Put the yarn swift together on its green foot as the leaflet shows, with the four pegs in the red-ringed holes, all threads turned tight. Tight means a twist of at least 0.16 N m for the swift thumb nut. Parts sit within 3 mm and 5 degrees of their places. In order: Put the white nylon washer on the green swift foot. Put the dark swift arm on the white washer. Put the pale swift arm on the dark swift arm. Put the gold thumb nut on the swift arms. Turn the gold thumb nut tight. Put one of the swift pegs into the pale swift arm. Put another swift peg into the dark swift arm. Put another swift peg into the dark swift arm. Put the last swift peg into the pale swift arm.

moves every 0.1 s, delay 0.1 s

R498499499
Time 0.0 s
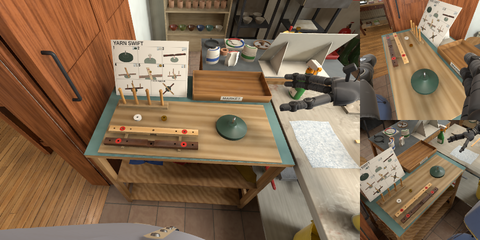C551 R592605363416539539546511588152t500408677i515590678m485590678e680616230

B500500505
B500500519
B500500537
R498499501 B500500551
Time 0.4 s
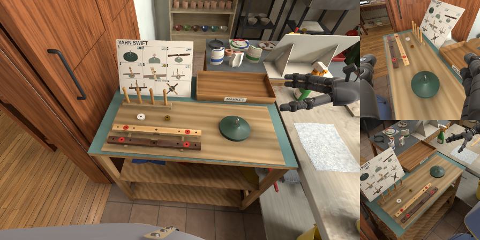C551 R592606363416538539546511588152t500408677i515590678m485590678e679616228

B500500560
B500500562
B500500557
B500500546
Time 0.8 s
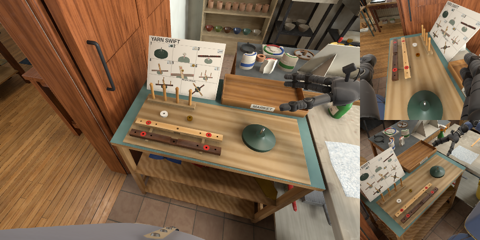C551 R592606363416539539546512588152t500408677i515590678m485590678e680616226

B500500529
hold
hold
hold
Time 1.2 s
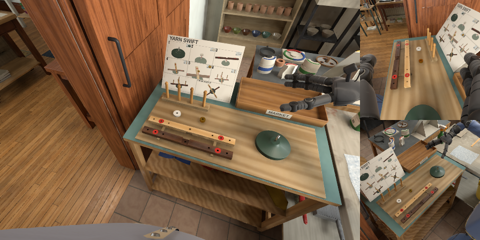C551 R593606362416539539546511588152t500408677i515590678m485590678e680616230

hold
R498499500
hold
hold
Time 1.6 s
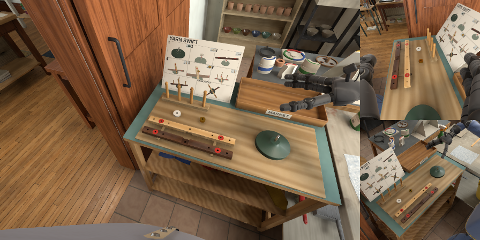C551 R592606363416539539546511588152t500408677i515590678m485590678e680616230

hold
hold
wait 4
R487504503500499499500t500502500i500498500m500498500
R475510507501497498500t500511500i500489500m500489500
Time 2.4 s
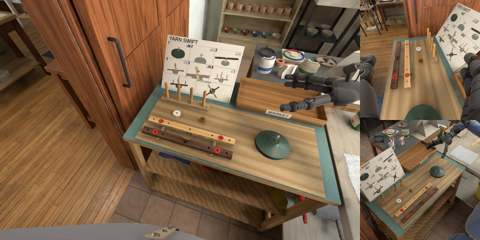C551 R592606363416539539546511588152t500408677i515590678m485590678e680616230

R464515512502494495500t500512500i500488500m500488500
R460516514504490491500t500510499i500489499m500489499
R460516513505487489500t500508499i500490499m500490499
R463515511505486488500t500507500i500489500m500489500
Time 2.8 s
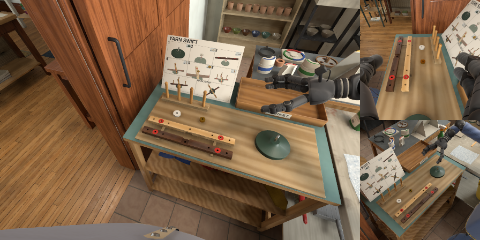C551 R578613368416544531536504593132t500421677i515576678m485576678e676619243

R466513510505486487500t500506500i500488500m500488500e492486547
R466513510506486487500t500506500i500488500m500488500e497472545
R466513510505485487500t500507500i500488500m500488500e500462544
R466513510505486487500t500508500i500488500m500488500e499458544
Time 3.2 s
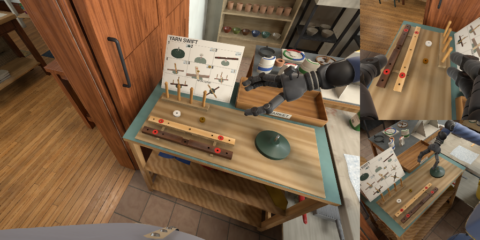C551 R563620372419557517515492598110t500430677i515562678m485562678e672614263

R466513510505486487500t500509500i500488500m500488500e496459543
R466513510506486487500t500509500i500488497m500488497e493456544
R466513511506486488500t500509500i500488492m500488492e489454546
R466513510505486488500t500509500i500487486m500487486e485453546
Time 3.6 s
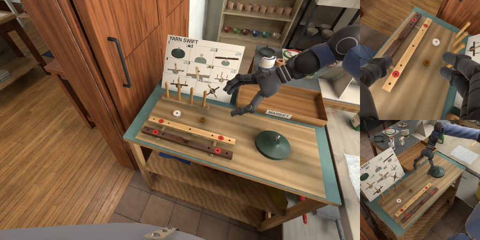C551 R550627376428569506492483598084t500440677i515547676m485547676e670596282

R466513509505486487500t500509500i500489485m500489485e481451546
R466513510506486487500t500510497i500496493m500496493e476453546
R466514509506486487500t500512490i500497495m500497495e471458545
R465514510506486488500t500512485i500499498m500499498e466458546
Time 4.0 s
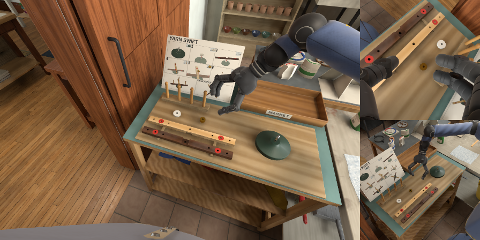C551 R537633380441581497468480593060t500452675i515535662m485535662e662576302

R465513510506485488500t500511486i500501499m500501499e461464545
R465513510506486487500t500509497i500496498m500496498e456467544
R465514508506486487500t500497504i500499500m500499500e454464541
R465514509506486487500t500499500e449469539
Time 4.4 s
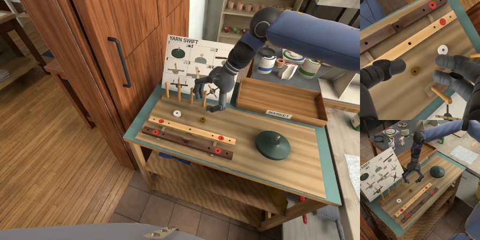C551 R523641385457590493446481582044t500466662i515532660m485532660e646561321

R466515509506486488500t500501498i500498500m500498500e448473535
R466514509506486488500t500510494i500494498m500494498e444465533
R465514509506485487500t500501497i500501500m500501500e439466532
R466516509506486487500t500499498e438480529
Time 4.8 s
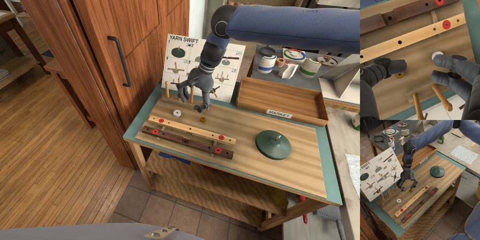C551 R510646389475597493427486566038t500469660i515529659m485529659e624546336

R467520510506486488500t500497499e437485525
R468522512506486488500t500499499e431477522
R471529514505488489500e433487519
R476534516505490491500e444504515
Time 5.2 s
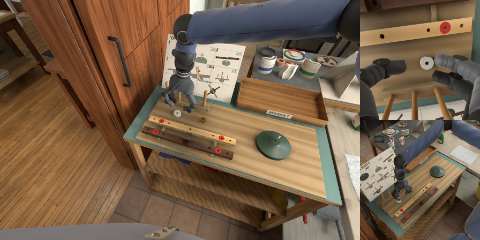C551 R497656394493600497413496549044t500466659i515533660m485533660e596536347

R487538515503494495500e466518510
R498536513502498498500e484524506
R503527510e495520503
R502516505
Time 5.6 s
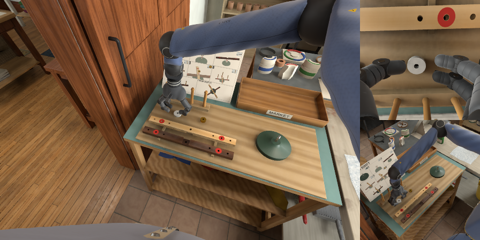C551 R494671401501600499409501542044t500466659i515533660m485533660e580541352

R501507501
hold
hold
hold
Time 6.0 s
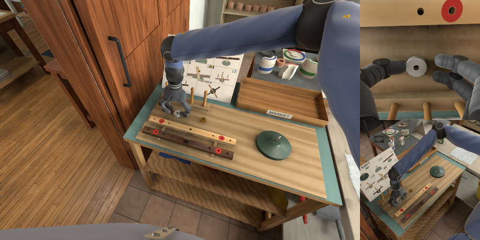C551 R494674402500600500409500542044t500466659i515533660m485533660e579544352

hold
hold
R498498499
hold
R498498499
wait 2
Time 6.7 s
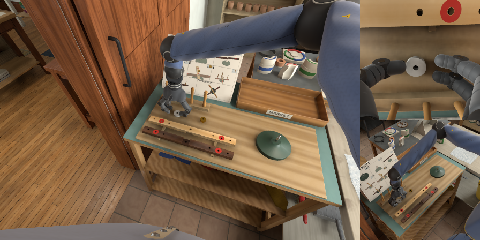C551 R494674402500600500409500542044t500466659i515533660m485533660e579544352

hold
R503494501
R507490503
R509493504
R507500503500499500500
R504502502
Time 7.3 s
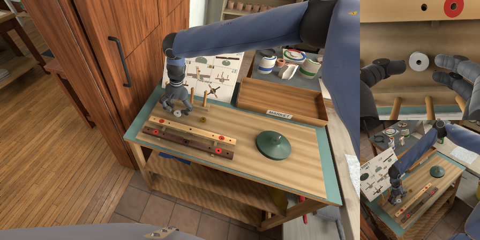C551 R496672403500600500409500542044t500466659i515533660m485533660e581542352

R501500500
hold
hold
hold
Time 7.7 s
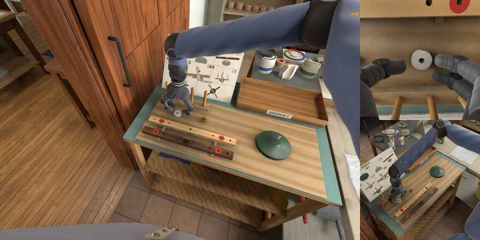C551 R497672403500600500409500541044t500466659i515533660m485533660e582542351

R499501499
R499504499500501500500
R499505499
R499505500
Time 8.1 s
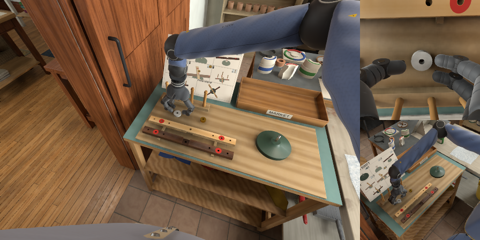C551 R497674403500600500409500542044t500466659i515533660m485533660e582543352

R499505499
R499505499
R499505499
R500505499
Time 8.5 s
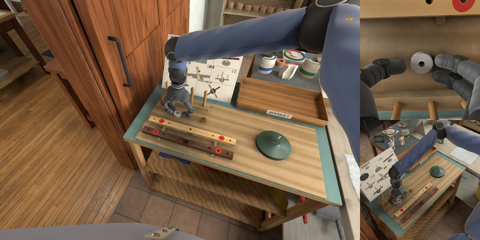C551 R497676403500600500409500542044t500466659i515533660m485533660e582545352

R500505499
R499505500
R499505500
R499504499
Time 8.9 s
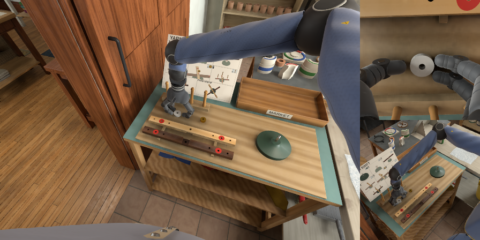C551 R497679403500600500409500542044t500466658i515532660m485532660e581547352

R499499499
hold
hold
hold
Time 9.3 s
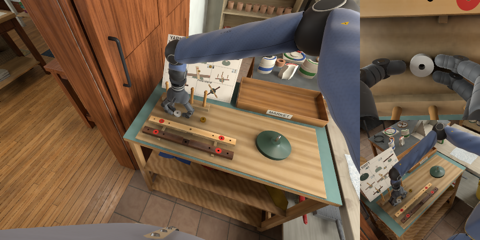C551 R497679403500600500409500542044t500466658i515533660m485533660e581547352

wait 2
Rt500509500i500493500m500493500
Rt500513500i500488500m500488500
Ri500488500m500488500
Rt500498500i500501500m500501500
Rt500499498i500501498m500501498
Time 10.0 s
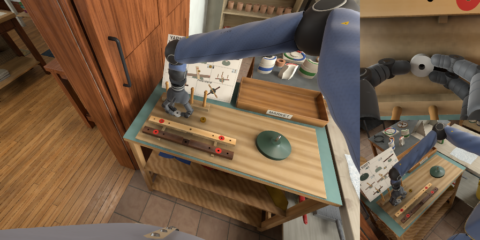C551 R497678403500600500409500542030t500474659i515526660m485526660e581547352

Rt500502497i500499498m500500498
hold
Rt500504499i500496499m500497499
Rm500496499
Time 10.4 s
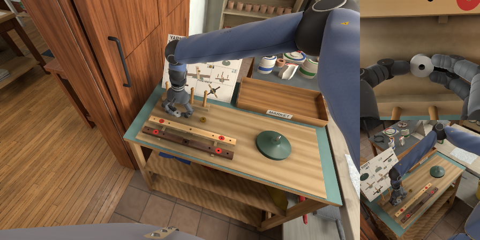C551 R497679403500600500409500542031t500473657i515527659m485527659e581547352

hold
Rt500504499
R499495500
R499488499
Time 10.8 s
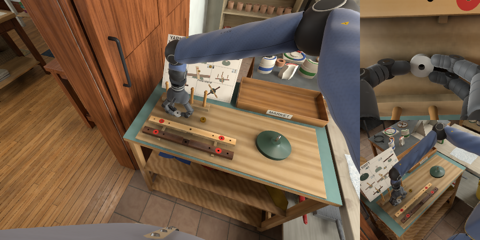C551 R497679403500600500409500542030t500473658i515526659m485526659e581547352

R501478498
R507467495501500500500
R516464491505499501500
R528472486512497503500e550477484
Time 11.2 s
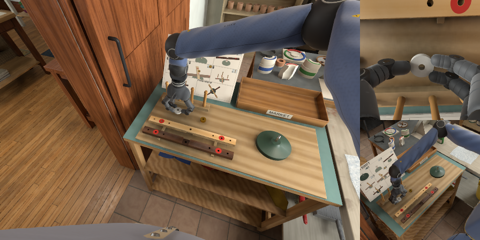C551 R499670402500600501409500542030t500473658i515526659m485526659e585542351

R535482482516495504500e560482479
R538488481518493503500e561488476
R537492481517492501500e555494476
R536494481517492500500e551495475
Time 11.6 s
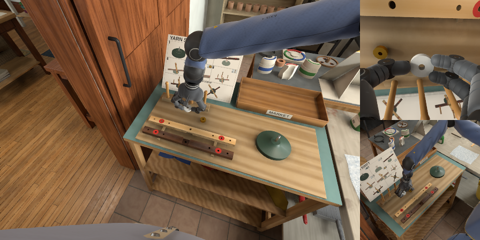C551 R510662398496598518407489536030t500473658i515526659m485526659e607533343

R536494480517492498500e549496474
R539494479515492496500e545497474
R543493479512491494500e541493473
R547493478506490492500e537488472
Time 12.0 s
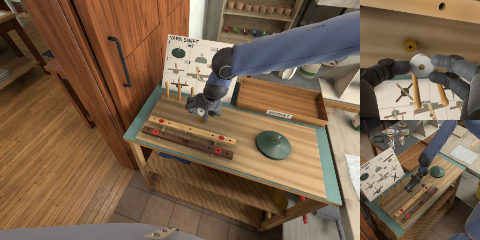C551 R528659390494590544403484519030t500473658i515526659m485526659e627530332

R549492477501490490500
R550491478499490489500
R550492477499490489500e534487468
R550491478499490489500e533486466
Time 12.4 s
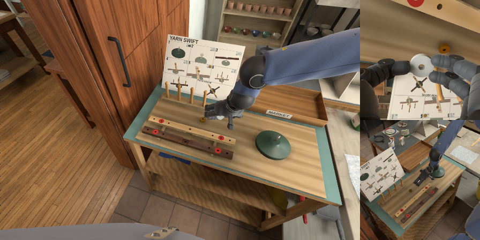C551 R549656381498588548400496503030t500473658i515526659m485526659e642525320

R549491478498490489500e530487466
R548492478495490490500e530488464
R546492480491491491500e527487465
R542492484487492493500e522486469
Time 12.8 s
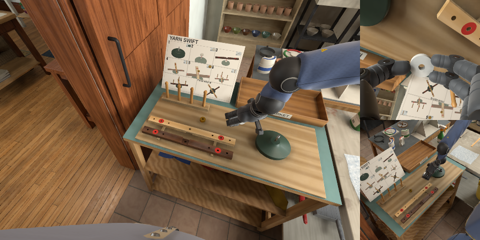C551 R570653371504589545401510488030t500473658i515526659m485526659e655519306

R538492486483492496500e517488473
R535492487482492498500e520500474
R537493486482492499500e521510475
R540493485481492501500e518508477
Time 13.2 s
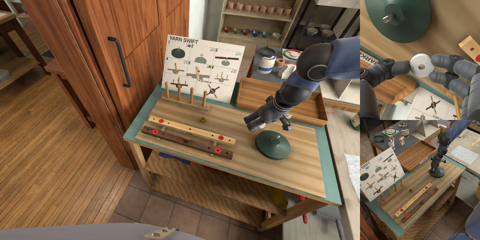C551 R587650364505596526405512473030t500473658i515526659m485526659e664515293

R539496486483494502500
R534503487486496502500
R525510490491498501500
R512512495
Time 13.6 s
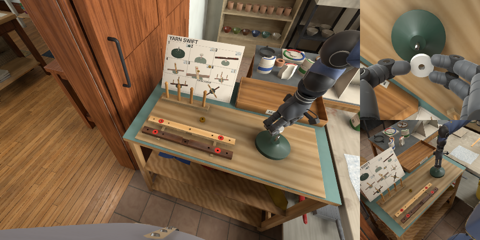C551 R603650358500600504407502462030t500473658i515526659m485526659e670517284

R502509498
R498504499
hold
hold
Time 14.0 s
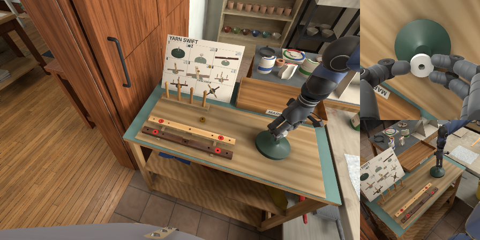C551 R607654356500600500408500461030t500473658i515526659m485526659e671520284

R498502499
R497505499
R496506499
R497505499e499503503
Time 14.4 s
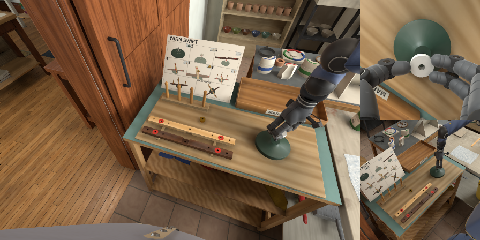C551 R606656356500600500408500462030t500473658i515526659m485526659e671521285

R498506498
R498506499
R498509499
R498511499
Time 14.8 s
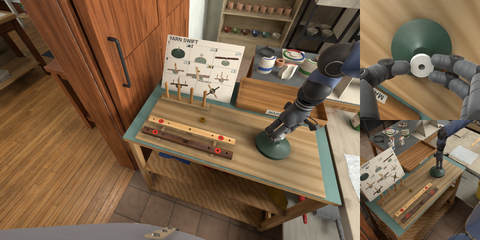C551 R606659356500600500408500462030t500473658i515526659m485526659e671522286

R499512499
R499512500
R499512500
R499512499
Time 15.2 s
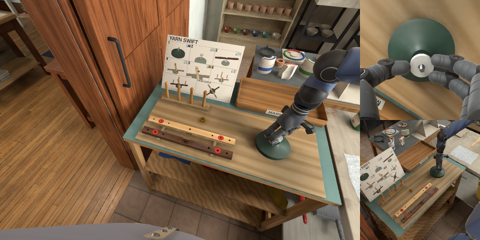C551 R606664356500600500408500461030t500473658i515526659m485526659e671526287

R499509499
R499505499e499504502
Re499501501
hold
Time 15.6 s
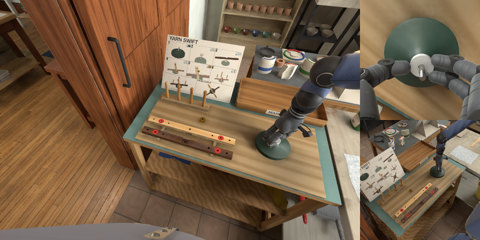C551 R606669356500600500408500462030t500473658i515526659m485526659e670528289

R499499500
hold
Rt500503499m500498499
R498498499t500501500i500499500m500499500
R498497499t500499500i500501500m500501500
Rt500498500i500502500m500502500
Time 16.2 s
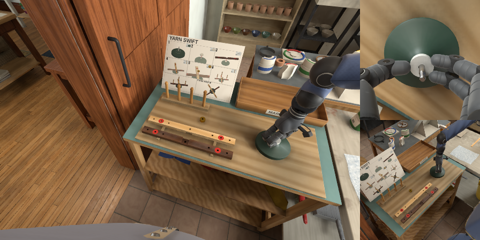C551 R606669356500600500408500461030t500473658i515526659m485526659e670528289

R499498500t500497500i500504500m500504500
Rt500496500i500505500m500505500
R499497500t500494500i500505500m500505500
R499491499
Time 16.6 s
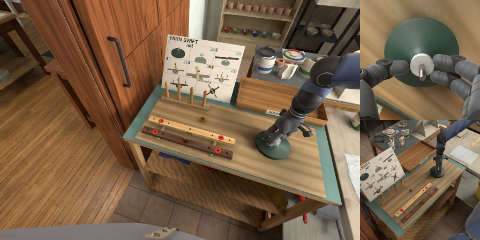C551 R606668356500600500408500461037t500470658i515530660m485530660e670527289

R499483499
R499477499
R498476499
R498484499499500500500
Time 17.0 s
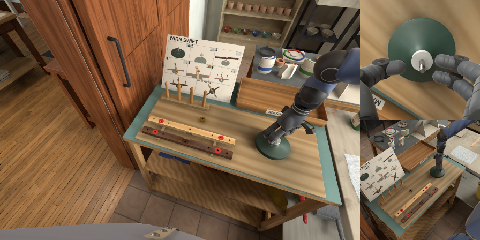C551 R606663356500600501408500461045t500466658i515533660m485533660e671525286

hold
R499499500
hold
Rt500499501i500501501m500501501
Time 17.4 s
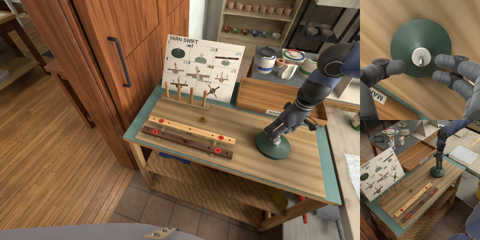C551 R606659356500600500408500461045t500465658i515533660m485533660e671523286

Rt500493507i500507507m500507507
Rt500478517i500524517m500525517
Rt500461519i500543518m500544518
Rt500456511i500547510m500547510
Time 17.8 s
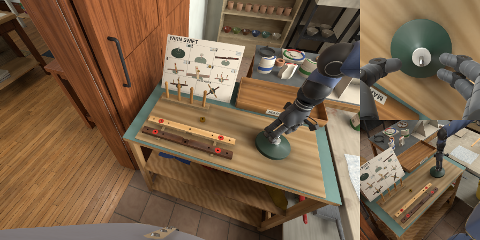C551 R606659356500600500408500461076t500451671i515549673m485550673e671523286

Rt500470503
Rt500481498i500515499m500514499
Rt500491498
Ri500501500m500501500
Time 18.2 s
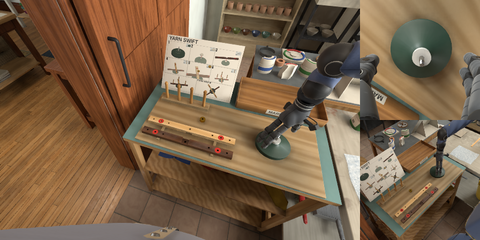C551 R606659356500600500408500461152t500411677i515590678m485590678e671523286

R499497499t500504500i500496500m500496500e500498499
R499488499t500512500i500488500m500488500e499491497
R497477500500499499500t500512500i500489500e499487496
R488466500499495498500t500510499i500490499m500490499e493481502
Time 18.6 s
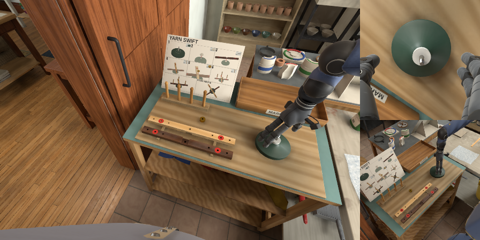C551 R606656356500600500408500461142t500417677i515582679m485582679e670520285

R477464499497492498500t500507499i500490499m500490499e485477512
R462475499496489497500t500506500i500489500m500489500e474480528
R450490499496486495500t500506500i500488500m500488500e465486542
R442498499495485495500t500506500i500488500m500488500e457491550
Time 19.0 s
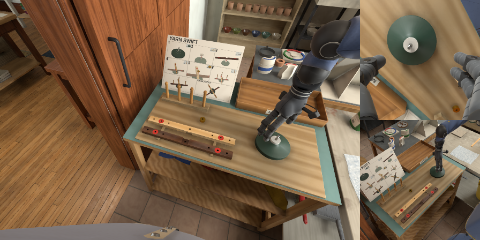C551 R595645356504600497413502450120t500426677i515569678m485569678e664512291

R442500499495485495500t500507500i500488500m500488500e454493550
R444501497496486496500t500508500i500488500m500488500e452495546
R444501497496486496500t500508500i500488500m500488500e450496544
R443502497496485496500t500509500i500488500m500488500e445500544
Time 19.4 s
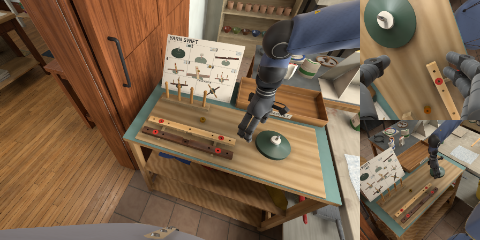C551 R572645355512599492426504432097t500435677i515555678m485554678e645507311

R442504498495485496500t500509500i500488500m500488500e442501543
R442507498495485496500t500510500i500488500m500488500e440503540
R444508498496486496500t500509500i500488500m500488500e438505536
R444510497496485496500t500511500i500490500m500490500
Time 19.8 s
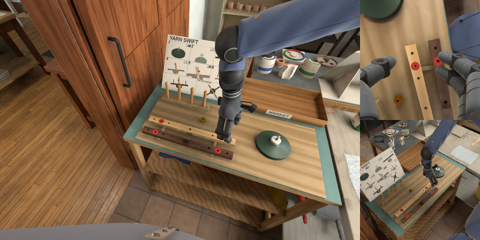C551 R548648354520597489443503418071t500446677i515540678m485540678e620506329

R445510498496486496500t500512500i500495500m500495500
R444512497497486496500t500512500i500496500m500496500
R448513498497488496500t500512500e436510522
R459519498498492498500t500501500i500497500m500497500e441501514
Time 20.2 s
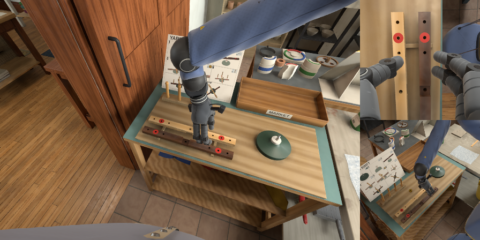C551 R526652353529595489462501408050t500460677i515533678m485533678e592510342

R473524499t500503499i500495499m500495499e457500508
R488521499500499500500t500501500i500499500m500499500e479508506
R497514499t500506499i500498499m500498499e495513505
R501507499t500502500i500502500m500502500e502508502
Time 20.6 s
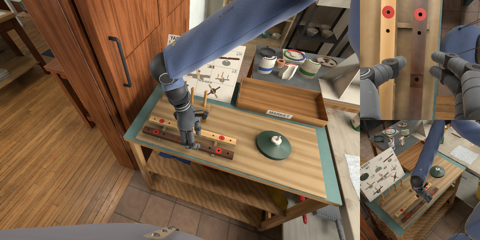C551 R517662353532594488466500406043t500464676i515529678m485529678e573512347

Rt500502500
R499499499
hold
R498500500
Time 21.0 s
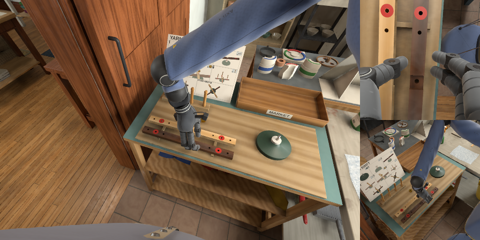C551 R516663353531594489466500406041t500467676i515531678m485531678e573513347

R498505501
R496510502
R496515501501500500500
R498517500t500503500i500497500m500497500
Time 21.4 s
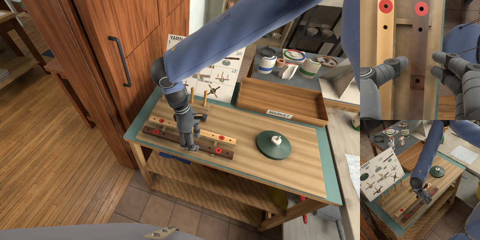C551 R515666354531594489466500406041t500467676i515531678m485531678e572515348

R499514499t500511500i500489500m500489500
R499509500t500511500
Rt500502500i500499500m500499500
R499500499t500508497i500495498m500495498
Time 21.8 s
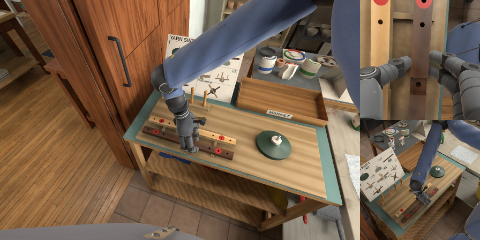C551 R515671354531595489466500406028t500474677i515525678m485525678e571520349

R499500499t500518492i500487495m500487495
Rt500523489i500482493m500482493
Rt500522490
Rt500524490i500480493m500480493
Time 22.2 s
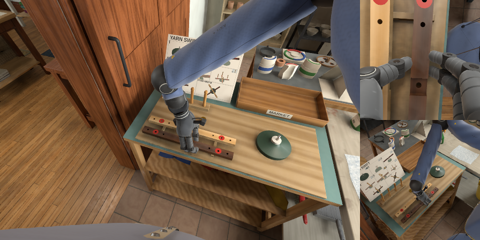C551 R515671354531595489466500406026t500476675i515524677m485524677e571520350

R499497499
R499490499
R500480499
R503468500e510475492
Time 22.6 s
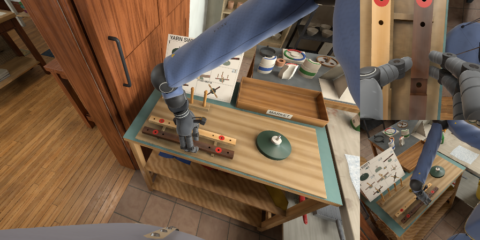C551 R515669354531595490466501406026t500476675i515524677m485524677e571519349

R510460500e516468488
R526465501500497500500e527470486
R542476502500494500500e537476485
R552486502499490500500e541481484
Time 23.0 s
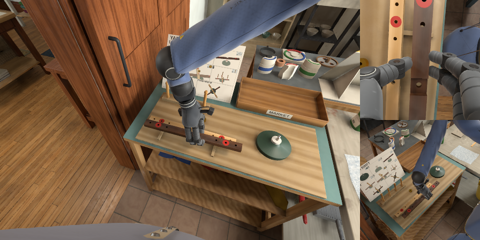C551 R523655355531595491469501405026t500476675i515524677m485524677e578508345

R553490502499487500500e540483483
R553492502500486500500e539483481
R552492502501486499500
R553492501501486499500
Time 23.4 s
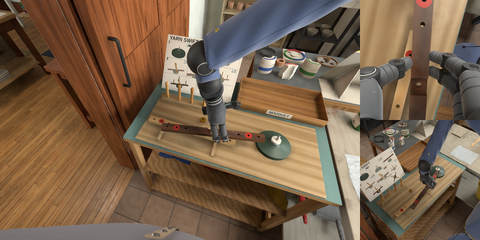C551 R546652356532595496487500401026t500476675i515524677m485524677e594499337

R553491502500486499500
R553492502500486500500e542489475
R553492502500486500500e543489472
R554491502501486499500e544491470
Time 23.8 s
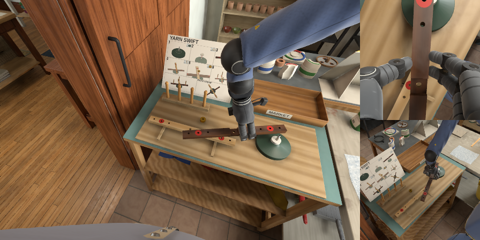C551 R569649357532595503508500400026t500476675i515524677m485524677e611494327

R552492502501486499500e544494468
R553491502500485500500e545494464
R552492502500486500500e545496463
R553492502501487499500e543498462
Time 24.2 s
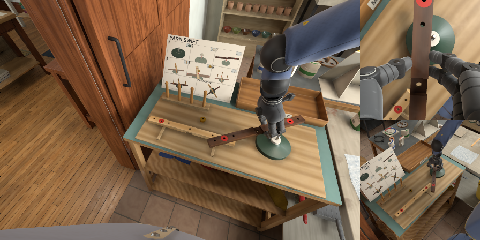C551 R592647358531595510529500404026t500476675i515524677m485524677e630490313

R551494502501489499500e543504462
R543501502500492500500e546521467
R532508502500496500500e545536476
R517512501e531536489
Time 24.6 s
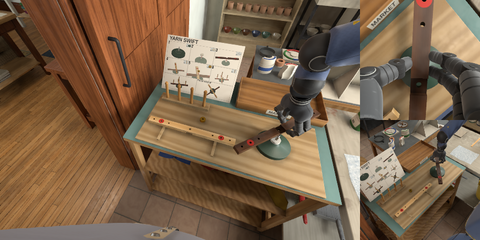C551 R612646360529595514543500410026t500476675i515524677m485524677e648492298

R504511500501500499500e517527498
R497506499t500523491i500479493m500479493
hold
hold
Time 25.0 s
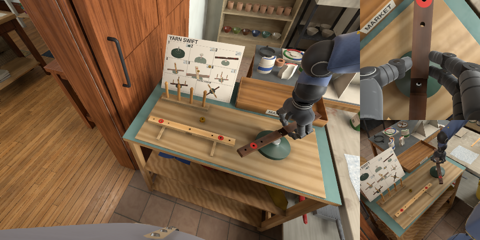C551 R614651360530594515543500410026t500476675i515524677m485524677e656502296

hold
R499500499498500500500e504509500
R498502499497500500500e507516501
R497505499e508518501
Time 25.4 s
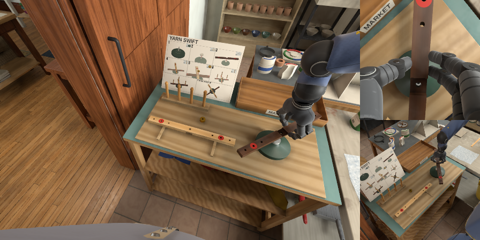C551 R615651360530595513543499410026t500475675i515524677m485523678e656503296

R498507499e509518500
R498508498e509519500
R499505499e508518499
R499502499e506512498
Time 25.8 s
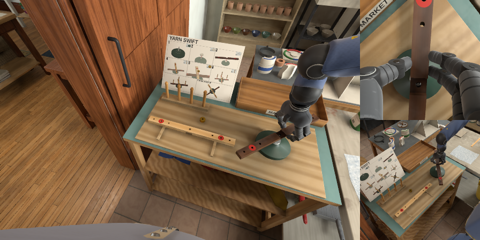C551 R614655359530595512543498410026t500475675i515523677m485523678e659510297

R498500499
hold
hold
hold
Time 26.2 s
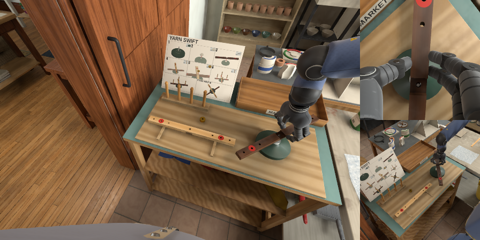C551 R614655359530595512543498410026t500475675i515523677m485523678e660512297

R499500500
R499502500
R498504500
R498504500
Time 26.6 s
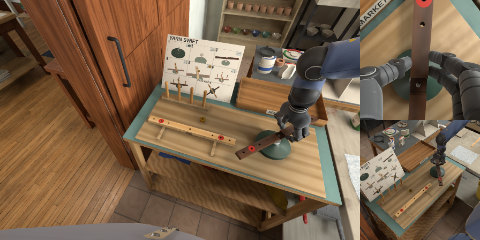C551 R614656359530595512543498410026t500475675i515523677m485523678e660513297

R498504500
R499503500
R499503499
R499504499
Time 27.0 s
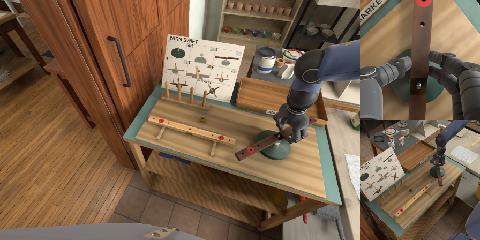C551 R614659359530595512543498410026t500475675i515523677m485523678e660515298

R498504499
R498504500
hold
hold
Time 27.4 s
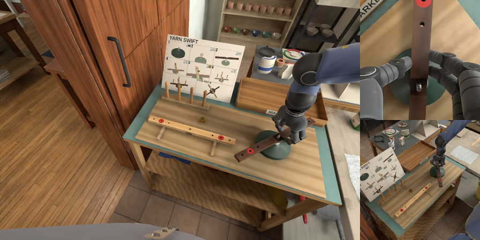C551 R614661360530595512543498410026t500475675i515524677m485524678e660516299

R499498499
hold
Rt500518494i500485495m500484494
Rt500506498i500495498m500495498
R499497499t500499500i500501500m500501500
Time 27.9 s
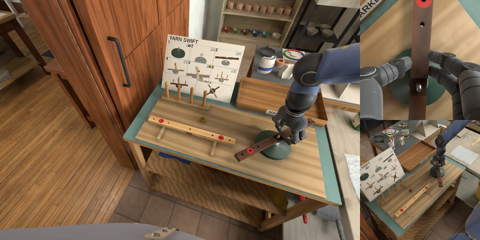C551 R614661359530595512543498410026t500475676i515524677m485523678e660516299

Rt500498500i500502500m500502500
R499496500t500500499i500501500m500501500
R498492500t500499500i500501500m500501500
R498484499t500494500i500507500m500507500
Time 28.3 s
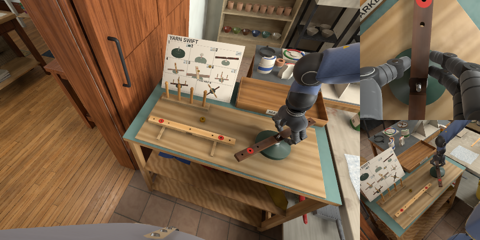C551 R614660359530595512543498410031t500473676i515526678m485526678e660516299

R497472499t500492501m500509500
R493463501500500501500t500494501m500507500e498477490
R478467503499502502500m500503500e491480501
R462476506499505504500i500501500e484487513
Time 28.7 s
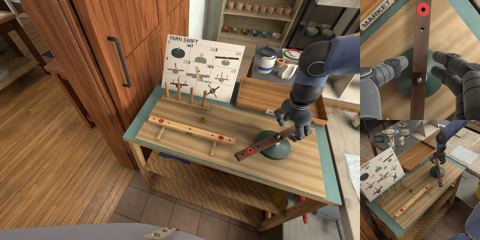C551 R613650360529595513543499410044t500466676i515532678m485533678e660509295

R451488508499508506500
R447495509500510509500
R447500508500511510500
R447500507499511511500e488511518
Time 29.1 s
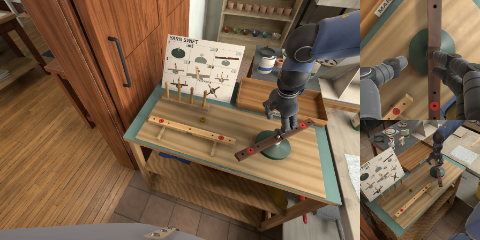C551 R595644363522597510534502406045t500465677i515533678m485534678e653506302

R447500507499511511500e488510517
R446500508500512511500
R446500508500512511500
R447501508500511511500
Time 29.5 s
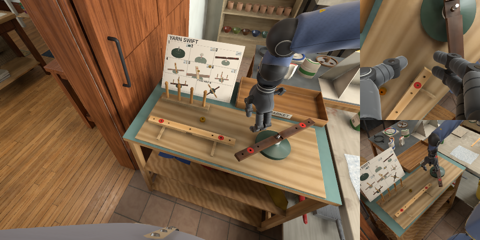C551 R573645366509599506517505402045t500465677i515533678m485534678e646510311

R448502508500511511500e491517515
R448503508500511510500
R447505508500511511500
R447507507500511511500
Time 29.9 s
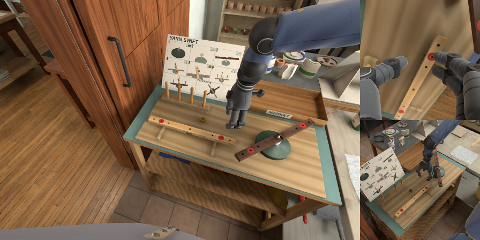C551 R551646370496600506499506400045t500465677i515533678m485534678e641516318

R448507507500511511500e490524515
R447507507500511511500
R448508508500512511500
R448509507500511511500
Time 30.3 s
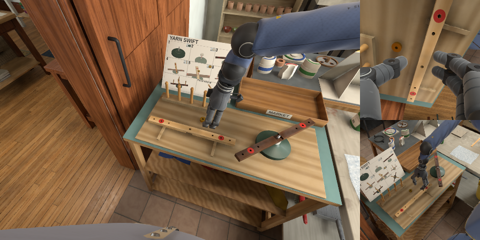C551 R528649373482598507483504402045t500465677i515533678m485534678e635526326

R448510507501510509500e485528516
R450512507501508508500e480526517
R462518505501505505500e483525514
R476523503e489524510
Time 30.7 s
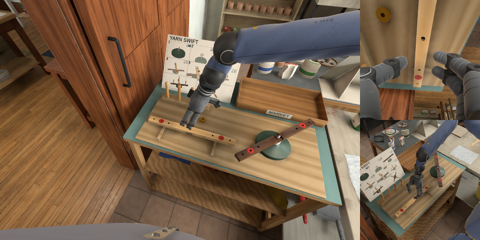C551 R509653376472596510469501405045t500465677i515533678m485534678e627536333

R489520502501501502500e494519505
R496514499e501514501
R499507499e501509500
Re502505499
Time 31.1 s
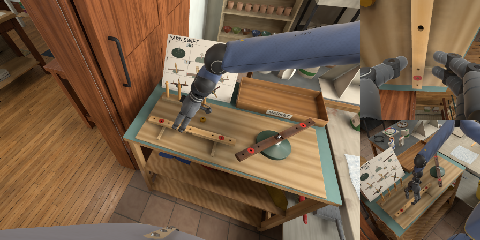C551 R501662377469594511466500406045t500465677i515533678m485534678e624544336

hold
hold
hold
hold
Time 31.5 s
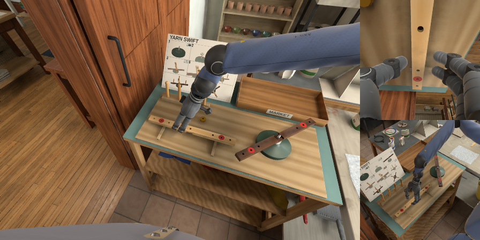C551 R501662377469594511466500406045t500465677i515533678m485534678e624544336

R499505500500500499500
R498512501
R498517500
R498517500t500504500i500497500m500496500
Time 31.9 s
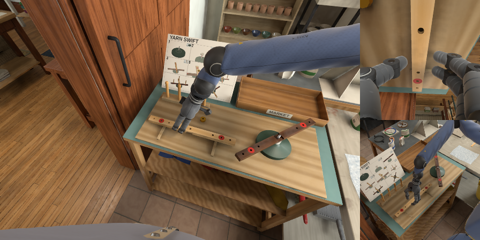C551 R501665378469595511466500406045t500465677i515533678m485534678e623545337

R499513500t500512500i500489500m500488500
R499509499500500499500t500512500
Rt500503500i500494500m500493500
Rt500505498i500497499m500497499
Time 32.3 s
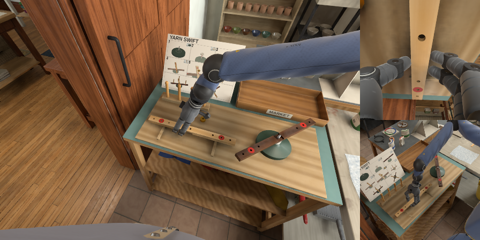C551 R500671378470595511466500406029t500474677i515526678m485526678e622550337

Rt500516493i500490496m500490496
Rt500526488i500483493m500483493
Rm500483493
Rt500526489i500481493m500480493
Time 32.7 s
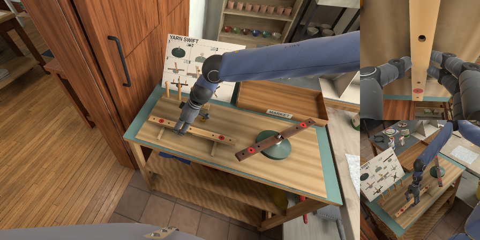C551 R500671378470595511466500406026t500475676i515524677m485524677e622550338

R499498500t500525490
R499490500
R500480499
R504467498e509478494
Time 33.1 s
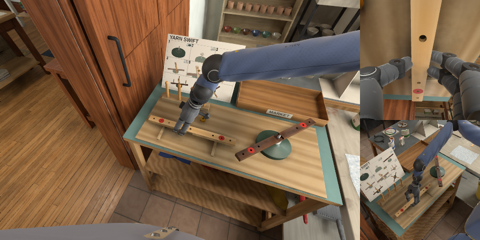C551 R500670378470595511466500406026t500476675i515524677m485524677e622549337

R510459498500501500500e514473490
R526463497500503500500e526476482
R542477493500506500500e537486474
R552485493501510500500e544490468
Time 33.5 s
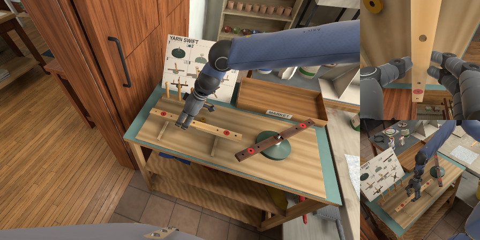C551 R506657377470595512464501407026t500476675i515524677m485525677e629540333

R553490492501512499500e543496467
R553492492501513499500e542497465
R552493492501514499500e541495463
R552492492502514499500e538496462
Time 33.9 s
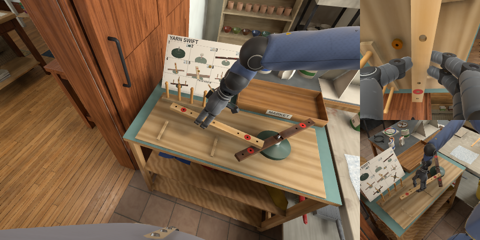C551 R529652374472594519449502414025t500476675i515524677m485525677e647537319

R553492492502514499500e537497460
R553492492501514499500e536499459
R553492492501514499500e532499459
R552492492501514499500e532499457
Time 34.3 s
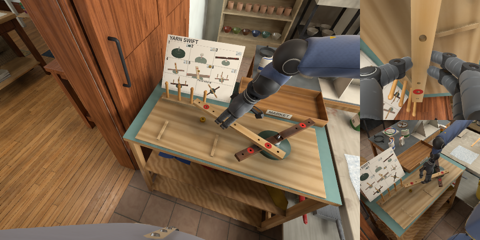C551 R552649371477594527433505426025t500476675i515524677m485525677e663535302

R552492492501514499500e529499457
R553491493501514499500e527498456
R554492493502514499500e526500454
R553493492502513499500e524503454
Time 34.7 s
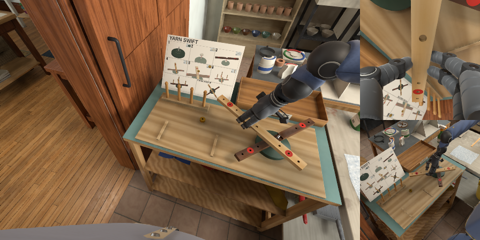C551 R574646369483593533419506442025t500476675i515524677m485525677e675534284

R551495492501511499500e521506457
R539506494500508499500e515509469
R526516497e511512479
R512518498500502499500e505512491
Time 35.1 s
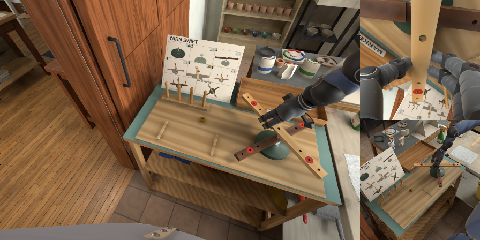C551 R596646366489592537411507455025t500476675i515524677m485525677e683537267

R503512499e503509496
R498506499e502506498
Re501503499
hold
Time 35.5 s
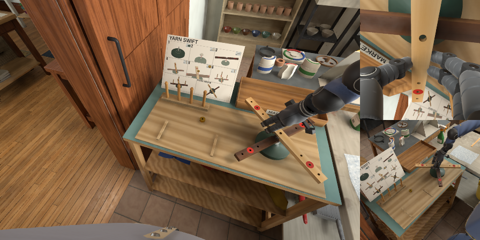C551 R599652365490592537410508457025t500476675i515524677m485525677e684540265

hold
R501501501499499502500
R502503503498499503500
R502504501
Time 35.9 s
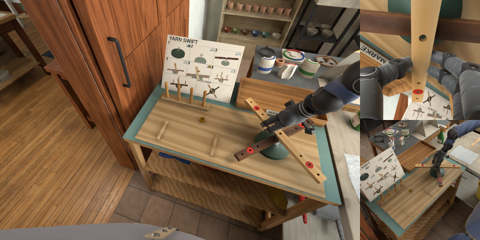C551 R599653366489592537410507456025t500476675i515524677m485525677e685541265

R501505499500500501500
R499505498
R499503499
R497500500
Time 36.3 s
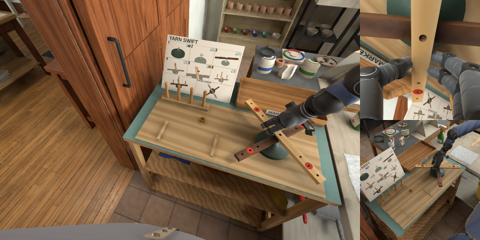C551 R600656366487592536410504456025t500476675i515524677m485525677e685543263

R496500501
R496500500
R498500500
R499500499t500524491i500480493
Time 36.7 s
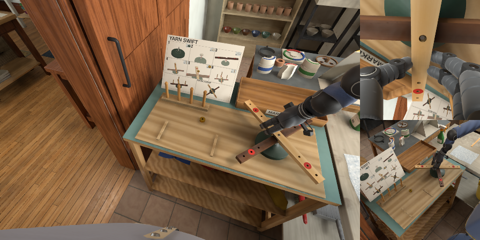C551 R599657366487592536410504456025t500476675i515524677m485525677e685543264

hold
hold
hold
R499498498500496500500
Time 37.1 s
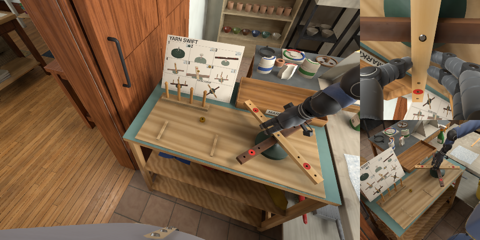C551 R600657366487592536410504456026t500476676i515524677m485525677e685544264

R499499497500493500500
R499500497
R498501498
R495500500
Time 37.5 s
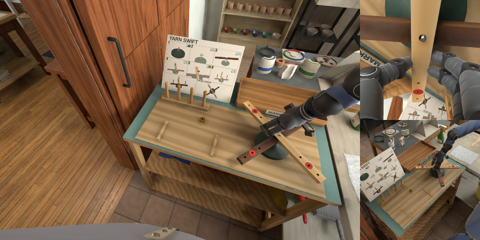C551 R600658366484592535413504451026t500476676i515524677m485525677e686544263

R493499501e498499505
Re498497504
R496498501499499500500
R498500501498500500500
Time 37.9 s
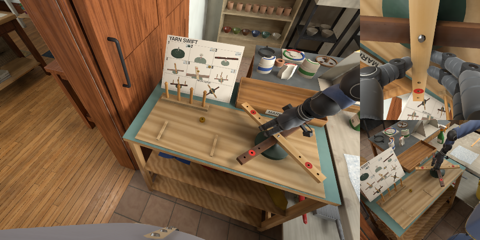C551 R598658366485592535413504451026t500476676i515524677m485524677e685544264

R499501501496500501500
R500503502494501502500
R500505502492501502500
R500505501494500502500
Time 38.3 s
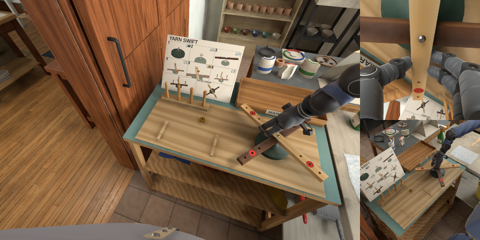C551 R598659366483594531414501450026t500476676i515524677m485524677e684543267

R499503501
R499501500
hold
hold
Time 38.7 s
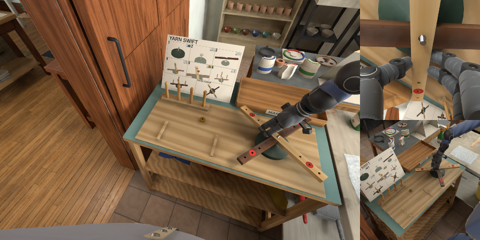C551 R599661366481595525413496450026t500476676i515524677m485524677e683544269

R499499500500503499500
R500499501500506500500
R501499501500506500500
R501499501500505500500
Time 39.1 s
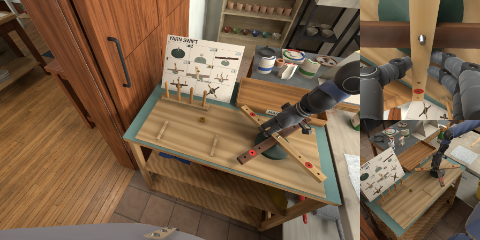C551 R599661366483595525412496453026t500476676i515524677m485524677e683544269

R500499500500504500500
hold
hold
R498498500t500518493i500485495m500485495
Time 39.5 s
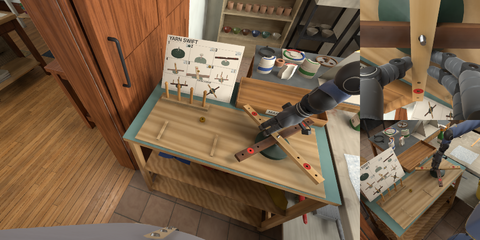C551 R600662367484595526409496458026t500476676i515524677m485524677e683544269

R498497500t500506498i500495499m500495499
Rt500499500i500501500m500501500
R498497500t500498500i500502500m500502500
R499490500t500497500i500503500m500503500
R499481499t500496500i500504500m500504500
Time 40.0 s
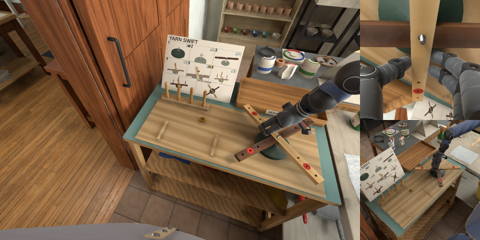C551 R600661367484595526409496458030t500474676i515526678m485526678e683544269

R497468499500500499500t500493500i500506500m500505500e500483496
R493460501501499498500t500496500i500503500m500502500e497477500
R478461507503499494500m500501500e487475520
R461472512505498489500e476476543
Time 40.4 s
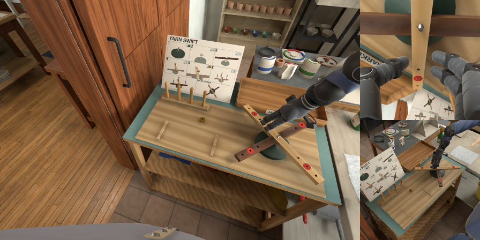C551 R599649367485595527409497458040t500468676i515531678m485531678e683537268

R448485516507496486500e465478560
R443497517509495486500e460486564
R443502517511493489500e459494559
R444503516511492492500e461500552
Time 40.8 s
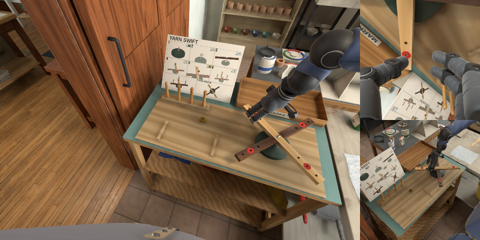C551 R581642373499593536413517454040t500468676i515531678m485530678e669528291

R445506515507490495500e465506545
R446510514501489498500e466510540
R450513514493489500500e469509534
R455515513487490500500e467508533
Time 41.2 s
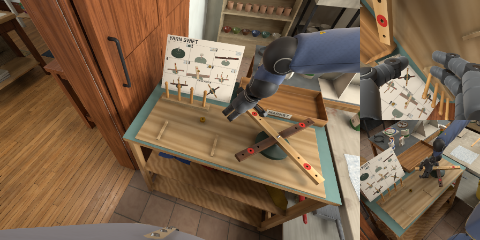C551 R558645381501589545422528445040t500468676i515531678m485530678e652528312

R458515512483490500500e463506533
R459516511482491499500
R462516511482492497500
R465517511482493497500
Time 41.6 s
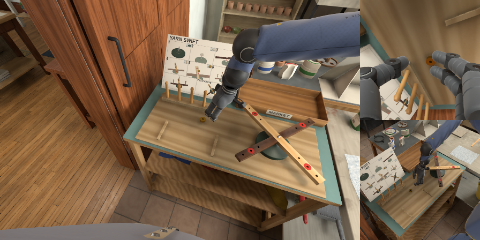C551 R542652385497596527430517431040t500468676i515531678m485530678e636530326

R473522513485496497500
R483527513489498498500
R493523510495499498500
R499515506
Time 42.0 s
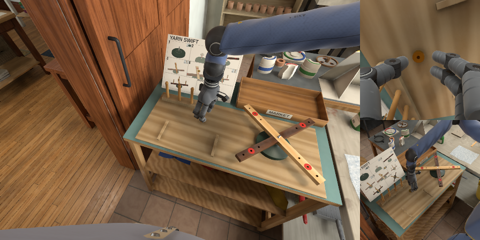C551 R530662390499600501436500423040t500468676i515531678m485530678e617536339

R500506502
R499501500500500500500
hold
hold
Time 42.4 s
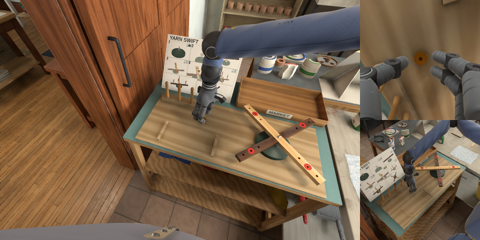C551 R529666392500600499436500423040t500468676i515531678m485530678e614539340

R498504501e499502501
R497509502501500500500e497504502
R497512501e498508502
R498513500t500504500i500496500m500496500
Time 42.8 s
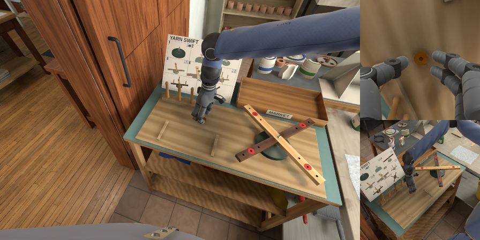C551 R529669392500600500436500423040t500468676i515531678m485530678e614540341

R499510500t500512500i500488500m500489500
R499507500m500489500
Rt500504500i500497500m500497500
Rt500502499i500498499m500499499
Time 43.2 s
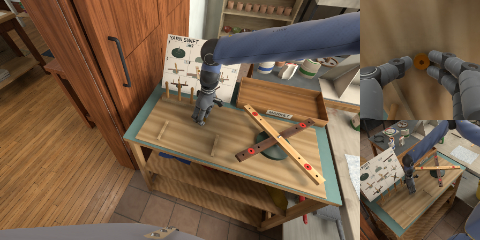C551 R529674392500600500436500423023t500477677i515522678m485522678e613543342

R498500499t500505497i500496498m500497498
Rt500504498i500497499m500497499
Rt500503499
Rt500502500
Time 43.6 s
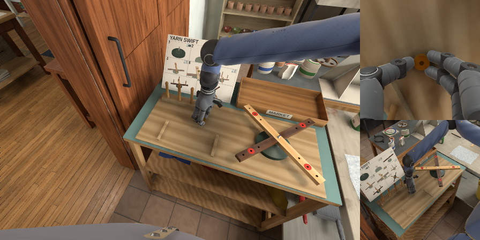C551 R529674392500600500436500423019t500479675i515521677m485520677e613543342

R499498500t500504499i500496499m500498500
R499490500t500502500i500497500m500499501
R500479499501500500500t500503499i500496499m500499500
R505465496503499500500t500504499i500495499m500498499
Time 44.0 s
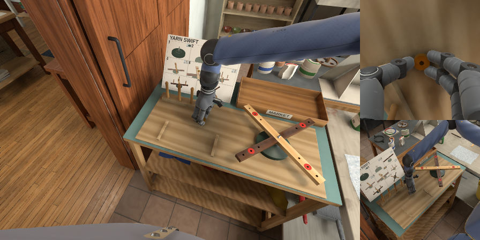C551 R529673392500600500436500423019t500479676i515522678m485519677e613542341

R511457492505497500500t500505498m500497498
R515459490509494501500t500506498i500494498m500497499e529471480
R515466489512490501500t500507498i500493498m500496499
R516473489513487499500t500508498i500492498
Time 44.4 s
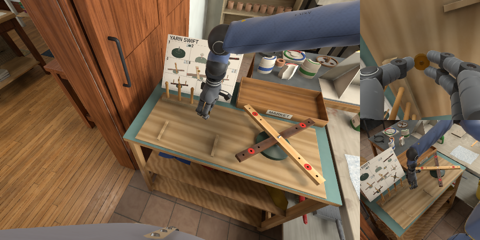C551 R533657390499600508440506420018t500479676i515521678m485518677e622532335

R517478489513485498500
R520484488512485497500t500508497i500491497m500494498
R522488486512485496500t500509497
R524492485512486494500i500490497
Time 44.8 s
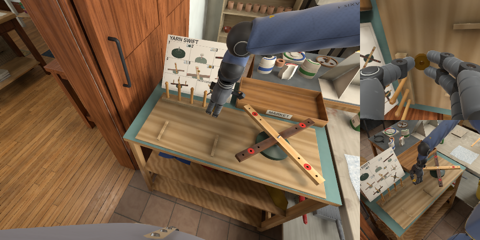C551 R541648387498596527458523412017t500480676i515521678m485518677e635524326

R525494485512486493500e527496476
R525496485511486492500e527498476
R526498485509486492500e526501476
R528499485506485490500e524500477
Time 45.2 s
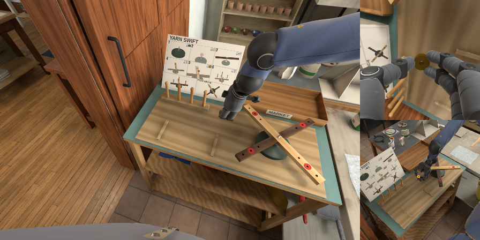C551 R550645382499591541477540411017t500480676i515521678m485518677e645521316

R530499484502485489500e522498477
R530498484500484488500e522497476
R530498484498484488500e521497476
R529499485496485489500e519497477
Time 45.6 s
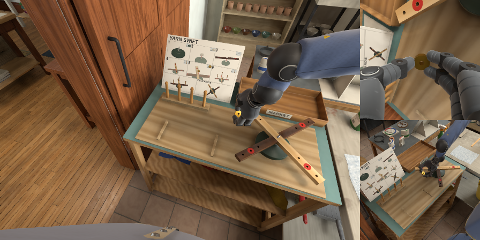C551 R565645375502588547507547412017t500480676i515521678m485518677e655520307

R528498486493485490500e517494477
R526498487490485492500e514493479
R524498489488486494500e512493481
R525497489487486495500
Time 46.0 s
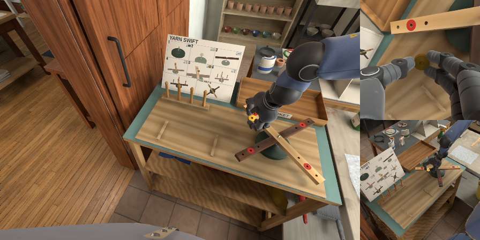C551 R577645369505592540533536413017t500480676i515521678m485518677e661517298

R525498488487486495500
R525498488487486496500
R525498489487486498500
R527498489487485499500e509497485
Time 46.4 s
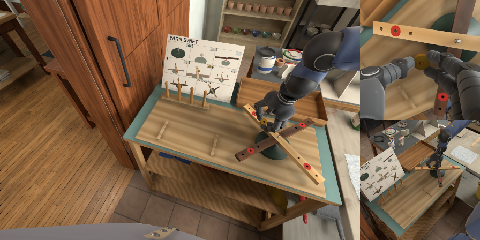C551 R588645364504597523553517417017t500480676i515521678m485518677e665514291

R529500487487486500500e508497486
R529505486488489501500
R526509488490493502500
R517512492494496501500
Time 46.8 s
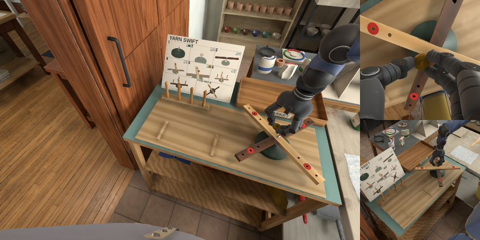C551 R600646358501600505568504427017t500480676i515521678m485518677e669513285

R505511497t500507498i500492498m500495499
R499506499t500505499i500493498m500496499
R498501499
Rt500506498
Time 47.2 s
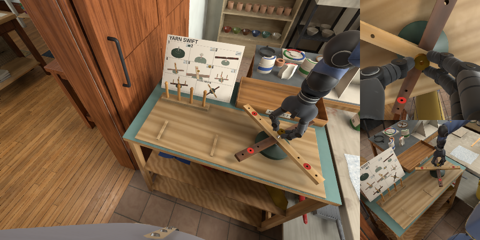C551 R604651356499600500571501430017t500479676i515521678m485518677e670516284

Ri500494498m500497499
R499499500
R499501499
R499503498
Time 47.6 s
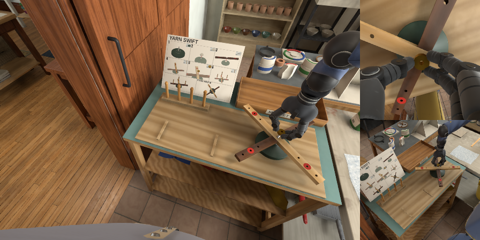C551 R605651356500600500571500429018t500479677i515521678m485518677e670517284

R499503498
R499503499
R499503500
R499504500
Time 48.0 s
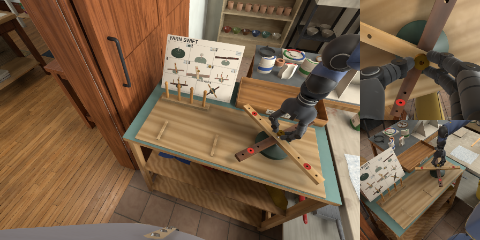C551 R605653355500600500571500429018t500479676i515521678m485518677e670518284

R499504500
R499503499t500507498i500493498m500496499
R499502499t500508497i500492497m500495498
Rt500509497i500492497m500494498
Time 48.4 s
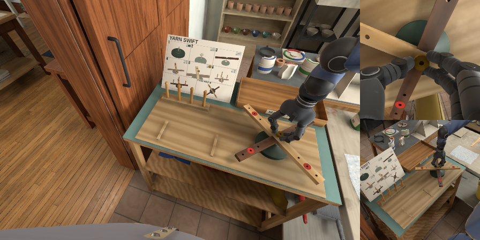C551 R605655355499600500571500429017t500479676i515520678m485518677e670519285

hold
hold
R500499500500513500500t500510496m500494498e501502499
R500499500500527500500
R500499500500539500500
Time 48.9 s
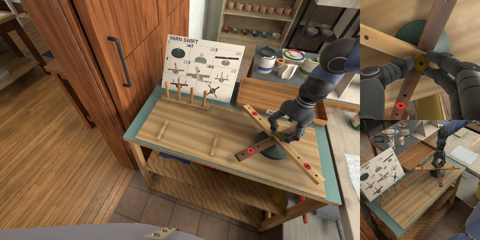C551 R605655355500600500566500425017t500479677i515519677m485517677e671519285

R500499500499546500500e505510498
R500499500499549500500
R500499500500550500500e505511497
R500499499500550500500
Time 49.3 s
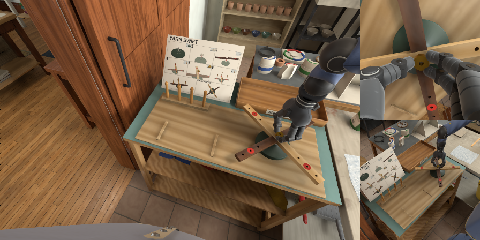C551 R605655356500600500510500401017t500479676i515519677m485518677e672523285

R500499499500549500500e505509496
R500499498499549501500
R500499498499549501500e504508496
R500499498499549500500
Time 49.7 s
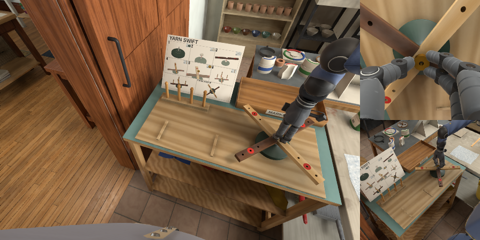C551 R605655356499600500442500419017t500479676i515519677m485518677e673526283

R499499498500549500500
R499499498500549500500e504510497
R499499497499549500500
R498499497499548500500
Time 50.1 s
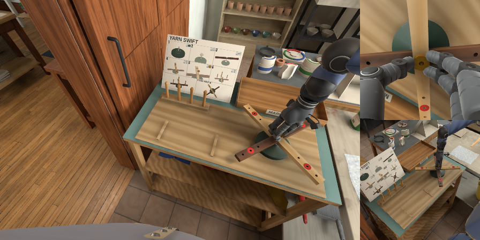C551 R606655355499600501402500478017t500479676i515519677m485518677e675529282

R498499498499549501500e503509497
R498498498500549501500
R497498498500549500500
R497499498499549500500e502507499
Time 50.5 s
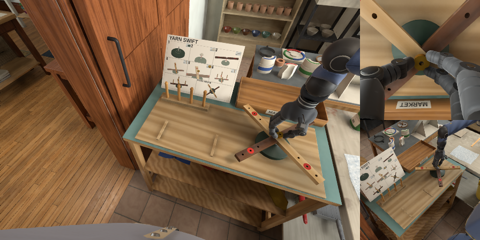C551 R606655355499600500408499539017t500479676i515520677m485518677e676532281

R497499498499549501500
R496498499499549501500
R496498499499549500500e502509500
R496499499500548500500i500493498m500493497e501506500
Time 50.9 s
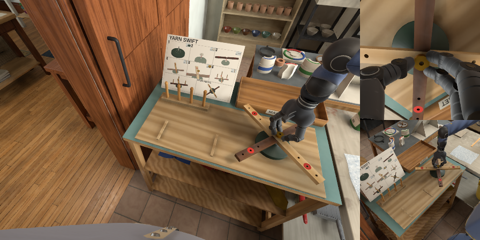C551 R605655354499600500465500594017t500479676i515520677m485518677e676536281

R496498499500547500500e501504499
R496498499500539501500e499493499
R497499500500528501500t500507498i500494499m500494498e498488500
R497498500500514500500t500502499i500498499m500498499
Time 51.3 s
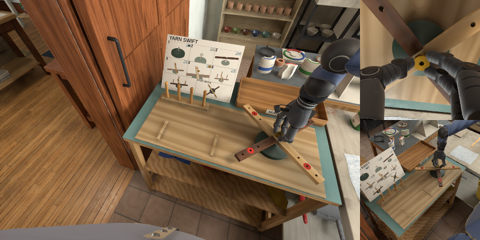C551 R605655354500600500530500595017t500480676i515520678m485518677e676535281

R497498500500501500500t500499500i500501500m500501500
R498499500500485500500t500498500i500502500m500502500
R498498500500471500500t500497500i500503500m500503500
R498498500500460500500t500496500i500504500m500504500e499497501
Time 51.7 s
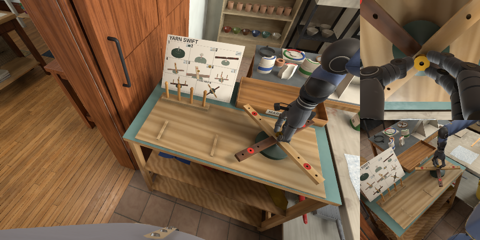C551 R605655354500600500534500594020t500478676i515521678m485519677e676533282

R499498500501453500500t500494500i500505500m500507501
R499499499501450499500m500507501e499494500
R500499499501450499500m500504501
R499498500501450499500e498493501
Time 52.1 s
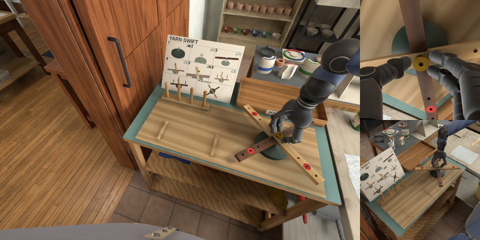C551 R605656354499600500471500596031t500472676i515526678m485526678e675531282

R500499500500450500500
R500499500500449499500e498492501
R500499500501450499500
R499498500501450500500e497493501
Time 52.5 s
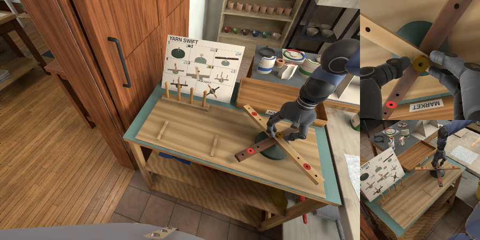C551 R605656355500600500414500551034t500471676i515527678m485528678e674528283

R498498501500450500500
R498498501501450499500e497492502
R498498500501450499500
R499498500501450499500e497492501
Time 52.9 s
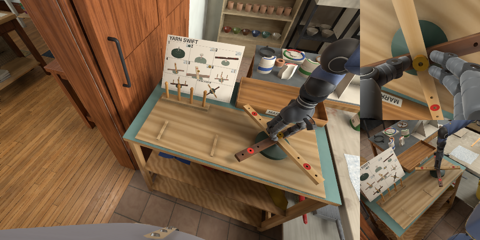C551 R605656355499600500402499480034t500471676i515527678m485528678e673524284

R499499500500450500500
R498498500500450500500e497493502
R498498500501450500500
R498498500501450499500e496493503
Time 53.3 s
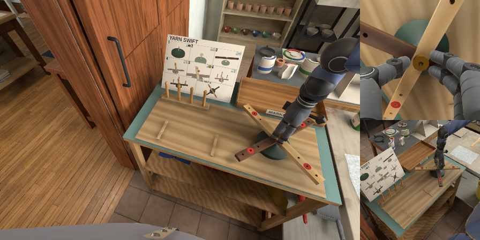C551 R605655355499600500441499420034t500471676i515527678m485528678e671520285

R498499499501450499500e495491503
R497499499501450500500
R498498499501450500500e496491501
R498499499501451500500
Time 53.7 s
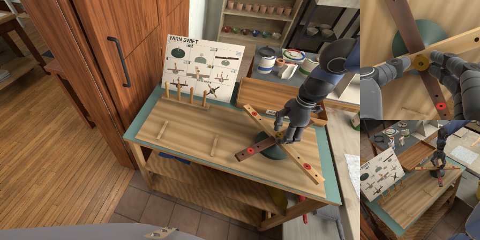C551 R605655355500600500511500401034t500471676i515527678m485528678e669516286

R498498499501450499500
R498498499501450499500e495492503
R498498499501450500500
R498499498500450500500
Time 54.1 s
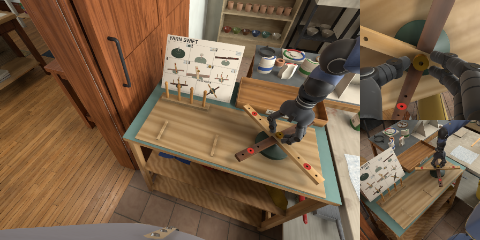C551 R604655355500600500574501433034t500471676i515527678m485528678e667512287

R499499498500451499500e494491503
R499498499501451499500
R499498499501450500500e494490502
R499498498500449500500i500499500m500499500
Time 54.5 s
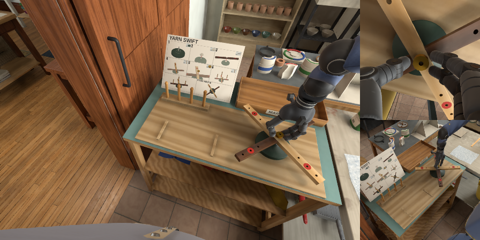C551 R604655355500600500600500500034t500471676i515527678m485528678e664507288

R499498498500456500500t500509500i500491500m500491500e501501500
R499499499501466500500t500501500i500499500m500499500e510517495
R499499499501479500500t500505499i500496499m500496499e512520494
R499499499500491500500t500505500i500495500m500499500
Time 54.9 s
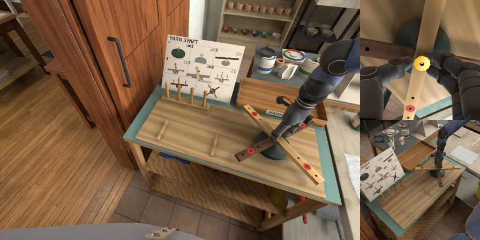C551 R605655355499600500580501559024t500476676i515522678m485523678e665507287

Rt500504500i500496500m500499500
Rt500500501i500500501m500501500
Rt500502499i500498499m500497499
R499499499500509500500t500507497i500494497m500493498e509517496
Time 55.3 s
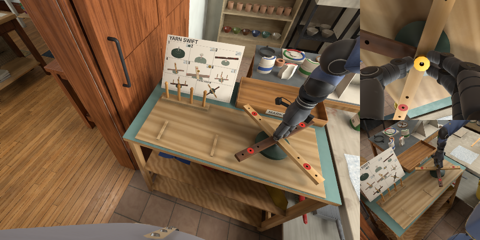C551 R604655355499600500575501566022t500478677i515521678m485523678e666509287

R499499500500522500500t500509496i500493497e513525494
R499499500500535500500t500506498i500495498
R498498500500544500500t500506497i500495498m500494498
R498498500499549500500t500508497i500494498m500493498
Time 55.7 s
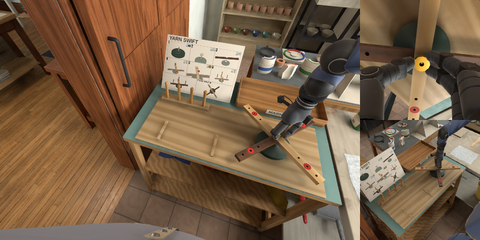C551 R604655355499600500591501541018t500479676i515520677m485521677e669516285

R499498500499550500500m500494498e504511499
R499498500499550500500t500509497i500493498m500493498
R499498500500550500500
R499498500500551500500e504510498
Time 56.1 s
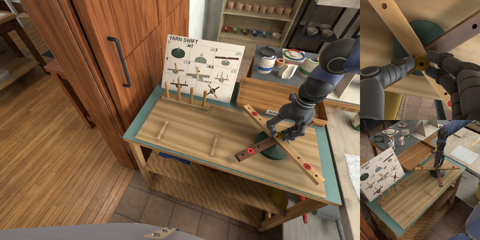C551 R604655355499600500596501471018t500479675i515519677m485520677e671520285

R499498500500550500500
R499498500499550500500
R499498499499550500500e504510498
R499498499499550500500
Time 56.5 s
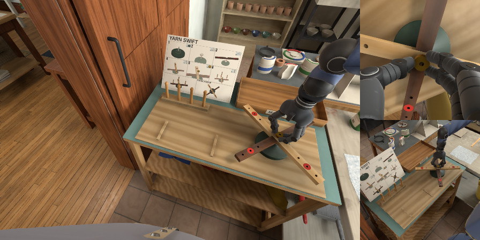C551 R605656356500600500551500414017t500479676i515519677m485520677e672525284

R499498499500549500500e504509497
R499498498500549501500
R499498498500548501500e503506496
R499499498499546500500e500499500
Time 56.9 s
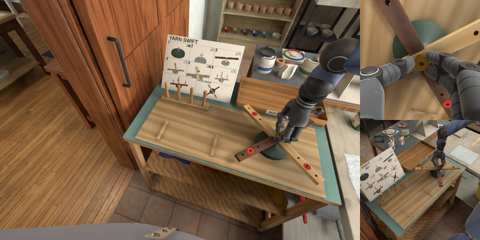C551 R605656355500600500481500402017t500479676i515519677m485519677e674528283

R499498499499547500500
R498498499499549500500e503505498
R499499498499550501500
R498498498499549501500
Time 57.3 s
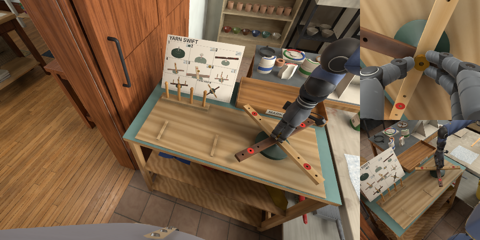C551 R606655355500600500422500438017t500479676i515519677m485519677e674529283

R498498498499549500500e503508498
R498498498500550500500
R497498498500550500500e503507497
R497498498499550501500
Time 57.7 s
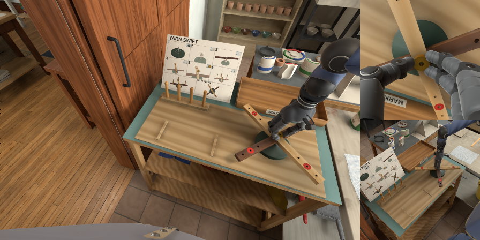C551 R606655355500600500400500505017t500479676i515519677m485519677e675532282

R497498499499550501500
R497498499499550500500e503507498
R497498499500550500500
R497498499500550500500e502508499
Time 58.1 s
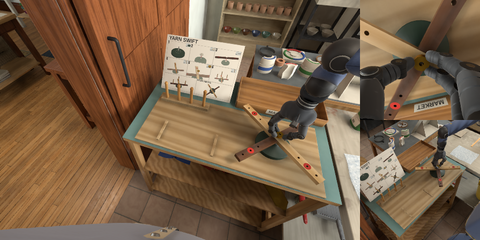C551 R605655355500600500430500571017t500479676i515519677m485519677e676535281

R497498499500550501500
R497499500499550501500e502506498
R497498500499549501500
R497498500500540500500e500500500
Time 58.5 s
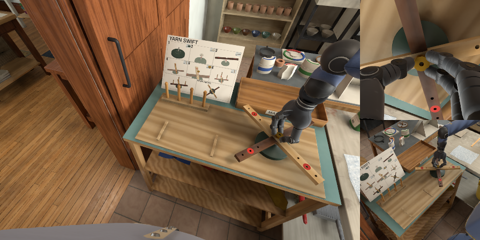C551 R605656354499600500495500600017t500479676i515519677m485519677e676538281

R498498500500529500500t500507498i500496499m500495498
R498498500500515500500t500502499i500499499m500498499
R498498500500502500500t500499500i500501500m500501500
R499498500501485500500t500498500i500502500m500502500e500496498
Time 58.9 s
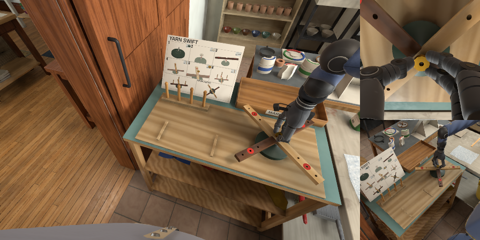C551 R605656354500600500539500592018t500479676i515519677m485520677e677538282

R499498499501471500500t500497500i500503500m500503500
R499498499501460500500t500496500i500504500m500504500
R499499499500453499500t500495500i500505500m500506500e499495501
R500499499500450499500i500505500
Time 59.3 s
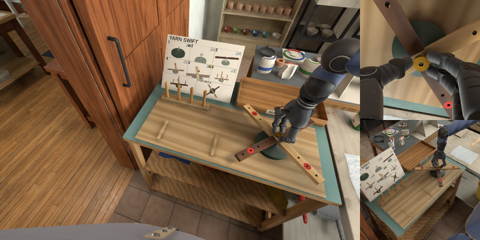C551 R605655355499600500503500600025t500475676i515522677m485523677e676536281

R500499500500450499500i500504501e499495501
R500499500501451500500
R499498500501451500500e499493499
R499498500501450499500
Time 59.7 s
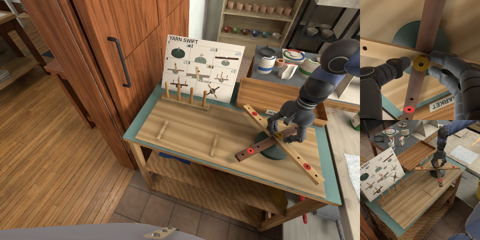C551 R605656355499600500436500577034t500471676i515527678m485528678e676533282

R499498500501450499500
R499498501500450500500e498495502
R499499500500450500500
R499499500501450499500e497492502
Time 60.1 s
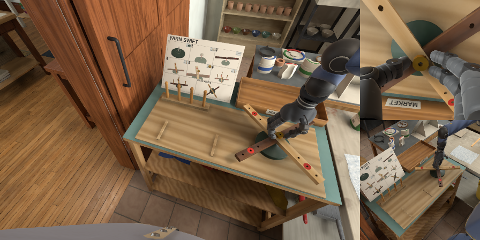C551 R605656355499600500401499514034t500471676i515528678m485528678e675530282

R499499500501450499500
R498498500501450499500e497493502
R498498500501450500500
R498498500501450500500e497492501
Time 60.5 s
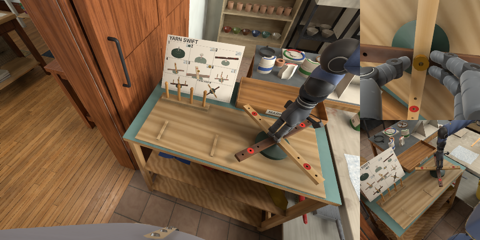C551 R606656355500600500412500452034t500471676i515528678m485528678e673526283

R498499500500450500500
R497498500501450499500
R498498499501450499500e497492501
R498498499501450500500
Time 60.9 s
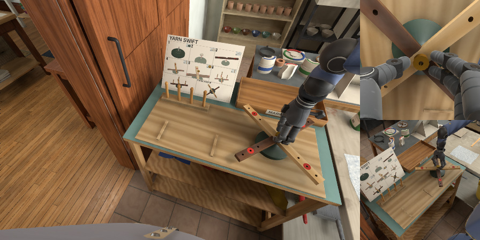C551 R605656356499600500476500403034t500471676i515528678m485528678e672523284

R498498499501450500500
R498499499501450499500e496493503
R498499499501451499500
R498498499500450500500e495490503
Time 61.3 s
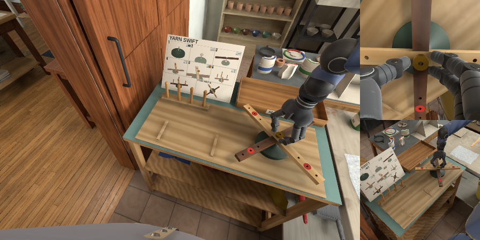C551 R605655355500600500548500412034t500471676i515528678m485528678e670519285

R498498499500450500500
R498498499501450500500
R498499498501451500500e496492501
R499498498501450499500
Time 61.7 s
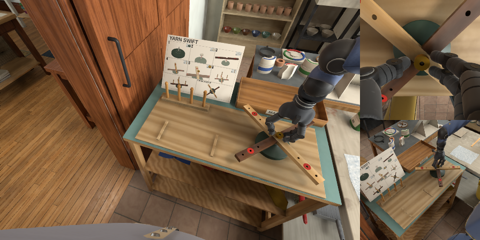C551 R604656355499600500594501467034t500471676i515528678m485528678e668515286

R499498499501450499500
R500499498501450500500i500499500e496493501
R499499499500456500500t500508501i500490500m500492501e501500499
R499498499500466500500t500511501i500489500m500489501e506510497
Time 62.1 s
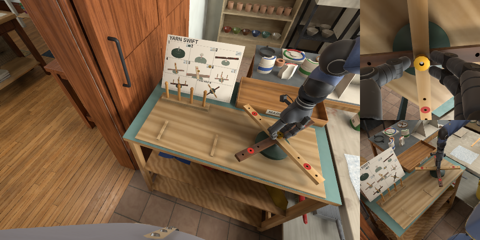C551 R605656355499600500592500539034t500471676i515528678m485528678e666510287

R499499499500479500500i500494499m500490500
R499498499501491500500t500502499i500498499m500499499
Rt500505497i500495498m500497498
Rt500508496i500492497m500495497
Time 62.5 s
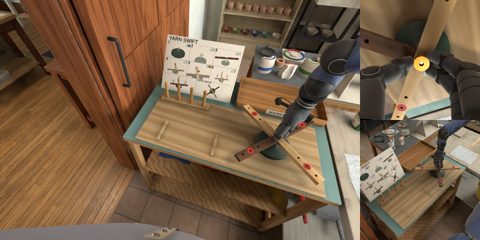C551 R604655355499600500574501568021t500478678i515522679m485521679e667512286

Rt500509497m500494498
R499498500500509500500m500494498
R498498500499522500500i500492498e506513498
R498498500499534500500e512527496
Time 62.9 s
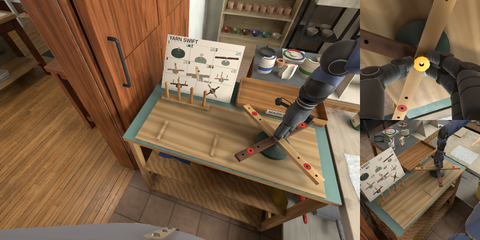C551 R605656355499600500577500564020t500479677i515521678m485521678e667512286

R499498500500541500500t500509497m500493498
R499498500500545500500t500510496i500490497m500492498
R498498500499547500500t500512495m500492497
R498498500499549500500
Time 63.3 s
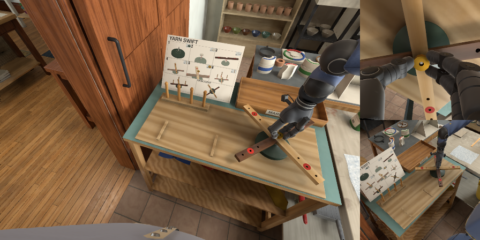C551 R604656355499600500599501514019t500478677i515520678m485521678e671521284

R499499500499549500500e504510498
R499498500500551500500
R499498500500550500500e504509497
R499498500499550500500
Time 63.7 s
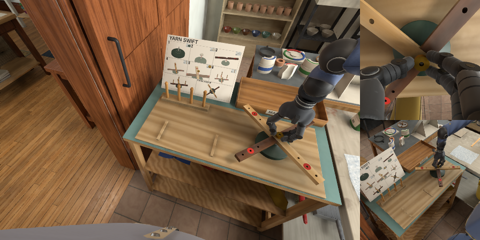C551 R605656355500600500583500444019t500479676i515520678m485521678e672525284

R499498499499550501500e504510497
R499498499500551501500
R499498499500549500500e502502498
R499498499499547500500e499498501
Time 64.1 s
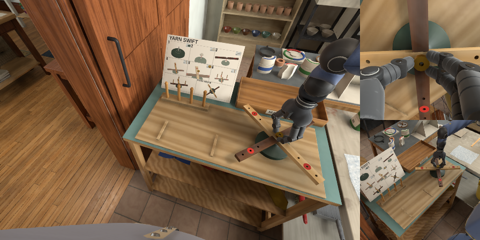C551 R605656355499600500524500403019t500479676i515520678m485521678e674528283

R499498499499547500500
R499498499500548500500
R499498499500550501500e504509496
R499498498499551501500
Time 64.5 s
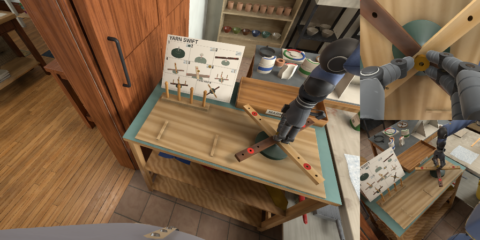C551 R605656355500600500456500410019t500478676i515520678m485520678e674529283

R498498498499550500500
R498498499499550500500e503509498
R498498499500550500500
R498498498500549500500e503509497
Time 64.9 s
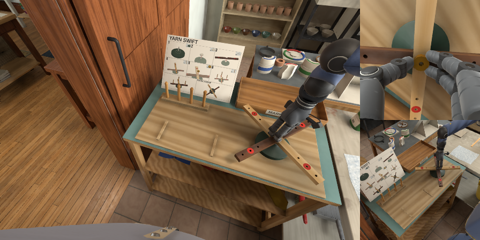C551 R605656355500600500407500464019t500478676i515520678m485520677e675533282

R498498499500548501500
R498498499500548501500e503506496
R497498499499548500500
R497498499499548500500
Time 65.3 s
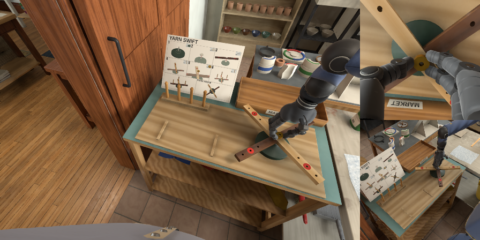C551 R606656355499600500406499534019t500478676i515520678m485520677e676535281

R497498499500548501500e503508496
R497498499500547501500
R497498499500548500500
R497498500499548500500e502507499
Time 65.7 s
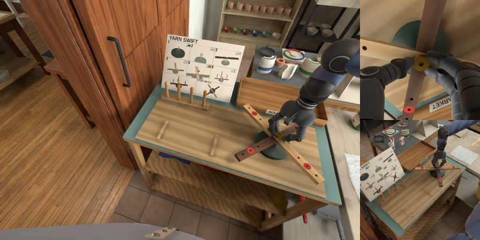C551 R605656354499600500442500582019t500478676i515519678m485520677e677538281

R497498500500548500500
R497498500500546500500e502502498
R498498500500537501500e499489499
R498498500500526501500t500508497i500494498m500495499e497482501
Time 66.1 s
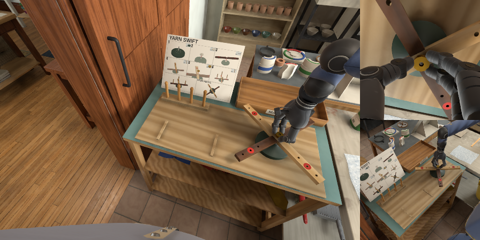C551 R605656354500600500517500599019t500478676i515520678m485520677e677540281

R498498500500513500500t500502500i500499500m500499500
R498498500500498500500t500499500i500501500m500501500
R499498500500482500500t500498500i500502500m500502500e500498499
R499499499500469500500t500497500i500504500m500504500
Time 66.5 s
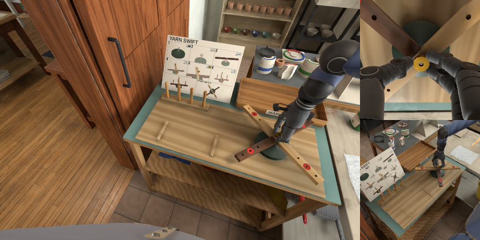C551 R605656355499600500537500593021t500477677i515520678m485521678e676535282

R499499499501459499500t500495500i500507500m500506500e499495500
R500498499501453499500m500504500
R500498500501450500500e499493499
R500499499500450500500m500501500
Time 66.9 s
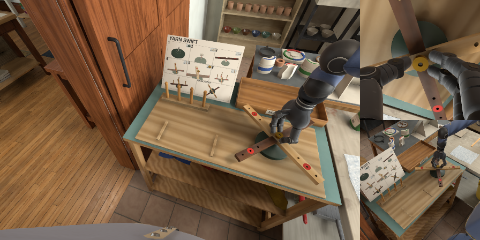C551 R605656355500600500483500598032t500472677i515526678m485526678e675533282

R500498500501450499500
R500498500501450499500e498495501
R499498500500450499500
R499498500500450500500e497491501
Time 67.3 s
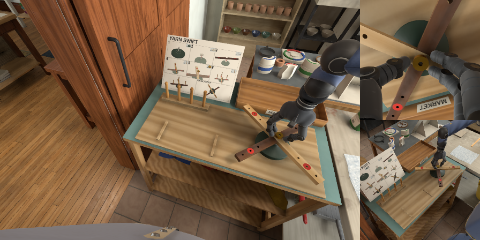C551 R605656355500600500421499561034t500471677i515528679m485527678e674529282

R499499500501450500500
R499498501501450500500
R498499500501450499500e497493503
R498499500501450499500
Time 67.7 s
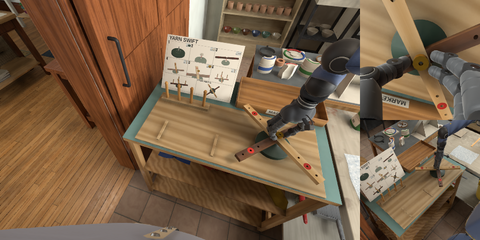C551 R606655355499600500400499502034t500471677i515528679m485527678e673526283

R498498500501450499500e496493503
R499499500500450499500
R498498500500450500500e496491502
R498498500501451500500
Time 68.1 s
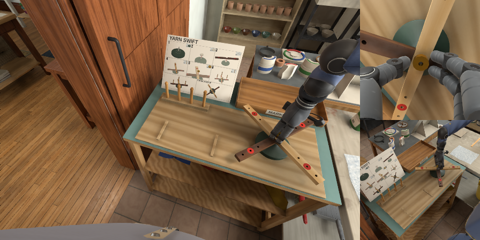C551 R605656355500600500425500434034t500471677i515528679m485527678e671522285

R498498500501450500500
R497499499501450499500e496492503
R497499499501450499500
R498498499501450500500e495490502
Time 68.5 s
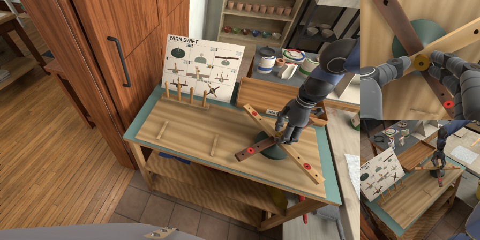C551 R605656356500600500497500400034t500471677i515528679m485527678e669518286

R499498499500451500500
R498498499501450500500
R498499499501449500500
R498498499501449499500e495491503
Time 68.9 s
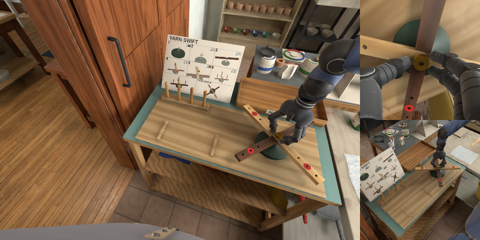C551 R605656355499600500565500424034t500471677i515528679m485527678e668514287

R498498499501450499500
R498498498501450499500e494490502
R499499498500450500500
R500498498500450500500e494490502
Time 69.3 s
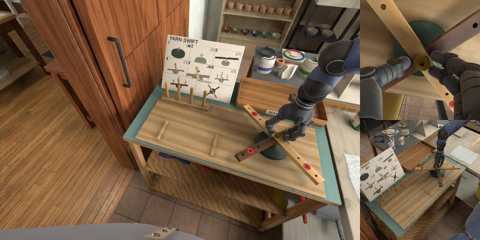C551 R604656355500600500599500487034t500471677i515528679m485527678e665509288

R499499499501451500500t500503499i500496499m500498500
R499498499501458500500t500511499i500489499m500490500e503503498
R499499498500468500500t500503499i500497499m500499500e511518495
R500499499500482500500t500501500i500499500m500499500e511519495
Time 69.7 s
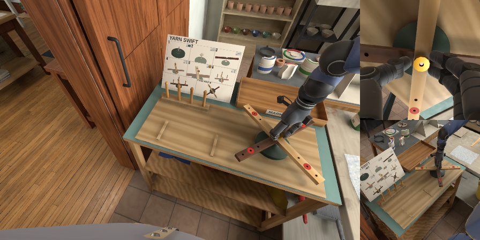C551 R605656355499600500584500554027t500475676i515524678m485525678e664506288

R499499499500493499500t500501500i500499500m500499500
Rt500506499i500495499m500494499
Rt500510497i500492498m500491498
Rt500499500i500501500m500496500
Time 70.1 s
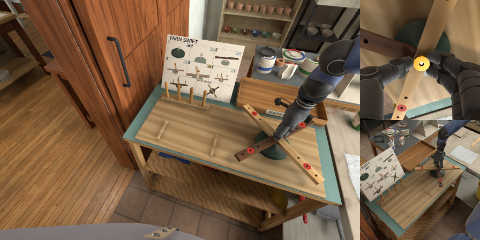C551 R604656355500600500574500567021t500478676i515522678m485522678e665510288

Rt500502500i500499500m500498500
R499498500500505500500t500506498i500495499m500495498e508512496
R499499500500518500500t500508497e514524493
R499499500500532501500t500507498
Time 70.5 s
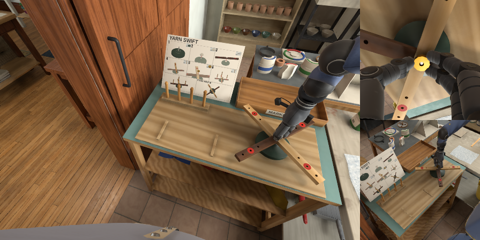C551 R605656355500600500576500565019t500479676i515520678m485521678e666511287

R498498500500542500500t500508497i500495498m500494498
R498499500499548500500t500510497i500494498m500493498
R498499501499549500500t500511496i500493498m500492498e505512499
R499498501500550500500
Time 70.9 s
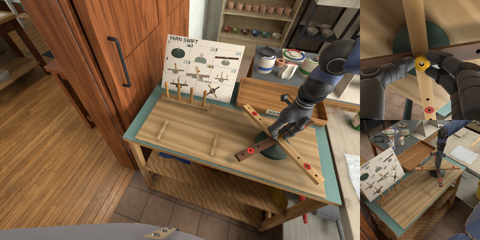C551 R604656355500600500599500514017t500480676i515520677m485520677e670519285

R499498500500550500500e504511498
R499499500500550500500
R499499500499550501500e504509497
R499499500499551501500
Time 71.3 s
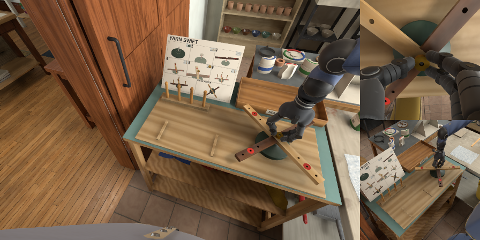C551 R604656355500600500588500452017t500480676i515519678m485519678e672523285

R500499499500550500500
R500498499500550500500e504510497
R499499499499550500500
R499499499499550500500
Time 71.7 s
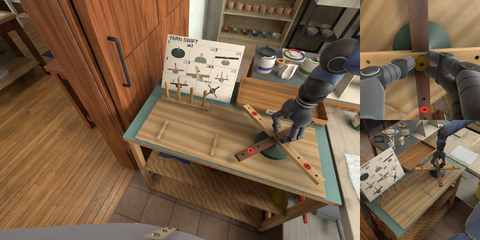C551 R605656356499600500524501403017t500480676i515519678m485519678e673526284

R499498499500549500500e503506497
R499499499500547500500e501498498
R499499499499547500500
R498498499499548501500e503508498
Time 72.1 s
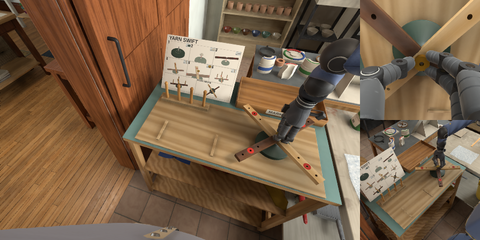C551 R605656356500600500454500411017t500480676i515519678m485519678e673528283

R498499498500550501500
R498499498500549500500e504510497
R498498498499550500500
R498498499499550500500e503509498
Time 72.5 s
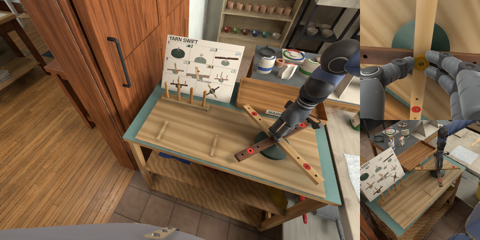C551 R605656355500600500407500463017t500479676i515519678m485519678e674531283

R498499499500550501500
R498499499500550500500e503508497
R498498499499550500500
R497498499499550501500e502508498
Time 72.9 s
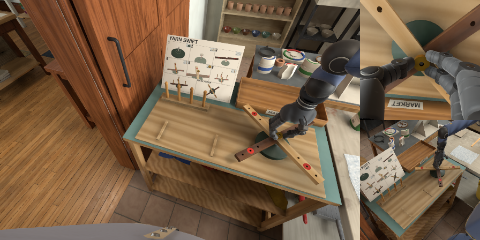C551 R606656355500600500406500535017t500480676i515519678m485519678e676534282

R497499499500550501500
R497499499500550500500e503509498
R497498500500549500500
R497499500500548500500e502506498
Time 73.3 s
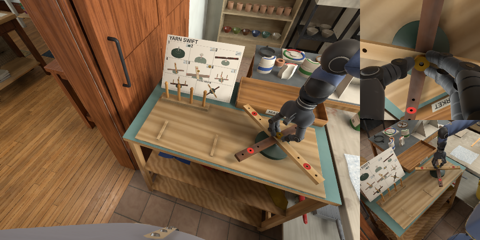C551 R605656354499600500446500584017t500480676i515519678m485519678e676537281

R497499500500548501500
R498498500499543501500e500499499
R498498500499535500500e497487503
R498498500500522500500t500505498i500497499m500496499e496481502
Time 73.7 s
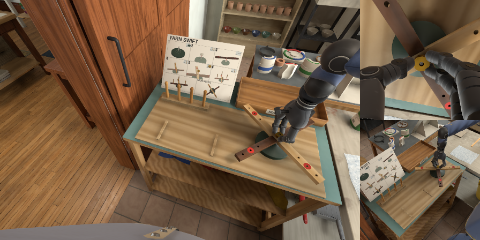C551 R605656355499600500519500598017t500480676i515519678m485519678e676538281

Rt500499500i500499500m500500501
R499498500500494500500t500499500i500502500m500502500
R499499500500478500500t500498500i500503500m500503500
R499499499501465500500t500497500i500504500m500504500e500496498
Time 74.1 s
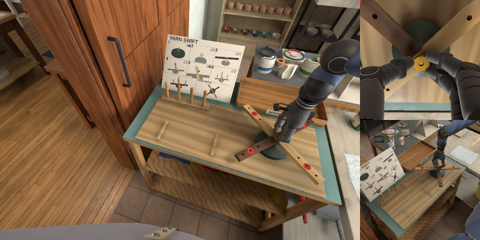C551 R605656355500600500535500594020t500478676i515520678m485520679e675533282

R500499499501457500500t500494500i500506500m500507500
R500498499501453499500t500494500i500505500
R500498500501452499500t500496500i500504500e499493500
R500498500500452499500t500499500m500501500
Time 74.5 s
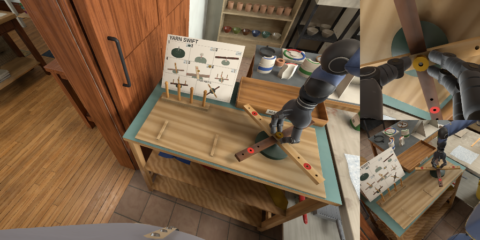C551 R605656355499600500477500597031t500472676i515525678m485526678e675530282

R499498500500452499500
R499499500500452500500e499495500
R499499500501452500500
R499498500501451500500e498492500
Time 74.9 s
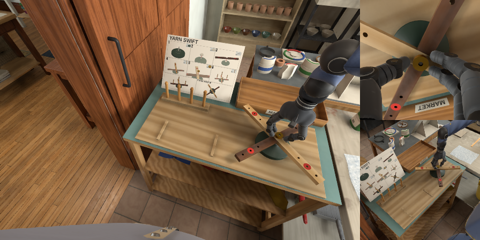C551 R605656355500600500419500559034t500471676i515527678m485528678e674527283

R499499499501451499500
R499498501501452499500
R499498501500452499500e497494503
R499499500500451500500e496491503
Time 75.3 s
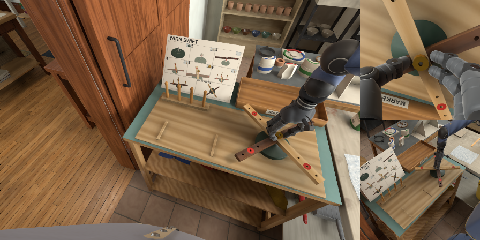C551 R606656355500600500400500492034t500471676i515527678m485528678e673524284

R498499500501451500500
R498499500501451500500
R498498500501450499500e496492502
R498498500501450499500
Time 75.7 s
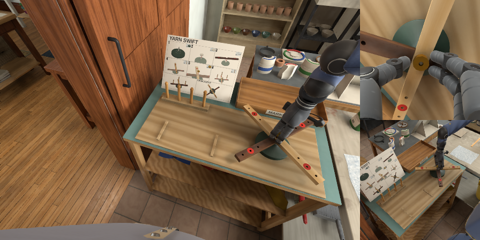C551 R605657355499600500431499428034t500471676i515527678m485528678e671521285

R497498500501450499500e495491503
R498498499501450500500
R498498499500450500500e496491502
R498499499500449500500
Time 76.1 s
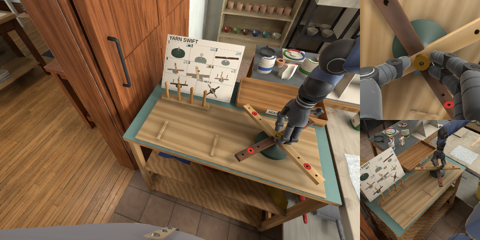C551 R605656356500600500497500400034t500471676i515527678m485528678e669516286

R498499499501449499500e495490503
R498498499501449500500
R498498499501450500500e495490502
R498499499501450500500
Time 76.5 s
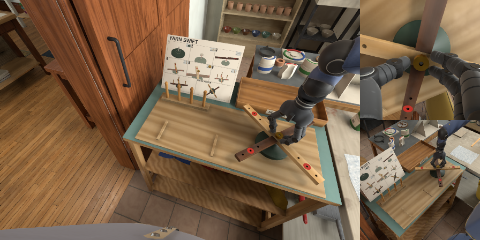C551 R605656355499600500566500425034t500471676i515527678m485528678e666511287

R499498498501450499500
R498498498501449499500e494492503
R499499498501450500500i500499500m500499500
R499498499500456500500t500509500i500491500m500490500e500500500
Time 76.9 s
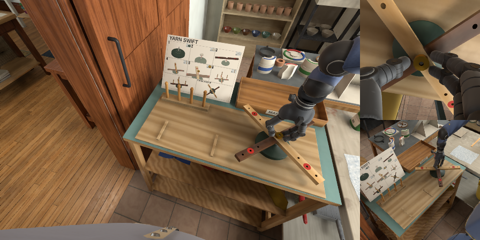C551 R604656355500600500599500489034t500471676i515527678m485528678e663507289

R499498499500465500500t500501500i500499500m500498500e509514496
R499499499500478500500t500506499i500496499m500495499e511518495
R500499499500491500500t500505500i500495500m500494500
Rt500504500i500496500m500495500
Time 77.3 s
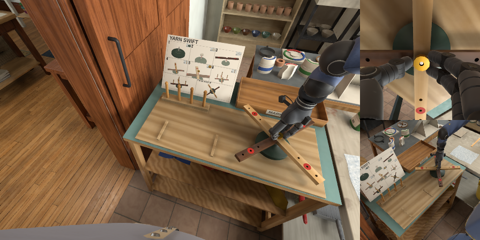C551 R605656355499600500592501540026t500475676i515524678m485523678e666509287

Rt500499500i500496500m500495500
Rt500502499i500499499m500498499
R498499500500509500500t500509497i500494498m500493497e509517496
R498499500500522500500t500516494i500490496m500488495e519537491
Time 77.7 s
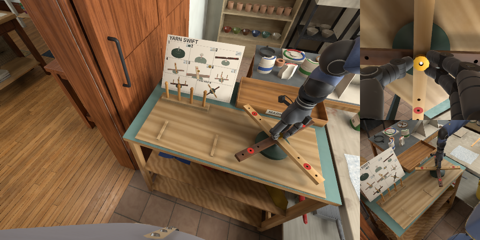C551 R605656355499600500591501541020t500477676i515520678m485519679e665510287

R499499500500535500500t500517494i500488496m500486495e519540491
R499499500500545500500t500517493i500487495m500484494
R498499500500549500500t500520491i500487495m500483493
R498499500499550500500e504510498
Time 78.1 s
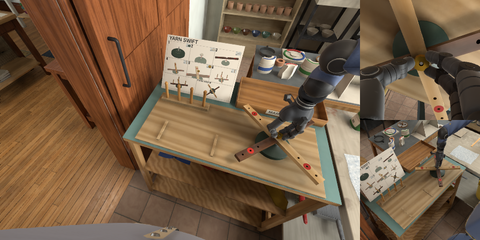C551 R604656355499600500600501497016t500479676i515518677m485518678e671522285

R499498500499549500500t500519492
R499498500499550500500i500487495
R499498500500550500500e504512498
R499498500500550500500
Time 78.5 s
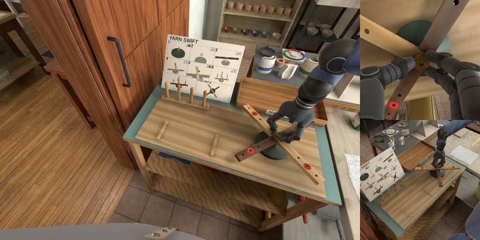C551 R605656355500600500578500438016t500480676i515518677m485518678e673526284

R499498500500550500500e503508498
R499498499499549501500e501501498
R499498499499546501500e500499499
R499498499499547500500
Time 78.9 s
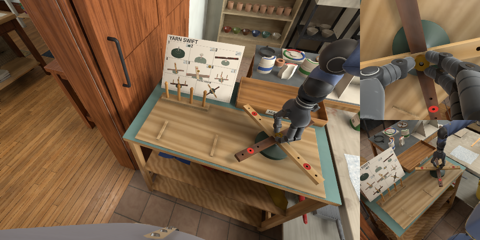C551 R605656356499600500508500400016t500480676i515518677m485518678e673528283

R499498499500549500500
R499498499500550500500e504508496
R499498499499551500500
R499498499499551500500
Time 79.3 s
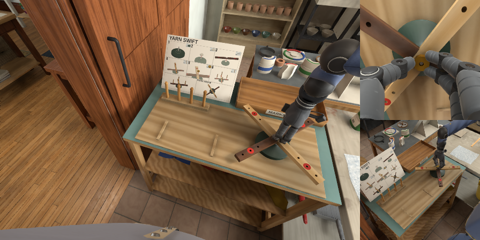C551 R605656355500600500441500419016t500480676i515518677m485518678e674530283

R498498499500550501500e504509496
R498498499500550501500
R498498499499550500500
R498498499499544500500e502509499
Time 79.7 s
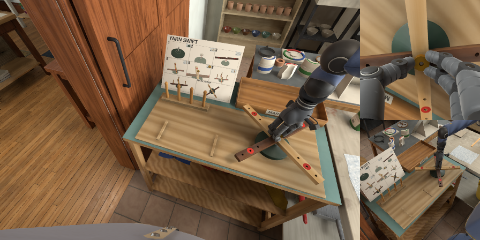C551 R605657355499600500402499480016t500480676i515518677m485518678e675534282

R498498499500535500500
R498498499500527500500
R499498499500500500500
hold
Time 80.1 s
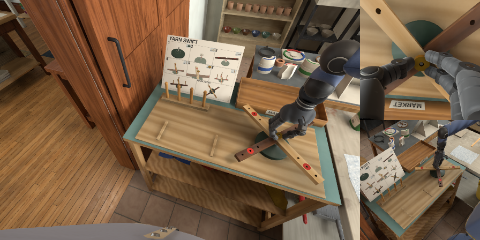C551 R606657355500600500405500532017t500479676i515517677m485520678e676537282

hold
hold
hold
R499498500500501500500
R498498500500504500500e499494500
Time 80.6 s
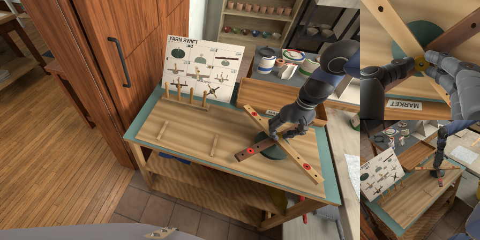C551 R606657355500600500403500524016t500479676i515517677m485519678e676537282

R498498500500507500500e498491501
R499498500500508500500e498492501
R499498500500508500500i500489496m500481493e499493500
R499499499500499500500e502505498
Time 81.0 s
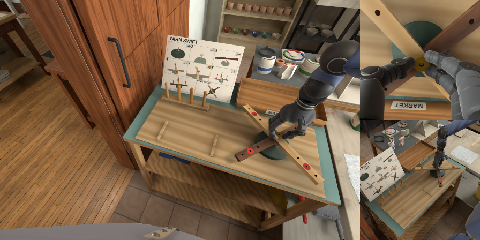C551 R606657355500600500405500532017t500479676i515517677m485520678e675534282

Re502508498
hold
hold
hold
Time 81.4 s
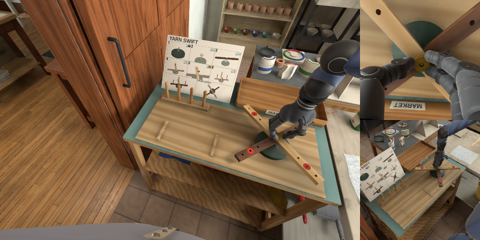C551 R606657354500600500404500529017t500479676i515517677m485520678e676534282

R499497500t500514495i500492498m500486495
Rt500504499i500498500m500496499
R498497500t500499500i500501500m500501500
R498496500t500498500i500502500m500502500
R499490500t500497499i500503499m500503499
R499482500t500496499i500505499m500505499
R499470499t500494500i500508500m500507500
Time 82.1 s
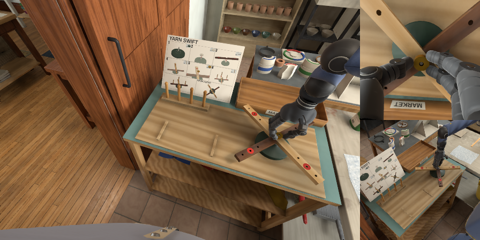C551 R606655355500600499405500530022t500477676i515521678m485523678e676533282

R497461499501500499500t500502501i500501501m500498500
R491455504506502498500t500505499i500496500m500495499e499478492
R484459509511504497500t500502501i500498501m500497500e497476494
R476472515514507497500t500504499i500497499m500497499e492473502
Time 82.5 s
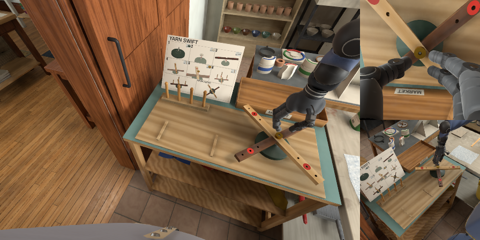C551 R604640355501600504405500531025t500476676i515523678m485524678e676526278

R471485519516509498500t500511497i500493498m500492498e488480510
R468493521516510499500t500502500i500498500m500498500e489492515
R468498520517510500500t500506498i500494499m500495499e492503516
R469499521517510502500t500494502i500504501m500503501e492507517
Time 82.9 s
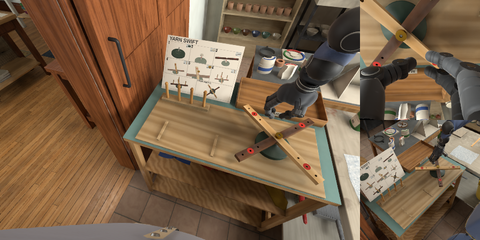C551 R594632364506597525409495542012t500483674i515518677m485518676e671517283

R468499521516509503500i500503501m500503501e491509519
R464499525513510506500e487510524
R458499530509512509500e482510530
R455498534505513510500e478509534
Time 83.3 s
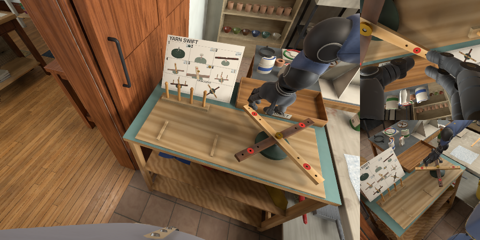C551 R581632374507589544417481552020t500478676i515521678m485521678e665518293

R455498534503512511500e475508533
R456498534500512511500
R458498532497511510500
R462498529492510509500
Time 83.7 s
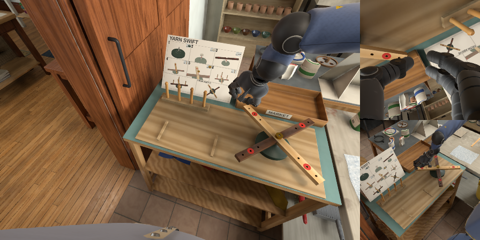C551 R563632389503588547432468565021t500477676i515521678m485521678e653520308

R466498527488509508500e469503529
R468498527485509506500
R467498527484509505500
R466499528484509503500
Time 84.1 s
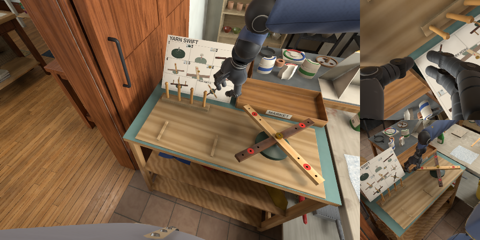C551 R548632401498595532446473580021t500477676i515521678m485521678e638521322

R466502527484508502500e444496534
R471510522487506501500e447492528
R478517517491503500500e459503522
R489518508e479511513
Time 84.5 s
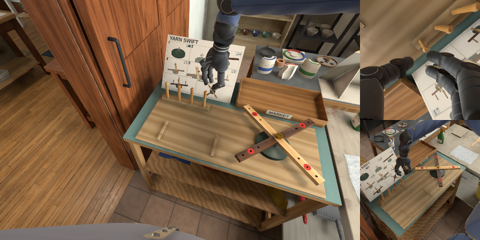C551 R535634411497600509457491590021t500477676i515521678m485522678e617520335

R497514502
R500506499501500500500
hold
hold
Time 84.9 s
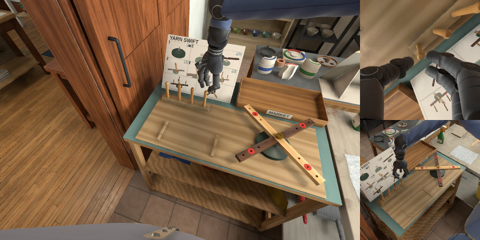C551 R533640413497600505457494590021t500477676i515521678m485522678e612522338

hold
R498506499
R499513498
R500518498
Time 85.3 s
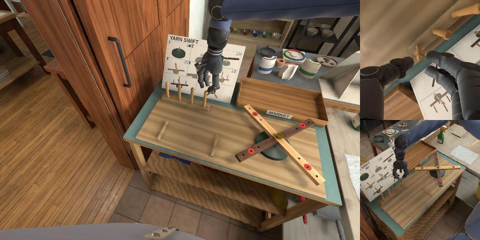C551 R532640413497600505457494590021t500477676i515521678m485522678e612523339

R500517499t500504500i500496500m500497500
R499514499i500495500m500496500
R498510499t500504500m500496500
Rt500504500i500495500m500496500
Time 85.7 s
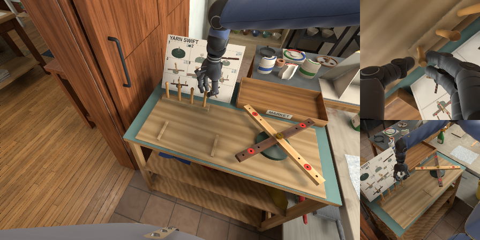C551 R533648413497600505457494590018t500479676i515519678m485520678e612528340

Rt500504500i500495500m500496500
Rt500504500i500495500m500496500
Rt500504500i500495500m500496500
Rt500501500i500495500m500496500
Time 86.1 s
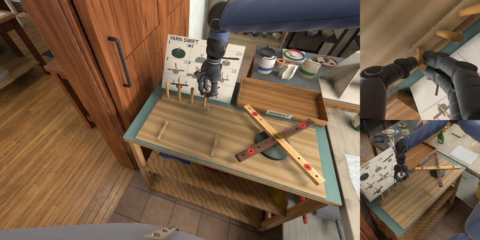C551 R533650413497600505457494590007t500484676i515513678m485515678e612529340

Rt500499500i500495500m500501500
R498498500t500503499i500499499m500498499
R498491499t500505498i500499499m500498499
R499481499i500501499e499488498
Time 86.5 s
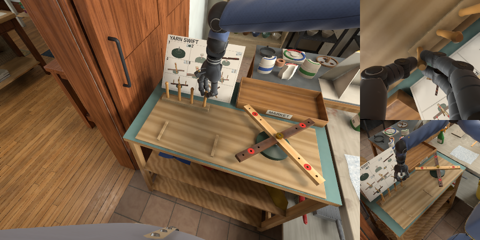C551 R532650413497600505457494590005t500484677i515509678m485514678e612529340

R499467499t500503499i500499499
R500458497502500500500m500497499
R507457489508500500500
R517462479514500500500e541477471
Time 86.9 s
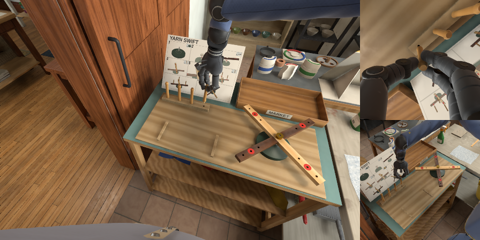C551 R533638412497600507457493590003t500487676i515510678m485514678e613521337

R526474469517501500500e552483464
R530486463518501500500e556493461
R533494461518501499500e555500460
R534495461517501498500e549502461
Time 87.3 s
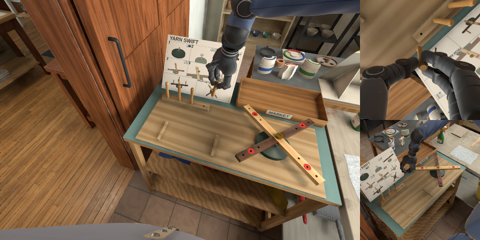C551 R543627402498595530458472586003t500487676i515510678m485514678e633514323

R535495460512501498500e542500462
R535495459506501497500m500497499e538497463
R536494459502501496500t500503499m500496499e532497465
R537495459499501496500e530496464
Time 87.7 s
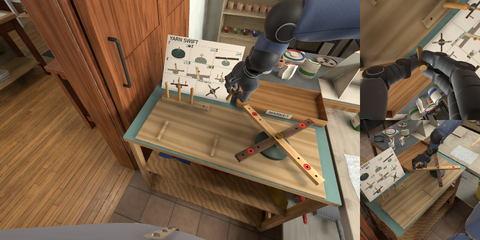C551 R558625386501588548458457580003t500487676i515510678m485514678e651512308

R537497459497501496500e529497463
R538498460497501496500i500498500e528498462
R537499460496501496500e528500461
R537500460495501496500e526501461
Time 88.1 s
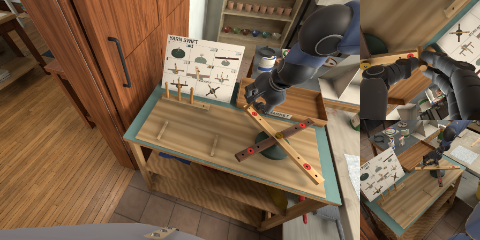C551 R574623369506588547457460581002t500487676i515510678m485513678e663510292

R537500461491501497500e525502459
R538499461486501498500e525503458
R538499462483501500500e524504457
R538499463483500502500e522505455
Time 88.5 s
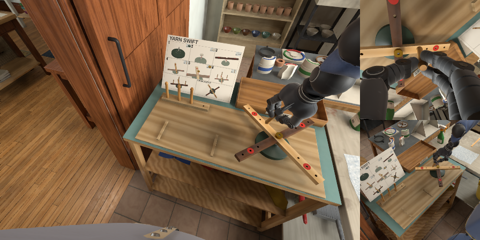C551 R591624352509593537456471585002t500487676i515510678m485513678e673511275

R539500462483500504500e523510451
R538499462484500505500e522514451
R539499461487500505500e521517447
R538501463491500505500e519520445
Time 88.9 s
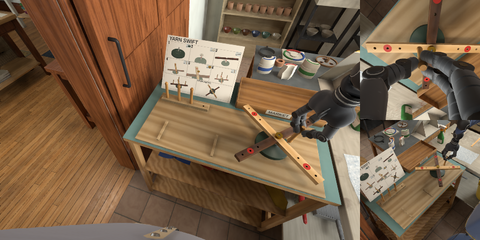C551 R607624336504599515457488589002t500487676i515510678m485513678e682514255

R531507468494500504500e516521452
R522514476496500502500
R512516487
R503512496t500502500i500499500
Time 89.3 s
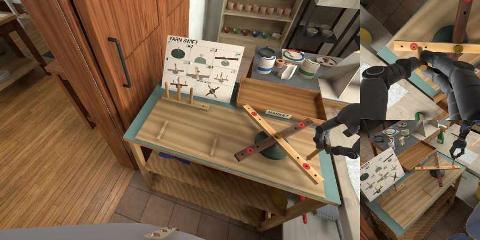C551 R620628322497600507457493590002t500487676i515510678m485513678e689522236

R499506499
hold
Ri500499499m500497499
hold
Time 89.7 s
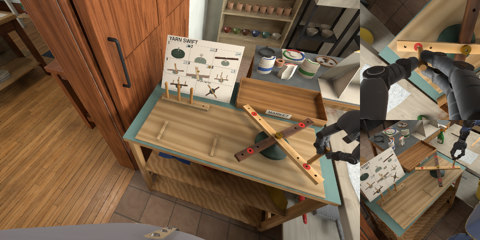C551 R621632321498600505457494590002t500487677i515510678m485513678e690524235

hold
R498502498
R498505496
R499506496
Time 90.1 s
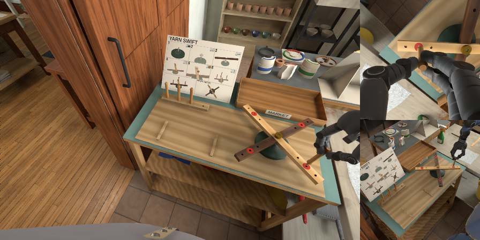C551 R621632321498600506457494590002t500487677i515510678m485513678e690525235

R499506498
R499507499
R499508500
R499506500
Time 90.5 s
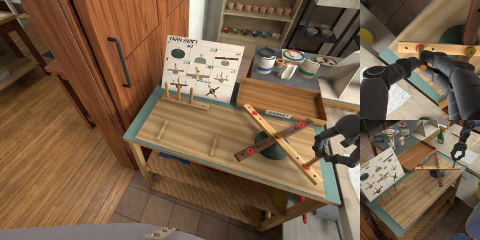C551 R621635320498600505457494590002t500487677i515510678m485513678e690526235

R498505500
hold
hold
hold
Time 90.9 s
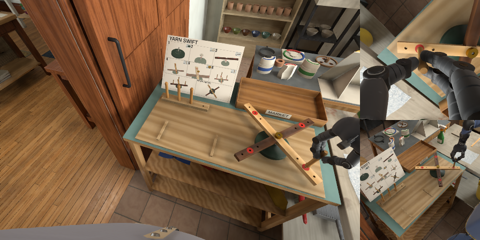C551 R621638320498600505457494590001t500487677i515509678m485512678e690528236

R499495499t500503499i500498500
R499492499
R499492500
R499494500
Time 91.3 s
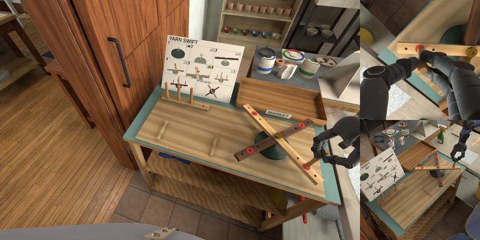C551 R622637320498600506457494590001t500487677i515509678m485512678e690527235

R499496500t500504499i500497499
hold
hold
R498498500m500497499
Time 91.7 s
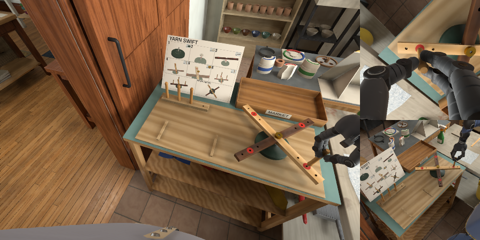C551 R622635320498600506457494590001t500487677i515509678m485512678e690527235

R498499500t500504498
R498500500
R498501500e501500497
R498501500
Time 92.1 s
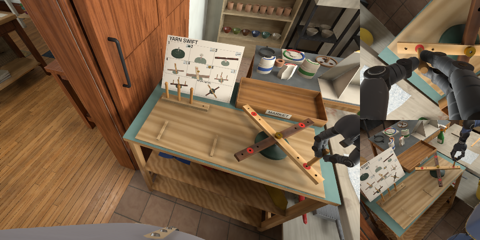C551 R622636320498600506457494590001t500488677i515509678m485512678e690527236

R499501500
R499503499
R499504499
R498505499
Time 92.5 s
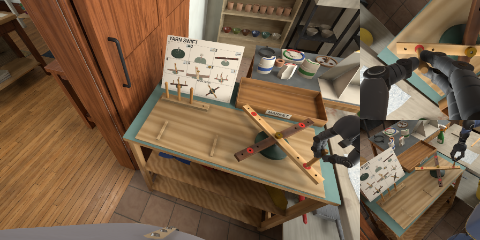C551 R622637321498600505457494590001t500488677i515509678m485512678e690527236

R498505499
R498504499
R499503500
R499501500
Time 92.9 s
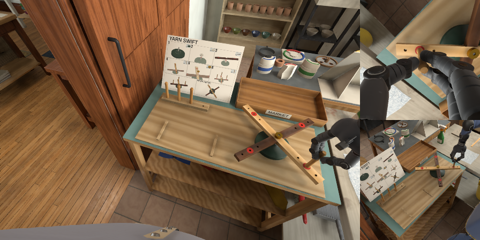C551 R621640320498600505457494590001t500488677i515509678m485512678e690528237

hold
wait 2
R498498500
R498498501t500499499i500502499m500501499
R498499501t500492500i500509500m500507500
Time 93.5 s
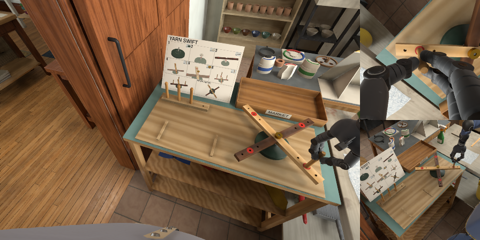C551 R621640321498600506457494590001t500488677i515509678m485512678e690528237

Rt500487500i500515500m500512500
Ri500514501m500511501
R498497499
R498491499i500503500
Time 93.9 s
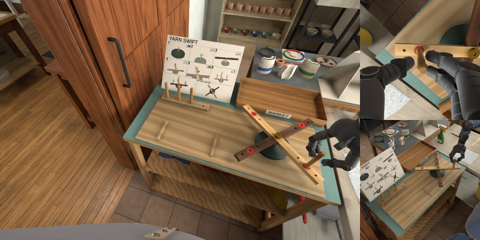C551 R621640321498600505457494590022t500477676i515521678m485522678e690528237

R498482500m500501500
R497469501e500488491
R494461503t500503500i500497500m500497500e497482496
R481464515502500498500t500503499i500498499m500497499e490469515
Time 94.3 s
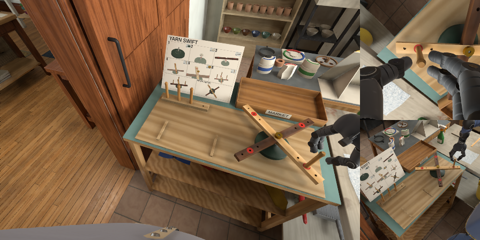C551 R621634321498600506458494590027t500474676i515524678m485525678e689525236

R468474526503500496500t500502500i500498500m500497500e482461538
R459486535505500495500t500502500i500498500e479466550
R457496537508500495500t500499500i500501500m500501500e479479551
R457500535512500495500t500502499i500498499m500498499e481489547
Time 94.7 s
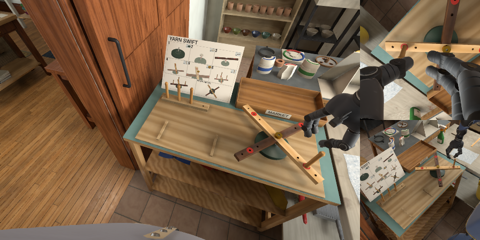C551 R610622331503599511457491590022t500477676i515522678m485522678e682510251

R458500534515500496500t500500501i500500501m500499500e481494544
R457501534516500498500t500500501i500500501m500500501e482498541
R457501535515500500500m500501501e482501539
R457501536514500502500e481504537
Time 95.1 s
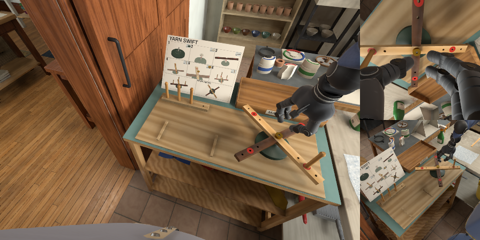C551 R593623347509595529456478587021t500477677i515522678m485521678e672505272

R457500537513499502500
R458500537510499503500e484516536
R457500538506499504500e484519536
R458502538503499504500e481515535
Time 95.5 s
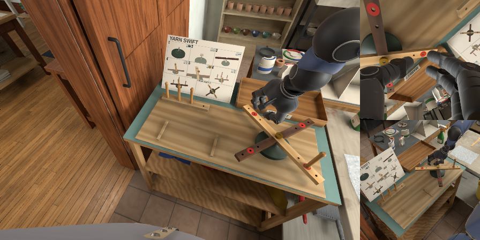C551 R576623363507589544456463582022t500477677i515522679m485522678e662505290

R458503538503499504500e478512533
R458503537503499504500e478512531
R458504537502499504500e477514531
R459505538502499504500e477515530
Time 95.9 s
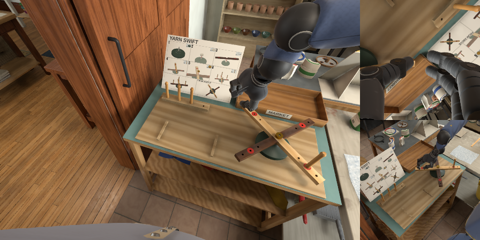C551 R558625379501588547458458580022t500477677i515522679m485522678e650509306

R459506538502499504500e476515529
R460506538496498503500e471512530
R461505538490498502500e464511532
R461505538485499501500e456509534
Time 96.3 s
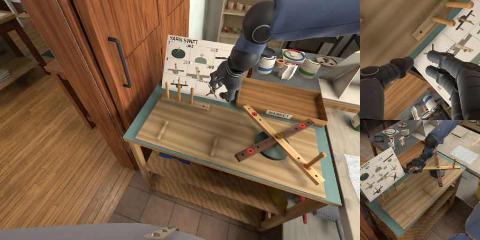C551 R541628395496589546458457580022t500477677i515522679m485522678e637513320

R461505537482499500500e447508536
R462505537481499499500e440508536
R465507534482500499500e435510535
R471515526486500499500e441508528
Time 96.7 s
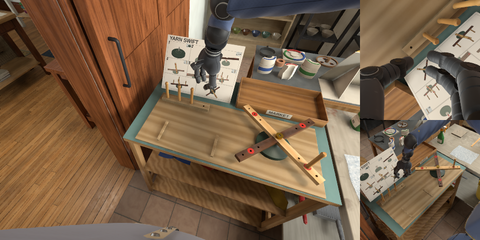C551 R527630409495597525457476587022t500477677i515522679m485522678e615515335

R480521518491500499500e455510520
R490519509496500499500e474514513
R497514502
R500507499
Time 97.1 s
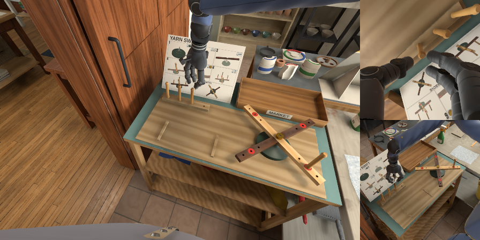C551 R517639418497600505457494590022t500477677i515522679m485522678e596519343

hold
hold
R498499499
R498500499
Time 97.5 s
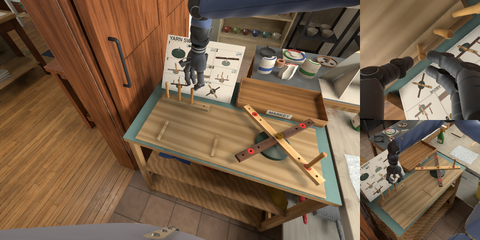C551 R516641419497600506457494590022t500477677i515522679m485522678e596521344

R498505499
R498511500
R498517500500500499500
R499518500t500505500i500495500m500495500
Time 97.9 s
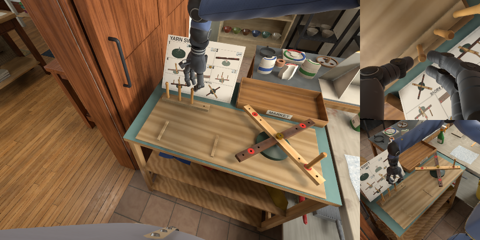C551 R516643419497600506457493590022t500477677i515522679m485522678e596522345

R499515499t500506500i500494500m500494500
R499509499t500506500i500494500m500494500
Rt500506500i500494500m500494500
Rt500506500i500494500m500494500
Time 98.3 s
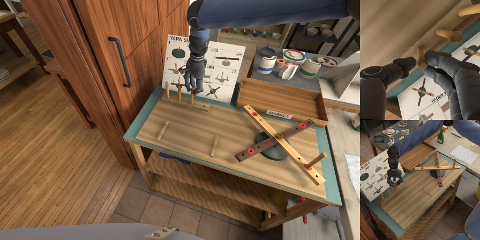C551 R516650419498600506457494590012t500482677i515517679m485517678e595527346

Rt500506500i500494500m500494500
Rt500501499i500498499m500498499
Rt500504498i500497498m500497498
Ri500496498m500497498
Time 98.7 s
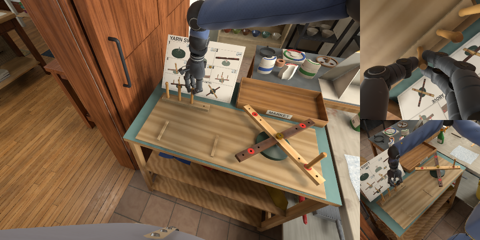C551 R516650419498600506457494590003t500487678i515513679m485512679e595527346

R499498499t500505498
R499491499m500497499e497495500
R499481500e497488498
R499468500e499482496
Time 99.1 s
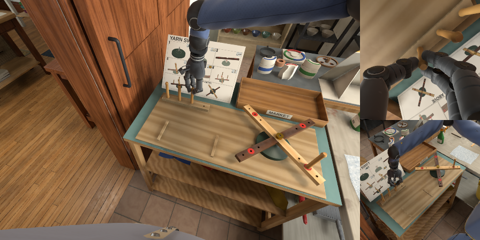C551 R516649418498600506457494590002t500487676i515512678m485512678e595526345

R501458498501500500500e504478493
R509456494507500501500e524475485
R519461489513500502500e543477477
R532473484517500502500e558484470
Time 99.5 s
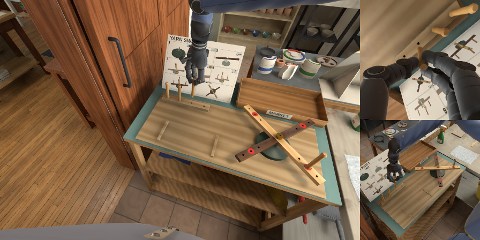C551 R517636418498600508457492590002t500488676i515512678m485512678e600516341

R540486480519501501500e563493467
R543494479519501500500e560499467
R542495479518501499500e554500467
R543495479514501498500e548500467
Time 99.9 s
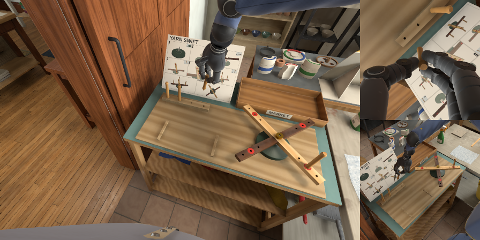C551 R534626412496593536458465584002t500488676i515512678m485512678e624510328

R546494479509501497500e543500467
R549494480504501496500e538498468
R549495479501501496500e535497468
R549496479499501496500e533498468
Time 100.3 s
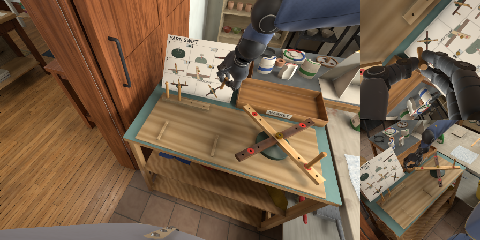C551 R554624404500586550457455578001t500488676i515512678m485512678e642509314

R550497479498502496500e530499468
R550498480498502496500e529501467
R549499480499501495500e529502466
R550499480499501495500e528503466
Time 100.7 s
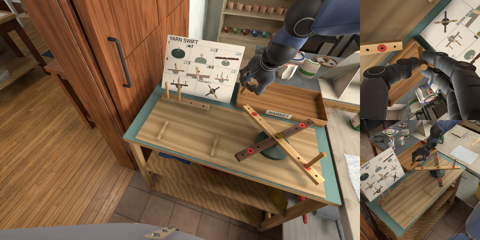C551 R575623395505587549457458580002t500488676i515512678m485512678e655507300

R550499479498502495500e528504465
R550500479498502495500e526505465
R550500480497502496500e526507463
R548499481492501498500e522505466
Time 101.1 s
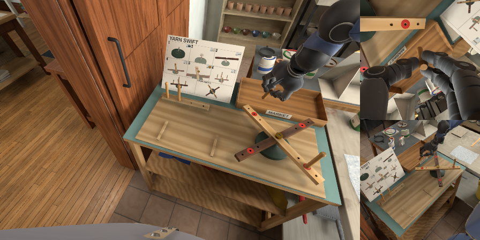C551 R597624386512587547455462581002t500488676i515512678m485512678e666508285

R547499482486500501500e516503472
R546498484483500504500e513502476
R545498485482500506500e510502481
R545499485482499507500e507502486
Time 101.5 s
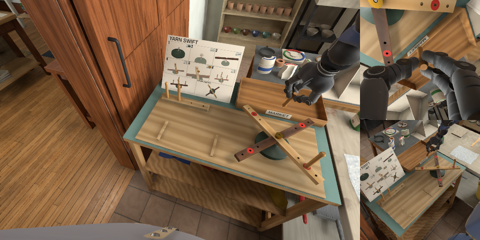C551 R618624379510594532456475586001t500488676i515512678m485512678e674509272

R544500485483499507500
R537506487486499506500
R529513489490500504500
R515516494495500502500
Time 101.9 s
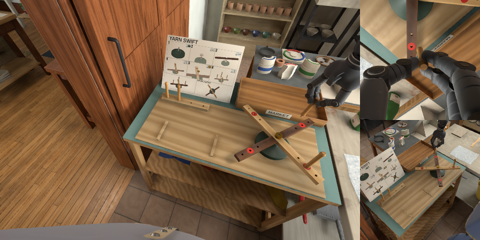C551 R635625372500600510457491590001t500488676i515512678m485512678e677511267

R504512498
R498505499
R498501499
hold
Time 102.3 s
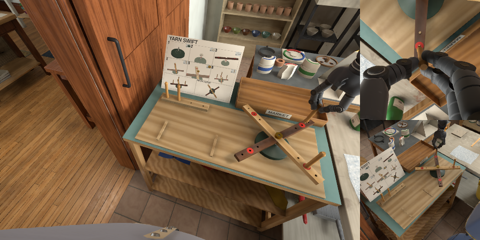C551 R640631370497600505457494590001t500488676i515512678m485512678e677514267

hold
R497501499
R496504499
R496504499
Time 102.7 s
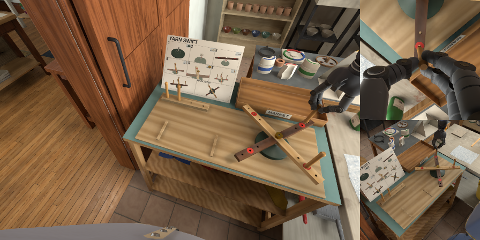C551 R640632370498600506457494590001t500488676i515512678m485512678e678514268

R497503499
R498502499
R499502499
R499503499e500501501
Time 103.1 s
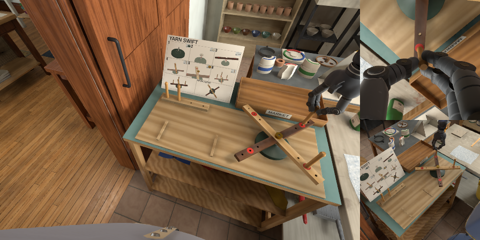C551 R639634370498600505457494590001t500488676i515512678m485512678e678516268

R499504499
R498505500
R499506500
R499505499
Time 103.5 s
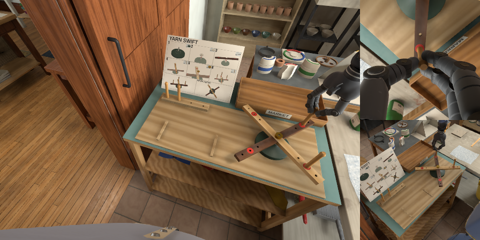C551 R639636370498600505457494590001t500488676i515512678m485512678e678516269

R499503499
hold
R499499499
hold
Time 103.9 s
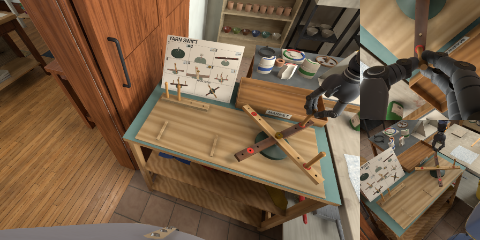C551 R639638370498600506457494590001t500488676i515512678m485512678e678517269

hold
R498498500
R498498501t500499499i500501499m500501499
Rt500492500i500508500m500508500
R498499500t500487500i500512500m500512500
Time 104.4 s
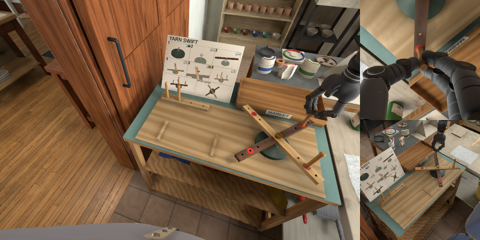C551 R639638370498600506457494590002t500487676i515512678m485512678e678517269

Ri500512501m500512501
R499497499i500507500m500507500
R499491499m500503500
R498482500
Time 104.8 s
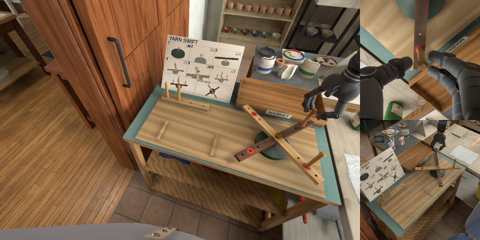C551 R639638370498600505457494590027t500475676i515524678m485524678e678517269

R495470501502500499500e498488495
R489462502504501497500t500502500i500497500m500497500e498483492
R475468506509501494500m500498500e497486496
R462480511514501492500m500497500e496491502
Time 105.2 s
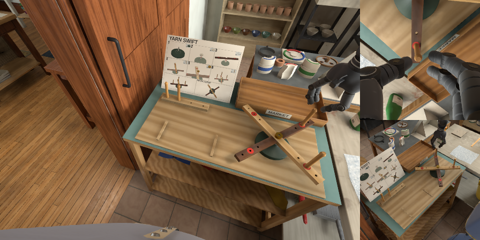C551 R636625371501599510457491590025t500475676i515523678m485523678e677512267

R454492514517501492500t500502500e495497508
R452497515518501493500t500499500m500501500e494500513
R451500515518500494500t500502499i500497499m500498499e493503518
R450500515517500496500t500500501i500499500m500499500e491504523
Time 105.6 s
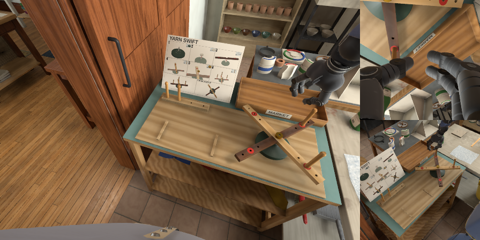C551 R618622378512593534456475586023t500477676i515522678m485522678e674508270

R449501516512500500500i500501500m500499500e487503528
R447501518507499502500i500501501e482502533
R446500520503498504500i500501500e480503534
R446500520502498505500e478503534
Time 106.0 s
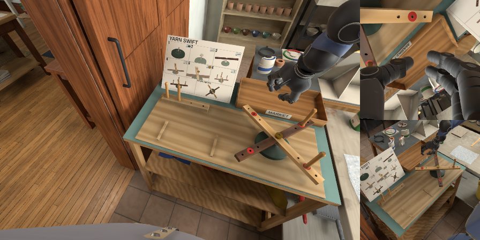C551 R597623387513587547456463581022t500477677i515522678m485521678e667508284

R448500519502499505500e477502533
R447500519502499504500e476503533
R447500518501498504500e475505533
R447500519501498505500e475506531
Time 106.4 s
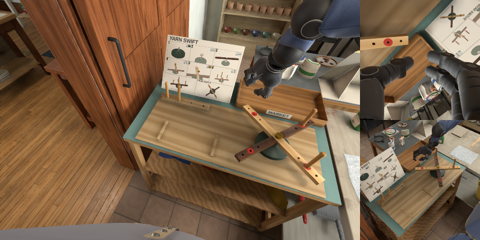C551 R575624395507587549457458580022t500477677i515521678m485521678e656507299

R447501519501499505500e474507531
R447504519501499504500e473510531
R447504520502498504500e472511530
R447505519502498504500e472512529
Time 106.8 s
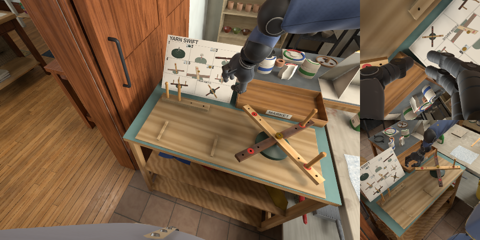C551 R553625404500587550458455579022t500477677i515521678m485521678e643508313

R448505518501499504500e471512528
R448505519499499504500e468512528
R449505520493499503500e462511529
R451504519487498502500e454508530
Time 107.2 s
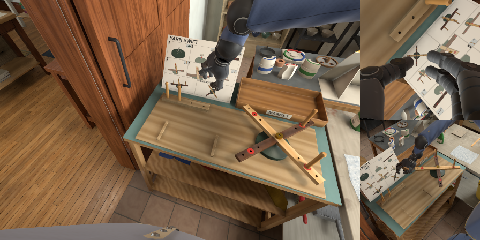C551 R532628412495587548459454579022t500477677i515521678m485521678e629512326

R452504519483498500500e445506531
R454504519481499499500e439507531
R456505519481500498500e433510530
R459506518483500497500e430512527
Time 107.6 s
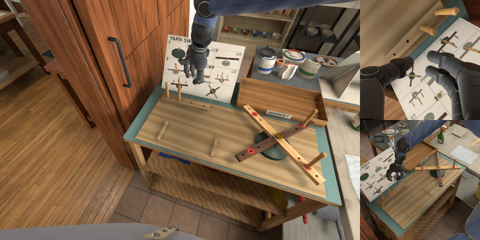C551 R513631419494597525458475587022t500477677i515522678m485521678e606514338

R466513514486499497500e438516522
R475520509490500498500e453519516
R486520504
R495516501499500499500
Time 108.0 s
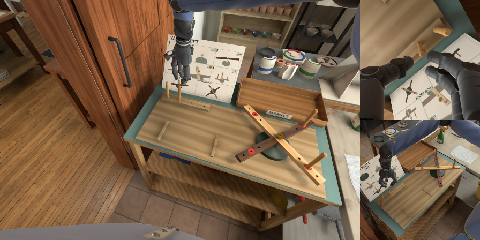C551 R501638424497600505458494590022t500477677i515522678m485521678e582519347

R500507499
hold
hold
hold
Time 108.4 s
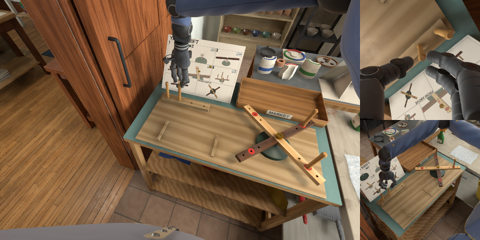C551 R500641424498600505457494590022t500477677i515522678m485521678e578523349

R499505500
R500512500
R500517500
R500517500t500505499i500496500m500497500
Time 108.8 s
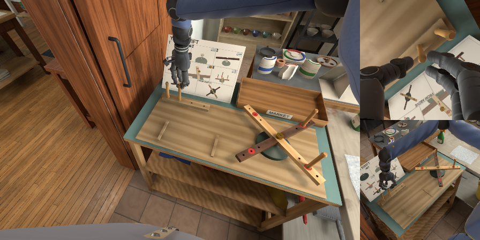C551 R500644425498600505457494590022t500477677i515522678m485521678e579524349

R500513499t500506499m500496500
R499509498i500496500m500496500
R499504499t500505500i500496500m500496500
R499501499t500504500i500496500m500496500
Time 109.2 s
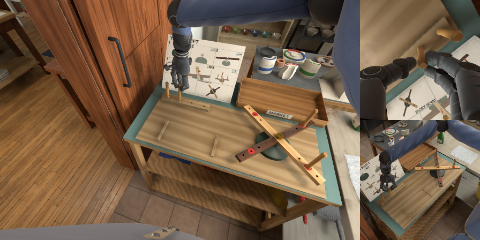C551 R500650424498600505457494590012t500482676i515518678m485517678e579529350

Rt500504500i500496500m500496500
Rt500504500i500495500m500496500
Rt500502500i500495500m500496500
Ri500499500m500499500
R499497499t500503499i500498499m500498499
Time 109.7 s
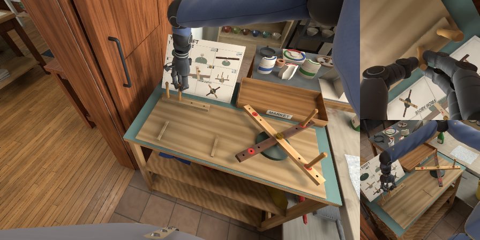C551 R500650425498600505457494590004t500486677i515513678m485513678e579529350

R499491499t500503498
R499482499t500505499i500497499m500497499e499490498
R499470499t500504499m500497499e500482496
R501460498501500501500t500504499i500497499e505477494
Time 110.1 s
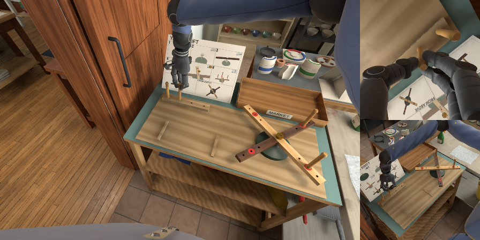C551 R500647424498600506457494590003t500487676i515513678m485513678e579527349

R506457491506500502500e526475488
R513461482512500503500m500497499e547476482
R521473472516500503500e561481477
R526483465518500504500
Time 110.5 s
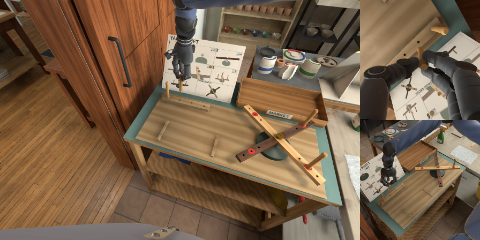C551 R503631421496599515458485589002t500488676i515513678m485513678e590515344

R529492460518500504500
R530494459517501503500e559497472
R530494459514501501500e549495473
R530494458510501500500e542495474
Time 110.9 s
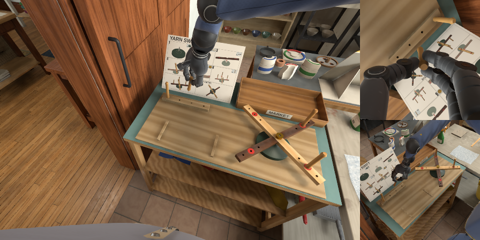C551 R515626407491591541459460582002t500488676i515513678m485512678e615511333

R531496458504500499500e537495475
R532496459500500498500e532493475
R533497459498501497500e529493476
R533499458497501497500e527494476
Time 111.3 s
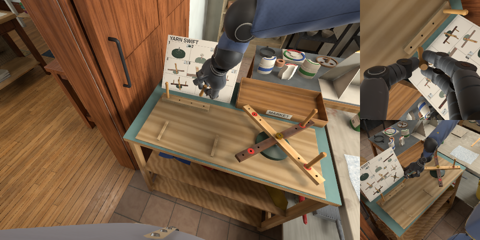C551 R529624390492587549459452578002t500488676i515513678m485512678e631507322

R534500458497501497500e528494474
R533500459497501497500
R532500459494501496500
R531500462491500496500
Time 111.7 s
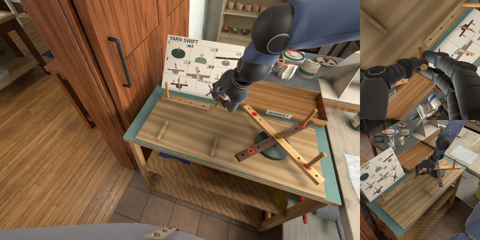C551 R543624372496588548459455579002t500488676i515513678m485512678e643504311

R526500469487500497500e519494477
R522499475483500498500
R521498475480500499500
R525499472480500499500
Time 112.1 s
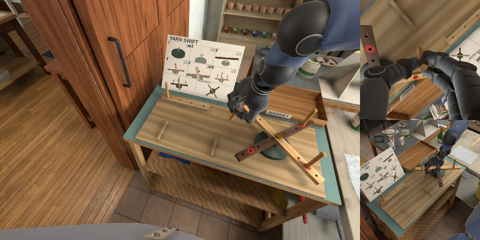C551 R555624358499594533457470585002t500488676i515513678m485512678e651502302

R530500465482500500500e523503474
R531502463486500501500e527505469
R527508468491500501500e525511473
R519514476e519515482
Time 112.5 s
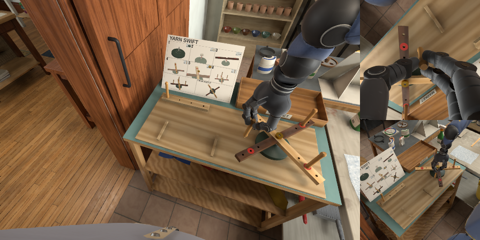C551 R567625344498599510457490590002t500488676i515513678m485512678e660502291

R509515488497500500500e511514493
R501512497e504510501
R498507500
hold
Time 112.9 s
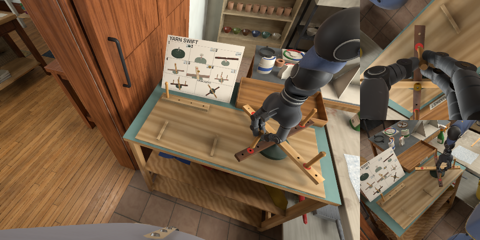C551 R572631338497600506457493590002t500488676i515513678m485512678e664507288

hold
hold
hold
R499501500
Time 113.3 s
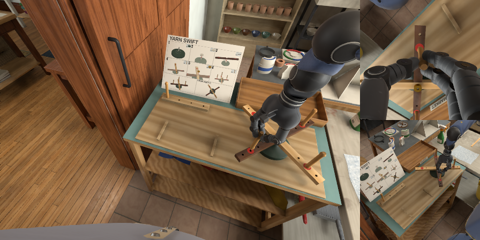C551 R572632337497600505457494590002t500488676i515513678m485512678e664508288

R500503499
R500504499
R499503499
R499503499
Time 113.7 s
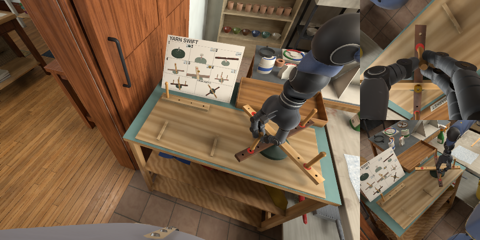C551 R573633337497600505457494590002t500488676i515513678m485512678e665509288

R499503499
R498504499
R498505499
R499506500
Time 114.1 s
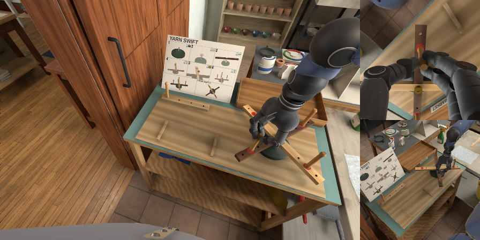C551 R573635337497600505457494590002t500488676i515513678m485512678e665510289

R499505500
R499504500
R499503499
hold
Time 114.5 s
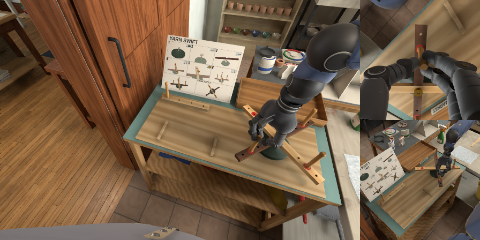C551 R573637338497600505457494590002t500488676i515513678m485512678e665512290

R498500499
hold
hold
R498499501
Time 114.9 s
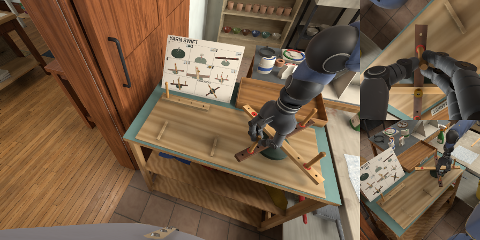C551 R573638338497600505457494590002t500488676i515513678m485512678e665513290

Rt500499499i500500499m500501499
Rt500492500i500507500m500507500
Rt500487500i500511500m500512500
Rt500488501i500511501m500511501
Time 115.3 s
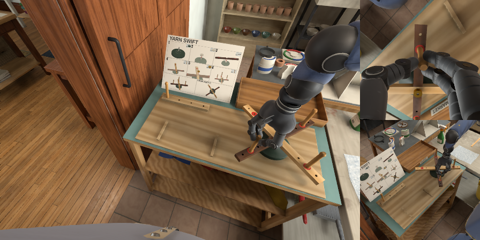C551 R573638338497600505457494590009t500484676i515516678m485516677e665513290

R498497500i500507500
R498491500t500497500i500503500
R498484500
R497473501e500482490
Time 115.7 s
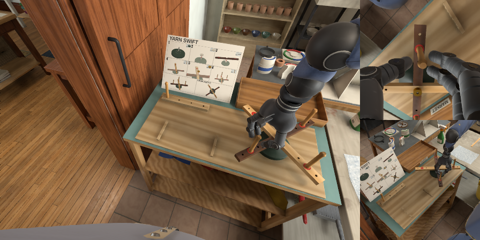C551 R573637338497600505457494590027t500475677i515525678m485524678e665512290

R494464505501500499500t500503500i500497500m500497500
R482468516504500498500t500503499i500497499m500498499
R470479527507500498500t500502500i500497500m500497500
R464490534511500499500t500502499i500498499e475492527
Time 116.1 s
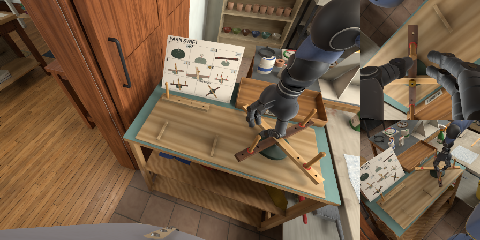C551 R568624343499600510457491590023t500477676i515522678m485522678e661503290

R464497533515500499500t500499500i500501500m500501500e477496526
R469500527519501500500t500502500i500498500m500498500e483502521
R473501522519501501500t500500501i500500501m500499500e488507517
R473500523517500502500m500499500e488510518
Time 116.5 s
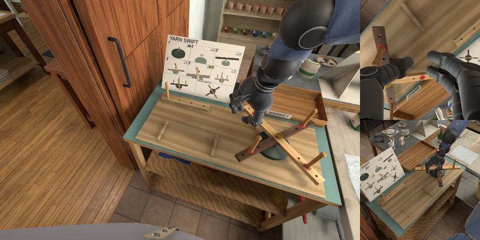C551 R555623357500595531458472586021t500477676i515521678m485521678e651500301

R470501528514500503500m500501500e486511521
R465501533509499503500m500501500
R462501537505499503500
R461501538503499503500e478512525
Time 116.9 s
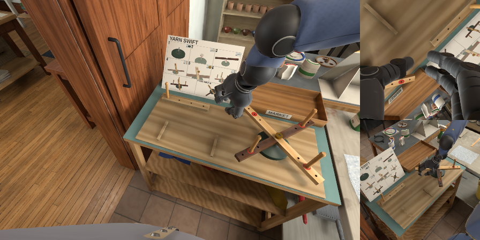C551 R541624370497589545458458580022t500477677i515522678m485522678e642503312

R462500538503499503500e477510523
R461501538502499503500e476514524
R461502538502499503500e477515523
R461504538503499503500e475516523
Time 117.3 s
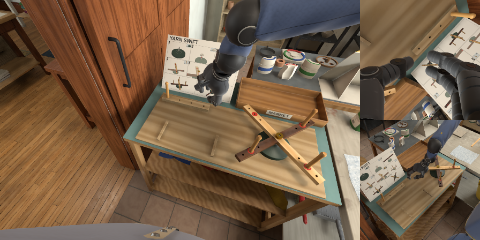C551 R526624386493588547459454579022t500477677i515522678m485522678e630506322

R462506538503499503500e475517522
R462507538501499503500e473517522
R462506539499499502500e471516522
R463506538493499500500e463514523
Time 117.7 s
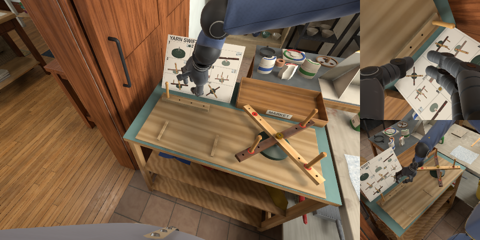C551 R510627403489587548460452578022t500477677i515522678m485522678e617511332

R465506537487499498500e455511523
R465505536484500497500e444510524
R466505535483500496500e437510523
R469505532484499496500e433511521
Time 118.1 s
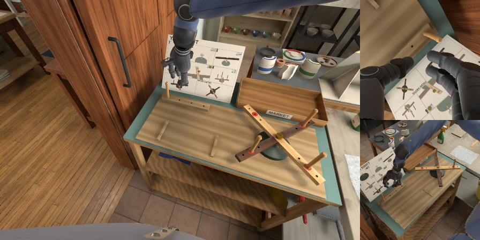C551 R496630418491595529458470586022t500477677i515522678m485522678e597515342

R472506530485499496500e429512518
R476512524488500496500
R482521517492500496500
R489522509496500498500
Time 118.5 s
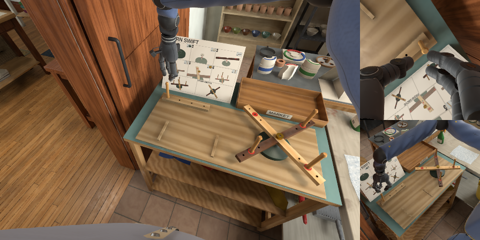C551 R486635429496600508457491590022t500477677i515522678m485522678e570520349

R496516503
R501508499
hold
hold
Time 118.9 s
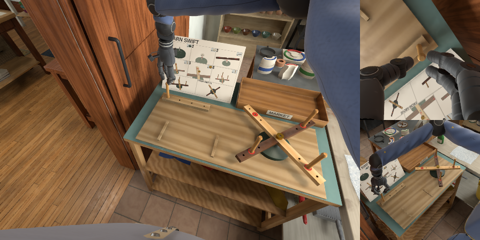C551 R484641430497600506457494590022t500477677i515522678m485522678e561526351

hold
hold
hold
hold
R501499499
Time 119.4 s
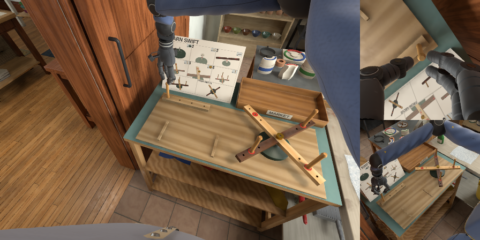C551 R484641430497600506457493590022t500477677i515522678m485522678e562526351

hold
hold
hold
R499504498
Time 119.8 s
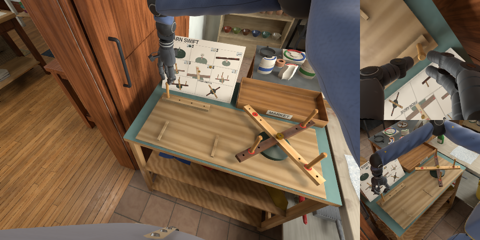C551 R484641430497600506457493590022t500477677i515522678m485522678e562526351

R499510498499501500500
R499516499
R499517499t500505500i500495500m500496500
R499514499i500494500m500495500
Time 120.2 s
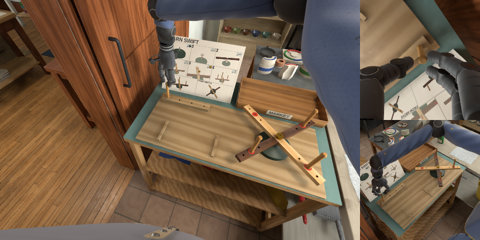C551 R484646430497600505457494590022t500477677i515521678m485522678e561529352

R500508499t500505500i500494500
R500503499t500505500i500494500m500495500
Rt500505500i500494500m500495500
Rt500505500i500494500m500495500
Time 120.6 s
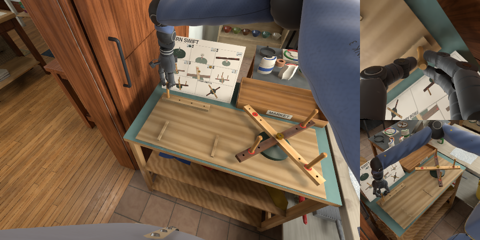C551 R484650430497600505457494590008t500484677i515514679m485516678e561532352

Rt500501500i500494500m500495500
Rt500503499i500498499m500498499
Rt500504498i500498498m500498499
R500497498
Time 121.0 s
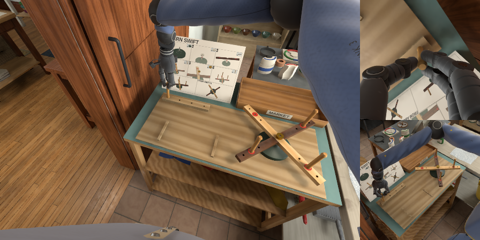C551 R484650430497600505457494590004t500485677i515511679m485513678e561532353

R500491498t500506498i500496499m500496499e495495500
R500482499
R499469499
R501460498501500500500
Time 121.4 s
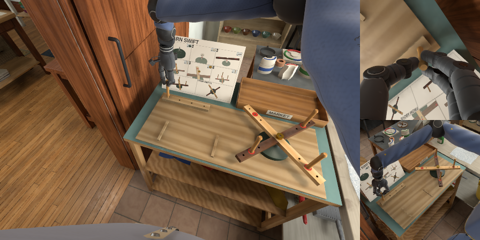C551 R484645430497600505457494590001t500488676i515510678m485514678e561529352

R508457495506500501500e525474492
R518460490512500503500e550472488
R530471485516500505500e570479484
R538483481517500505500e576488481
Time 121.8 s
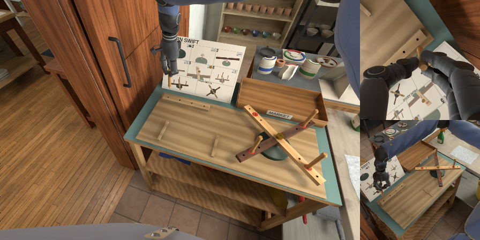C551 R489629428495598518458482589001t500488676i515510679m485514679e573518348

R541491480518501504500m500495498e574495479
R541494480518501504500e569498477
R542495479516501502500e561499476
R544495479513501500500e555498475
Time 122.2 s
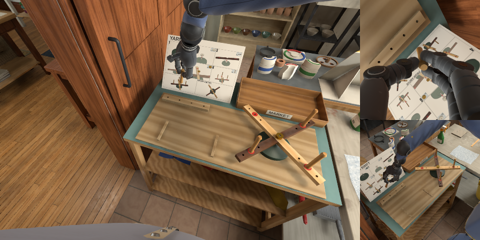C551 R503625422491591540460460582001t500488676i515509678m485513678e602513340

R545495479507501499500e546497476
R547495480501501497500e540496477
R549496480499501496500e537494476
R549498480499501496500e536495475
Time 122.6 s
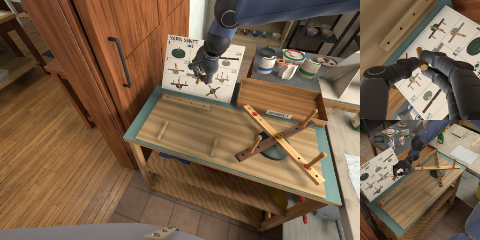C551 R526623413493586551460451577001t500488676i515509678m485513678e622511329

R548499479499501496500e534497475
R548499479498501496500e532496474
R548500480498501496500e531498474
R548500481496501496500e530499474
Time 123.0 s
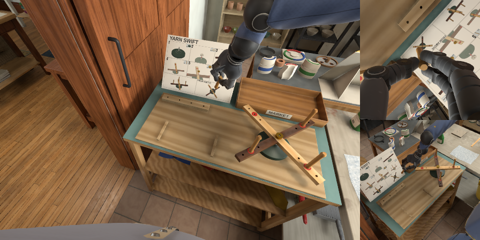C551 R547623404498587550458454578001t500488676i515509678m485513678e637508318

R546499482491501496500e524498477
R544499483485501497500e519496480
R542499485481500499500e515498484
R542499485480500500500e512499487
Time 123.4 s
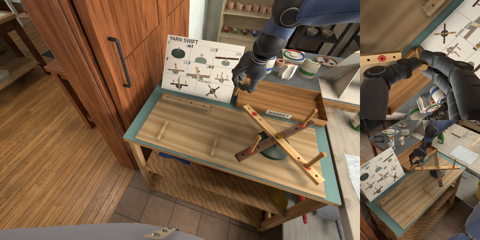C551 R567624397501593537457467584001t500488676i515509678m485513678e647506308

R543499485480500501500e511500488
R542501485482500502500e509502491
R535507488486500502500
R526514490490499501500
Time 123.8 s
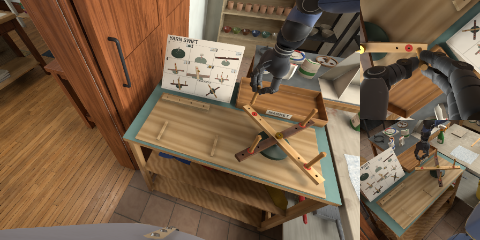C551 R583624390499599514458487590000t500488676i515509678m485513678e653506302

R513516494
R504512498498500500500t500503499m500497499
R499506499i500499499
hold
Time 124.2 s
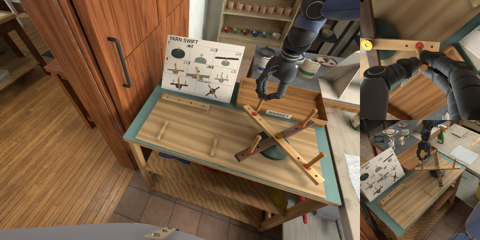C551 R590631388497600505457494590000t500488676i515508678m485513678e655510301

hold
hold
hold
hold
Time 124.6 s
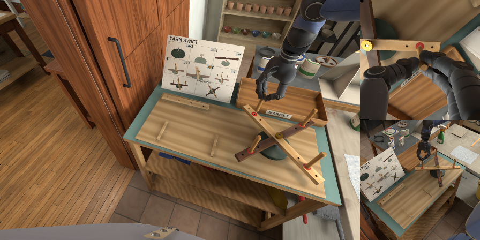C551 R590631387497600505457494590000t500488676i515508678m485514678e655510301

R498499500
R497498500
hold
hold
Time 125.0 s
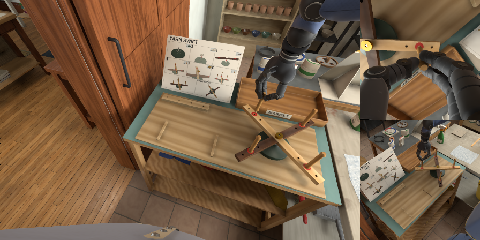C551 R590631388497600505457494590000t500488676i515508677m485514678e655510302

hold
R498502499
R498505499
R498506499
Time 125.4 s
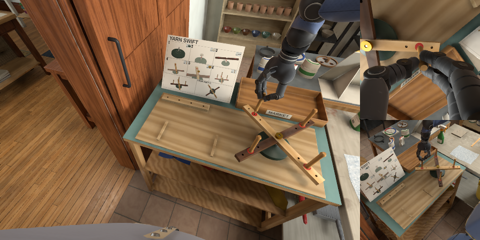C551 R590632388497600505457495590000t500488676i515508678m485514678e655510302

R499504500
R499502499
R498502499
R498504499e499502502
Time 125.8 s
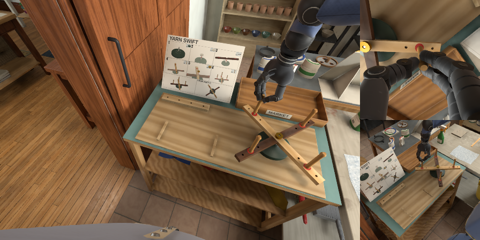C551 R590634388497600505457495590000t500488676i515508678m485514678e655512302

R498505499
R499505499
R499505499
R499504499
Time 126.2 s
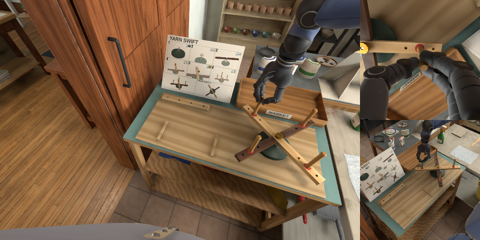C551 R590637387497600505457495590000t500488676i515508678m485514678e655512303

R498503499
Ri500498500
hold
Ri500498499
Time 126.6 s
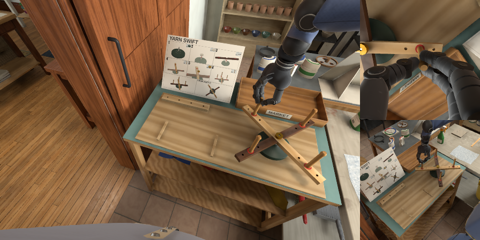C551 R590638387497600505457495590000t500488676i515508678m485514678e655514303

R499499499
hold
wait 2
R498498500t500502500i500499500m500498500
R498498501t500499500i500501500m500501500
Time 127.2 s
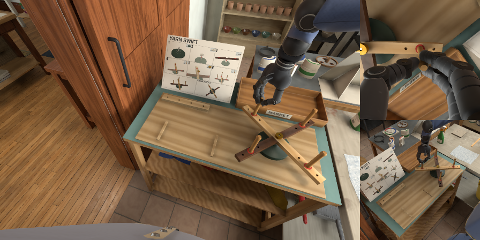C551 R590638387497600505457494590000t500488676i515508677m485514678e655514303

R498499501t500498500i500502500m500502500
Rt500497500i500503500m500503500
Rt500496500i500505500m500504500
R499497499t500499500i500503500m500501500
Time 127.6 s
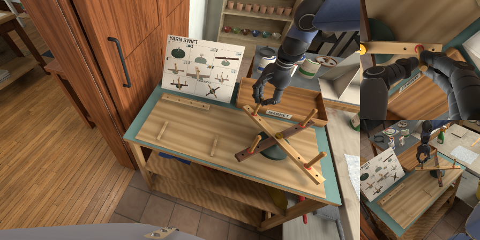C551 R590638388497600505457495590004t500486677i515509677m485516679e655514304

R499491499t500491500i500511501m500508500
R499483499t500484500i500518501m500515500
R498471498501500499500m500512500
R498462497502500499500m500507499e500479489
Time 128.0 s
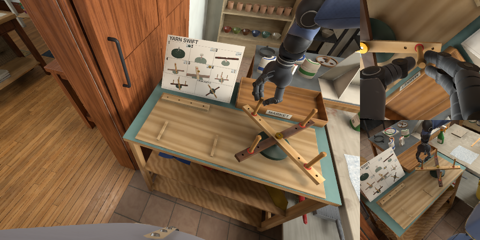C551 R590635388497600505457494590022t500477677i515520678m485523679e655512303

R498460494508501498500
R497466489514501496500i500502500
R496472484518500495500
R495475481518500494500
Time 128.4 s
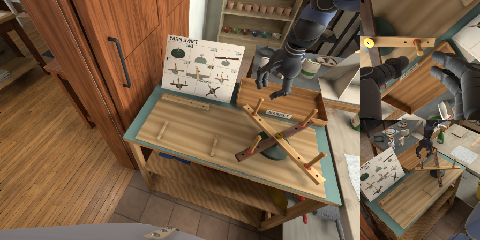C551 R590620386501599516458486589039t500468677i515530678m485530678e658504294

R494479478518501495500e513491473
R493482478517501495500
R494486481512500497500
R495490486506500498500
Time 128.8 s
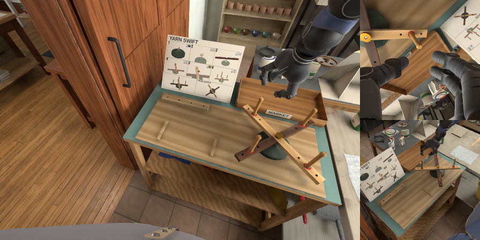C551 R588611378508590542456466583040t500468677i515531678m485530678e663499284

R498494493
hold
hold
hold
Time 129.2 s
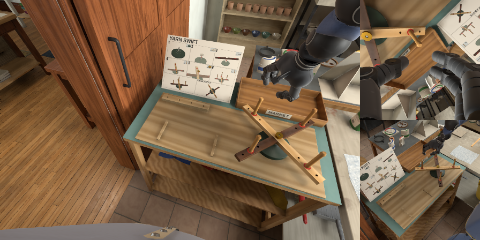C551 R587608375510588547456462581040t500468677i515531678m485530678e664498281

hold
hold
hold
hold
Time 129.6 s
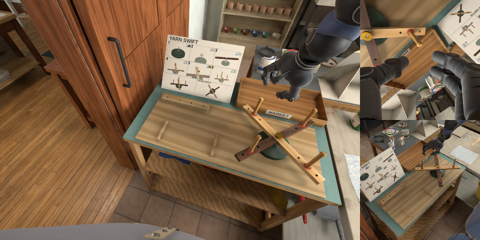C551 R587609375510588546456462581040t500468677i515531678m485530678e664498281

hold
hold
hold
hold
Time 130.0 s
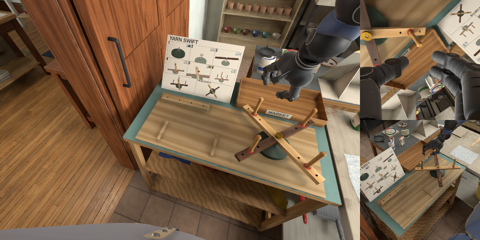C551 R587609375510588546456462581040t500468677i515531678m485530678e664498281

done
